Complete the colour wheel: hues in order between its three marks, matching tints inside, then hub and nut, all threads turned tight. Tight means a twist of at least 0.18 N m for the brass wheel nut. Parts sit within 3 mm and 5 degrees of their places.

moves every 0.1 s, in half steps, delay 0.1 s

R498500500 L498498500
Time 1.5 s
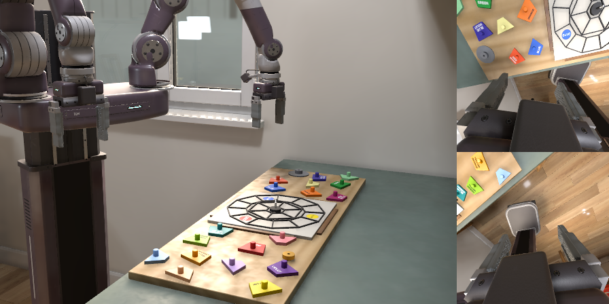C514 R422562527500600499428500431094e393448553 L531577653499600500427499432094e493461645

L498498498
L496498494 B501501502
L494498490500502500500 B501503504
L495498486 B502504506
L493498482500504500500 B503505508
R498498500 L489498477500504500500 B503506510
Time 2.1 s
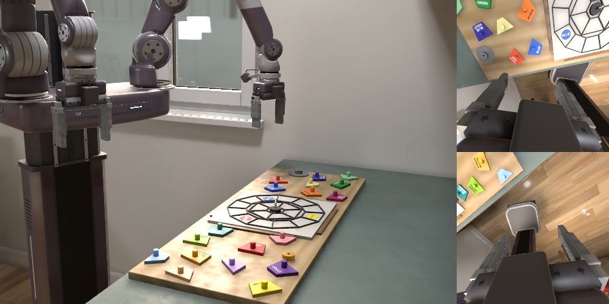C514 R425562527500600499429500430094e396448553 L531577653499600500427499432094e494460645

L487500473500504500500 B503508512
L487498471500506500500 B504509514
L487498467500506500500 B505509515
L486500463498506500500 B505510516
L484500459498508500500 B505512518
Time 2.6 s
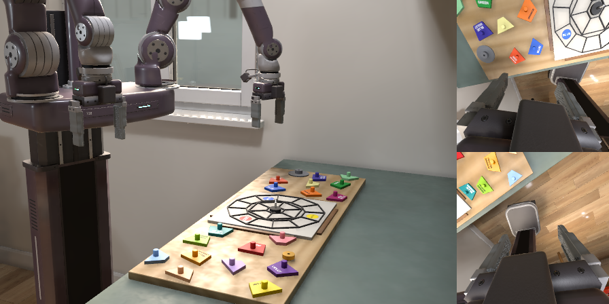C514 R434562530500600499432499427094e404448555 L531577653499600500427500432094e496459647

L482498457500508500500 B506513519
L482498455500508500500 B506513520
L482498453498508500500 B506513521
L480498451498508500500 B507514522
L478498451500510500500 B507514523
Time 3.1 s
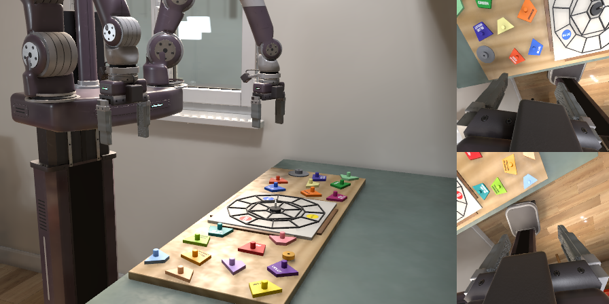C514 R447562536500600499438499422094e416448558 L531577653499600500427499432094e499457650

L480498449500510500500 B507514523
L480500449498508500500 B507515523
L476498449498508500500 B507515523
L478498449498510500500 B507515523
L478498449498510500500 B507515523
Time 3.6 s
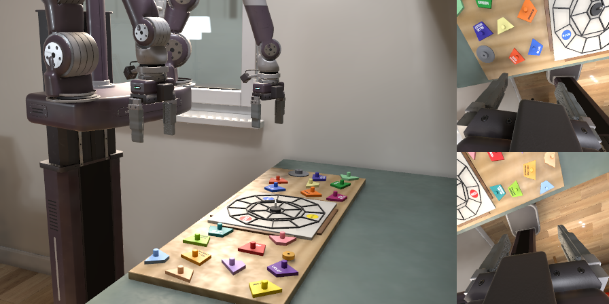C514 R463562543500600499445499416094e429448563 L531577653499600500427500432094e501455653

L480498451498508500500 B507514523
L480500451500508502500 B506514522
L482498451500508502500 B506514522
L482498455498508500500 B506513520
L482498457498508500500 B506512519
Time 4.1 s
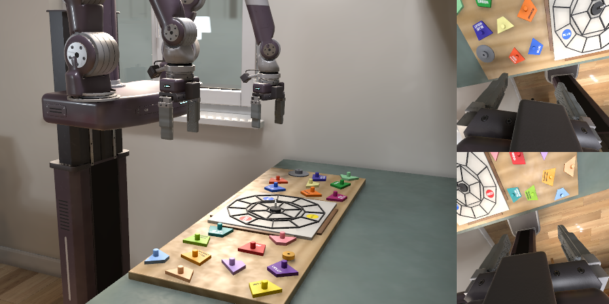C514 R476562552500600499453499412094e441448568 L531576653499600501427500431094e504455656

L484498459498508500500 B506511518
L484498463498506500500 B505511517
L485500467500506500500 B504510515
L485500469500506500500 B504509514
L487498473498504500500 B504507512
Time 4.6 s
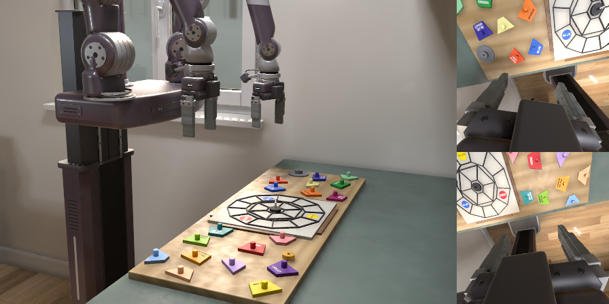C514 R486562559500600499458499409094e450448573 L531577654499600501427500432094e505454659

L491498478498504500500 B503506510
L493498482 B503505509
L493498486500502500500 B502504507
L494498490500502500500 B501503504
B501502502
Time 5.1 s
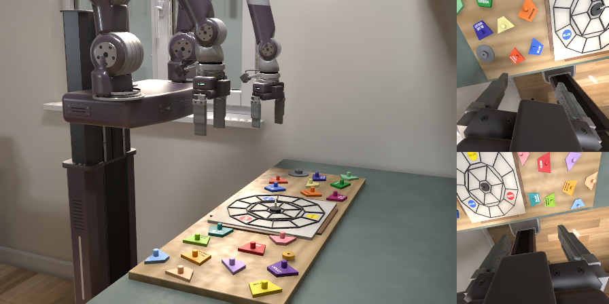C514 R491562563500600499462500408094e454448575 L531577654499600500428500431094e505454660

hold
hold
L498498498
hold
hold
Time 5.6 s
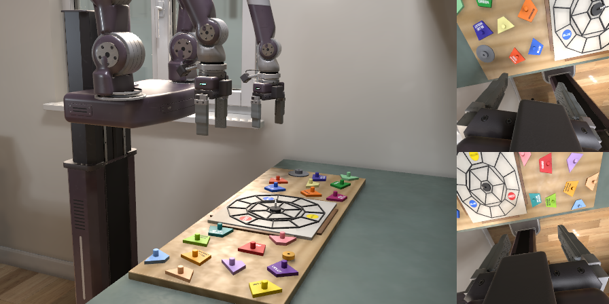C514 R492562563500600499462500408094e454448575 L531577654499600500428499431094e506454660

hold
R498502500 L498502500
R498514500e500516500 L498514500e500516500
R498530500e498532500 L498530500e498532500
R498544500e502542500 L498544500e502544500
R500550500e508546498 L500550500e508548498
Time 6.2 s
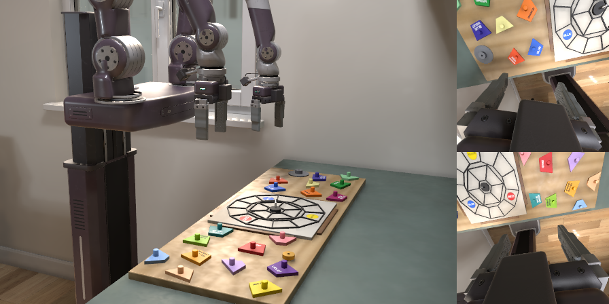C514 R492567563500600499462500408094e455454575 L531582653499600500428499431094e506460660

R500548502e506546498 L500548502e506546498
R498540502e500542500 L498540502e500542500
R496536500e496540502 L498536500e496538500
R498528500e490536504 L498526500e490532502
Re490522504 L498512500e490518502
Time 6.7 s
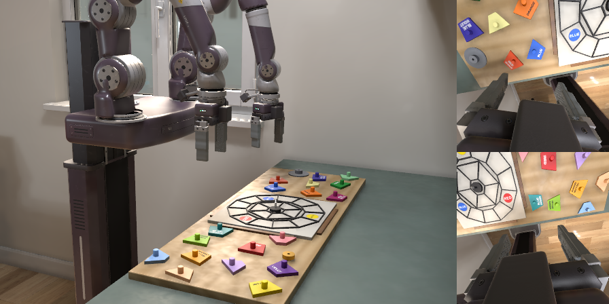C514 R492580563500600499462500408094e454466575 L531594654499600500428499431094e506472660

hold
hold
hold
hold
R498510498500500500460
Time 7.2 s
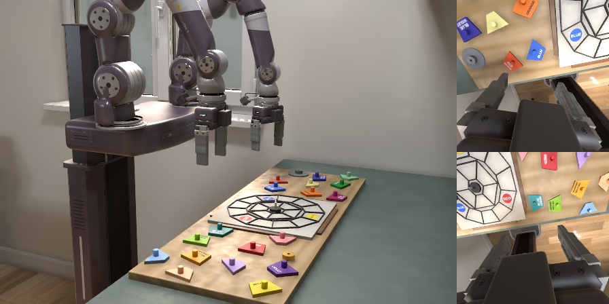C514 R492580563500600499462500408094e454466575 L531595653499600500428499431094e505472660

R500526496500500500460
R506556492500500500460
R513586487500500500466 L498500500
R515608483
R515614481
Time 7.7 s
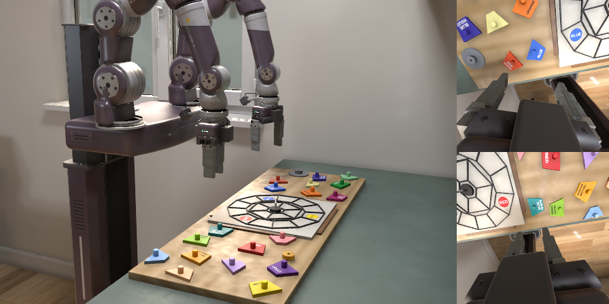C514 R494596561499600500462500408027e470477569 L531595654499600500428499431094e505472660

R513598483500502498500
R511572486
R504544492
R500524498
R500510500
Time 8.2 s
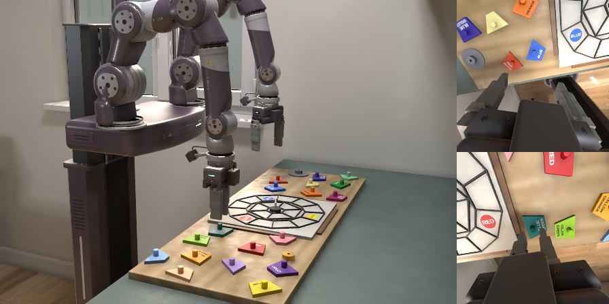C514 R497617557500600500461500408027e482492563 L531595653499600500428499431094e505472660

hold
hold
hold
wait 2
R498496502
hold
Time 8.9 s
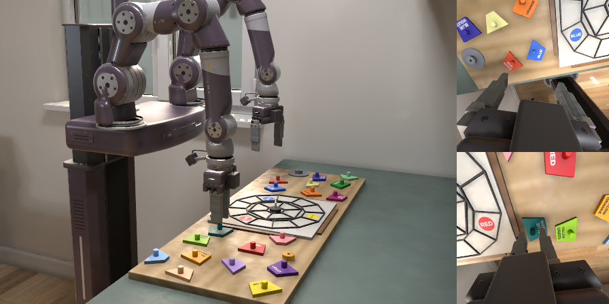C514 R497617557500600500461500408027e482492563 L531595653499600500428499431094e505472660

R498498500
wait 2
R498512502
R496524504
R496524502
R498518500
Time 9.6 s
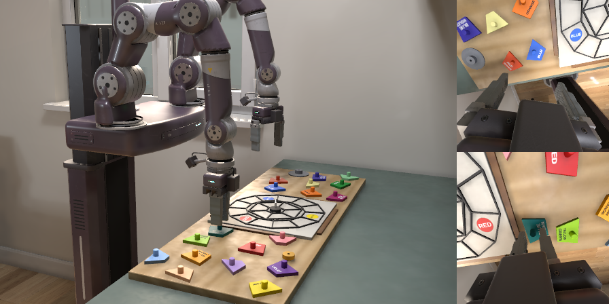C514 R497621558500600500461500408027e484496562 L531595653499600500428499431094e506472660

R498510500
hold
hold
R498498502500500500473
hold
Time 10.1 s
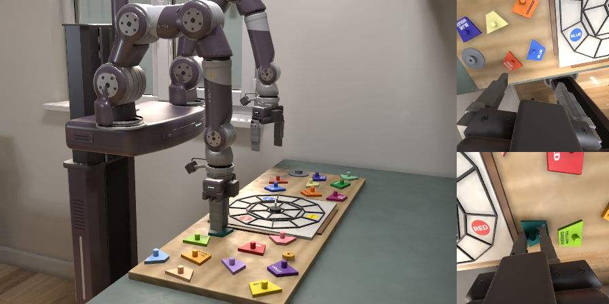C514 R497623557500600500461500408022e485497562 L531595653499600500428499431094e505472660

hold
hold
R498496500 L500500502500500500460
R500480500 L506502506500500500460
R504462506 L519508513500500500460
R517446525 L547522526500500498472
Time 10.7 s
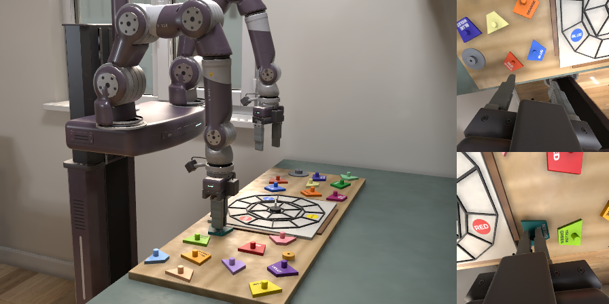C514 R497620558500600500461500408011e483493563 L532595654499600500428499431054e508474661

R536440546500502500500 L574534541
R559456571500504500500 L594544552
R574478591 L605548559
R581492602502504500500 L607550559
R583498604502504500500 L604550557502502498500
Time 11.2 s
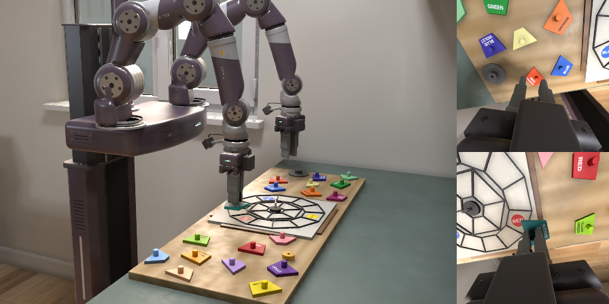C514 R512609575500600499459499409011e485488580 L556607666499600499428499431027e527488669

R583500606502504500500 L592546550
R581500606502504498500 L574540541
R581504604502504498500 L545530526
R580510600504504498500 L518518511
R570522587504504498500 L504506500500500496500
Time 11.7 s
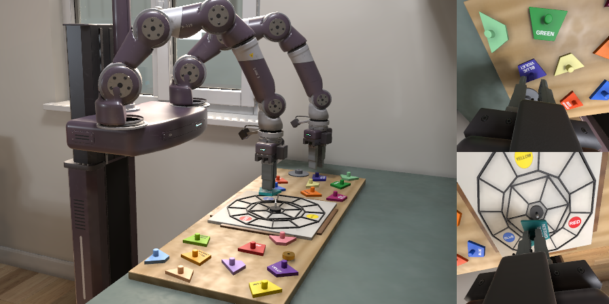C514 R535610603499600499455498411011e495498597 L575618677499600500427499432027e537502675

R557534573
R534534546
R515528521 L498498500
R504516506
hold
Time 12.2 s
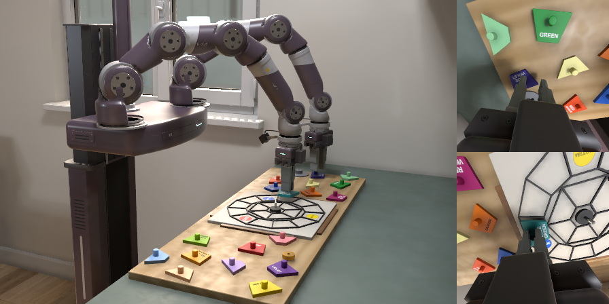C514 R545617617500600500454500411011e500509603 L575619677500600500427500432027e537502675

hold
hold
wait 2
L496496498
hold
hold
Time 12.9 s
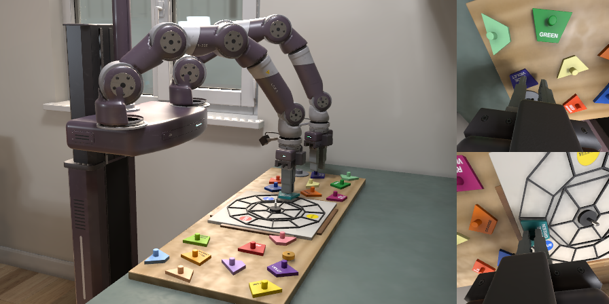C514 R546618617500600500454500411011e500510603 L575619677500600500427500432027e537502675

hold
R498504500 L498498506
R498512502 L495498514
R498514502 L495496526
R498510500 L494496534
L497498526
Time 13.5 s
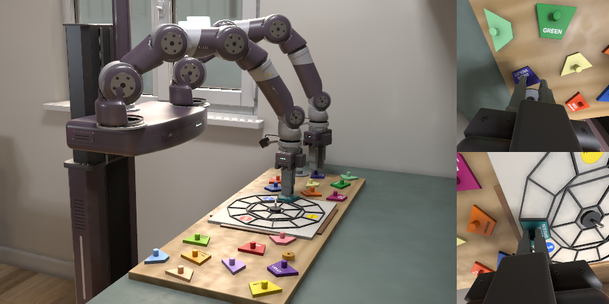C514 R546620617500600500454500411011e501512603 L575619681500600500427500432027e536502678

R496504498 L497498512
hold
L498498500
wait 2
R496498498
R496494498
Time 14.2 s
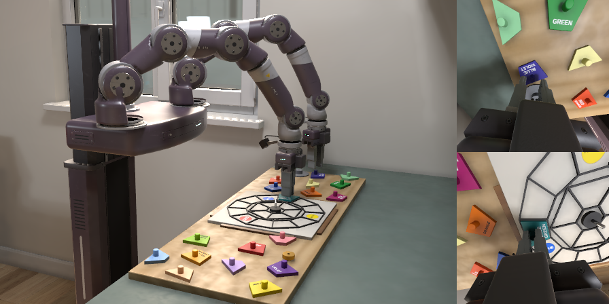C514 R546620617500600500454500411011e500512603 L575619684500600500427500432027e536502679

hold
hold
R498504498
R498508498
R498506498
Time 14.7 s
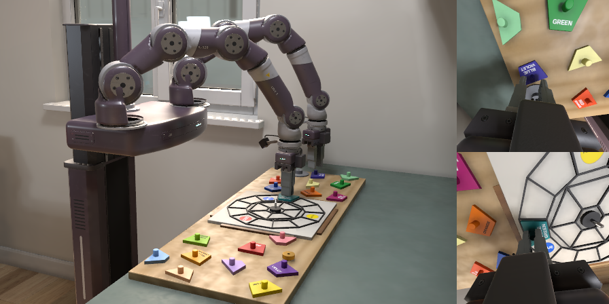C514 R546620617500600500454500411011e501512603 L575619684500600500427500432027e536502679

hold
hold
R498500498
R498494498
hold
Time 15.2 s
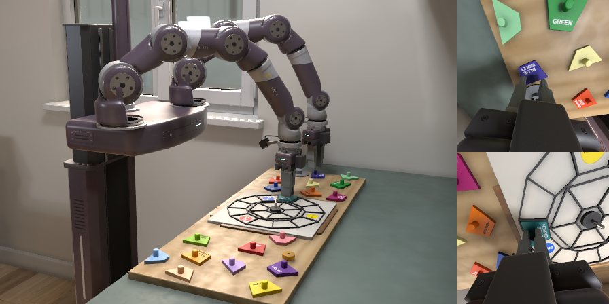C514 R546620617500600500454500411011e500511603 L575619684500600500427500432027e536502679

hold
R498502500
R498508500
R498506498
R498506498
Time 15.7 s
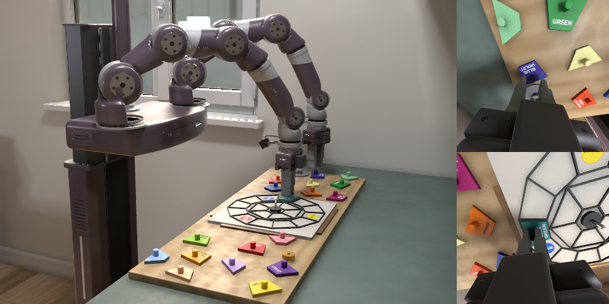C514 R546620617500600500454500411011e501512603 L575619684500600500427500432027e536502679

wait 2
R498500498
R498494498
R498494498500502500500
hold
R498502500
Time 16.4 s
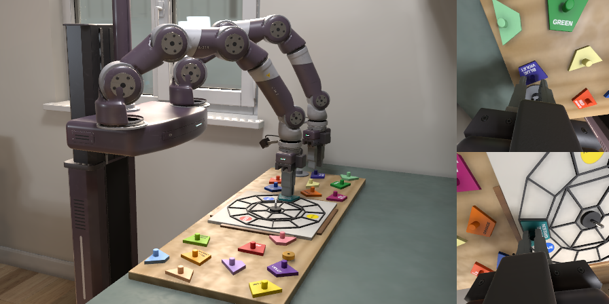C514 R546620617500600500453500412011e501511603 L575619684500600500427500432027e536502679

R498508500
hold
R498506498
hold
hold
L500510498
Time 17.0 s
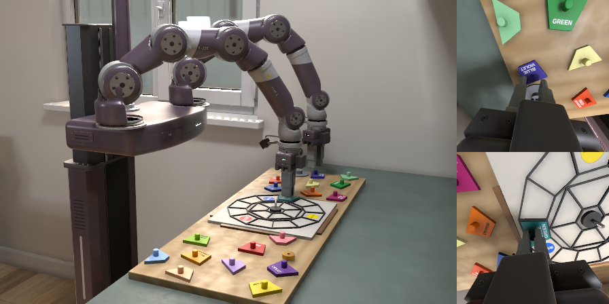C514 R546620617500600500453500412011e501512603 L575619684500600500427500432027e536502679

L502524498
L502526500
L498520500
hold
hold
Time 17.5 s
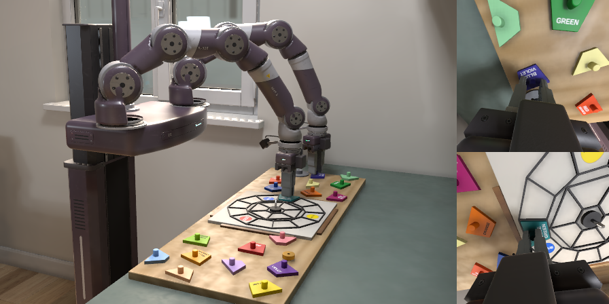C514 R546620617500600500453500412011e501512603 L575624684500600500427500432027e538507679

L498498498
hold
R498498500
hold
hold
R498498498
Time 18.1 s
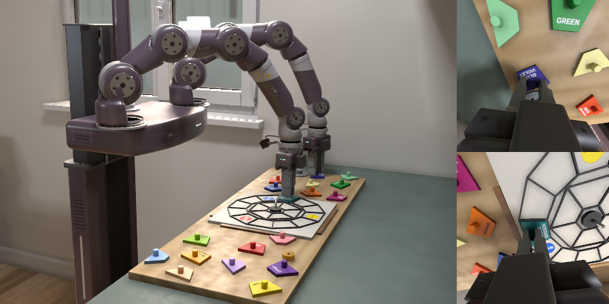C514 R546620617500600500453500412011e501512603 L575624684500600500427500432027e538507679

R498498498500500500516 L498498500500500500473
L498498500
hold
hold
hold
hold
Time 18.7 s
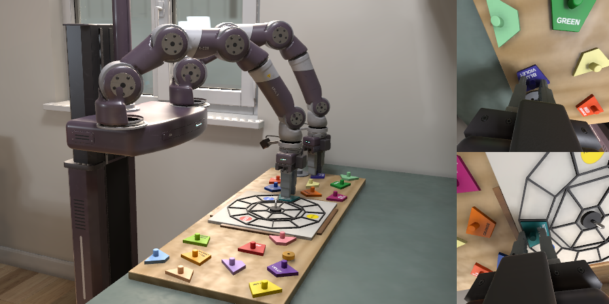C514 R546620617500600500453500412027e501512603 L575624684500600500427500432027e538507679

hold
hold
hold
R496492498 L498482498
R496482496 L494464496
R489468475 L481446479500506500500
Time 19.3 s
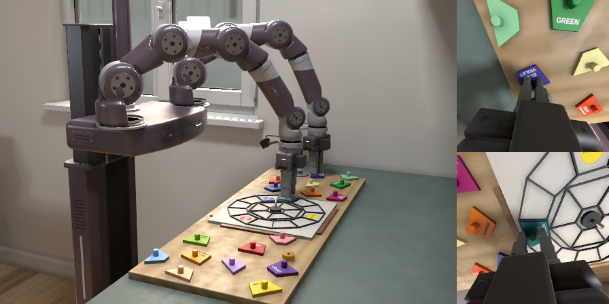C514 R546619617500600500453500412027e500510603 L575622684500600500427500432011e537504679

R480458449 L464436458500512500500
R470466417 L441448431500518500500
R461480388 L424470408500526502500
R456490376 L416488400500530502500
R456496372 L413496396500530502500
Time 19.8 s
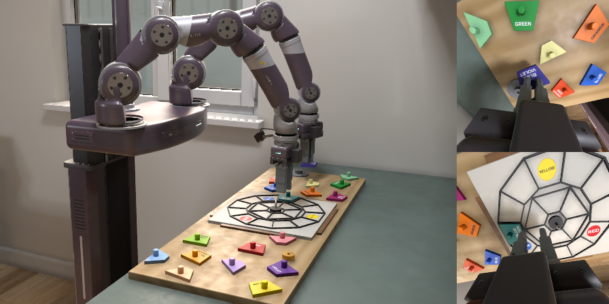C514 R539612596500600501453501412027e496499588 L561610667500600501417501445011e527490666

R458498374498500500500 L411500396498530502500
R456498374 L411500396498530502500
R456500374 L413498396498530500500
R458500372 L411500396498530500500
R456500372 L411502396498530502500
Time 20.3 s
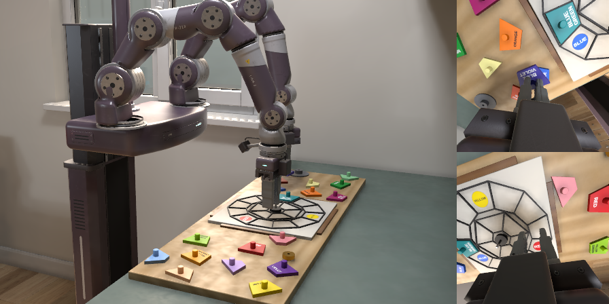C514 R527612561500600501453501411027e491495567 L538610640501600501405501470011e516486646

R456504374 L413506396498530502500
R461512388 L420518408498526502500
R468520406 L433530425498522502500
R479522439 L456534450498514502500
R491520472 L479528477498506502500
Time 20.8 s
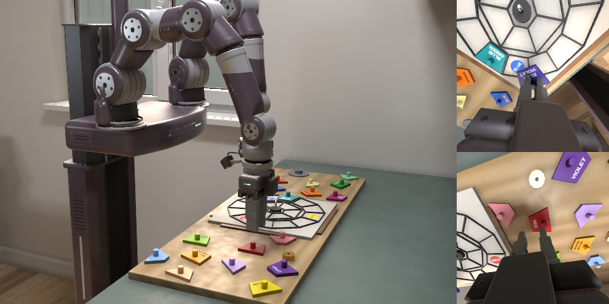C514 R517615531500600501453501412027e486499549 L518615616500600501400501494011e506490628

R496510492 L492516494
hold
L498500502
hold
R500500502
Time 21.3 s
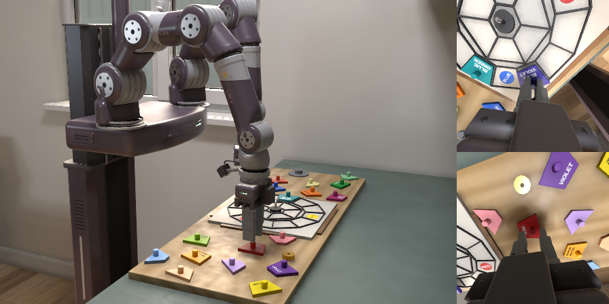C514 R516617529500600500453500412027e486500548 L516618614500600500400500495011e506492626

hold
hold
R500498504 L500500502
hold
R500498502
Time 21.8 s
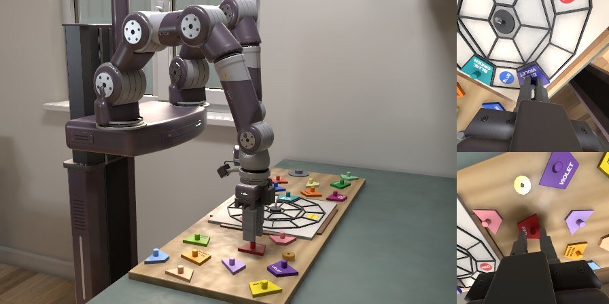C514 R517617529500600500453500412027e486500549 L516619614500600500400500495011e506492626

hold
hold
R498512500 L500506504
R498524498 L500514506500502500500
R498526500 L500516504
R498518500 L500512502
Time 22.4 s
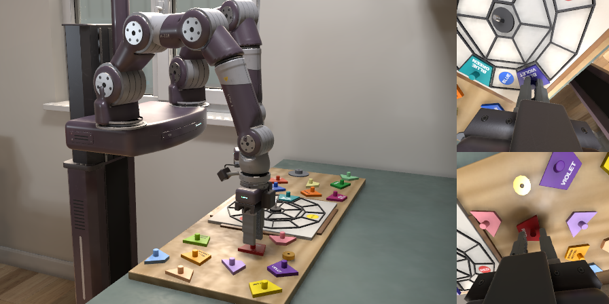C514 R517621529500600500453500412027e488504548 L516621615500600500400500496011e508495625

R498510502
L498500502
hold
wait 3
R498496500
hold
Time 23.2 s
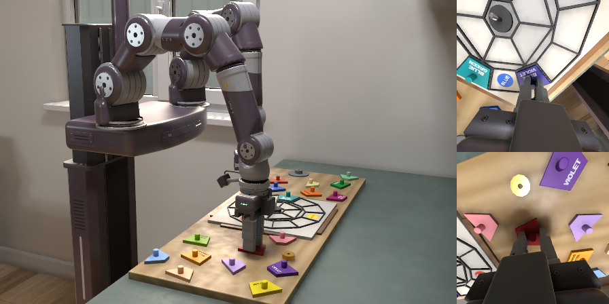C514 R517623529500600500453500412027e488505547 L516622615500600500400500496011e508495625

hold
hold
R500496502500500500473 L500500502500500500516
hold
hold
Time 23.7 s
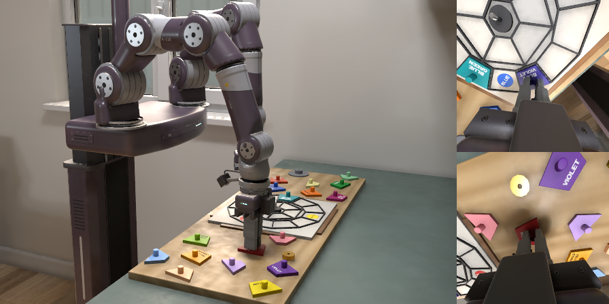C514 R517623529500600500453500412011e488505547 L517622615500600500400500496027e508496625

L498498500
R498488502 L498492502
R498470504 L500480504
R497452520500506500500 L507468514
R494438544500514500500 L519460533
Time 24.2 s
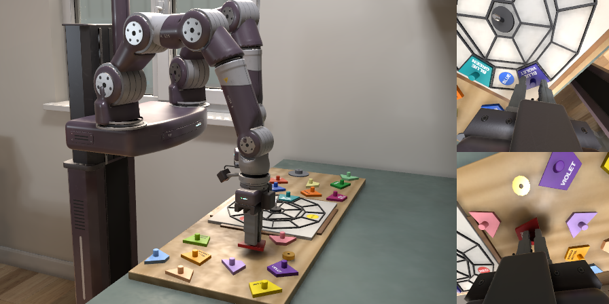C514 R516617530500600500452500412011e486500549 L517618615500600500400500496027e507492627

R493444574500522500500 L531466557
R489466606500532500500 L546480578500498498500
R488486624502538502500 L556492593
R488500628502540502500 L560500597
R487514618502536500500 L556510589
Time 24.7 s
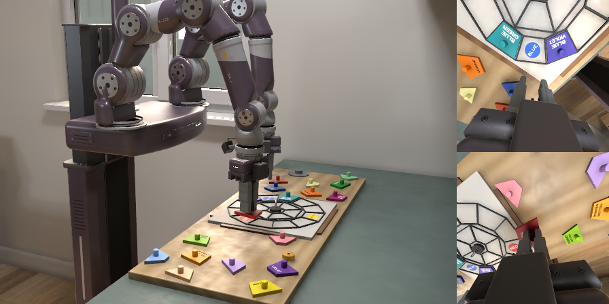C514 R514609558500600499428499431011e485490567 L530613636500600499400500495027e516488644

R487528604502532500500 L549518576
R491534574502524500500 L532522555
R492532538502512500500 L517520531
R495522514502504498500 L506514510
hold
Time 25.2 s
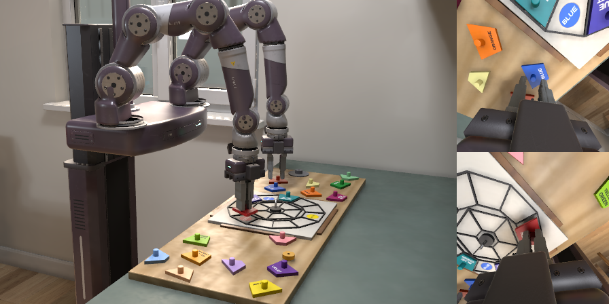C514 R513617575500600500417500445011e489494577 L538619648500600499400500495027e524492653

hold
hold
hold
R498508498 L498512498
R498516498 L496524496
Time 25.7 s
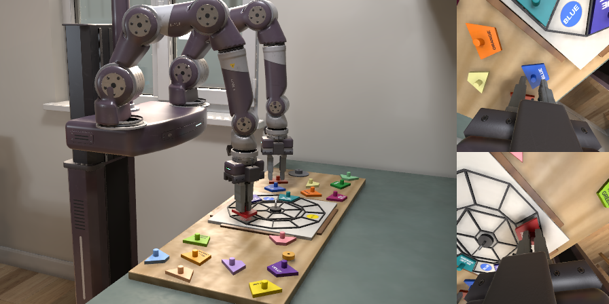C514 R512618575500600500417500445011e489495577 L538620648500600500400500495027e524494652

R498516498 L498524496
R498512500 L498518500
L498510500
L498502500500498500500
R496502500
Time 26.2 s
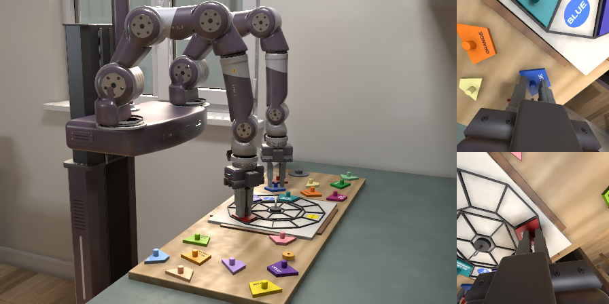C514 R512621574500600500417500445011e491497577 L538624647500600500400500495027e526498651

hold
hold
L498498500
hold
L496498498
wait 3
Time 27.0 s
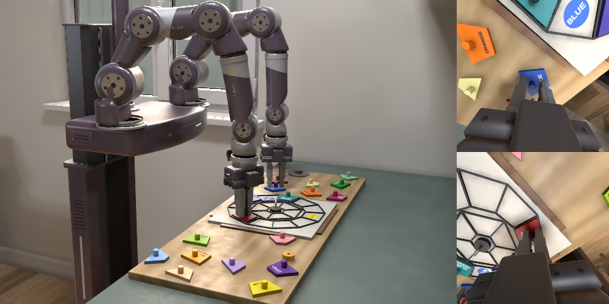C514 R512621574500600500417500445011e491497577 L538624647500600500400500494027e526498651

R498498500
hold
hold
hold
R498498500500500500516 L498498500500500500473
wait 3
R498496500 L498492500
R496484498 L498474500
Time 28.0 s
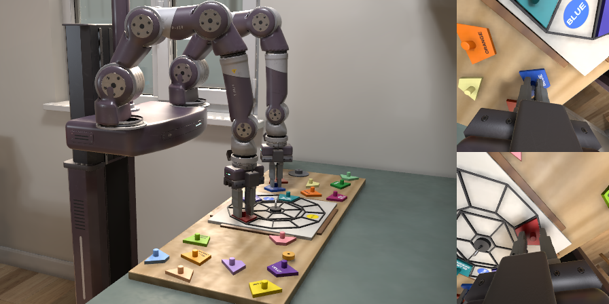C514 R512621574500600500417500445027e491497577 L538624647500600500400500494011e526497651

R490472492 L496456494500492500500
R475462473 L491442478500476500500
R458462450 L486442459500456500500
R437474427500502500500 L481462439500436500500
R424488412 L477484425498422502500
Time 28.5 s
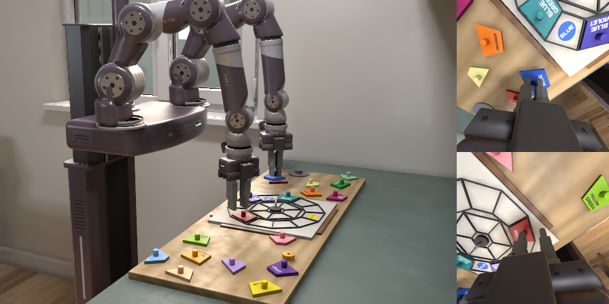C514 R506613566501600500417501445027e482489569 L536612641501600500405501470011e517486647

R420498406500504502500 L480496419498416502500
R426506411 L479510425498418502500
R433516425 L481526437498430500500
R449522444498502500500 L486534451498446500500
R469520467 L491532472498468500500
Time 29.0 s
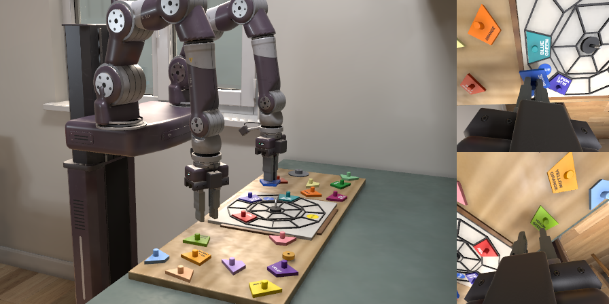C514 R486614543500600501416501447027e473490551 L531614622500600501448501415011e514491634

R487516487 L494524490498488500500
R494508500
hold
hold
hold
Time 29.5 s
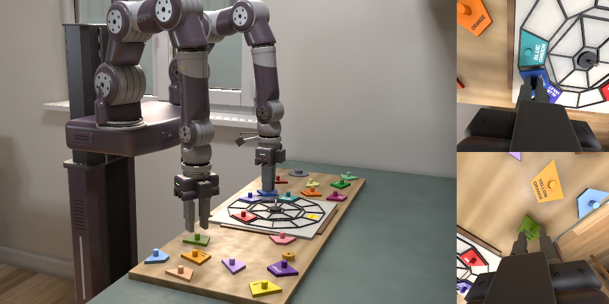C514 R484617540500600500415500447027e473492549 L530619619500600500456500410011e515494632

hold
L500500502
hold
L500500502
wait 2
R498512502 L500506502500498500500
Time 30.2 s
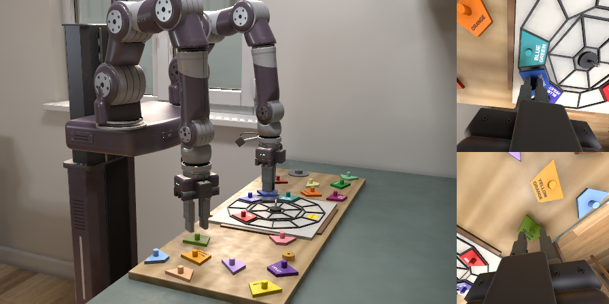C514 R484617540500600500415500447027e473492549 L530619619500600500456500410011e515494632

R500524502 L500514502
R500524502e506524498 L500516500e506510496
R498518502 L498512500
R498508502 L498506502
hold
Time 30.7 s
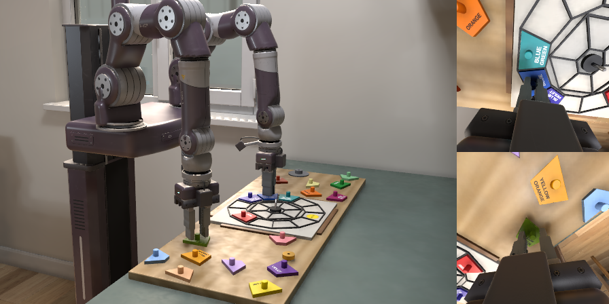C514 R484623540500600500415500447027e474497548 L530622619500600501457500410011e516497631

hold
hold
R500500502500500500473 L498502502500500500516
hold
hold
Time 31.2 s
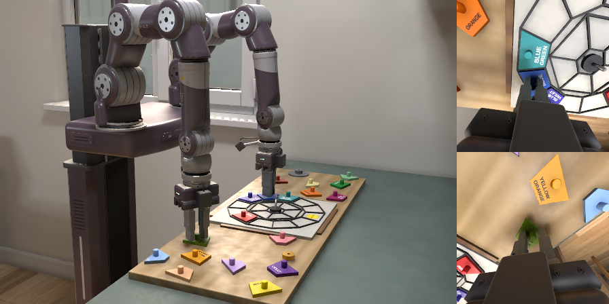C514 R484623541500600500415500447011e474497548 L530623619500600501457500410027e517497631

hold
R500488500 L500490502
R500470502500498500500 L500480504
R513452513500488500500 L503468518
R537440528500472500500 L508460544
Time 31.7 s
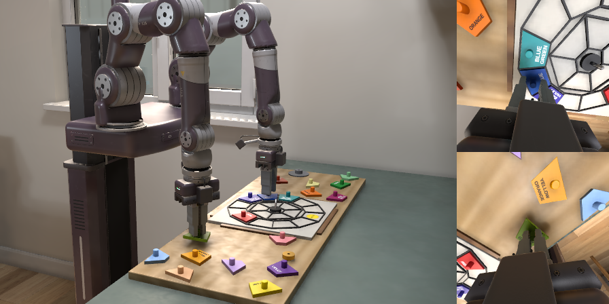C514 R485617541500600500417500444011e473492551 L531619621500600500457500410027e516494633

R564446547500452500500 L517464577500502500500
R591468564500430500500 L525478609
R609486575500418500500 L530492628
R614496581502414500500 L532502632
R614498581504412498500 L526510623502502500500
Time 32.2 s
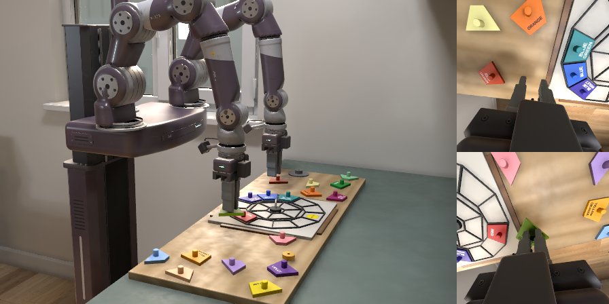C514 R510609558499600499468499405011e482489567 L538614649500600499456499410027e521488654

R613500579504412498500 L521518605
R613500579502412498500 L515520577
R614500581502412498500 L506520542
R613502579502414498500 L501514516
R615506579502412498500
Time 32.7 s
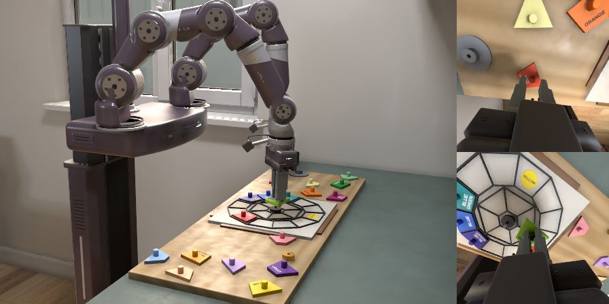C514 R542609580499600499548500412011e496499581 L541619666499600500455499411027e527492667

R605516573502418498500
R589530562504430496500
R564534545504450496500
R531530523502474498500
R510520508500490498500
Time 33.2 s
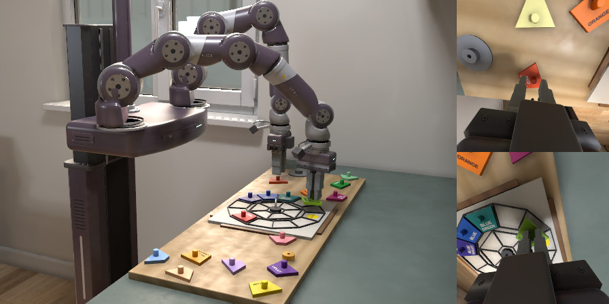C514 R562616594499600500586501450011e507518589 L542619666500600500455500411027e527493667

R500510502
hold
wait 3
R498498498
R498498496 L496496498
hold
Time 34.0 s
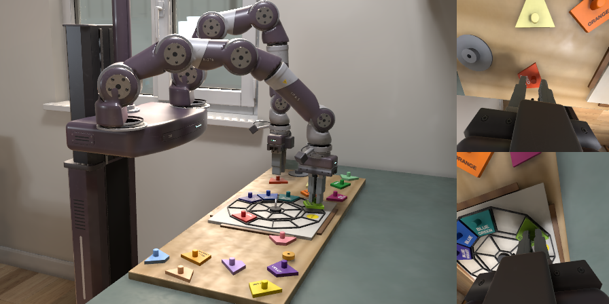C514 R563617594500600500587500451011e507519589 L541619666500600500455500411027e527492667

R496498498 L498498498
hold
hold
R496504498 L496510498
R496512496 L494522498
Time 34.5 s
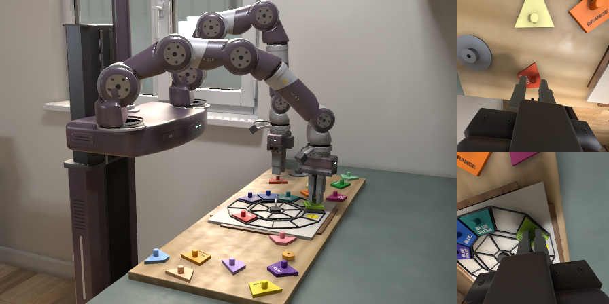C514 R562618594500600500587500451011e507519589 L541620666499600500455500411027e527493667

R498514496500498500500 L496524498
R498510498 L498518500
R496504500 L498510500
R496502500
hold
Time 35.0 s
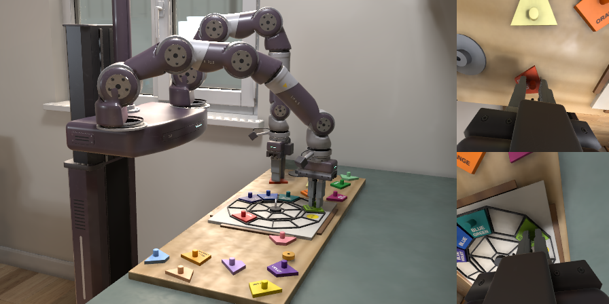C514 R563620594500600500588500452011e507521589 L541624666499600500455500411027e530497666

hold
R498498500500500500500
hold
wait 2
R498498498500500500516 L496498500500500498473
hold
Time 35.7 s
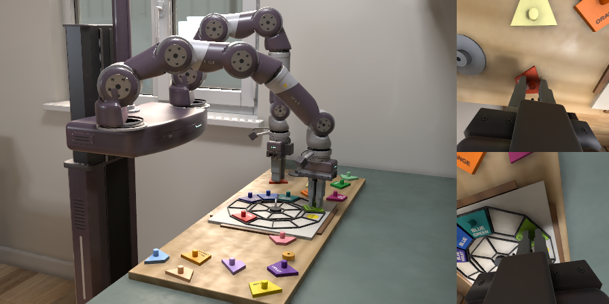C514 R563620594500600500588500452011e507521589 L541624666500600500455500411027e529497666

hold
hold
R496494500 L498490498
R494484498 L498474498
R486474489500504500500 L495456488500502500500
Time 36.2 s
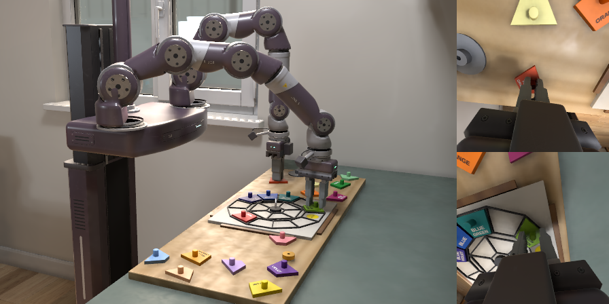C514 R563619594500600500588500452027e507520589 L541623666500600500455500411011e528495666

R469462473500512500500 L490442461500506502500
R446460449500522500500 L485444433500510502500
R423472424500532500500 L480462403500512500500
R408486410500536500500 L475482381498514500500
R402494405500538500500 L474494373498516500500
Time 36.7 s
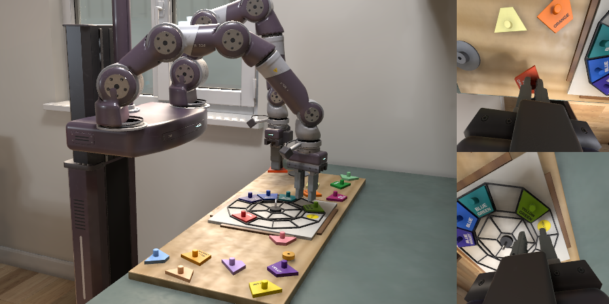C514 R549612581501600500577499436027e499503580 L538611649500600501448501414011e519486652

R400498405500540502500 L474498371498518502500
R398498403500542502500 L474498373498518502500
R398498403498540502500 L474498373498516500500
R400498405498540502500 L472500373496516500500
R400498405500540502500 L474500373496518502500
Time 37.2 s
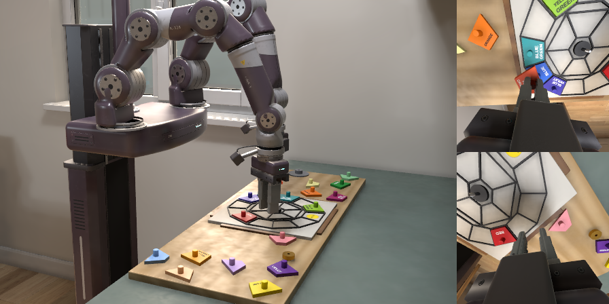C514 R522612554501600500548500412027e487494563 L531611615501600502435502424011e510489630

R400500405500542502500 L474500373498518502500
R400500405498542502500 L474500371498516500500
R400502405498540502500 L474502373498516500500
R408506410498538502500 L475512381496516502500
R419516422498532502500 L479526397496514502500
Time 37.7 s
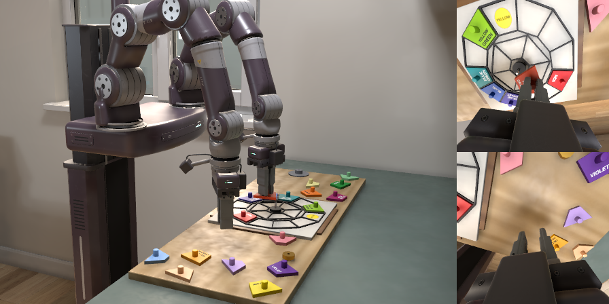C514 R495612528501600501511501401027e472492545 L525611580501600501424501435011e503498613

R439522443498524502500 L485536423498510500500
R463522470498514502500 L492534458498506500500
R485514487498506502500 L497524486
L498512498
hold
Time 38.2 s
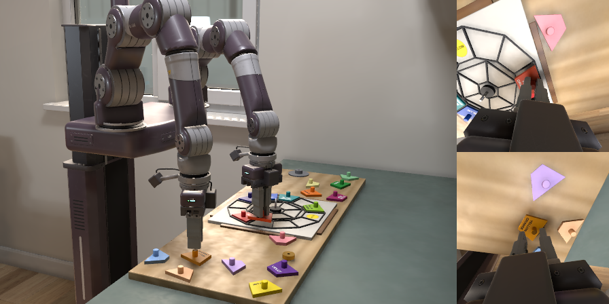C514 R484617517500600501495501400027e468495538 L522619566500600500420500440011e502508606

hold
hold
R500500502
L502498504
L502498506
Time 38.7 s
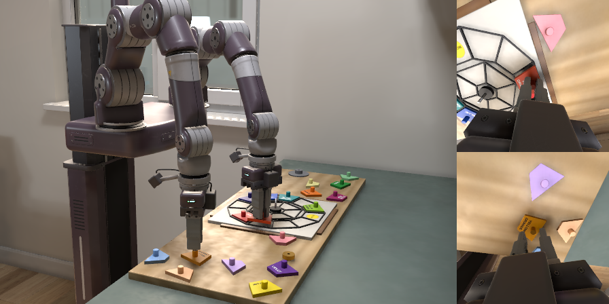C514 R484617517500600500495500400027e468495538 L522619565500600500420500440011e502508606

hold
hold
hold
R498510500 L498506504500502500500
R498522500 L498512506
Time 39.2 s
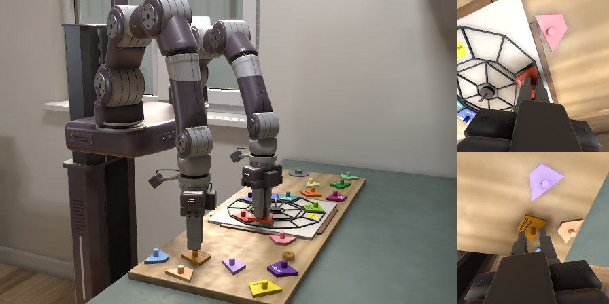C514 R484618517500600500495500400027e468496537 L522620566500600500420500441011e502508606

R498524500 L500514504
R500518502 L500512502
R498510504
hold
hold
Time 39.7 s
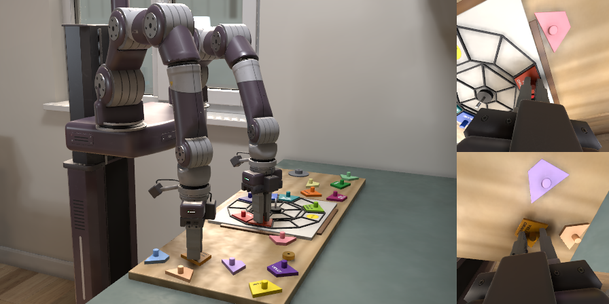C514 R484623517500600500495500400027e469500535 L522622566500600500419500441011e502510605

hold
hold
hold
R502496504
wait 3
R500498502500500500473 L498500502500500500516
hold
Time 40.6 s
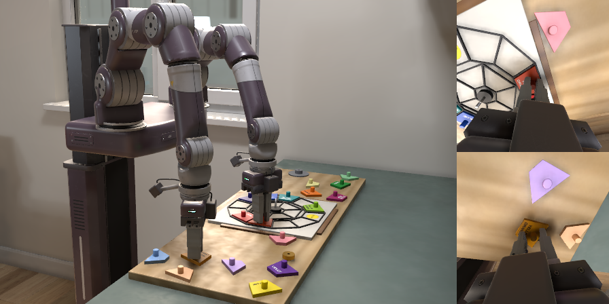C514 R484623517500600500495500400027e469500536 L522622566500600500419500441012e502510605

L500500502
R498498502
R498488504 L500490504
R500470504 L500478504
R511452513500492500500 L509466514
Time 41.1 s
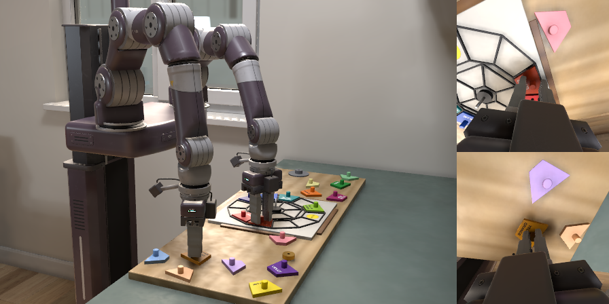C514 R484621517500600500495500400011e469497537 L522622566500600500419500441027e502509606

R531438527500480500500 L527456531
R556444545500466500500 L548462552
R579466562500454500500 L569478573500498500500
R593484572500444500500 L582490584
R597496576502440500500 L586496588
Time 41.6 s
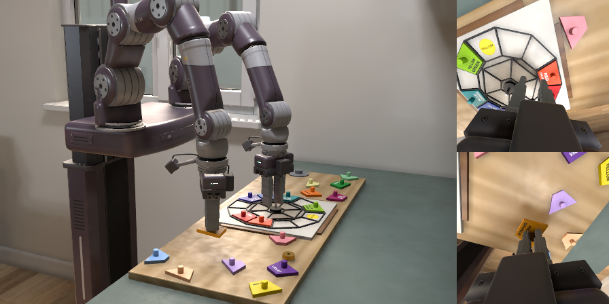C514 R499609528500600499525499403011e476490550 L535613579500600500420500440027e511501616

R599500579502440498500 L586498590
R597500578502440498500 L584498590500498498500
R597498578502442498500 L584498590
R597498576502442498500 L584498590
R597502576502440498500 L584500588502498498500
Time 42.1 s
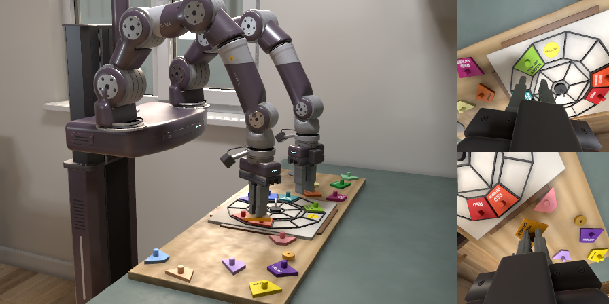C514 R525609549499600499572500431011e490495564 L558613603499600499421499439027e525501631

R599506577502440498500 L586502588
R591514572502444498500 L580510582
R577528562502452498500 L567518571
R554534545502466498500 L546522550
R527530523502482496500 L525520525
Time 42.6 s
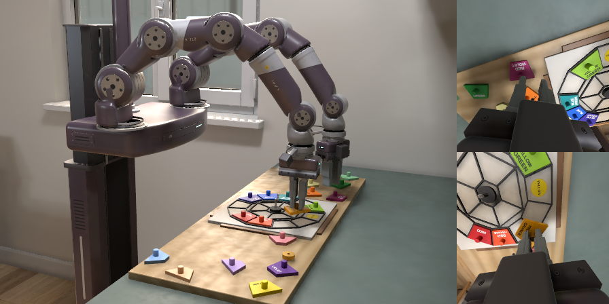C514 R549613567499600500597501474011e501508574 L579616624499600499421499439027e535508643

R508520508 L508512508
R500508502500498498500
hold
hold
hold
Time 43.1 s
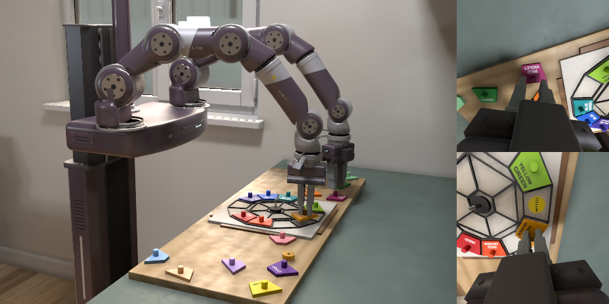C514 R552617569500600500598500479011e502510575 L581619626500600500421500439027e536510644

hold
hold
R496500498 L496498498
hold
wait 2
R496506500 L498510502
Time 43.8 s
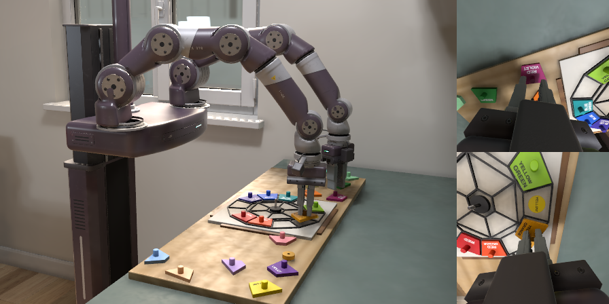C514 R552617569500600500598500479011e502510574 L581619626500600500421500439027e536510643

R496514500 L496524502
R498516498 L496524500
R498512498 L498518500
L498510500
hold
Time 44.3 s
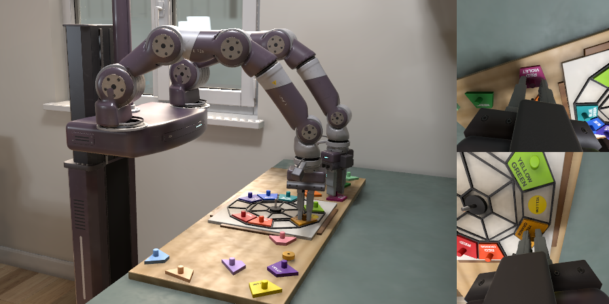C514 R552620568500600500598500479011e503513574 L581624626500600500421500439027e538514643

hold
hold
R498500502500500500516 L498498500500500500473
hold
hold
hold
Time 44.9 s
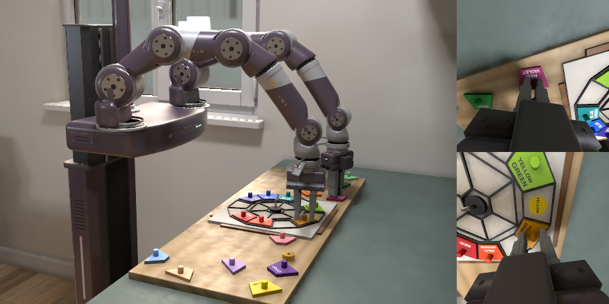C514 R551620569500600500598500479027e503513574 L581624626500600500421500439011e538514643

R498492498 L498488500
R496480498 L496470500
R491468484500512500500 L482450493500496500500
R484460459500530500500 L461438482500490500500
R473466429500552500500 L435444467500484500500
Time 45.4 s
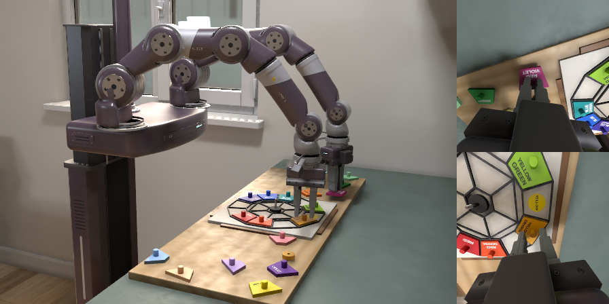C514 R551616566500600500596500473027e501508572 L578617625500600500422500437011e533505643

R461478398500572500500 L408464454500476502500
R455490380500584500500 L394484447500472502500
R456496374500590502500 L388496443500472502500
R454498374498590502500 L386500443500472502500
R454498376498590502500 L388500445500472502500
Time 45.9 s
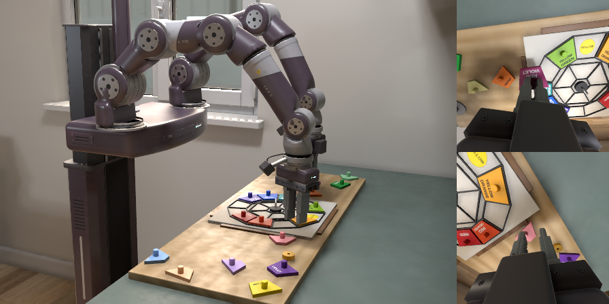C514 R540612536500600501553501415027e494505553 L553610612501600500439501421011e519494633

R456498376498590500500 L386498447498470502500
R456500376498590500500 L388498447498470502500
R454500374498592502500 L386502447498472504500
R456502376498590502500 L388506445498472504500
R459510384498584502500 L396514449500472502500
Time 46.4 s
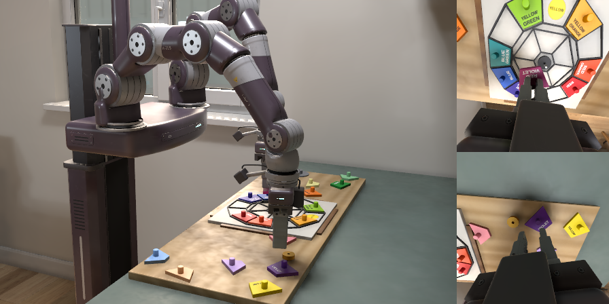C514 R527612501500600501470501405027e486511534 L523611597501600500463500407011e502490621

R465518400498572500500 L412528458500476502500
R475522431498550500500 L435534471498484502500
R488520465498526500500 L465530486498492502500
R496512490498510500500 L486522497
R500504500
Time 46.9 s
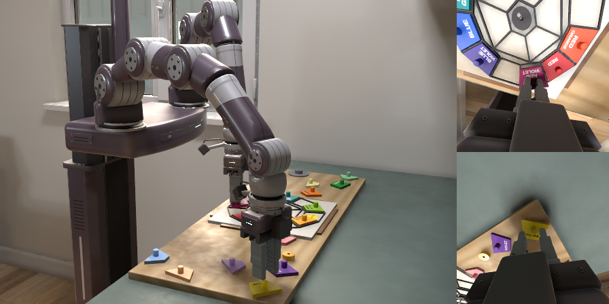C514 R520617482500600501428501430027e482522525 L506618588500600501478501402011e494496613

R500500502498500500500
R498498502
hold
hold
hold
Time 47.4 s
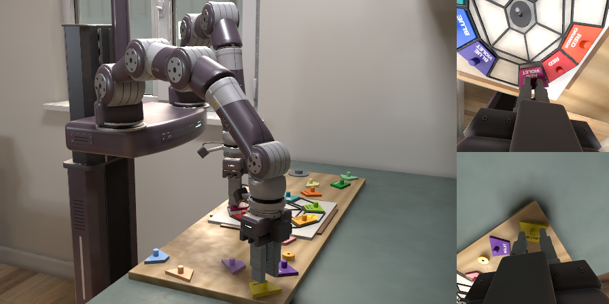C514 R520617481500600500428500430027e482522525 L505619588500600500478500402011e494496613

R502496504 L500500504
hold
R500496504 L500498504
hold
hold
R498510502 L500506502
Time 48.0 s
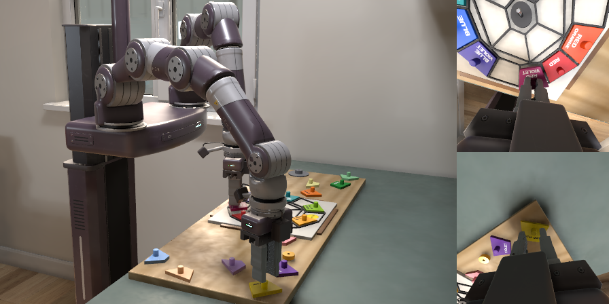C514 R520617482500600500428500430027e482521525 L506619589500600500478500402011e495496613

R496522502 L500514504
R496522502 L500516504
R498516502 L500512502
R498508502 L498506502
hold
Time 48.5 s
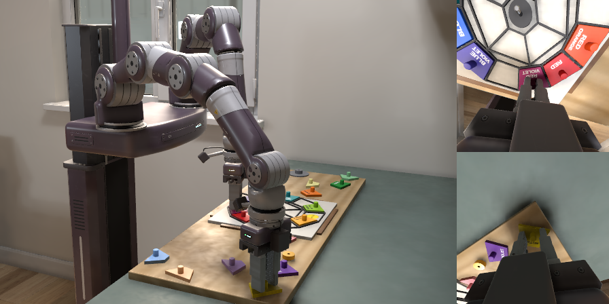C514 R520623482500600500428500430027e483525525 L506622589500600500478500402011e495499612

hold
R500498502500500500473 L498500504500500500516
hold
hold
R498496504 L500500502
R498494504 L500496502
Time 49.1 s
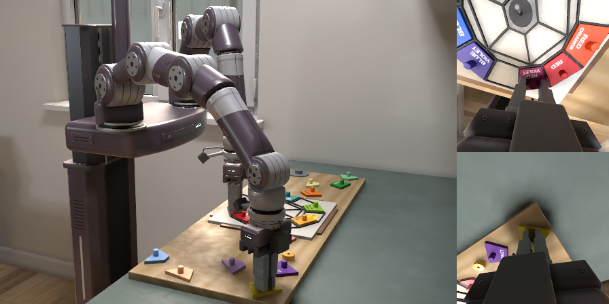C514 R520623482500600500428500430011e483526525 L506622589500600501478501402027e495499612

R500478504 L500486502
R502460508500498500500 L504474506
R511444531500494500500 L523464523
R521438557500488500500 L546458538
R534454590500480502500 L571470559
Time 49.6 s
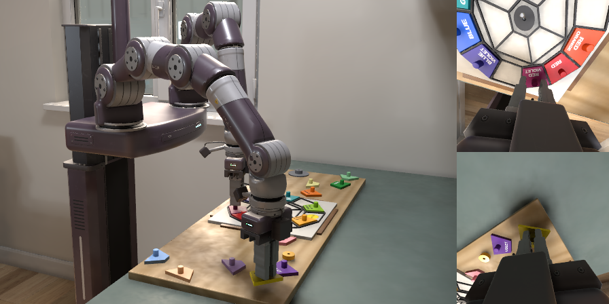C514 R522614486501600500431500428011e483515529 L509616592500600500478500402027e498493617

R543476614500474502500 L591484576500498500500
R548490622502472500500 L600494583
R548496626502472500500 L602498585
R546498626502472500500 L602498585
R548498624502472500500 L602498585
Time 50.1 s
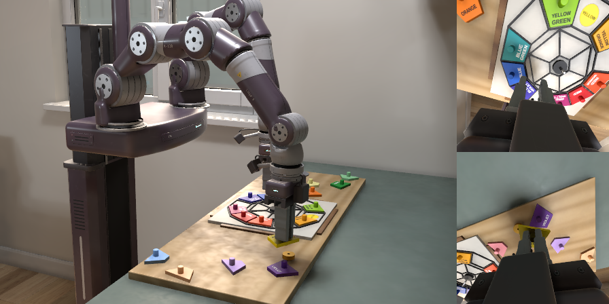C514 R535609517500600499450499413011e491505547 L535613612499600499479499402027e515492633

R548498624502472500500 L600502585502498496500
R548500626502472500500 L600506583
R550498626502472498500 L589514574
R550500624502472498500 L571520559
R548502624502472500500 L544522536
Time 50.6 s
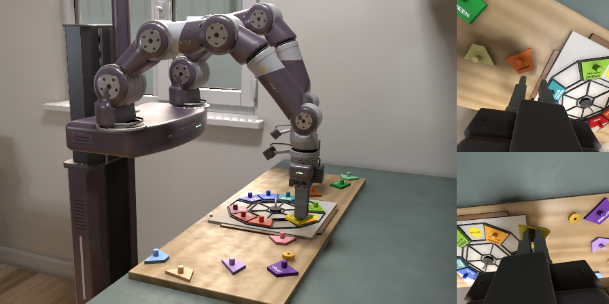C514 R549609551500600499475499403011e499506566 L561615632499600499479499402027e529498647

R547508620502472500500 L517518517
R541520606502476498500 L506508506
R532532588502480498500
R520534555500488498500
R509528524500494498500
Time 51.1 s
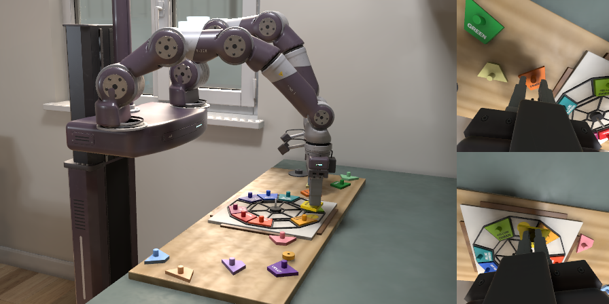C514 R560614579499600500497499400011e506515581 L565619636500600500479500402027e531501648

R502514506
hold
R496498500
hold
hold
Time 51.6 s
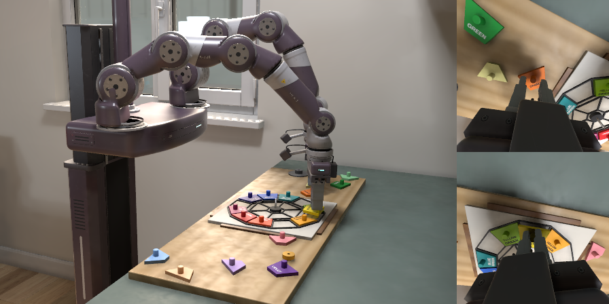C514 R561617580500600500498500400011e506516581 L565619636500600500479500402027e531501648

hold
R498500498 L498498498
R496500496 L496498496
hold
hold
hold
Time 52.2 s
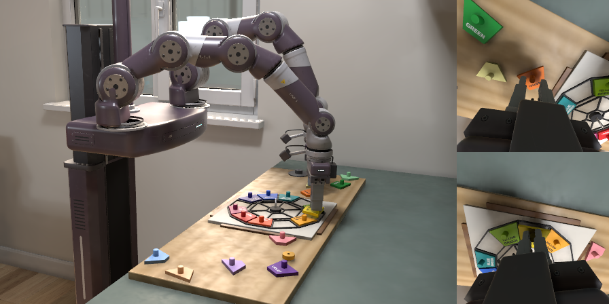C514 R561617580500600500498500400011e506516581 L565619635500600500479500402027e531501648

R498506500 L500512502
R498514500 L500524502
R498516500 L500526500
R498512500 L498518500
L496510500
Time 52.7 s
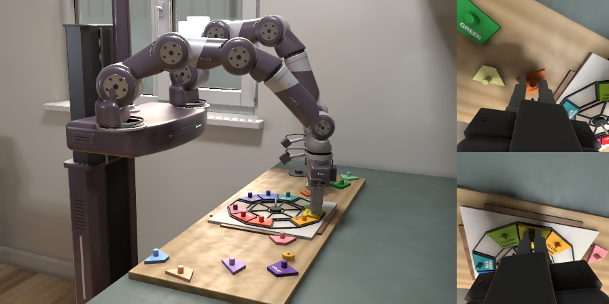C514 R561620580500600500498500400011e507519581 L565624636500600500479500402027e533505647

hold
hold
R498500498
R498500498500502500516 L498498500500500500473
hold
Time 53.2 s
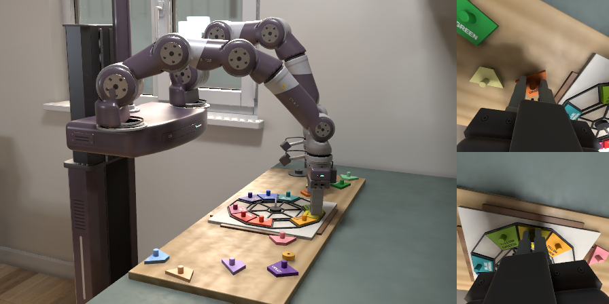C514 R561621580500600500498500400026e507519581 L565625636500600500479500402012e533505647

hold
hold
R498496500 L498494500
R496486500 L498478498
R494472494500502500500 L496460492500504500500
R487462469500510500500 L485444471500522500500
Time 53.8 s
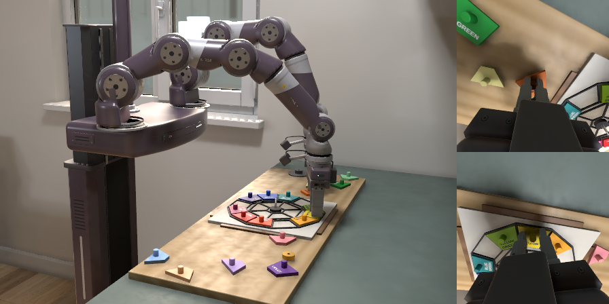C514 R561619579500600500497500400027e506517581 L565622635500600500479500402011e531502647

R477458441500520500500 L474438445500540500500
R464468410500530500500 L462454412502562500500
R455484384500538500500 L455474386500580500500
R450494372500544500500 L452490376500588502500
R450496370500546500500 L450496374500590502500
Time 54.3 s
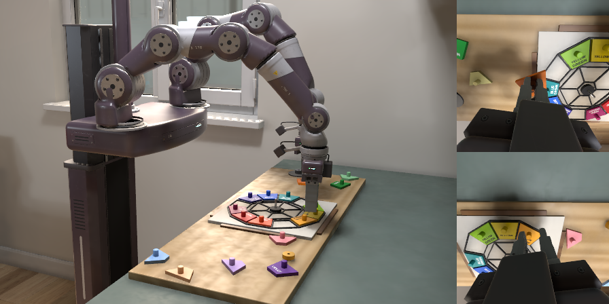C514 R552612557500600500471500404027e500508566 L557610614500600501432501427011e521496634

R450498372500544502500 L448498375498592500500
R450500372498544502500 L448500375498592500500
R450502372498544500500 L448504375498590500500
R450504374498544500500 L450508378498590500500
R457514388498540502500 L457522392498580500500
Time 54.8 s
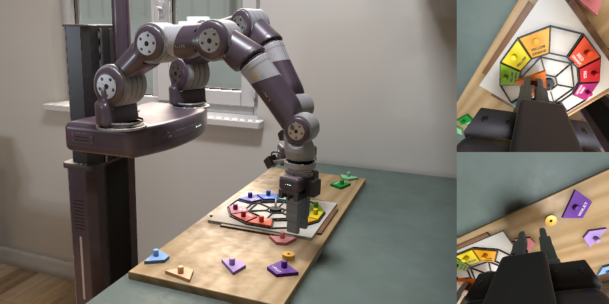C514 R539612521501600501434501425027e492509545 L543611580500600501400500504011e512503615

R466522410498532502500 L464534414498564500500
R478522447498518500500 L478536449498538500500
R491516480498508500500 L491528480498516500500
R498506496 L496516496498506500500
L500504502498502500500
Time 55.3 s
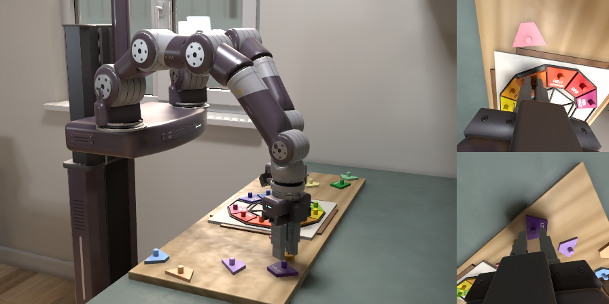C514 R532617504500600501420500440027e490515537 L536619564500600501410500544011e509514607

R498498502
hold
hold
hold
R500498504 L500498504
R502496506
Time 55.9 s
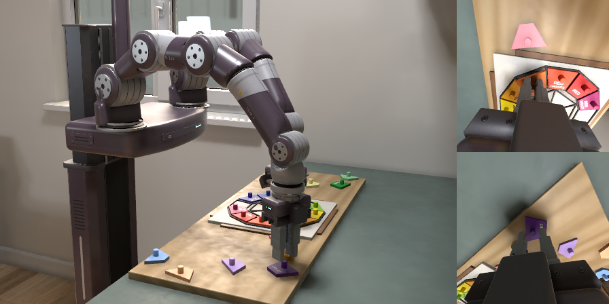C514 R532617504500600500420500440027e490515537 L537619564500600500410500544011e509514607

L500498504
hold
R498498502
hold
R498504502 L498502502
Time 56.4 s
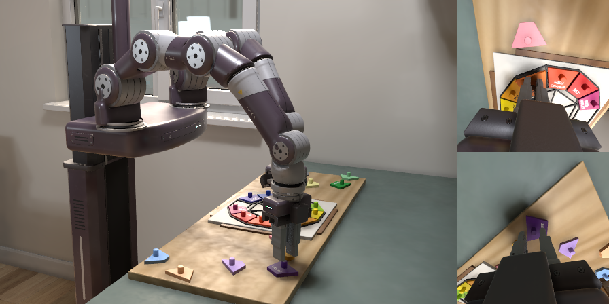C514 R532617505500600500420500440027e490515538 L537619564500600500410500544011e509514607

R496516502 L496510502
R496524502 L496514502
R498522502 L498512502
R500514502 L500508502
hold
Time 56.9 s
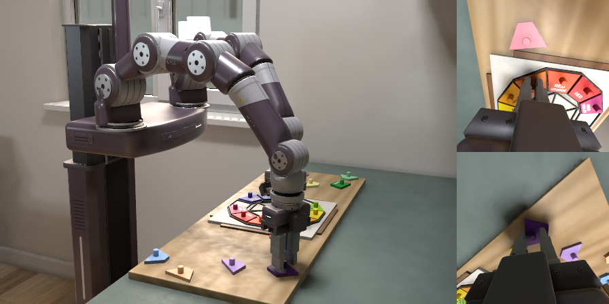C514 R532623505500600500420500440027e491519537 L536622564500600500410500544011e509516607

hold
hold
R498498502500500500473 L498500502500500500516
hold
hold
L500498502
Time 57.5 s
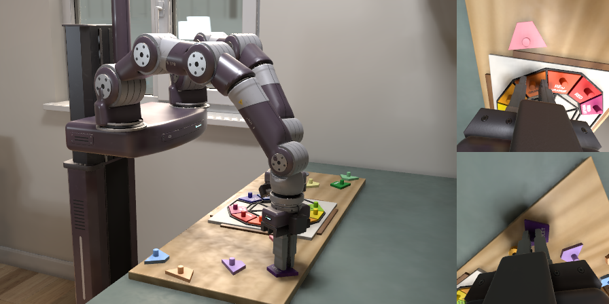C514 R532623505500600500420500440011e491519537 L536623564500600500410500544027e509516607

R500486504 L500490504
R500468504 L500478504
R495452518500490500500 L507466518
R488438542500472500500 L522456541
R481444573500454500500 L539460570
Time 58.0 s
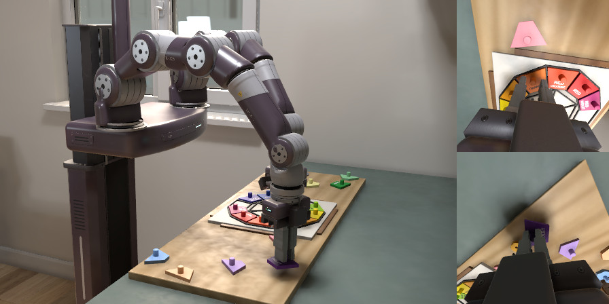C514 R531615507500600500424500435011e489510540 L538618566500600500410500544027e510510610

R475464603500436500500 L556476597
R471482619500424502500 L565490613
R468492623502418502500 L569496619
R468498625502418502500 L569498619502502498500
R468498625502418500500 L569498617
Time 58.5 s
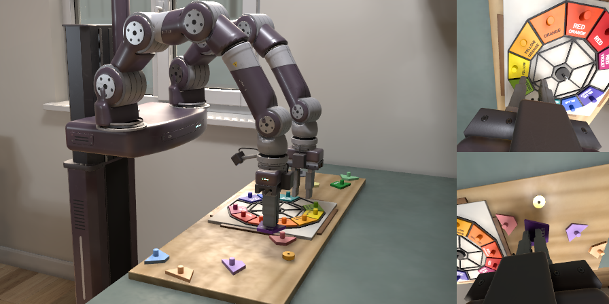C514 R525609536500600499480499402011e487495557 L554613594499600499410500544027e521502627

R466498623502418500500 L569500617
R466498625502418502500 L569500619
R468500623502418502500 L569498617
R468500623502418500500 L571498617
R468500623502418500500 L571500617
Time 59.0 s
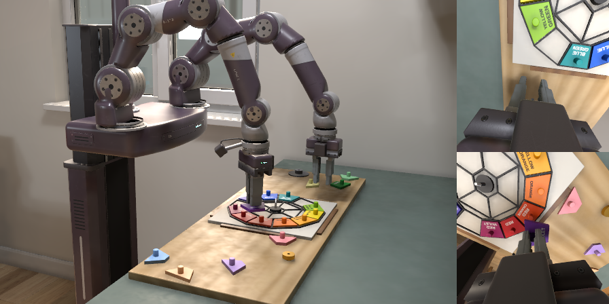C514 R517609569500600499554499416011e485489577 L573613625499600499410500545027e533502646

R466504623502418502500 L569502619
R469514613504424502500 L563508609
R474528597504434500500 L554518593502502498500
R481534567502454500500 L539524566
R490532534502476500500 L521522533
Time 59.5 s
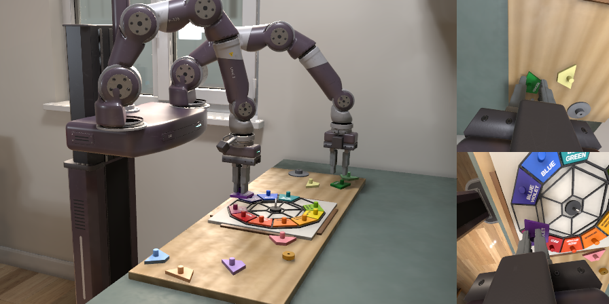C514 R510613599500600499595500469011e485492595 L590616654499600499411500545027e541511661

R493522512502490500500 L508512510
R496510502
L498498500
R498498502
hold
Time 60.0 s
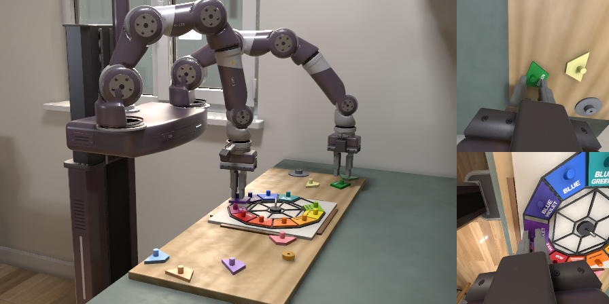C514 R509617602500600500597500476011e486494596 L592619656500600500411500545027e542513662

hold
R498498498
R496500496 L498496494
R496500496
hold
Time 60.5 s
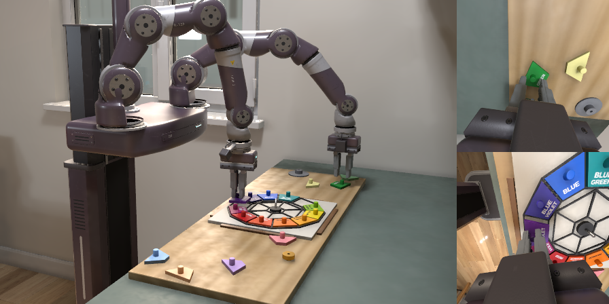C514 R509617602500600500597500476011e486494596 L592619656500600500411500545027e542513662

hold
R498506502 L496512500
R498516504 L496524500
R500516502500498500500 L496524500
R498512500 L496518500
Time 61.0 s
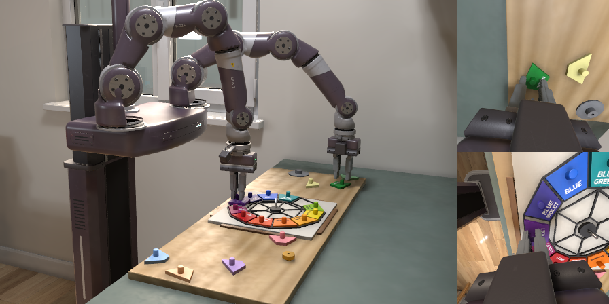C514 R509620602500600500597500476011e488497597 L592622656500600500411500545027e543516662

R498506500 L498508500
hold
hold
R498500500500500500516 L498498498500500500473
hold
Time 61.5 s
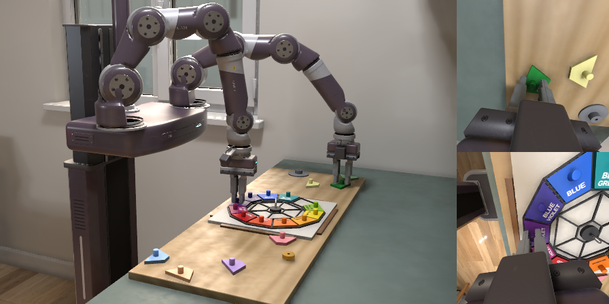C514 R509621603500600500597500477012e488498597 L592624656500600500411500545024e543517662

hold
R496498498
R496496498 L498494500
R498486498 L496478498500498500500
R498474492 L492460494500494500500
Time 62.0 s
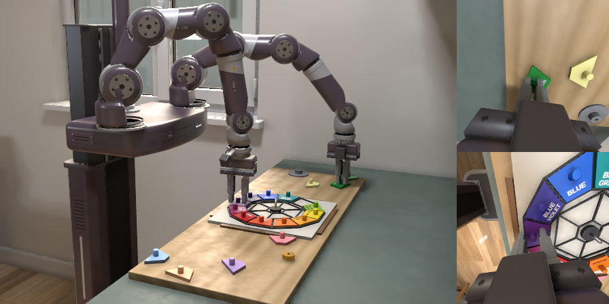C514 R509621602500600500597500477027e487497597 L592624656500600500411500545011e542515662

R495462468 L479444475500482500500
R495458438 L462438452500464500500
R492468404 L443452427500442500500
R492484375500500500500 L430476407500426502500
R492494364 L423490396498420502500
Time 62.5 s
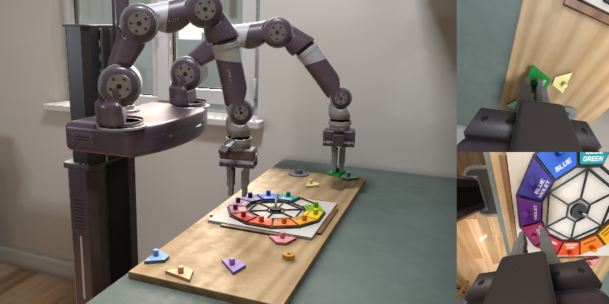C514 R508612586500600500597500477027e484489582 L583611644501600500401501512011e534501653

R492498362 L421498396498418502500
R490500361e494502450 L419502398498416502500e469482435
R488500361498498500500 L420508400498418502500
R490500359 L430520411498428502500
R492500358 L441532427498442502500
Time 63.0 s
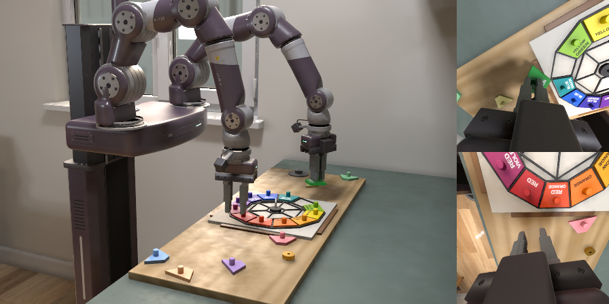C514 R506612548500600501597500477027e480491557 L562612617501600501420501440011e525498635

R492502360 L464534454498464502500
R492506366 L485526481496484502500
R493514380 L494516496498494500500
R494520404
R495520440
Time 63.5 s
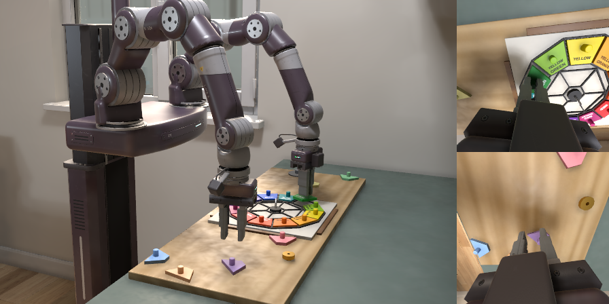C514 R505614513500600501597500478027e477500538 L556619608500600500436500423011e524502630

R497516476
R498508494
R498502500
hold
hold
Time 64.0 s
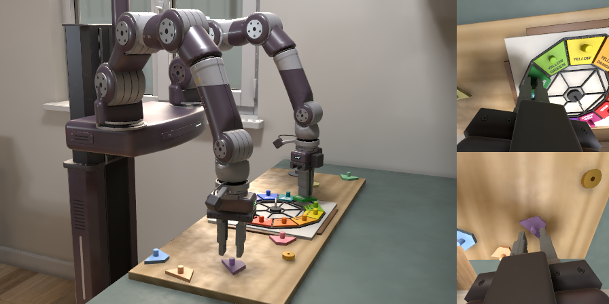C514 R504617507500600500597500477027e477503536 L556618608500600500436500423011e524502630

hold
hold
R500496504 L500498504
L500498506
R500498504
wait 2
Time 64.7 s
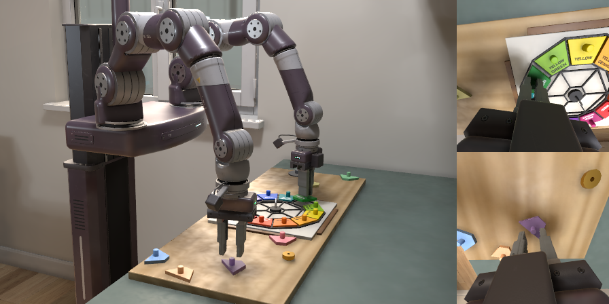C514 R504617507500600500597500477027e477503536 L556618608500600500436500423011e524502631

hold
R500510502 L498508502
R500522502 L498516502
R500524502 L500518500
R500520502 L500512500
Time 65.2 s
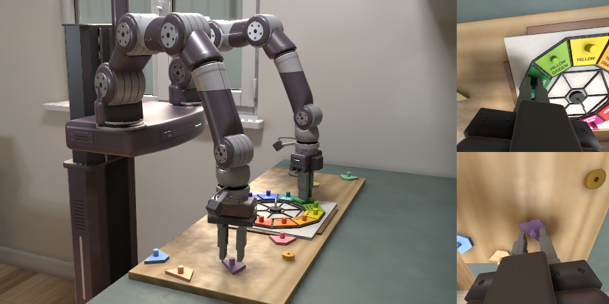C514 R504621507500600500597500477027e478506535 L556622608500600500436500423011e525504630

L498506502
hold
R498498502
hold
R500498502
hold
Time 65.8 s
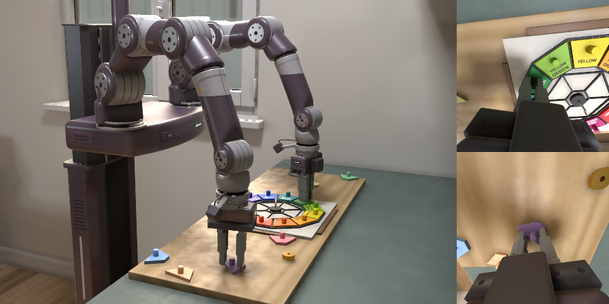C514 R505623507500600500597500477027e478507535 L556622608500600500436500423011e525505630

L500498502
hold
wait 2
R498498502500500500473 L498498502500500500516
hold
hold
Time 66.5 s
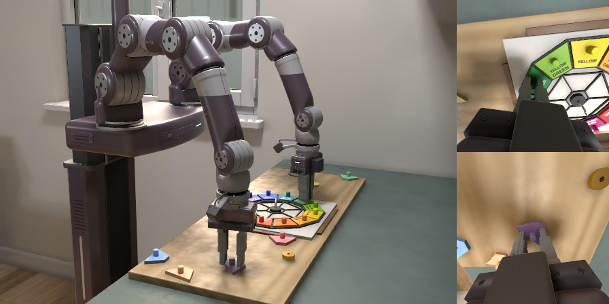C514 R504623507500600500597500477012e478507535 L556622608500600500436500423027e525505630

hold
hold
R500484504 L498492504
R500466506 L500480506
R503448524500506500500 L509468520
R508438550500512500500 L524460541498498500500
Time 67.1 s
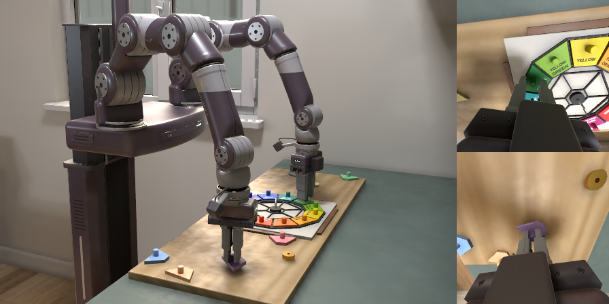C514 R505618508500600500597500477011e477501537 L556619609500600500436500423027e525502632

R514448583500520500500 L541466568
R521468613502528500500 L556480591500498500500
R526486627502532500500 L565492603502498500500
R526496631502534500500 L567498605
R524498631502534500500 L567498605
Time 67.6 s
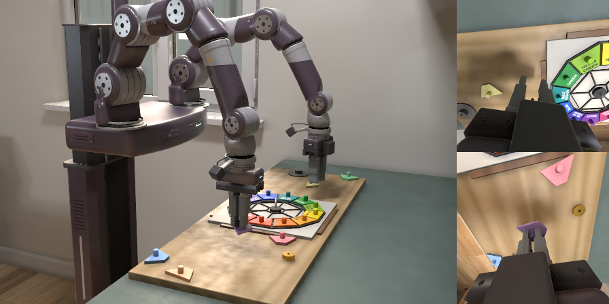C514 R511609535500600499589499454011e481491556 L570613630500600499438499422027e532500648

R522498631502534500500 L565498605502498498500
R524498631502534500500 L565498605
R524500633502534500500 L567498607502498498500
R524502631502532500500 L567502607
R524506629502532500500 L567504603502498498500
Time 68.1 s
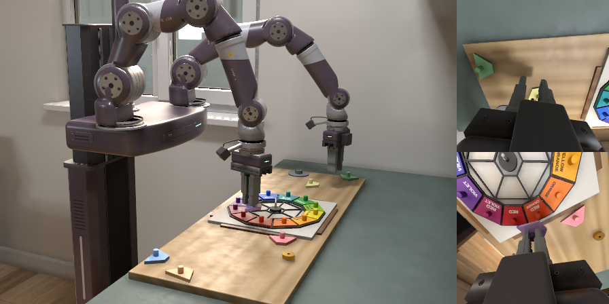C514 R518609570500600498570499429011e486490578 L589613659500600499439499421027e541507665

R523518619504530500500 L560510593
R517530601504526498500 L550520580502498498500
R511534565502518498500 L532522551
R505530532502510500500 L515518523
R500518510 L504510506
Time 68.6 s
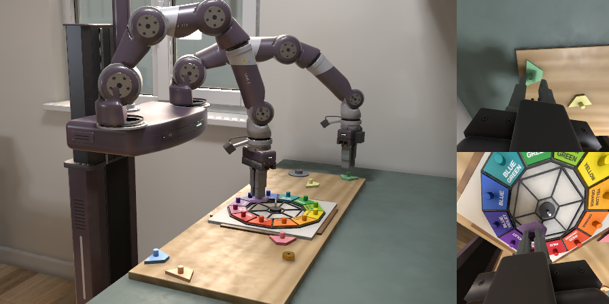C514 R523616596500600499552500415011e491497592 L602618679500600500440500420027e545520675

R498506502
hold
hold
hold
hold
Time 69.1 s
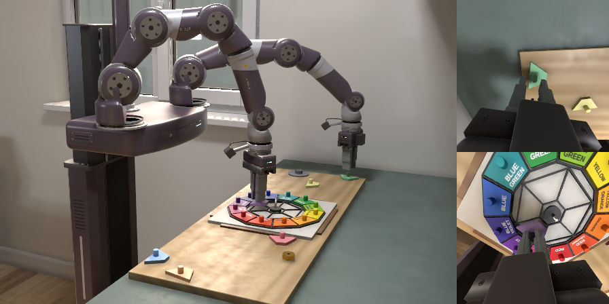C514 R523617597500600500551500414011e492498592 L602619680500600500440500420027e546521676

R498498498
R496498496 L498496496
hold
hold
R498508498 L496510496
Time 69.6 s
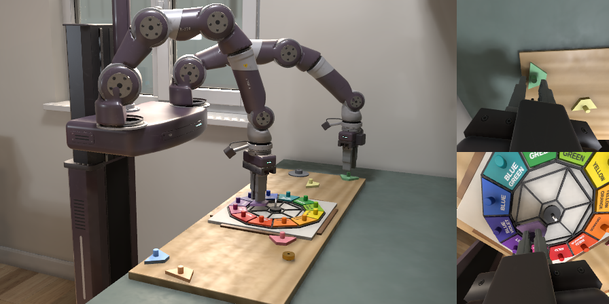C514 R523617597500600500551500414011e491498592 L603619679500600500440500420027e546521675

R498516498 L494522496
R498514498 L496524496
R496510498500498498500 L496520498
R496506498 L496508500
R496502498500500500500 L496500500
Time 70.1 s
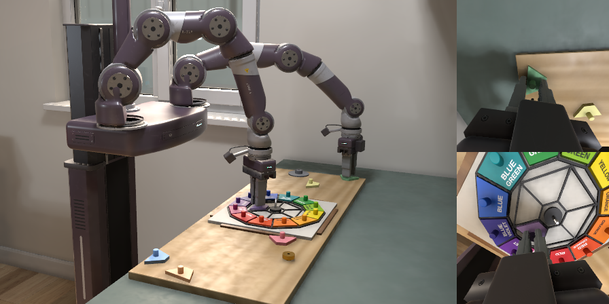C514 R523621596500600500552500415011e493501592 L602624679500600500440500420027e546524675

hold
hold
R496500500500500500516 L498498500500500500473
hold
hold
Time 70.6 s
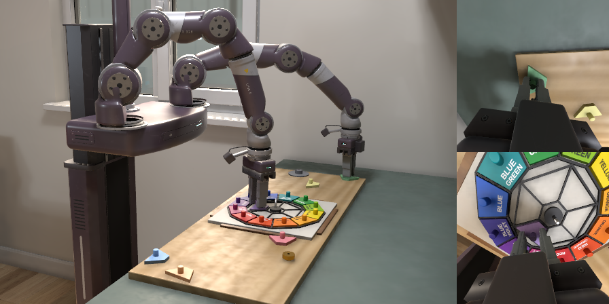C514 R523621596500600500552500415027e493501592 L602625679500600500440500420011e546525675

L498496498
R498496498 L498494498
R498486498 L496478498
R494474492 L492460494
R485464471 L481442477500502500500
R474458445 L464436454500506500500
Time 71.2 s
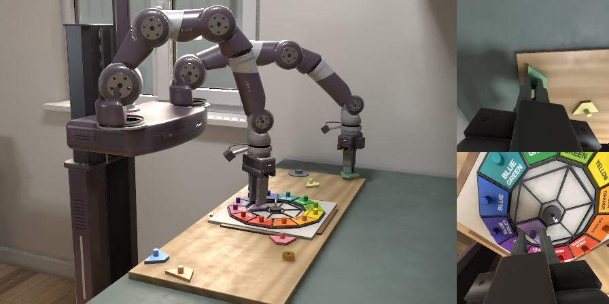C514 R522617595500600500552500415027e490496590 L601619678500600500440500420011e545517674

R460468412 L445452427500510502500
R447484387 L432474409500512502500
R444494377 L426490401500514502500
R444498377 L425498398498514502500
R444498377 L425500398498514502500
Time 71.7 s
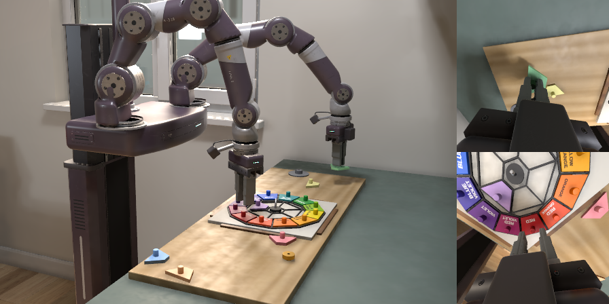C514 R510612568500600501552501415027e483490570 L585611656500600501432501427011e536501660

R442500375 L425498398498514500500
R442500375498498500500 L423498398498514500500
R442500375 L423498398500514502500
R442500375 L425498398500514502500
R444500373 L425500396498514502500
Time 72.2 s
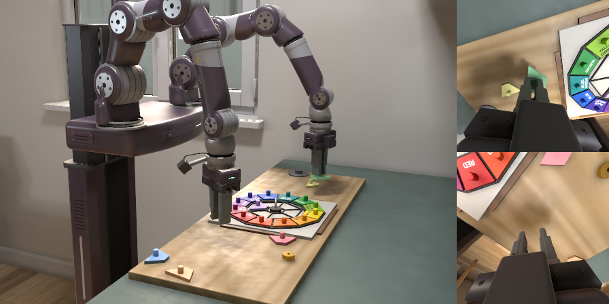C514 R495612534501600501553501415027e472490547 L565610629500600501423501436011e526495643

R444500373 L425504398498514502500
R443504379 L426508403498512502500
R451514392 L434520413498512500500
R460522412 L447532430498510500500
R476522447 L468534458498506502500
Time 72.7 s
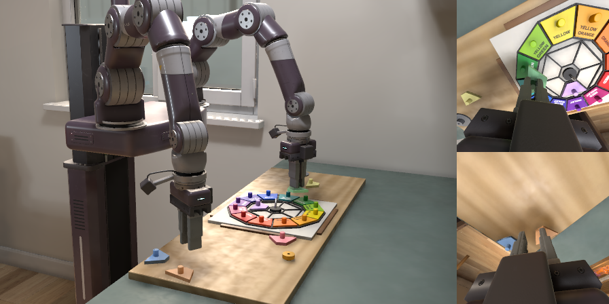C514 R480614502501600501553501415027e462497530 L546614603501600501416501446011e517498626

R489516477 L487528483
R496508496 L496516498
hold
hold
L498498500
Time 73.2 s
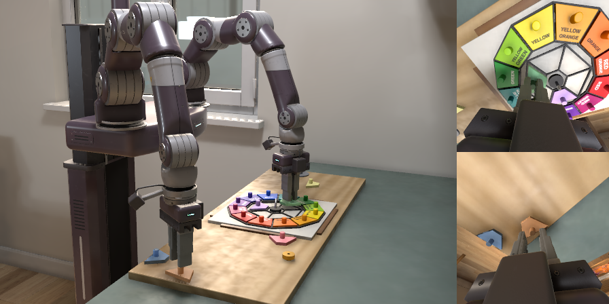C514 R478617497500600500553500415027e461500528 L543619599500600500415500448011e517501624

hold
hold
R502496504 L500498504
R502496506 L500500506
hold
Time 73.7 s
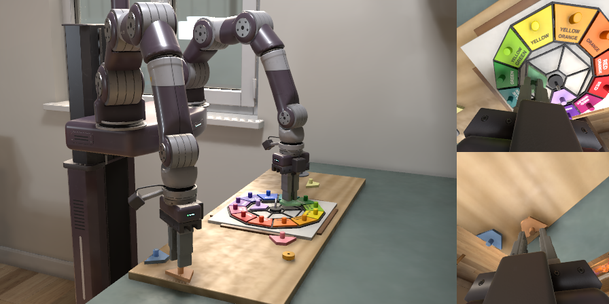C514 R478617497500600500553500415027e462500528 L543619599500600500415500448011e517501624

hold
L500498502
hold
R498504502 L500502502
R496516500 L500510504
R496524500 L500514504
R498522502 L500512502
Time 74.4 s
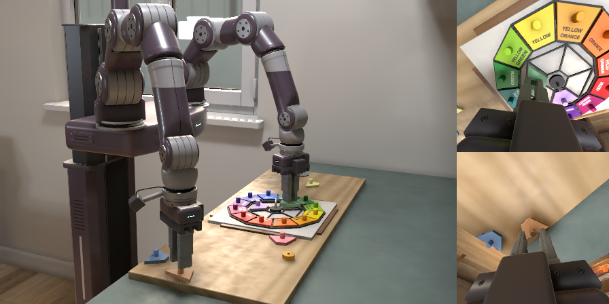C514 R478620497500600500553500415027e462502526 L544621600500600500415500447011e518503624

R500514502 L498508502
R500504502
hold
hold
hold
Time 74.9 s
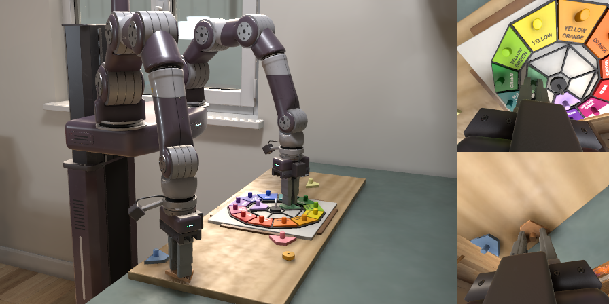C514 R478623497500600500553500415027e462504526 L544622599500600500415500448011e518504624

R500498502500498500473 L500500502500500500516
hold
R498496502500500500500 L500500502
hold
R500488502 L498492504
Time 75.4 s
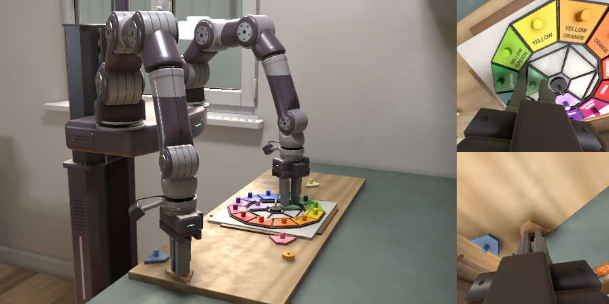C514 R478623497500600500553500415011e462504526 L544623600500600501415500448027e518504623

R502470504 L500480504
R509452516500496500500 L505468518498504500500
R522440537500492500500 L514458545498512500500
R541444560500486500500 L527462575500522500500
R558464585502478500500 L541478604502530500500
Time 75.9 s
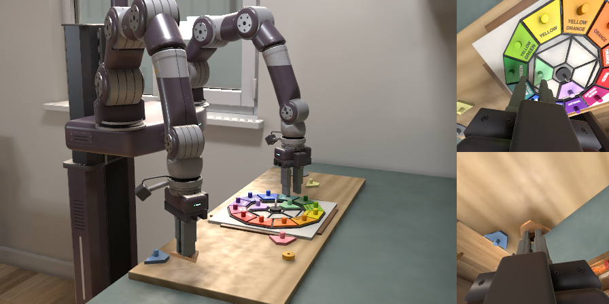C514 R483611504500600499558499419011e464494534 L547614608500600499410500456027e519496631

R568484599502474500500 L549492620502534500500
R571494605502474500500 L550498628502536498500
R571498605502474498500 L548500628502538498500
R569500605502472498500 L546502628502538498500
R571500605502472498500 L545508620502534498500
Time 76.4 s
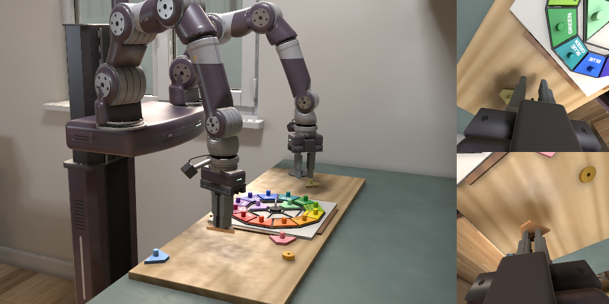C514 R503609531500600499577500436011e476490551 L561614642500600499401500488027e528495652

R573500605502472498500 L539518604502530500500
R573500603502474500500 L529522573502522500500
R571500603502474500500 L514520539502510498500
R571502603502472498500 L503514514502504498500
R571506603502472498500 L500504504
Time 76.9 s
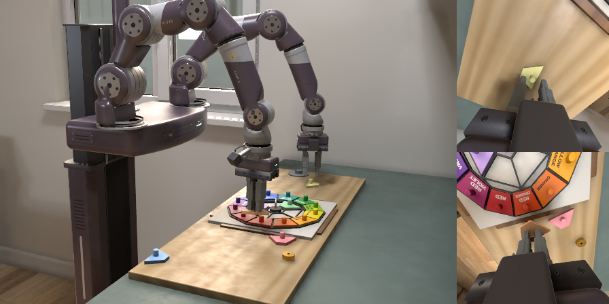C514 R523609559499600499590500457011e488493569 L567619658499600499400499505027e533500663

R566514595502474498500
R556528583502480498500
R539536560502486498500
R521532531502492498500
R506522510502496498500
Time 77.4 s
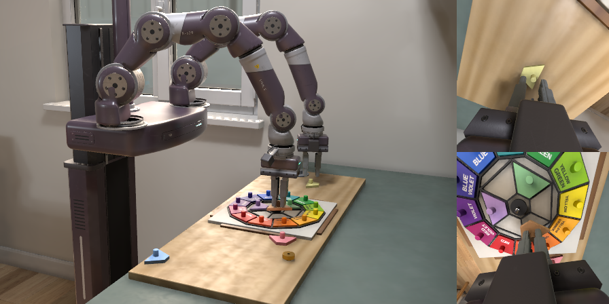C514 R537616578500600500596500472011e497502580 L567619659500600500400500505027e533500663

hold
hold
hold
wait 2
L496498498
R498500498 L496498496
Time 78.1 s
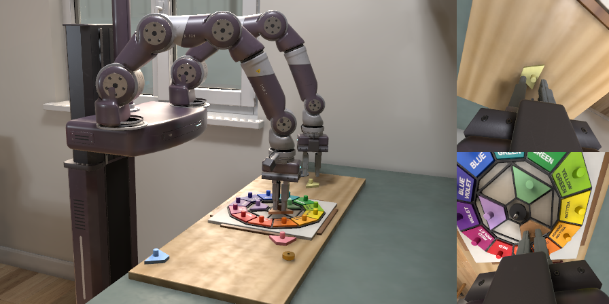C514 R537617579500600500596500473011e497503580 L567619658500600500400500505027e533500663

hold
R498498498
hold
hold
R496506498 L498510500
R494514498500498500500 L496522500
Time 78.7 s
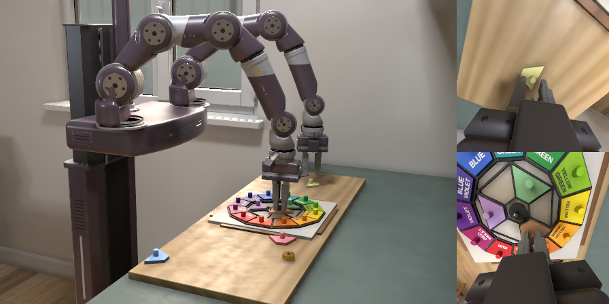C514 R537618578500600500596500473011e497503580 L567620658500600500400500505027e534500662

R496516498 L496524500
R498512500 L500516500
L498508500
hold
hold
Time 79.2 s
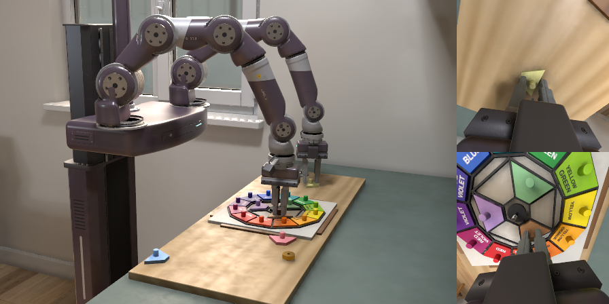C514 R536621578500600500597500474011e498505580 L567624658500600500400500505027e535504662

hold
R498500498500500500516 L498498498500500500473
hold
hold
L498498500
R496492500 L498488500
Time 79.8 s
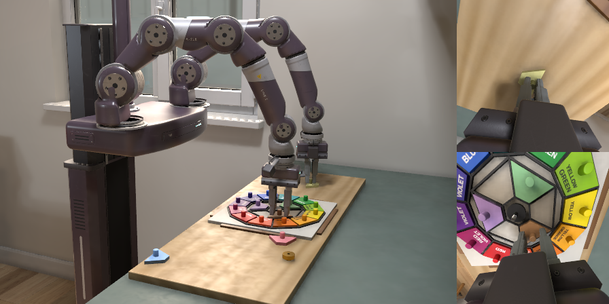C514 R536621578500600500597500474027e498505580 L567624658500600500400500505011e535504662

R496480500 L498470500500498500500
R484468489 L495452488500486498500
R461458470 L487440469500464500500
R436462447 L480444447500438502500
R413476428500498500500 L475466425500414502500
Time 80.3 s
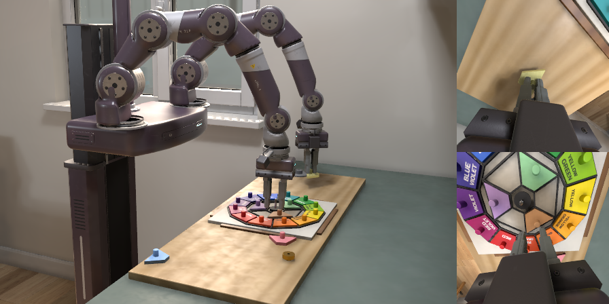C514 R529613572500600500597500474027e492496576 L565612652500600500402500478011e529494658

R398490415 L472486413498400502500
R392496411500498502500 L472494409498394500500
R390498413 L472498409498392500500
R388498413498498502500 L470500409498392500500
R388498413 L470500409496392500500
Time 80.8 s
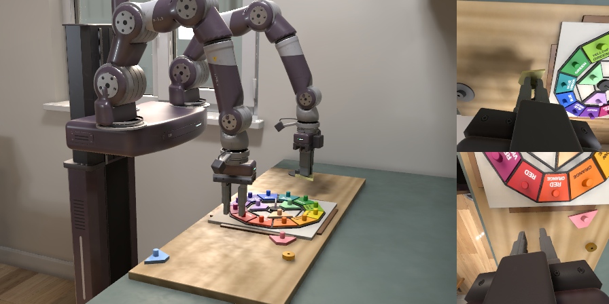C514 R500612548500600501597500476027e478489559 L558611628500600501465501406011e524493643

R390500411498498500500 L470498409496392500500
R392502411 L470498409496390502500
R392502413500498502500 L472500409496390502500
R398508419 L472502409498392502500
R413518432 L472504409498392500500
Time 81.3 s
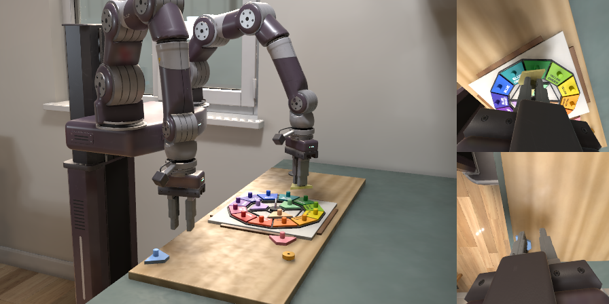C514 R471613524501600501597499477027e460489540 L550611603500600501562501422011e518496629

R436524451 L474514417498400500500
R467520474 L477530431498416500500
R486512491 L484536451496440500500
L491532476496468500500
L496522494498486500500
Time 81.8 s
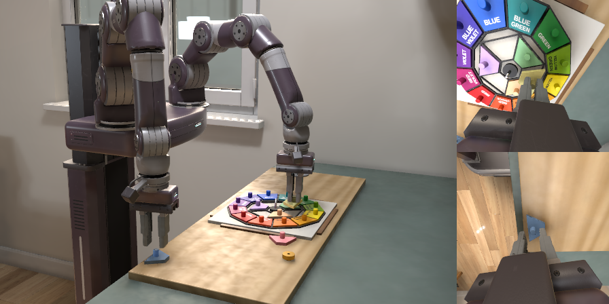C514 R462617517500600501597500477027e454493534 L545618586500600500598500478011e516505619

hold
hold
hold
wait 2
R500498504 L502498504
hold
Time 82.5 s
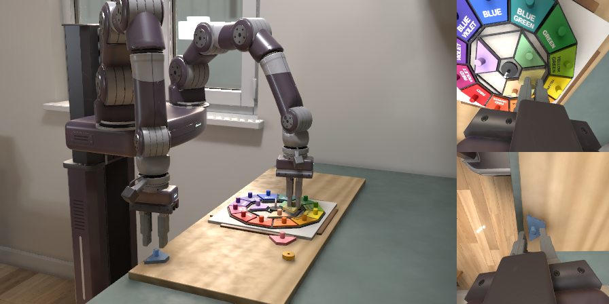C514 R462617517500600500597500477027e454493534 L545619586500600500598500480011e516506618

R500498504
hold
hold
R498512500 L500506504
R498524500 L500514504500498500500
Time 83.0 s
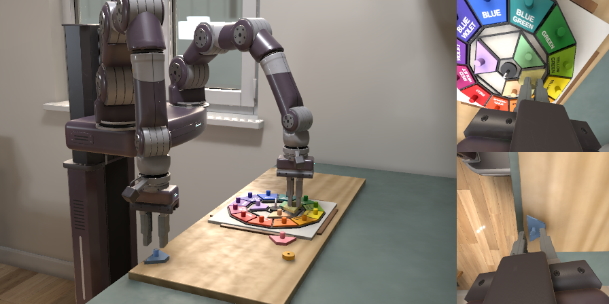C514 R462619517500600501597500477027e455494533 L545619586500600500598500480011e516506618

R500524500 L498516504
R500518502 L498512504
R498510504 L498506502
hold
hold
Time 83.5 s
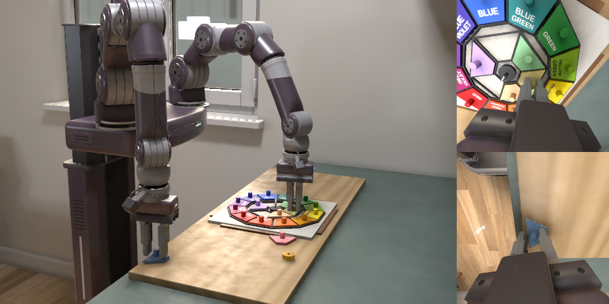C514 R462623517500600500597500477027e456498531 L545622587500600500598500481011e517508618

hold
L500498502
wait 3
R500498502498498500473 L498498502500500500516
hold
R500498502500500500500
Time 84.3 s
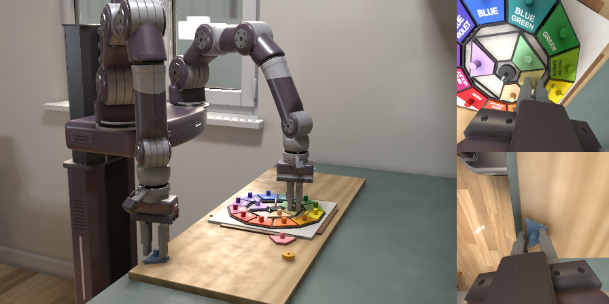C514 R462623517500600500598500478012e456498531 L545622586500600500598500481026e517508618

hold
hold
R500484504 L500490504
R500466506 L500480508500500500513
R513448521500508500500 L501468526498502500500
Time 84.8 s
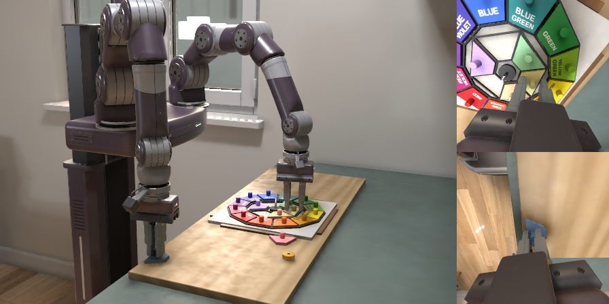C514 R463621517500600500598500478011e455495533 L545621587500600500598500481028e516507618

R532436542500516500500 L506460552500506500500
R555446571500524500500 L514464585500510500500
R574470595502534500500 L519480613500514500500
R583488608502538500500 L520492629500516500500
R587496610502540498500 L520496633502518500500
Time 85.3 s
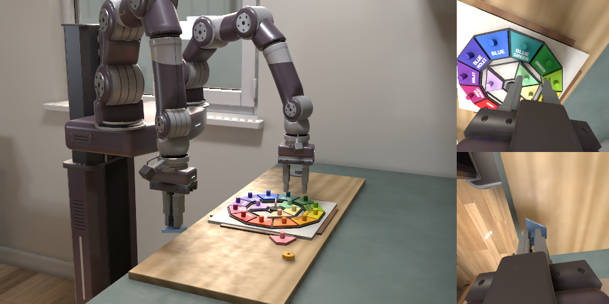C514 R476609534499600499590500457011e466485551 L549613607500600499596500472040e520496633

R587498610502542498500 L520498635502518500500
R587500612502542498500 L520500635502516500500
R589500612502540498500 L518500635502516500500
R589498610502540498500e540514580 L518500635504518498500
R589500612502540498500 L520500635504518498500
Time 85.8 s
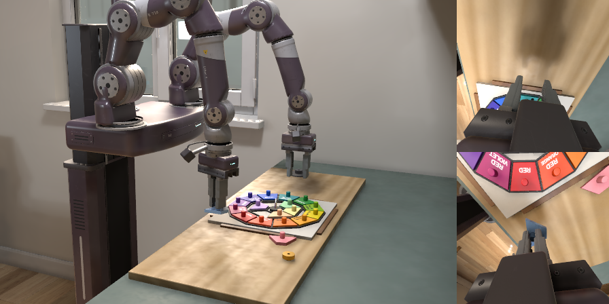C514 R501609564500600499567499426011e481486572 L554613643500600499590500457040e526492655

R587500612502540498500 L520498633502516500500
R589502612502542500500 L520500633502516500500
R587506610502542500500 L520504633504516500500
R578518600502536498500 L519512621504516500500
R566532583502530498500 L513524601504514498500
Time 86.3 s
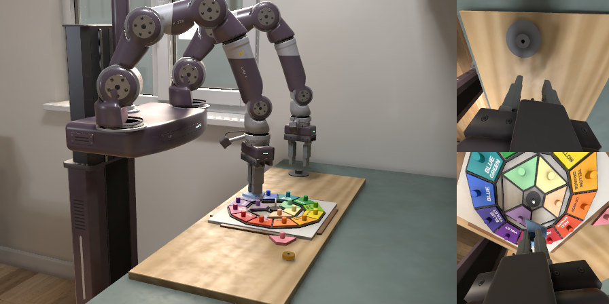C514 R525610594499600498535499406011e491494591 L560614679499600499582500443040e529495678

R543536556502520498500 L509526568502508498500
R521530527502510498500 L505522532502504500500
R508518508 L500512510
R500508500502502498500 L498504502
hold
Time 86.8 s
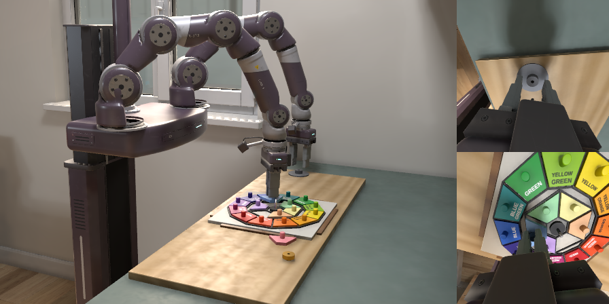C514 R534617604500600500523500403011e496502596 L562620692499600499579500438040e531500685

hold
hold
hold
R498498498
R496498496 L496496496
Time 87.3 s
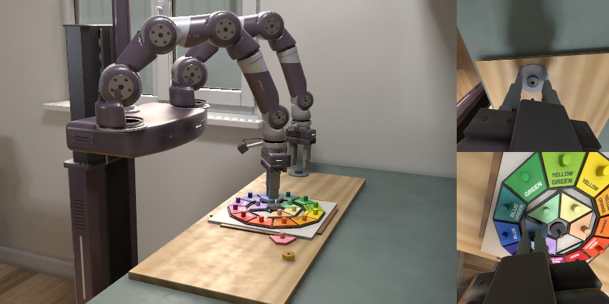C514 R534618604500600500522500403011e496502596 L562620692500600500579500439040e531500685

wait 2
L498498498
hold
R498500500
R498508500500498500500
R498514500
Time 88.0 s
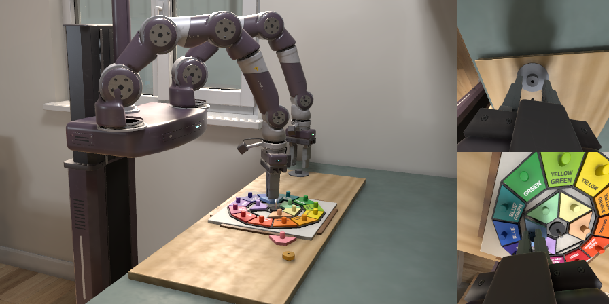C514 R533618604500600500523500403011e496503596 L562620691500600500579500439040e531500684

R498514500
R498510500
hold
hold
R498502498500500500516
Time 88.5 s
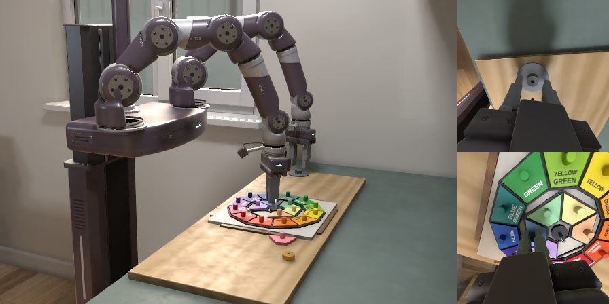C514 R533621604500600500523500403011e497505596 L562620691500600500579500439040e531500684

hold
hold
hold
R496496500
R496488500
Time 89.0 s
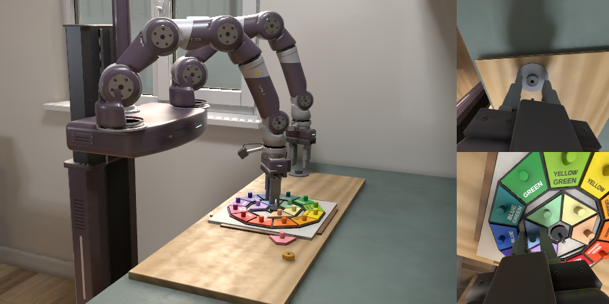C514 R533621604500600500523500403027e497505596 L562620691500600500579500439040e531500684

R498478496500502498500
R499466478500512498500
R498458452500528500500
R500464420500548500500
R501480392500564500500
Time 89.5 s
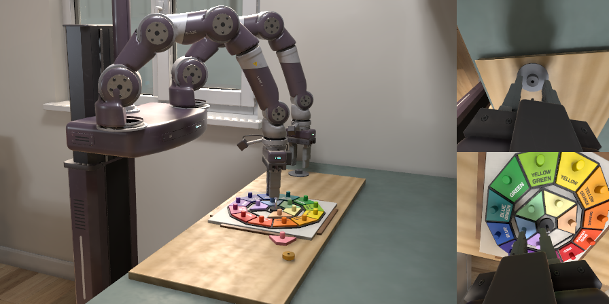C514 R534613594501600500502500400027e494498589 L562620691500600500579500439040e531500684

R502492378500572502500
R502498374500576502500
R502500372498578500500
R502502372498576500500
R499512384498568500500
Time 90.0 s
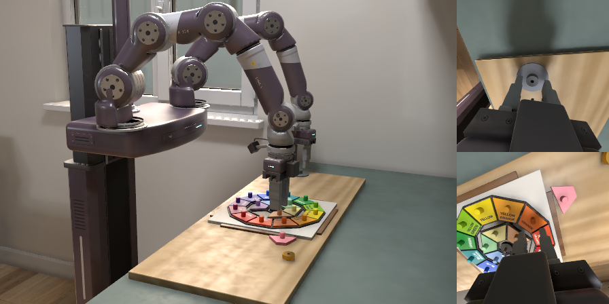C514 R534612559500600501436501423027e494499568 L562620691500600500579500439040e531500684

R500520402498558500500
R501522434498538500500
R497520468498518500500
R496512490498508500500
R498504498498502500500
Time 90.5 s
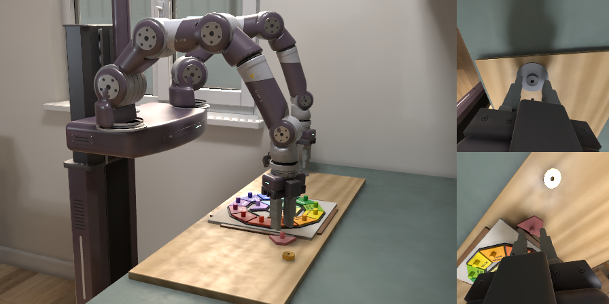C514 R535617544500600501415500447027e495504559 L562620691500600500579500439040e531500684

hold
hold
R500512500
R500524500
R500524500
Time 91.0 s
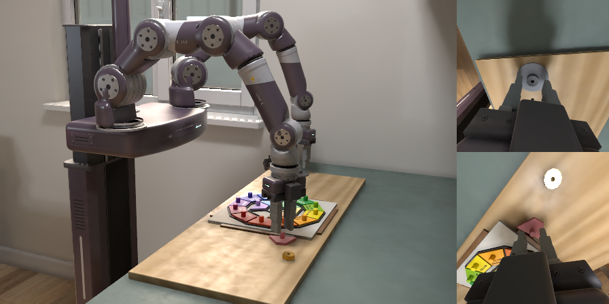C514 R535620544500600500415500447027e496507559 L562620691500600500579500439040e531500684

R498520500
R498510500
hold
hold
R498498500500500500473
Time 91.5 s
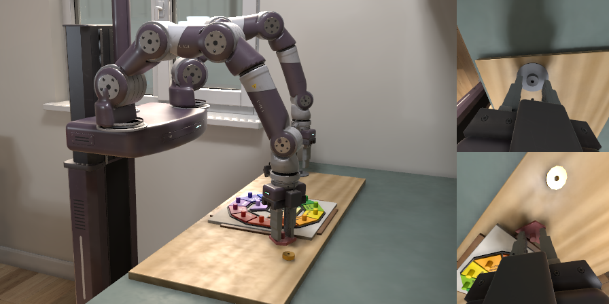C514 R535623544500600500415500447027e497509558 L562620691500600500579500439040e531500684

hold
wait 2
R498496500
R498480500
R496460502500494500500
R495444512500476500500
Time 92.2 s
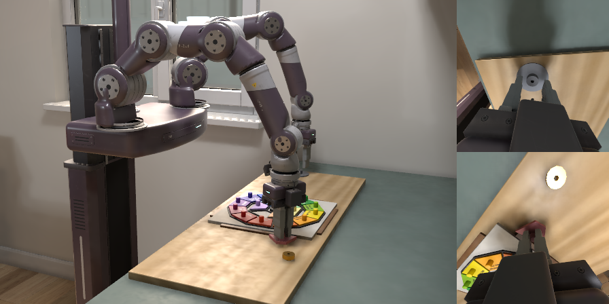C514 R535620544500600500416500446011e496506559 L562620691500600500579500439040e531500684

R491440526500456500500
R486456539500432500500
R484476549502412500500
R483490555502402500500
R483496555502400500500
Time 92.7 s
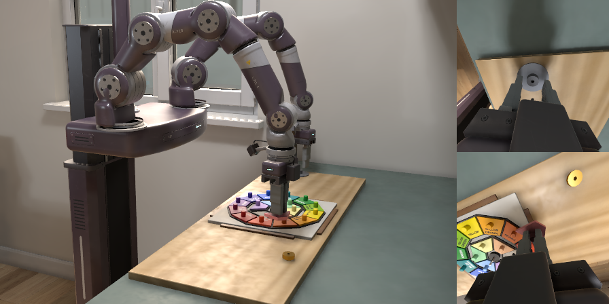C514 R532609554500600500461500408011e492496567 L562620691500600500579500439040e531500684

R483498555500400500500
R483498555500400500500
R481498555502400500500
R481500555502400500500
R481502555502400500500
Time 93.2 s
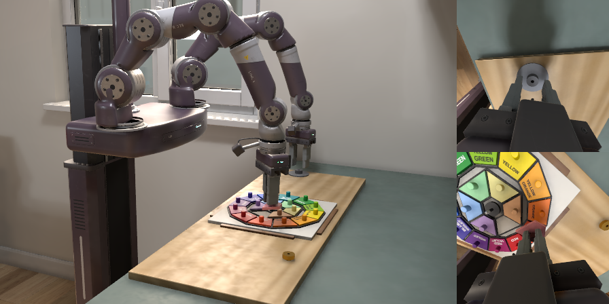C514 R528609570500600500553500415011e490493576 L562620691500600500579500439040e531500684

R484506553500402500500
R484520547500414500500
R486532537502432500500
R493532522502458500500
R496526510502482498500
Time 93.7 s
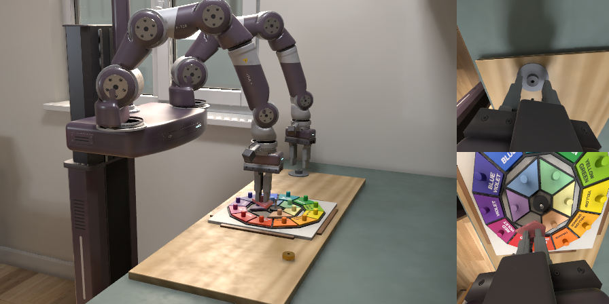C514 R525615583500600500597500478011e492497583 L562620691500600500579500439040e531500684

R496514502500494498500
hold
hold
R498506500 L496512498
R498514500500502500500 L496524496
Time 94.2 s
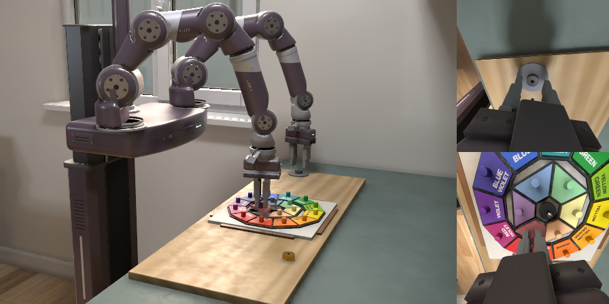C514 R525618583500600500598500483011e493499583 L562620691500600500579500439040e531501684

R498516498 L496524496
R498512498 L496518498
L496510500
hold
L498498498
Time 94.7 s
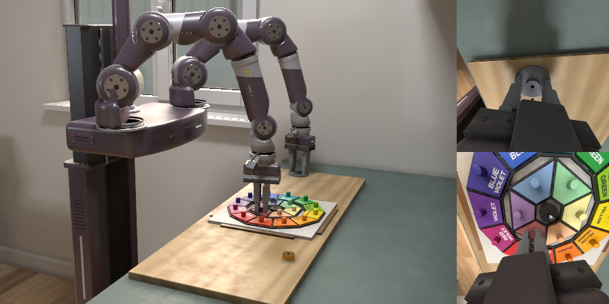C514 R525621583500600500598500482011e494501583 L561626691500600500579500439040e533504685

hold
R498500500502500500516 L498498500500500500460
hold
hold
L498496498
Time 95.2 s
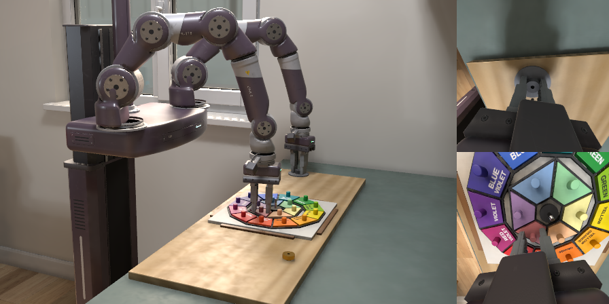C514 R525621584500600500598500482027e495501583 L561626691499600500579500439025e533504685

R498496498 L498494498
R498486496 L498478498
R498474492500500500515 L496460492
R503462468 L489444469
R509458438500502500500 L481438443
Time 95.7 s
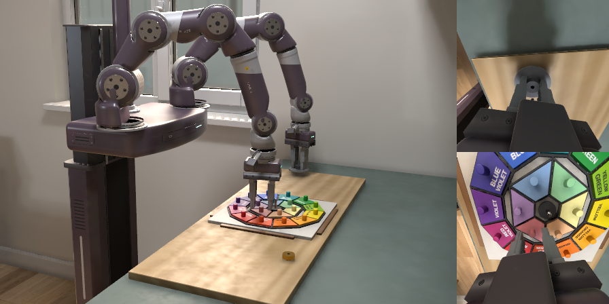C514 R525616581500600500598500482042e493497581 L561618688500600500579500439025e530498682

R514470403 L472454411500500500500
R520484377500502500500 L467474386
R522496365 L464490374
R522500363498502500500 L464498374
R524502361498504500500 L462500374
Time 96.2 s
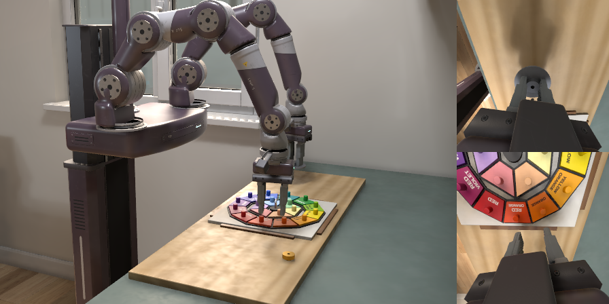C514 R531612548500600501598500480042e492499561 L553612659500600501579501439025e524490662

R522506365 L462498372
R519518381 L460498372
R516528405498502498500 L462500374
R509526442 L462500374496500502500
R503520476 L462500374
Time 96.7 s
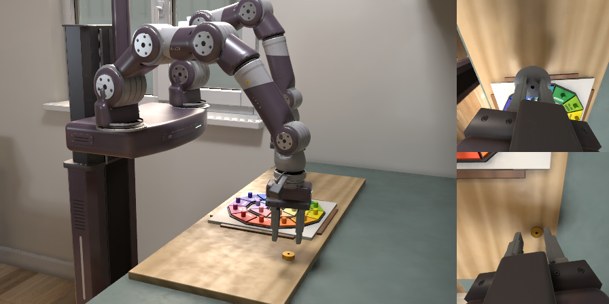C514 R535617519500600501598500478042e493511545 L543612624500600501579501439025e517491640

R500510494 L462500376
L464500378
L467502392
L474504411
L484506445
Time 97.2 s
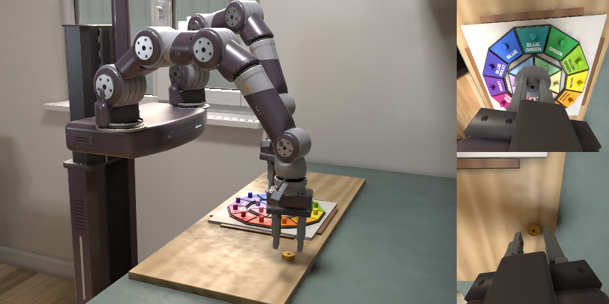C514 R535618518500600500598500478042e493512545 L534612594500600501579501439025e509495623

R500498502 L493506478
L496502494
hold
hold
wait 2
R500498504 L500500504
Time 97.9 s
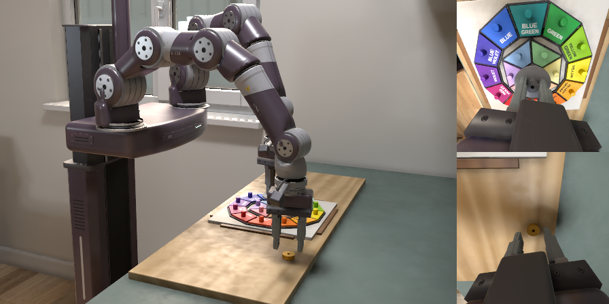C514 R536619518500600500598500478042e493512545 L533613591500600500579500439025e509497621

L500500506
R500496504
hold
hold
hold
R500500502
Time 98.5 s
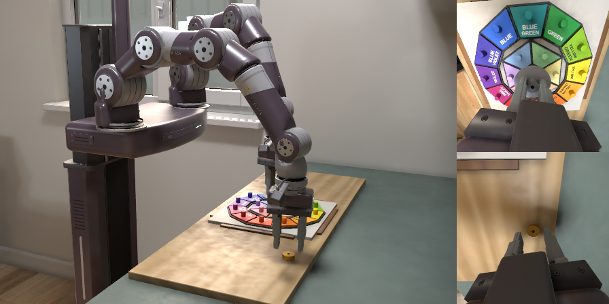C514 R536618519500600500598500478042e493512545 L533613592500600500579500439025e509497621

R500506502 L500500502
R500508504 L500502502
R500510504
R500510502 L498502504
R498508502
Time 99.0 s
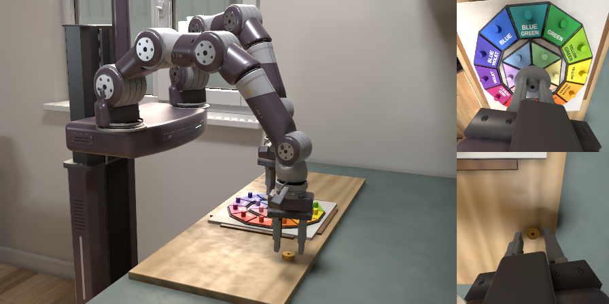C514 R536621519500600500598500478042e494515545 L533614592500600500579500439025e509497621

R498508502 L500502502
R498508502 L500506502
R500506502 L498508502
R500506502 L498510502
R498506502 L500510502
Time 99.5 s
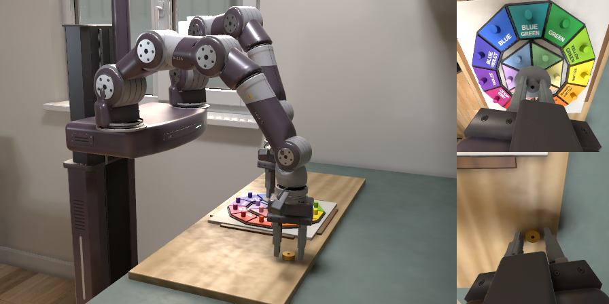C514 R536624519500600500598500478042e495517544 L533616592500600500579500439025e510499620

R498506502 L500508502
L498508502
R500500502 L498510502
L500510502
L500510502
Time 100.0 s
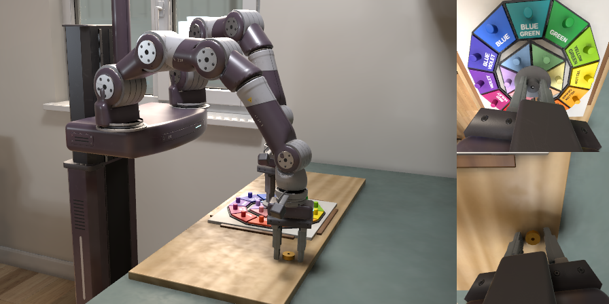C514 R536625519500600500598500478042e495518544 L533619592500600500579500439025e511501619

L498510502
L498508502
L500506502
L500502502
hold
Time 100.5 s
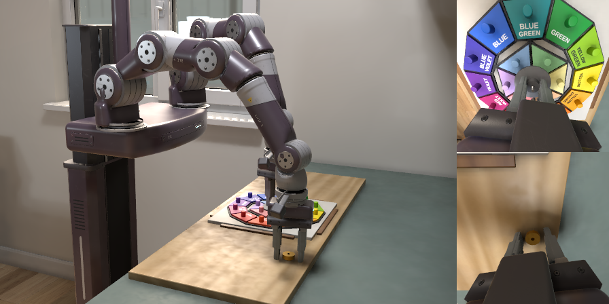C514 R536625519500600500598500478042e495518544 L533622592500600500579500439025e511503619

hold
R498498502500500500460 L500500502500500500515
R498498502500500500460
R500498502500500500470
hold
R500492502 L498496502
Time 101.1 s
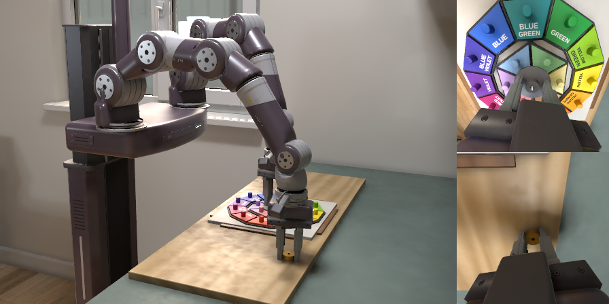C514 R536625519500600501598500478027e495518544 L533622592500600501579501439040e511503619

R498476504 L500480504
R498458510498494500500 L502462510
R498442534498480500500 L510448537498504500500
R497438562500462500500 L521446565500506500500
R498454594502442502500 L533462600500510500500
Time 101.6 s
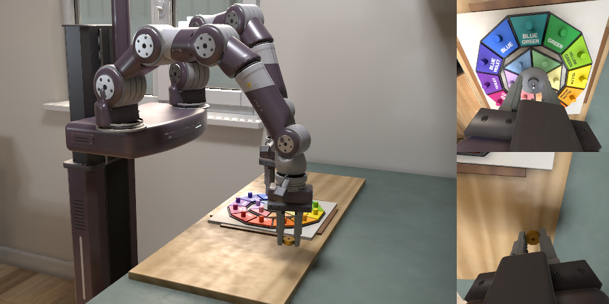C514 R536614526501600499600499493027e493507549 L536612599500600500578500437040e511494626

R497476616502428502500 L542482626500512500500
R496492624500422500500 L546494636502512500500
R496496628502418500500 L548498638502514498500
R496498628502418500500 L546500640502514498500
R494498626502420500500 L546500638504512498500
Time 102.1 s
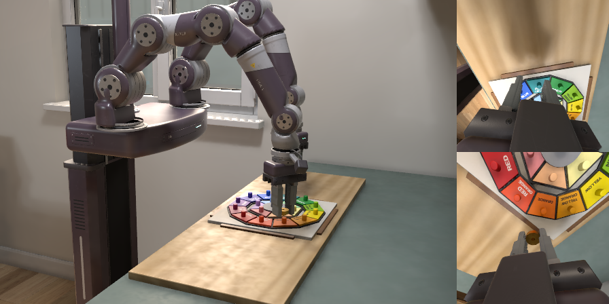C514 R536611559500600499579501561027e494499569 L549609634500600499569499428040e520489648

R494500626502418500500 L546500638504514500500
R496502622502420500500 L542500632502514500500
R497504608502430500500 L537500618502510498500
R496504586502446500500 L532498594504508498500
R496504550504468500500 L518498555504506500500
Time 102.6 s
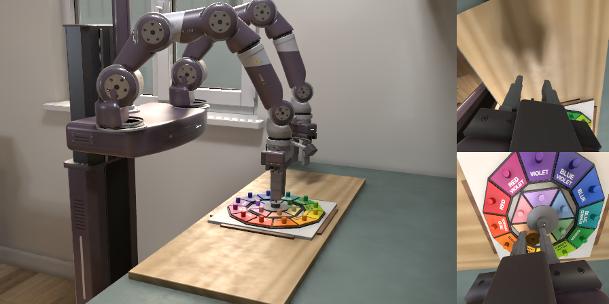C514 R535612589500600499524501597027e495498587 L560609667500600499561499421040e526490668

R497504520502484500500 L505498522
hold
L500498500502500498500
hold
hold
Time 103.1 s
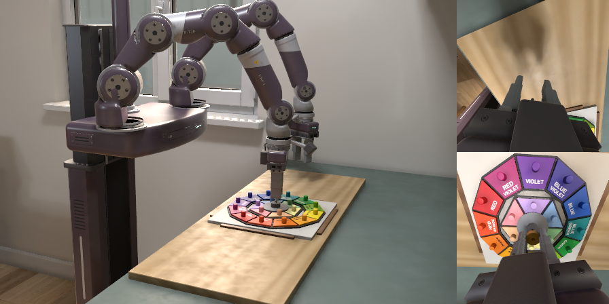C514 R535612591500600500517500599027e495499588 L561609670500600500560500420040e526491670

hold
hold
R496500498 L496498498
R496500496 L496498496
R496498498
hold
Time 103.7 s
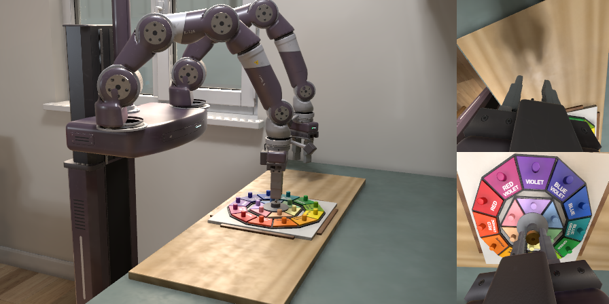C514 R535613591500600500517500599027e495499588 L561610669500600500560500420040e526491670

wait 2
R498500498
R498504498
R498506498
R498508498
R498508500
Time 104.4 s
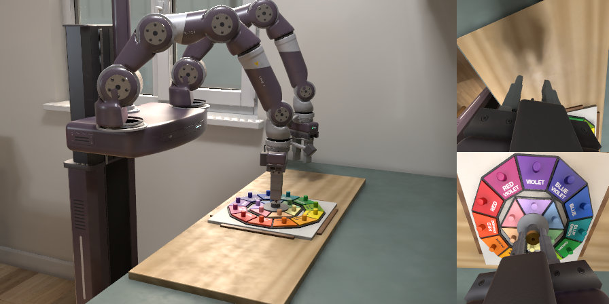C514 R535614591500600500517500599027e496500588 L561610669500600500560500420040e526491670

R498508500
R498508498
R498506498
R498498500
hold
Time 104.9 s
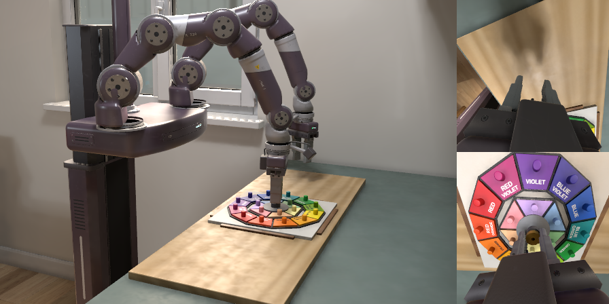C514 R535616591500600500517500599027e496501588 L561609669500600500560500420040e526491670

hold
hold
hold
hold
R498500500500550500500
R498500500500600500500
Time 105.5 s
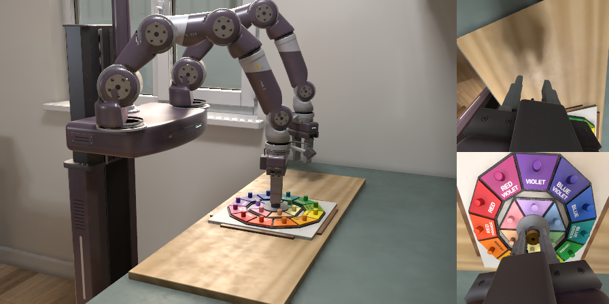C514 R535616591500600500532500595027e496501588 L561609669500600500560500420040e526491670

R498500498500616498500
R498500498500618498500
R498500500500618500500
R498500500500616500500
R498500500500618500500
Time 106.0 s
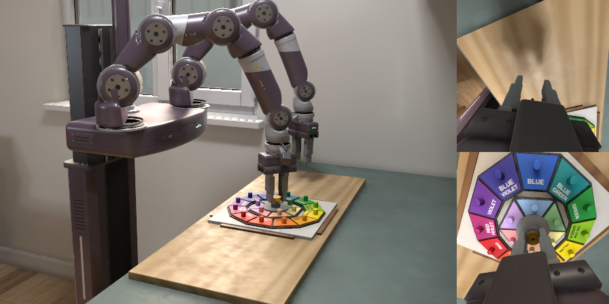C514 R535616591501600500599499513027e496501588 L561610669500600500560500420040e526491670

R498500500498618500500
R498500498498618500500
R498500498500616500500
R498500498500616500500
R498500498500616498500
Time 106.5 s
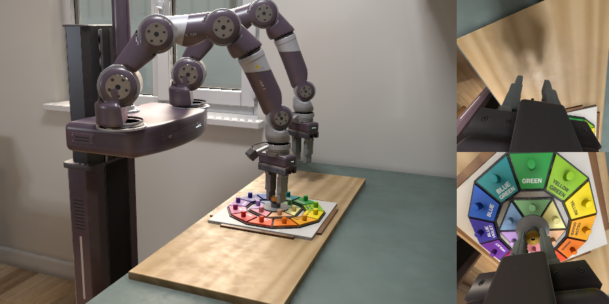C514 R535616591500600499555499417026e496501588 L561610669500600500560500420040e526491670

R498500498498616498500
R498500498498618500500
R498500498498618500500
R498500498498616500500
R498500498498618498500
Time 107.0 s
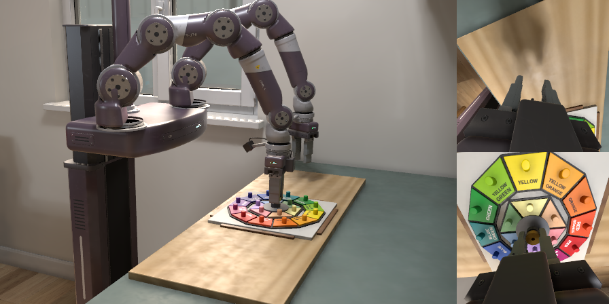C514 R535616591499600499449499414026e496501588 L561610669500600500560500420040e526491670

R498500498498618498500
R498500498498618500500
R498500498500618500500
R498500498498618500500
R498500498498618500500
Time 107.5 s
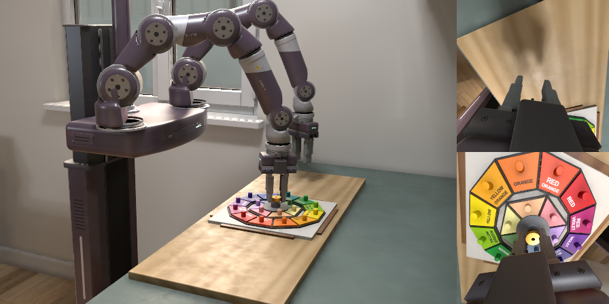C514 R535616591499600500400499509026e496501588 L561610669500600500560500420040e526491670

R498500498498616500500
R498500498498616500500
R498500498498612500500
R498500500500598498500
R498500498500558498500
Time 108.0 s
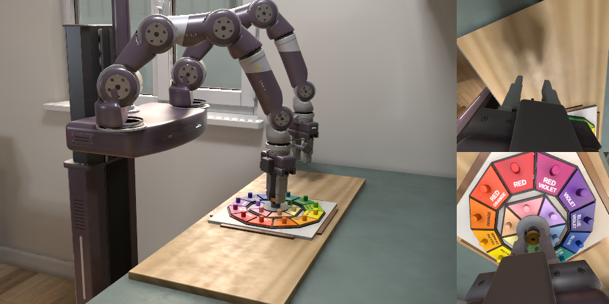C514 R535616591500600500459500591026e496501588 L561610669500600500560500420040e526491669

R498500498498520500500
R498500498498504500504
hold
hold
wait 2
R498500500500498500510
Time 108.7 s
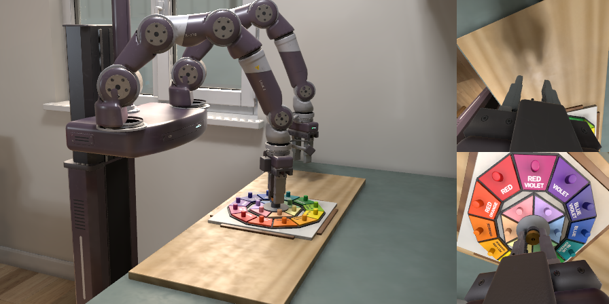C514 R535616591500600500467500594027e496501588 L561610669500600500560500420040e526491670

hold
hold
hold
R498498498500474500500
R498498498500428500500
R498498500502394500500
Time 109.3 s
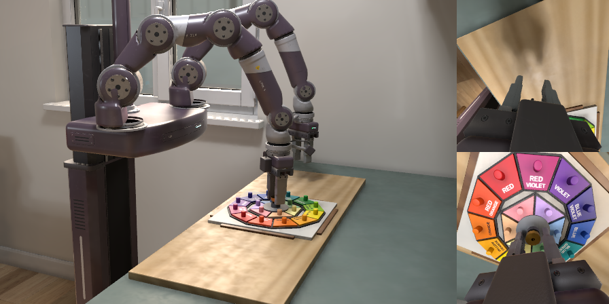C514 R535616591499600500452500588037e496502588 L561609669500600500560500420040e526491670

R498498500502384500500
R498498498502384500500
R498498498502384500500
R498498500502384500500
R498498500500384500500
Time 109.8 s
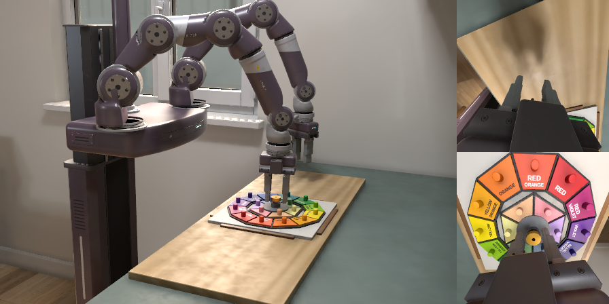C514 R535616591499600500400499497037e496502588 L561610669500600500560500420040e526491670

R496498498500384500500
R496498498502384500500
R498498500502384500500
R498498500500384500500
R498498498500384500500
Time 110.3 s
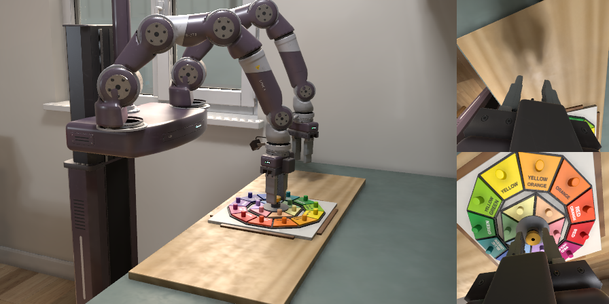C514 R535616591500600499458499409037e496501588 L561610669500600500560500420040e526491670

R498498498502384500500
R498498500502384500500
R498498500500384500500
R498498500500384500500
R498498500500384500500
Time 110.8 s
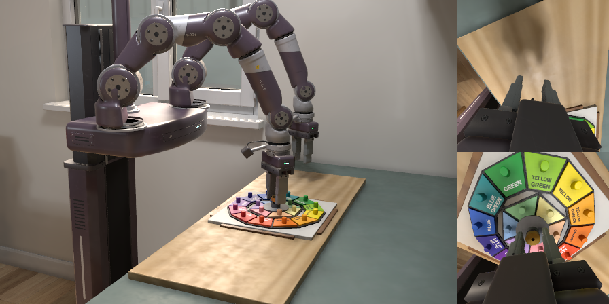C514 R535616591500600499562499422037e496501588 L561610669500600500560500420040e526491670

R496498498500384500500
R496498498500384500500
R498498500502382500500
R498498500502384500500
R498498498500384500500
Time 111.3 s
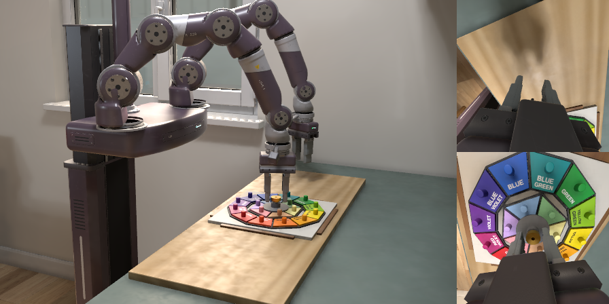C514 R535616591500600500598500521037e496501588 L561610669500600500560500420040e526491670

R498498498500384500500
R498498500502384500500
R498498500502384500500
R498498500500410500485
R498498500500456498500
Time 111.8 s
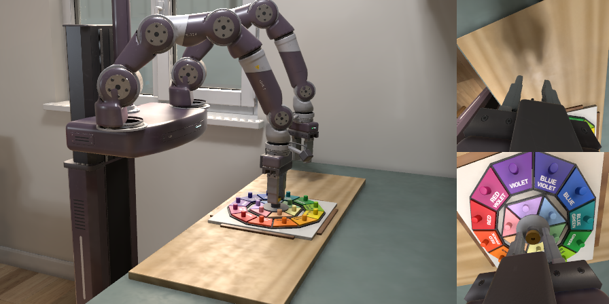C514 R535616591499600500527500596034e496501588 L561610669500600500560500420040e526491670

hold
hold
R498498498500528500500
R498498498500574500490
R498498498500606500500
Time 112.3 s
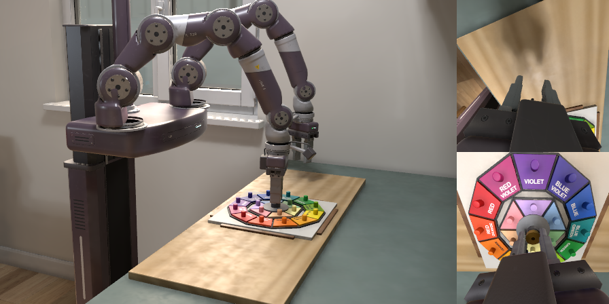C514 R535616591500600500532500595027e496501588 L561610669500600500560500420040e526491670

R498498500500616500500
R498498500498616500500
R498498500498616500500
R498498500500618500500
R498498500500618500500
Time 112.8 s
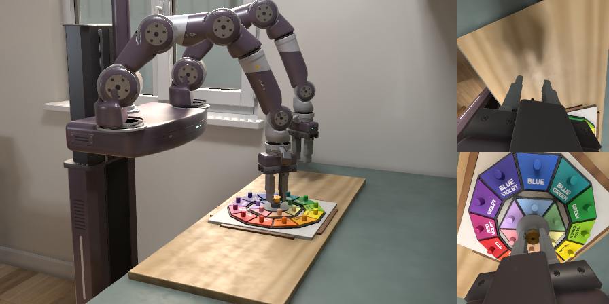C514 R535616591500600500599500514026e496501588 L561609669500600500560500420040e526491670

R498498500498618500500
R498498500498618500500
R498498498500616500500
R498498498500618498500
R498498498498616498500
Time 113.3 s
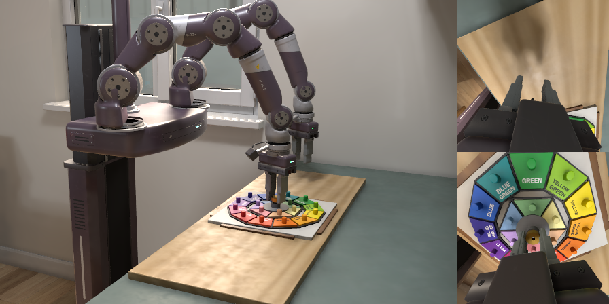C514 R535616591500600499555500416026e496501588 L561610669500600500560500420040e526491670

R498498498498616500500
R498498498498618500500
R498498498498618500500
R498498498498600500500
R498498498498568500500
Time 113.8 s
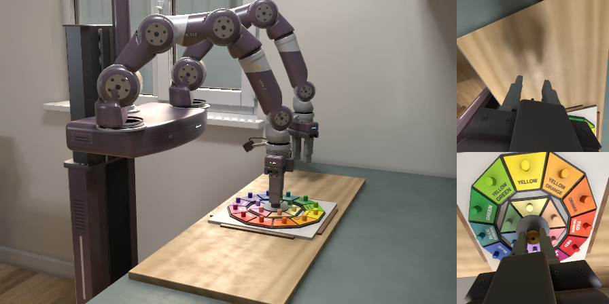C514 R535616591499600500451499413026e496501588 L561610669500600500560500420040e526491670

R498498498498546500500
R498498498498538500500
R498498498498538500500
R498498498498540500500
R498498498498556500500
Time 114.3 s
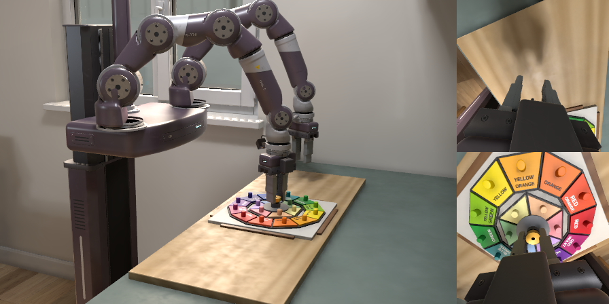C514 R535616591499600500418499443026e496501588 L561610669500600500560500420040e526491670

R498498498498588500500
R498498498498608500500
R498498498498616500500
R498498498498618500500
R498498498498618500500
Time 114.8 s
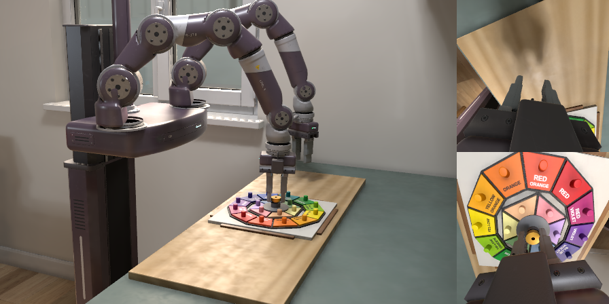C514 R535616591499600500405499530026e496501588 L561610669500600500560500420040e526491669

R498498498498614500500
R498498498498608500500
R498498498500582498500
R498498498500538498500
hold
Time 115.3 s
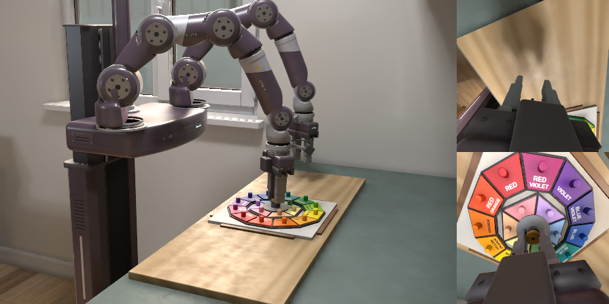C514 R535616591500600501466499594026e496501588 L561610669500600500560500420040e526491670

hold
R498498498498500500510
hold
R496498500500492500500
R496498500502450500500
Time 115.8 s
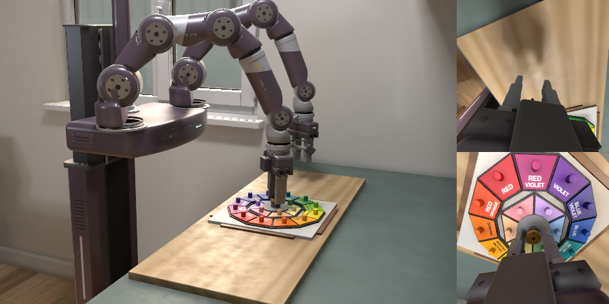C514 R535616591500600500466500594036e496501588 L561610669500600500560500420040e526491669

R498498500502406500500
R498498500500386500500
R498498500500384500500
R498498498502386500500
R498500498502384500500
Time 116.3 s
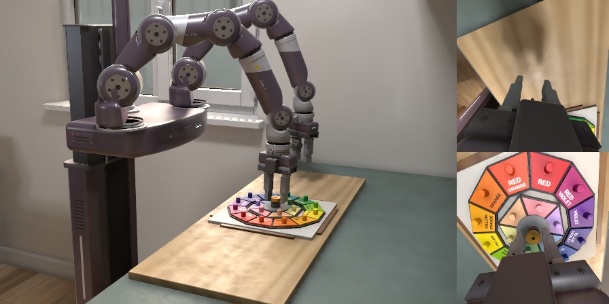C514 R535616591499600499405499530036e496501588 L561610669500600500560500420040e526491670

R496500498500384500500
R496498500500384500500
R498498500502384500500
R498498500502384500500
R498498498500384500500
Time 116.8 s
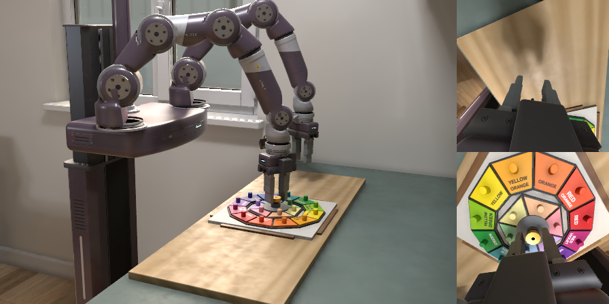C514 R535616591500600499430499428036e496501588 L561610669500600500560500420040e526491670

R498498498500384500500
R498498500500384500500
R498498500500384500500
R498498500500382502500
R498498498500384502500
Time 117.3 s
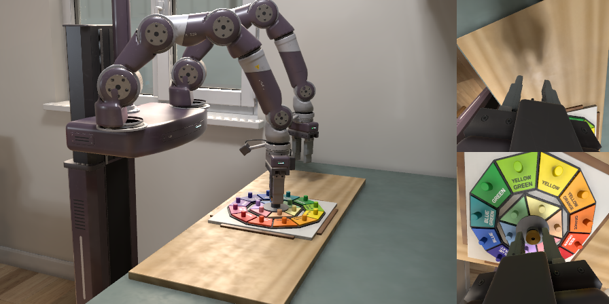C514 R535616591500600499534499406036e496501588 L561610669500600500560500420040e526491670

R498498498502384500500
R498498500502384500500
R498498500500384500500
R498500500500384500500
R498500500502384500500
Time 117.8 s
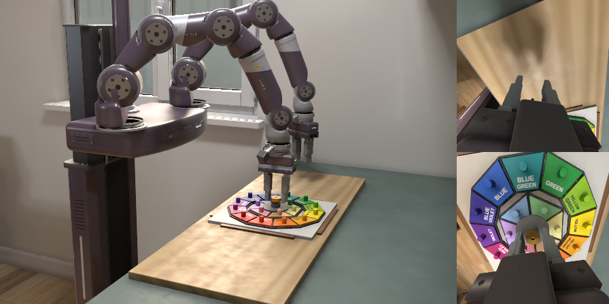C514 R535616591500600499599500488036e496501588 L561610669500600500560500420040e526491670

R498498498502384500500
R498498498502384500500
R498498500502384500500
R498498500500382498500
R498498500500392498487
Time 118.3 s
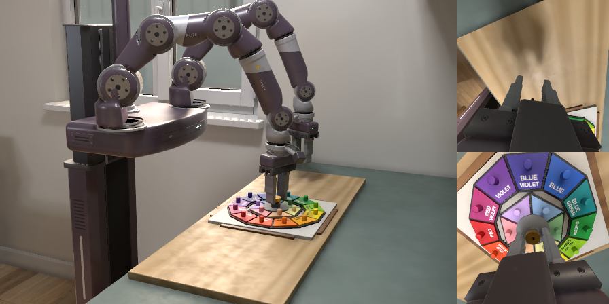C514 R535616591500600500555500584036e496501588 L561610669500600500560500420040e526491670

R496498500500434500500
R496498498500476500493
hold
R496498498500510500500
R498498498500552500504
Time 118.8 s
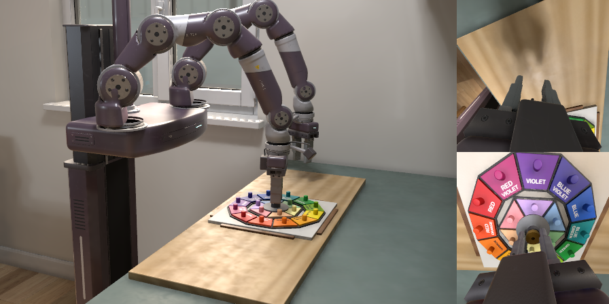C514 R535616591500600500517500599027e496501588 L561610669500600500560500420040e526491670

R498498498500594500500
R498498500500614500500
R498498500500618500500
R498498500498618500500
R498498500498618500500
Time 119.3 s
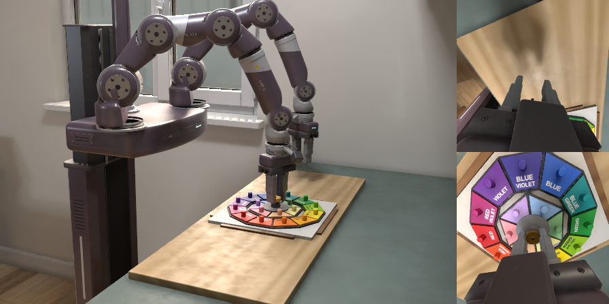C514 R535616591500600500589500545027e496501588 L561609669500600500560500420040e526491670

R498498500500616500500
R498498500500616500500
R498498500500618500500
R498498500498618500500
R498498498498618498500
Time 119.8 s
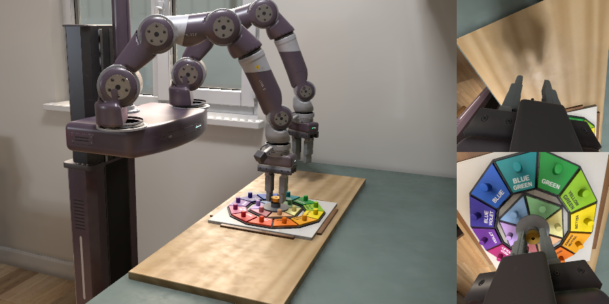C514 R535616591500600499579500439027e496501588 L561610669500600500560500420040e526491670

R500498498500616498500
R500498498500618498500
R500498498498618500500
R500498498498618500500
R500498498498616498500
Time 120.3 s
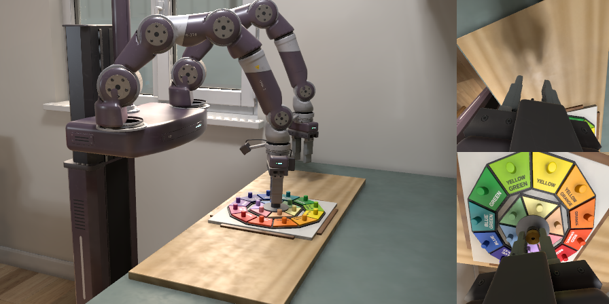C514 R535616591499600499480499402027e496501588 L561609669500600500560500420040e526491670

R498498498498616498500
R498498498498618498500
R498498498498618500500
R498498498498618500500
R498498498498618498500
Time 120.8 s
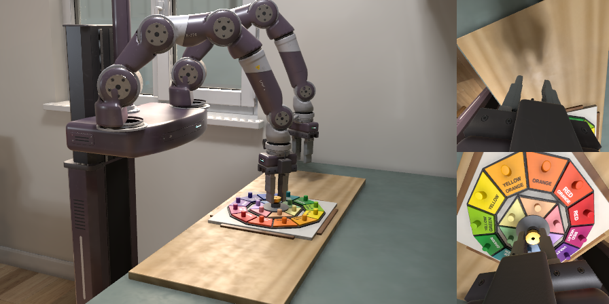C514 R535616591499600499403499475027e496501588 L561610669500600500560500420040e526491669

R498498498498618498500
R498498498500616498500
R498498498500616498500
R498498498498612500500
R498498498498598500500
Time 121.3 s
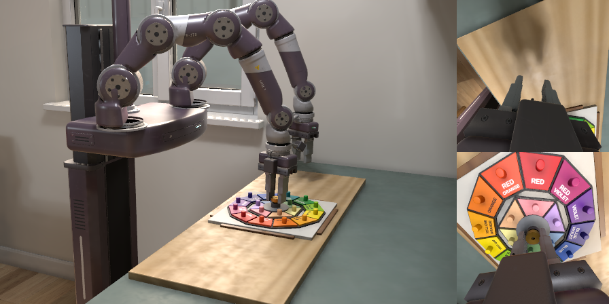C514 R535616591500600500435499576027e496501588 L561610669500600500560500420040e526491669

R498498498498560500500
R498498498500522500500
hold
hold
R498498498500498498510
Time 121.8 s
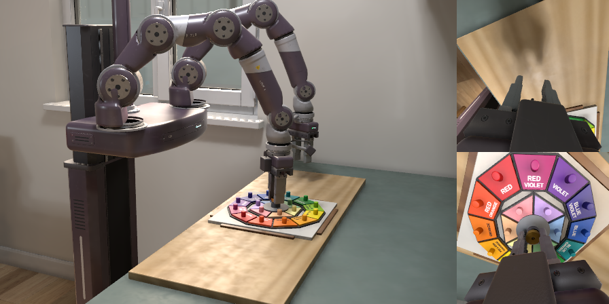C514 R535616591499600500467500595027e496501588 L561610669500600500560500420040e526491669

R498498498500498498509
R496498498500500500500
R496500500
R498500500500492500500
R498498500500450500500
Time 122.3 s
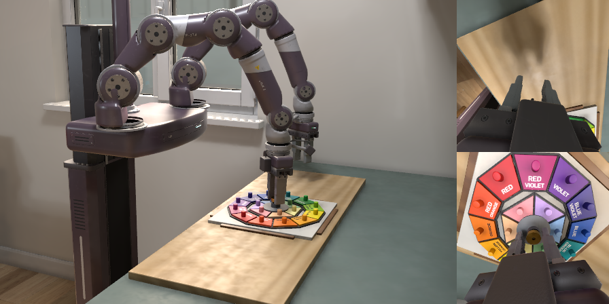C514 R535616591500600500466500594036e496501588 L561610669500600500560500420040e526491670

R498498500500406500500
R498498500502388500500
R496498498502384500500
R496498498500384500500
R498498500500384500500
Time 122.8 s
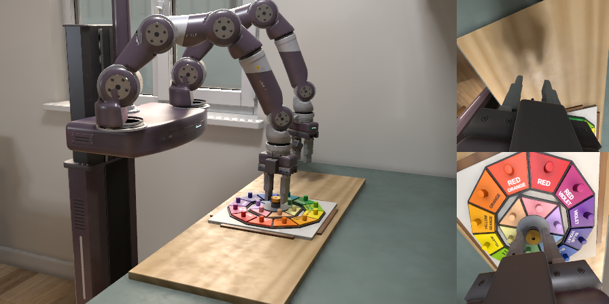C514 R535616591499600500405500530036e496501588 L561610669500600500560500420040e526491670

R498498500502384500500
R498498498502384500500
R498498498500384500500
R498500500500384500500
R498500500500384502500
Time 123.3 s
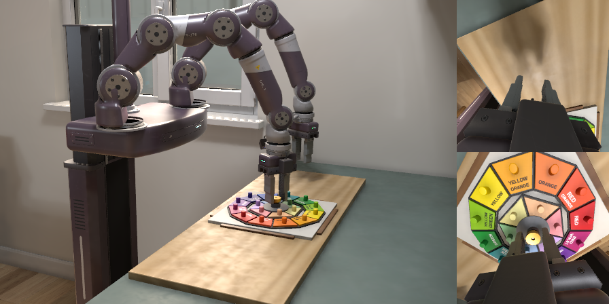C514 R535616591500600499430499428036e496501588 L561610669500600500560500420040e526491670

R498498500500384502500
R498498500502384500500
R498498498502384500500
R496498498502384500500
R498498500500384500500
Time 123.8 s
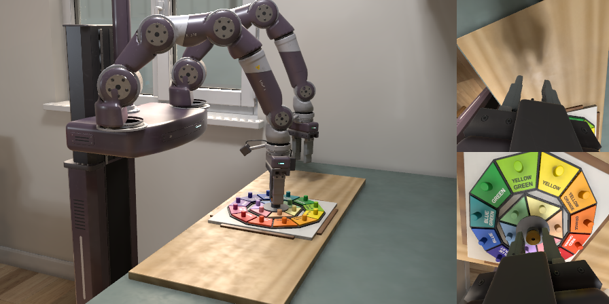C514 R535616591500600499533499406036e496501588 L561610669500600500560500420040e526491670

R498498500500382500500
R498498500500384500500
R498498498502384500500
R498498498502384500500
R498498500500384500500
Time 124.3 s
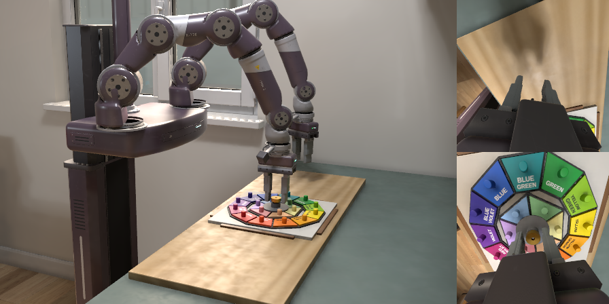C514 R535616591500600500599500488036e496501588 L561610669500600500560500420040e526491670

R498498500500384500500
R498498500502384500500
R498498498502384500500
R498498498502384500500
R498498500500392500486
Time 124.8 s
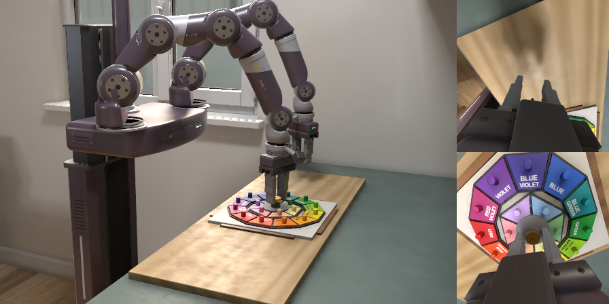C514 R535616591500600500555500584036e496501588 L561610669500600500560500420040e526491670

R498498500500432498500
hold
hold
R498498500500508500500
R498498500500550500492
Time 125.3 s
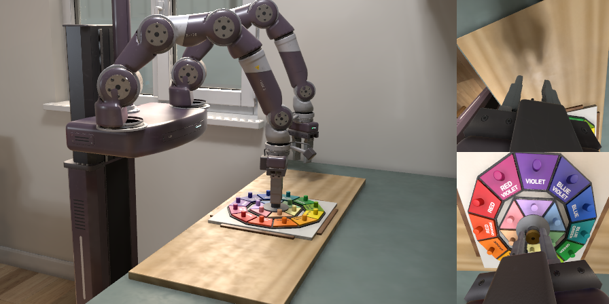C514 R535616591500600500518500598027e496501588 L561610669500600500560500420040e526491670

R498498500500594500500
R498498500500614500500
R498498500500618500500
R498498500498618500500
R498498500498616500500
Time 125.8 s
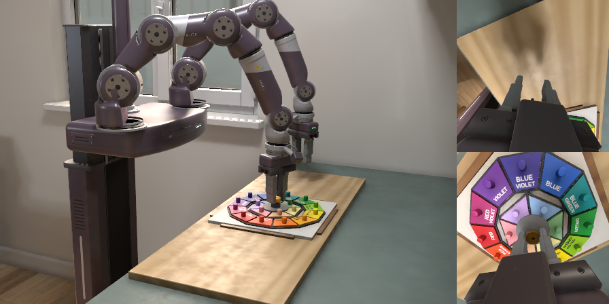C514 R535616591500600500589500545027e496501588 L561609669500600500560500420040e526491670

R498498500500616500500
R498498500500618500500
R498498500498618500500
R498498500498618500500
R498498500500616498500
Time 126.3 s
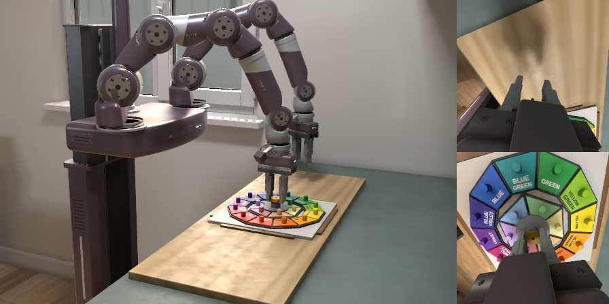C514 R535616591500600499579500439027e496501588 L561610669500600500560500420040e526491670

R498498500500616498500
R498498500498618498500
R498498498498618500500
R498500498498616500500
R498500498498616500500
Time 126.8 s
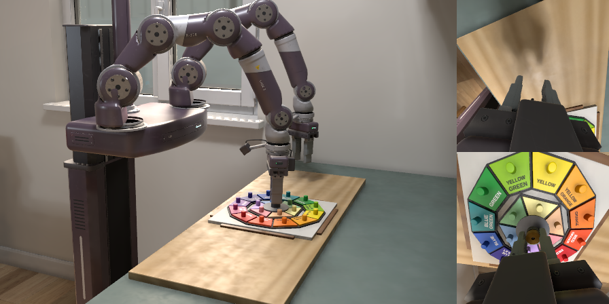C514 R535616591500600499480499402027e496501588 L561610669500600500560500420040e526491670

R498498498498618500500
R498498498498618500500
R498498498498618500500
R498498498498618500500
R498498498498618500500
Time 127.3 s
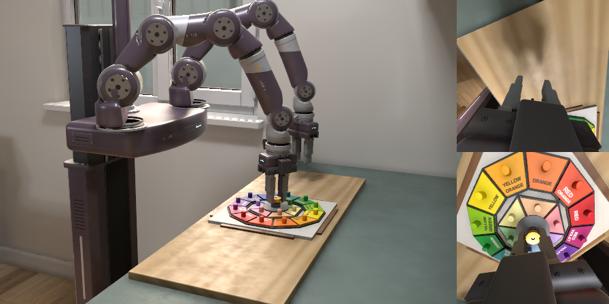C514 R535616591499600500403499475027e496501588 L561610669500600500560500420040e526491670

R498500498498618500500
R498500498498616500500
R498500498498616500500
R498498498498610498500
R498498498498600498500
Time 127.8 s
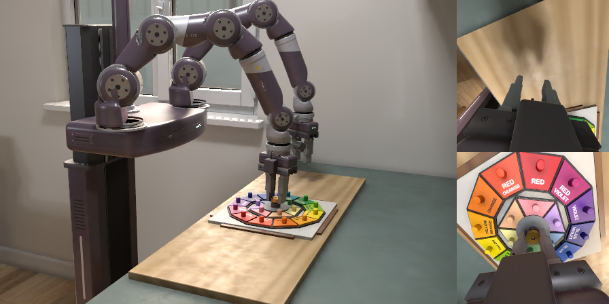C514 R535616591499600500435499576027e496501588 L561610669500600500560500420040e526491670

R498498498498560500500
R498498498500522500500
hold
hold
R498498498500498500510
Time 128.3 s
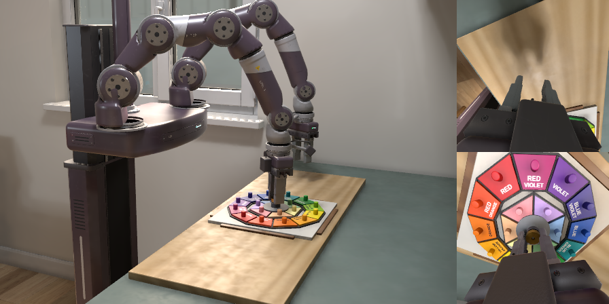C514 R535616591499600500467499595027e496501588 L561610669500600500560500420040e526491669

R498498500500498500509
hold
hold
R496500498500492498500
R496500498500450498500
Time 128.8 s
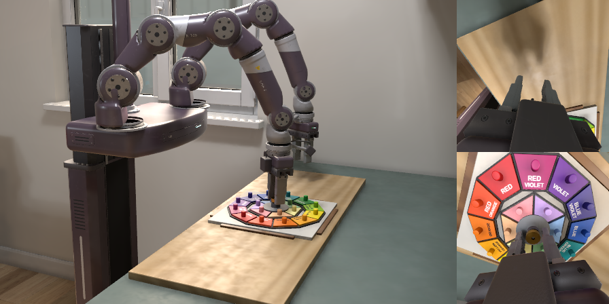C514 R535616591499600500466500594036e496501588 L561610669500600500560500420040e526491670

R498498500500406500500
R498498500500388502500
R498498500500384500500
R498498498502384500500
R496498498502382500500
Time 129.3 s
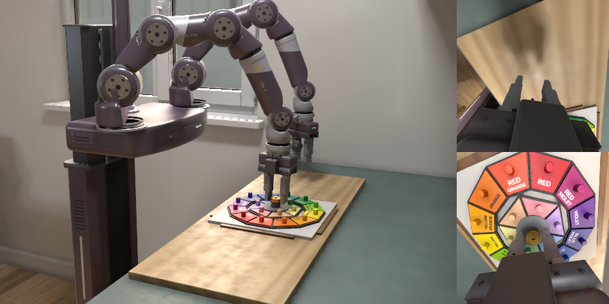C514 R535616591500600499405500530036e496501588 L561610669500600500560500420040e526491670

R498498498502384500500
R498498500500384500500
R498498500500382500500
R498498500500382500500
R498498498502382502500
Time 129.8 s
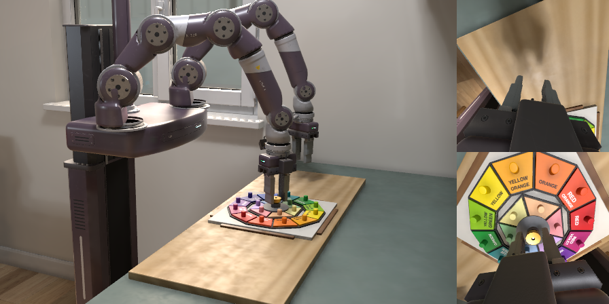C514 R535616591500600499431499428036e496501588 L561610669500600500560500420040e526491670

R496500498502382502500
R498500498500384500500
R498498500500384500500
R498498500502382500500
R498498500502392500487
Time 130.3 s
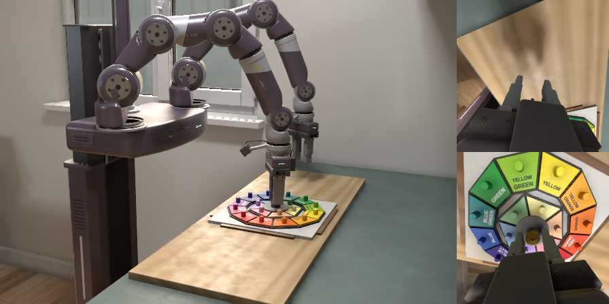C514 R535616591500600499535499406036e496501588 L561610669500600500560500420040e526491670

R498498498500434500500
R498498498500478500500
R498498498500496498492
hold
hold
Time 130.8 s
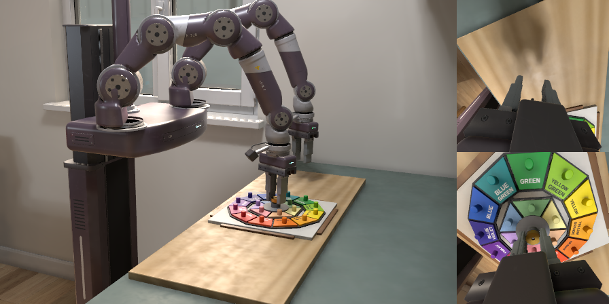C514 R535616591500600499570499429027e496501588 L561610669500600500560500420040e526491670

R498498498500510500500
R498498498500550500500
R498498498498594500504
R498498498498614500500
R498498500498616500500
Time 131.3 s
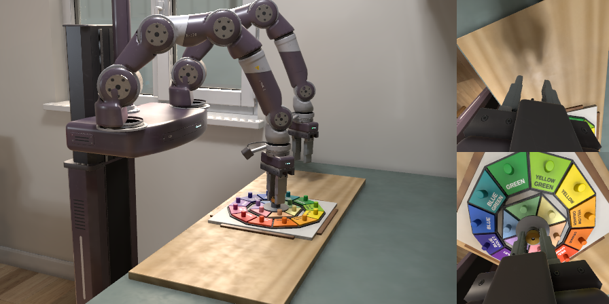C514 R535616591500600499528499404027e496501588 L561610669500600500560500420040e526491669

R498498498498616498500
R498498498498618498500
R498498498500618500500
R498498498500616500500
R498498498498604500500
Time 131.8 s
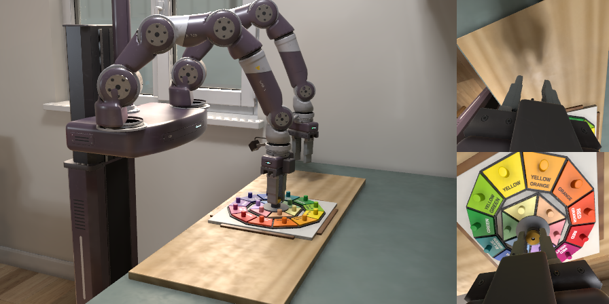C514 R535617591499600500426499432027e496502588 L561610669500600500560500420040e526491669

R498498498498588500500
R498498498498570500500
R498498498498556500500
R498498500498550500500
R498498500500550498500
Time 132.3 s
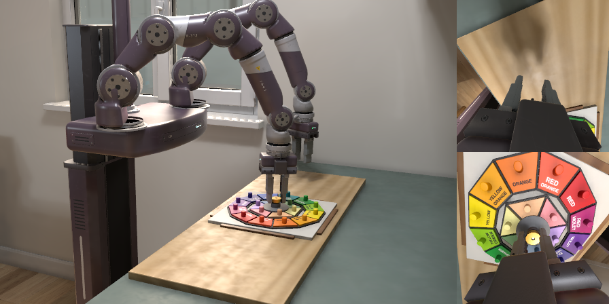C514 R535617591499600499400499498027e497502588 L561610669500600500560500420040e526491669

R498498500500550498500
R498498498500548500500
R498498500500498500500
hold
hold
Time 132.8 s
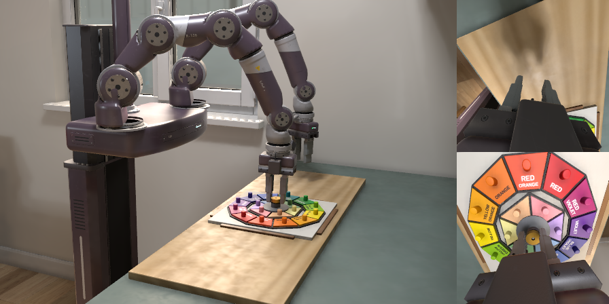C514 R535617591499600499402500522027e496502588 L561610669500600500560500420040e526491670

hold
hold
R498498500500516500490
R498498500500532500500
R498498498500526500500
hold
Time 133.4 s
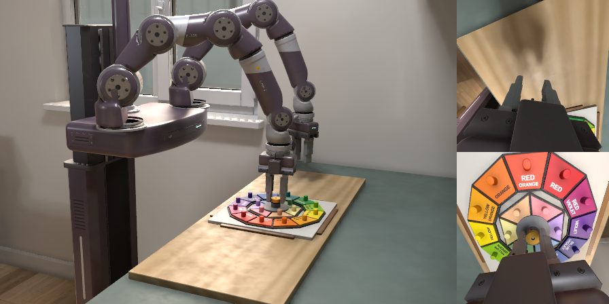C514 R535617591499600499406499534027e496502588 L561610669500600500560500420040e526491670

hold
hold
hold
hold
R498498500500514500500
R498498498500526500500
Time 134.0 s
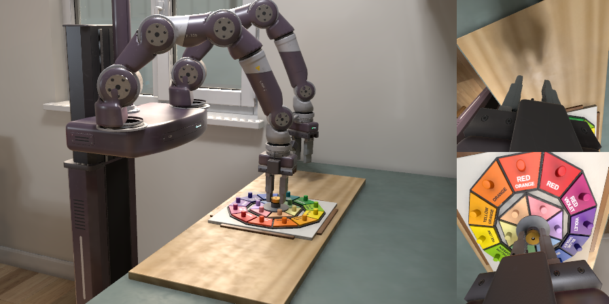C514 R535617591499600500407499537027e496502588 L561610669500600500560500420040e526491670

R498498498500520498500
hold
R498498500500504500500
hold
R498498500500502500512
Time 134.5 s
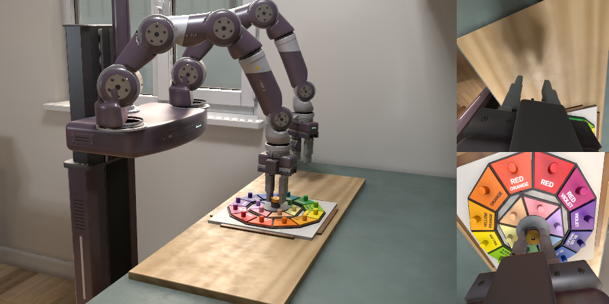C514 R535617591500600500411500546027e496502588 L561610669500600500560500420040e526491670

hold
hold
R496500498500502500500
R496498498
R496486498
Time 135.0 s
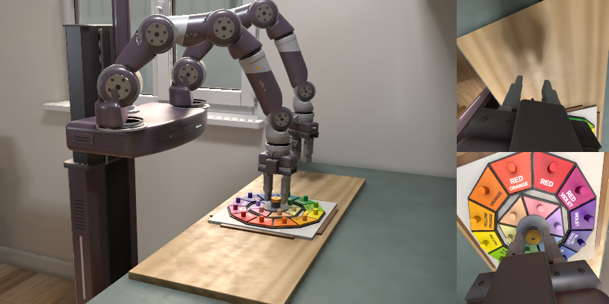C514 R535617591500600500412500547039e496501588 L561610669500600500560500420040e526491670

R494474494500500500522
R485466475
R474462451
R457470424
R446484401
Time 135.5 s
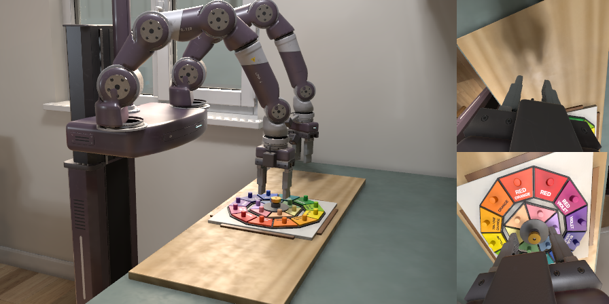C514 R531609583500600500412500547061e491493582 L561610669500600500560500420040e526491670

R443494393
R441498391
R441498391
R441500393
R446500405
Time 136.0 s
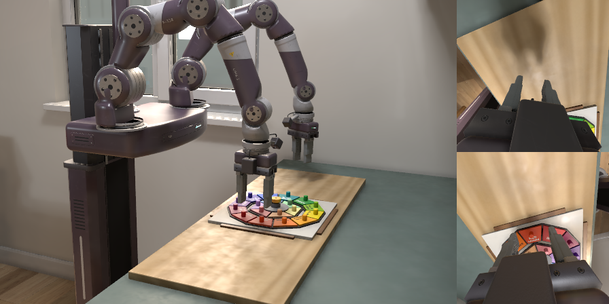C514 R516608554500600500412500547061e483489563 L561610669500600500560500420040e526491670

R457498424
R472498453
R487500479
hold
hold
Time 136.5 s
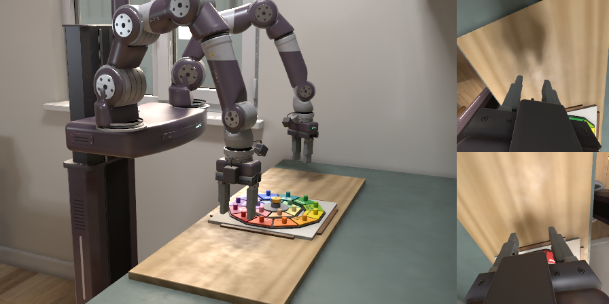C514 R508608540500600500412500547061e479489556 L561609669500600500560500420040e526491670

R498498500
hold
hold
hold
hold
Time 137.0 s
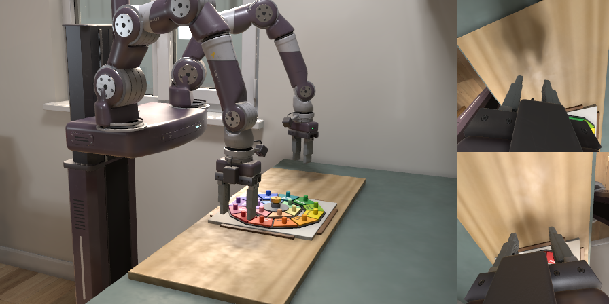C514 R508608540499600499412500547061e479489556 L561609669500600500560500420040e526491670

hold
hold
hold
hold
hold
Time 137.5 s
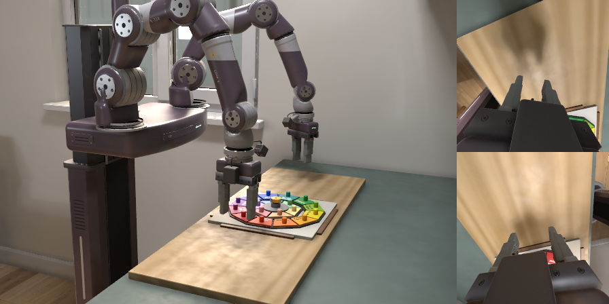C514 R508608540499600499412500547061e479489556 L561609669500600500560500420040e526491670

done
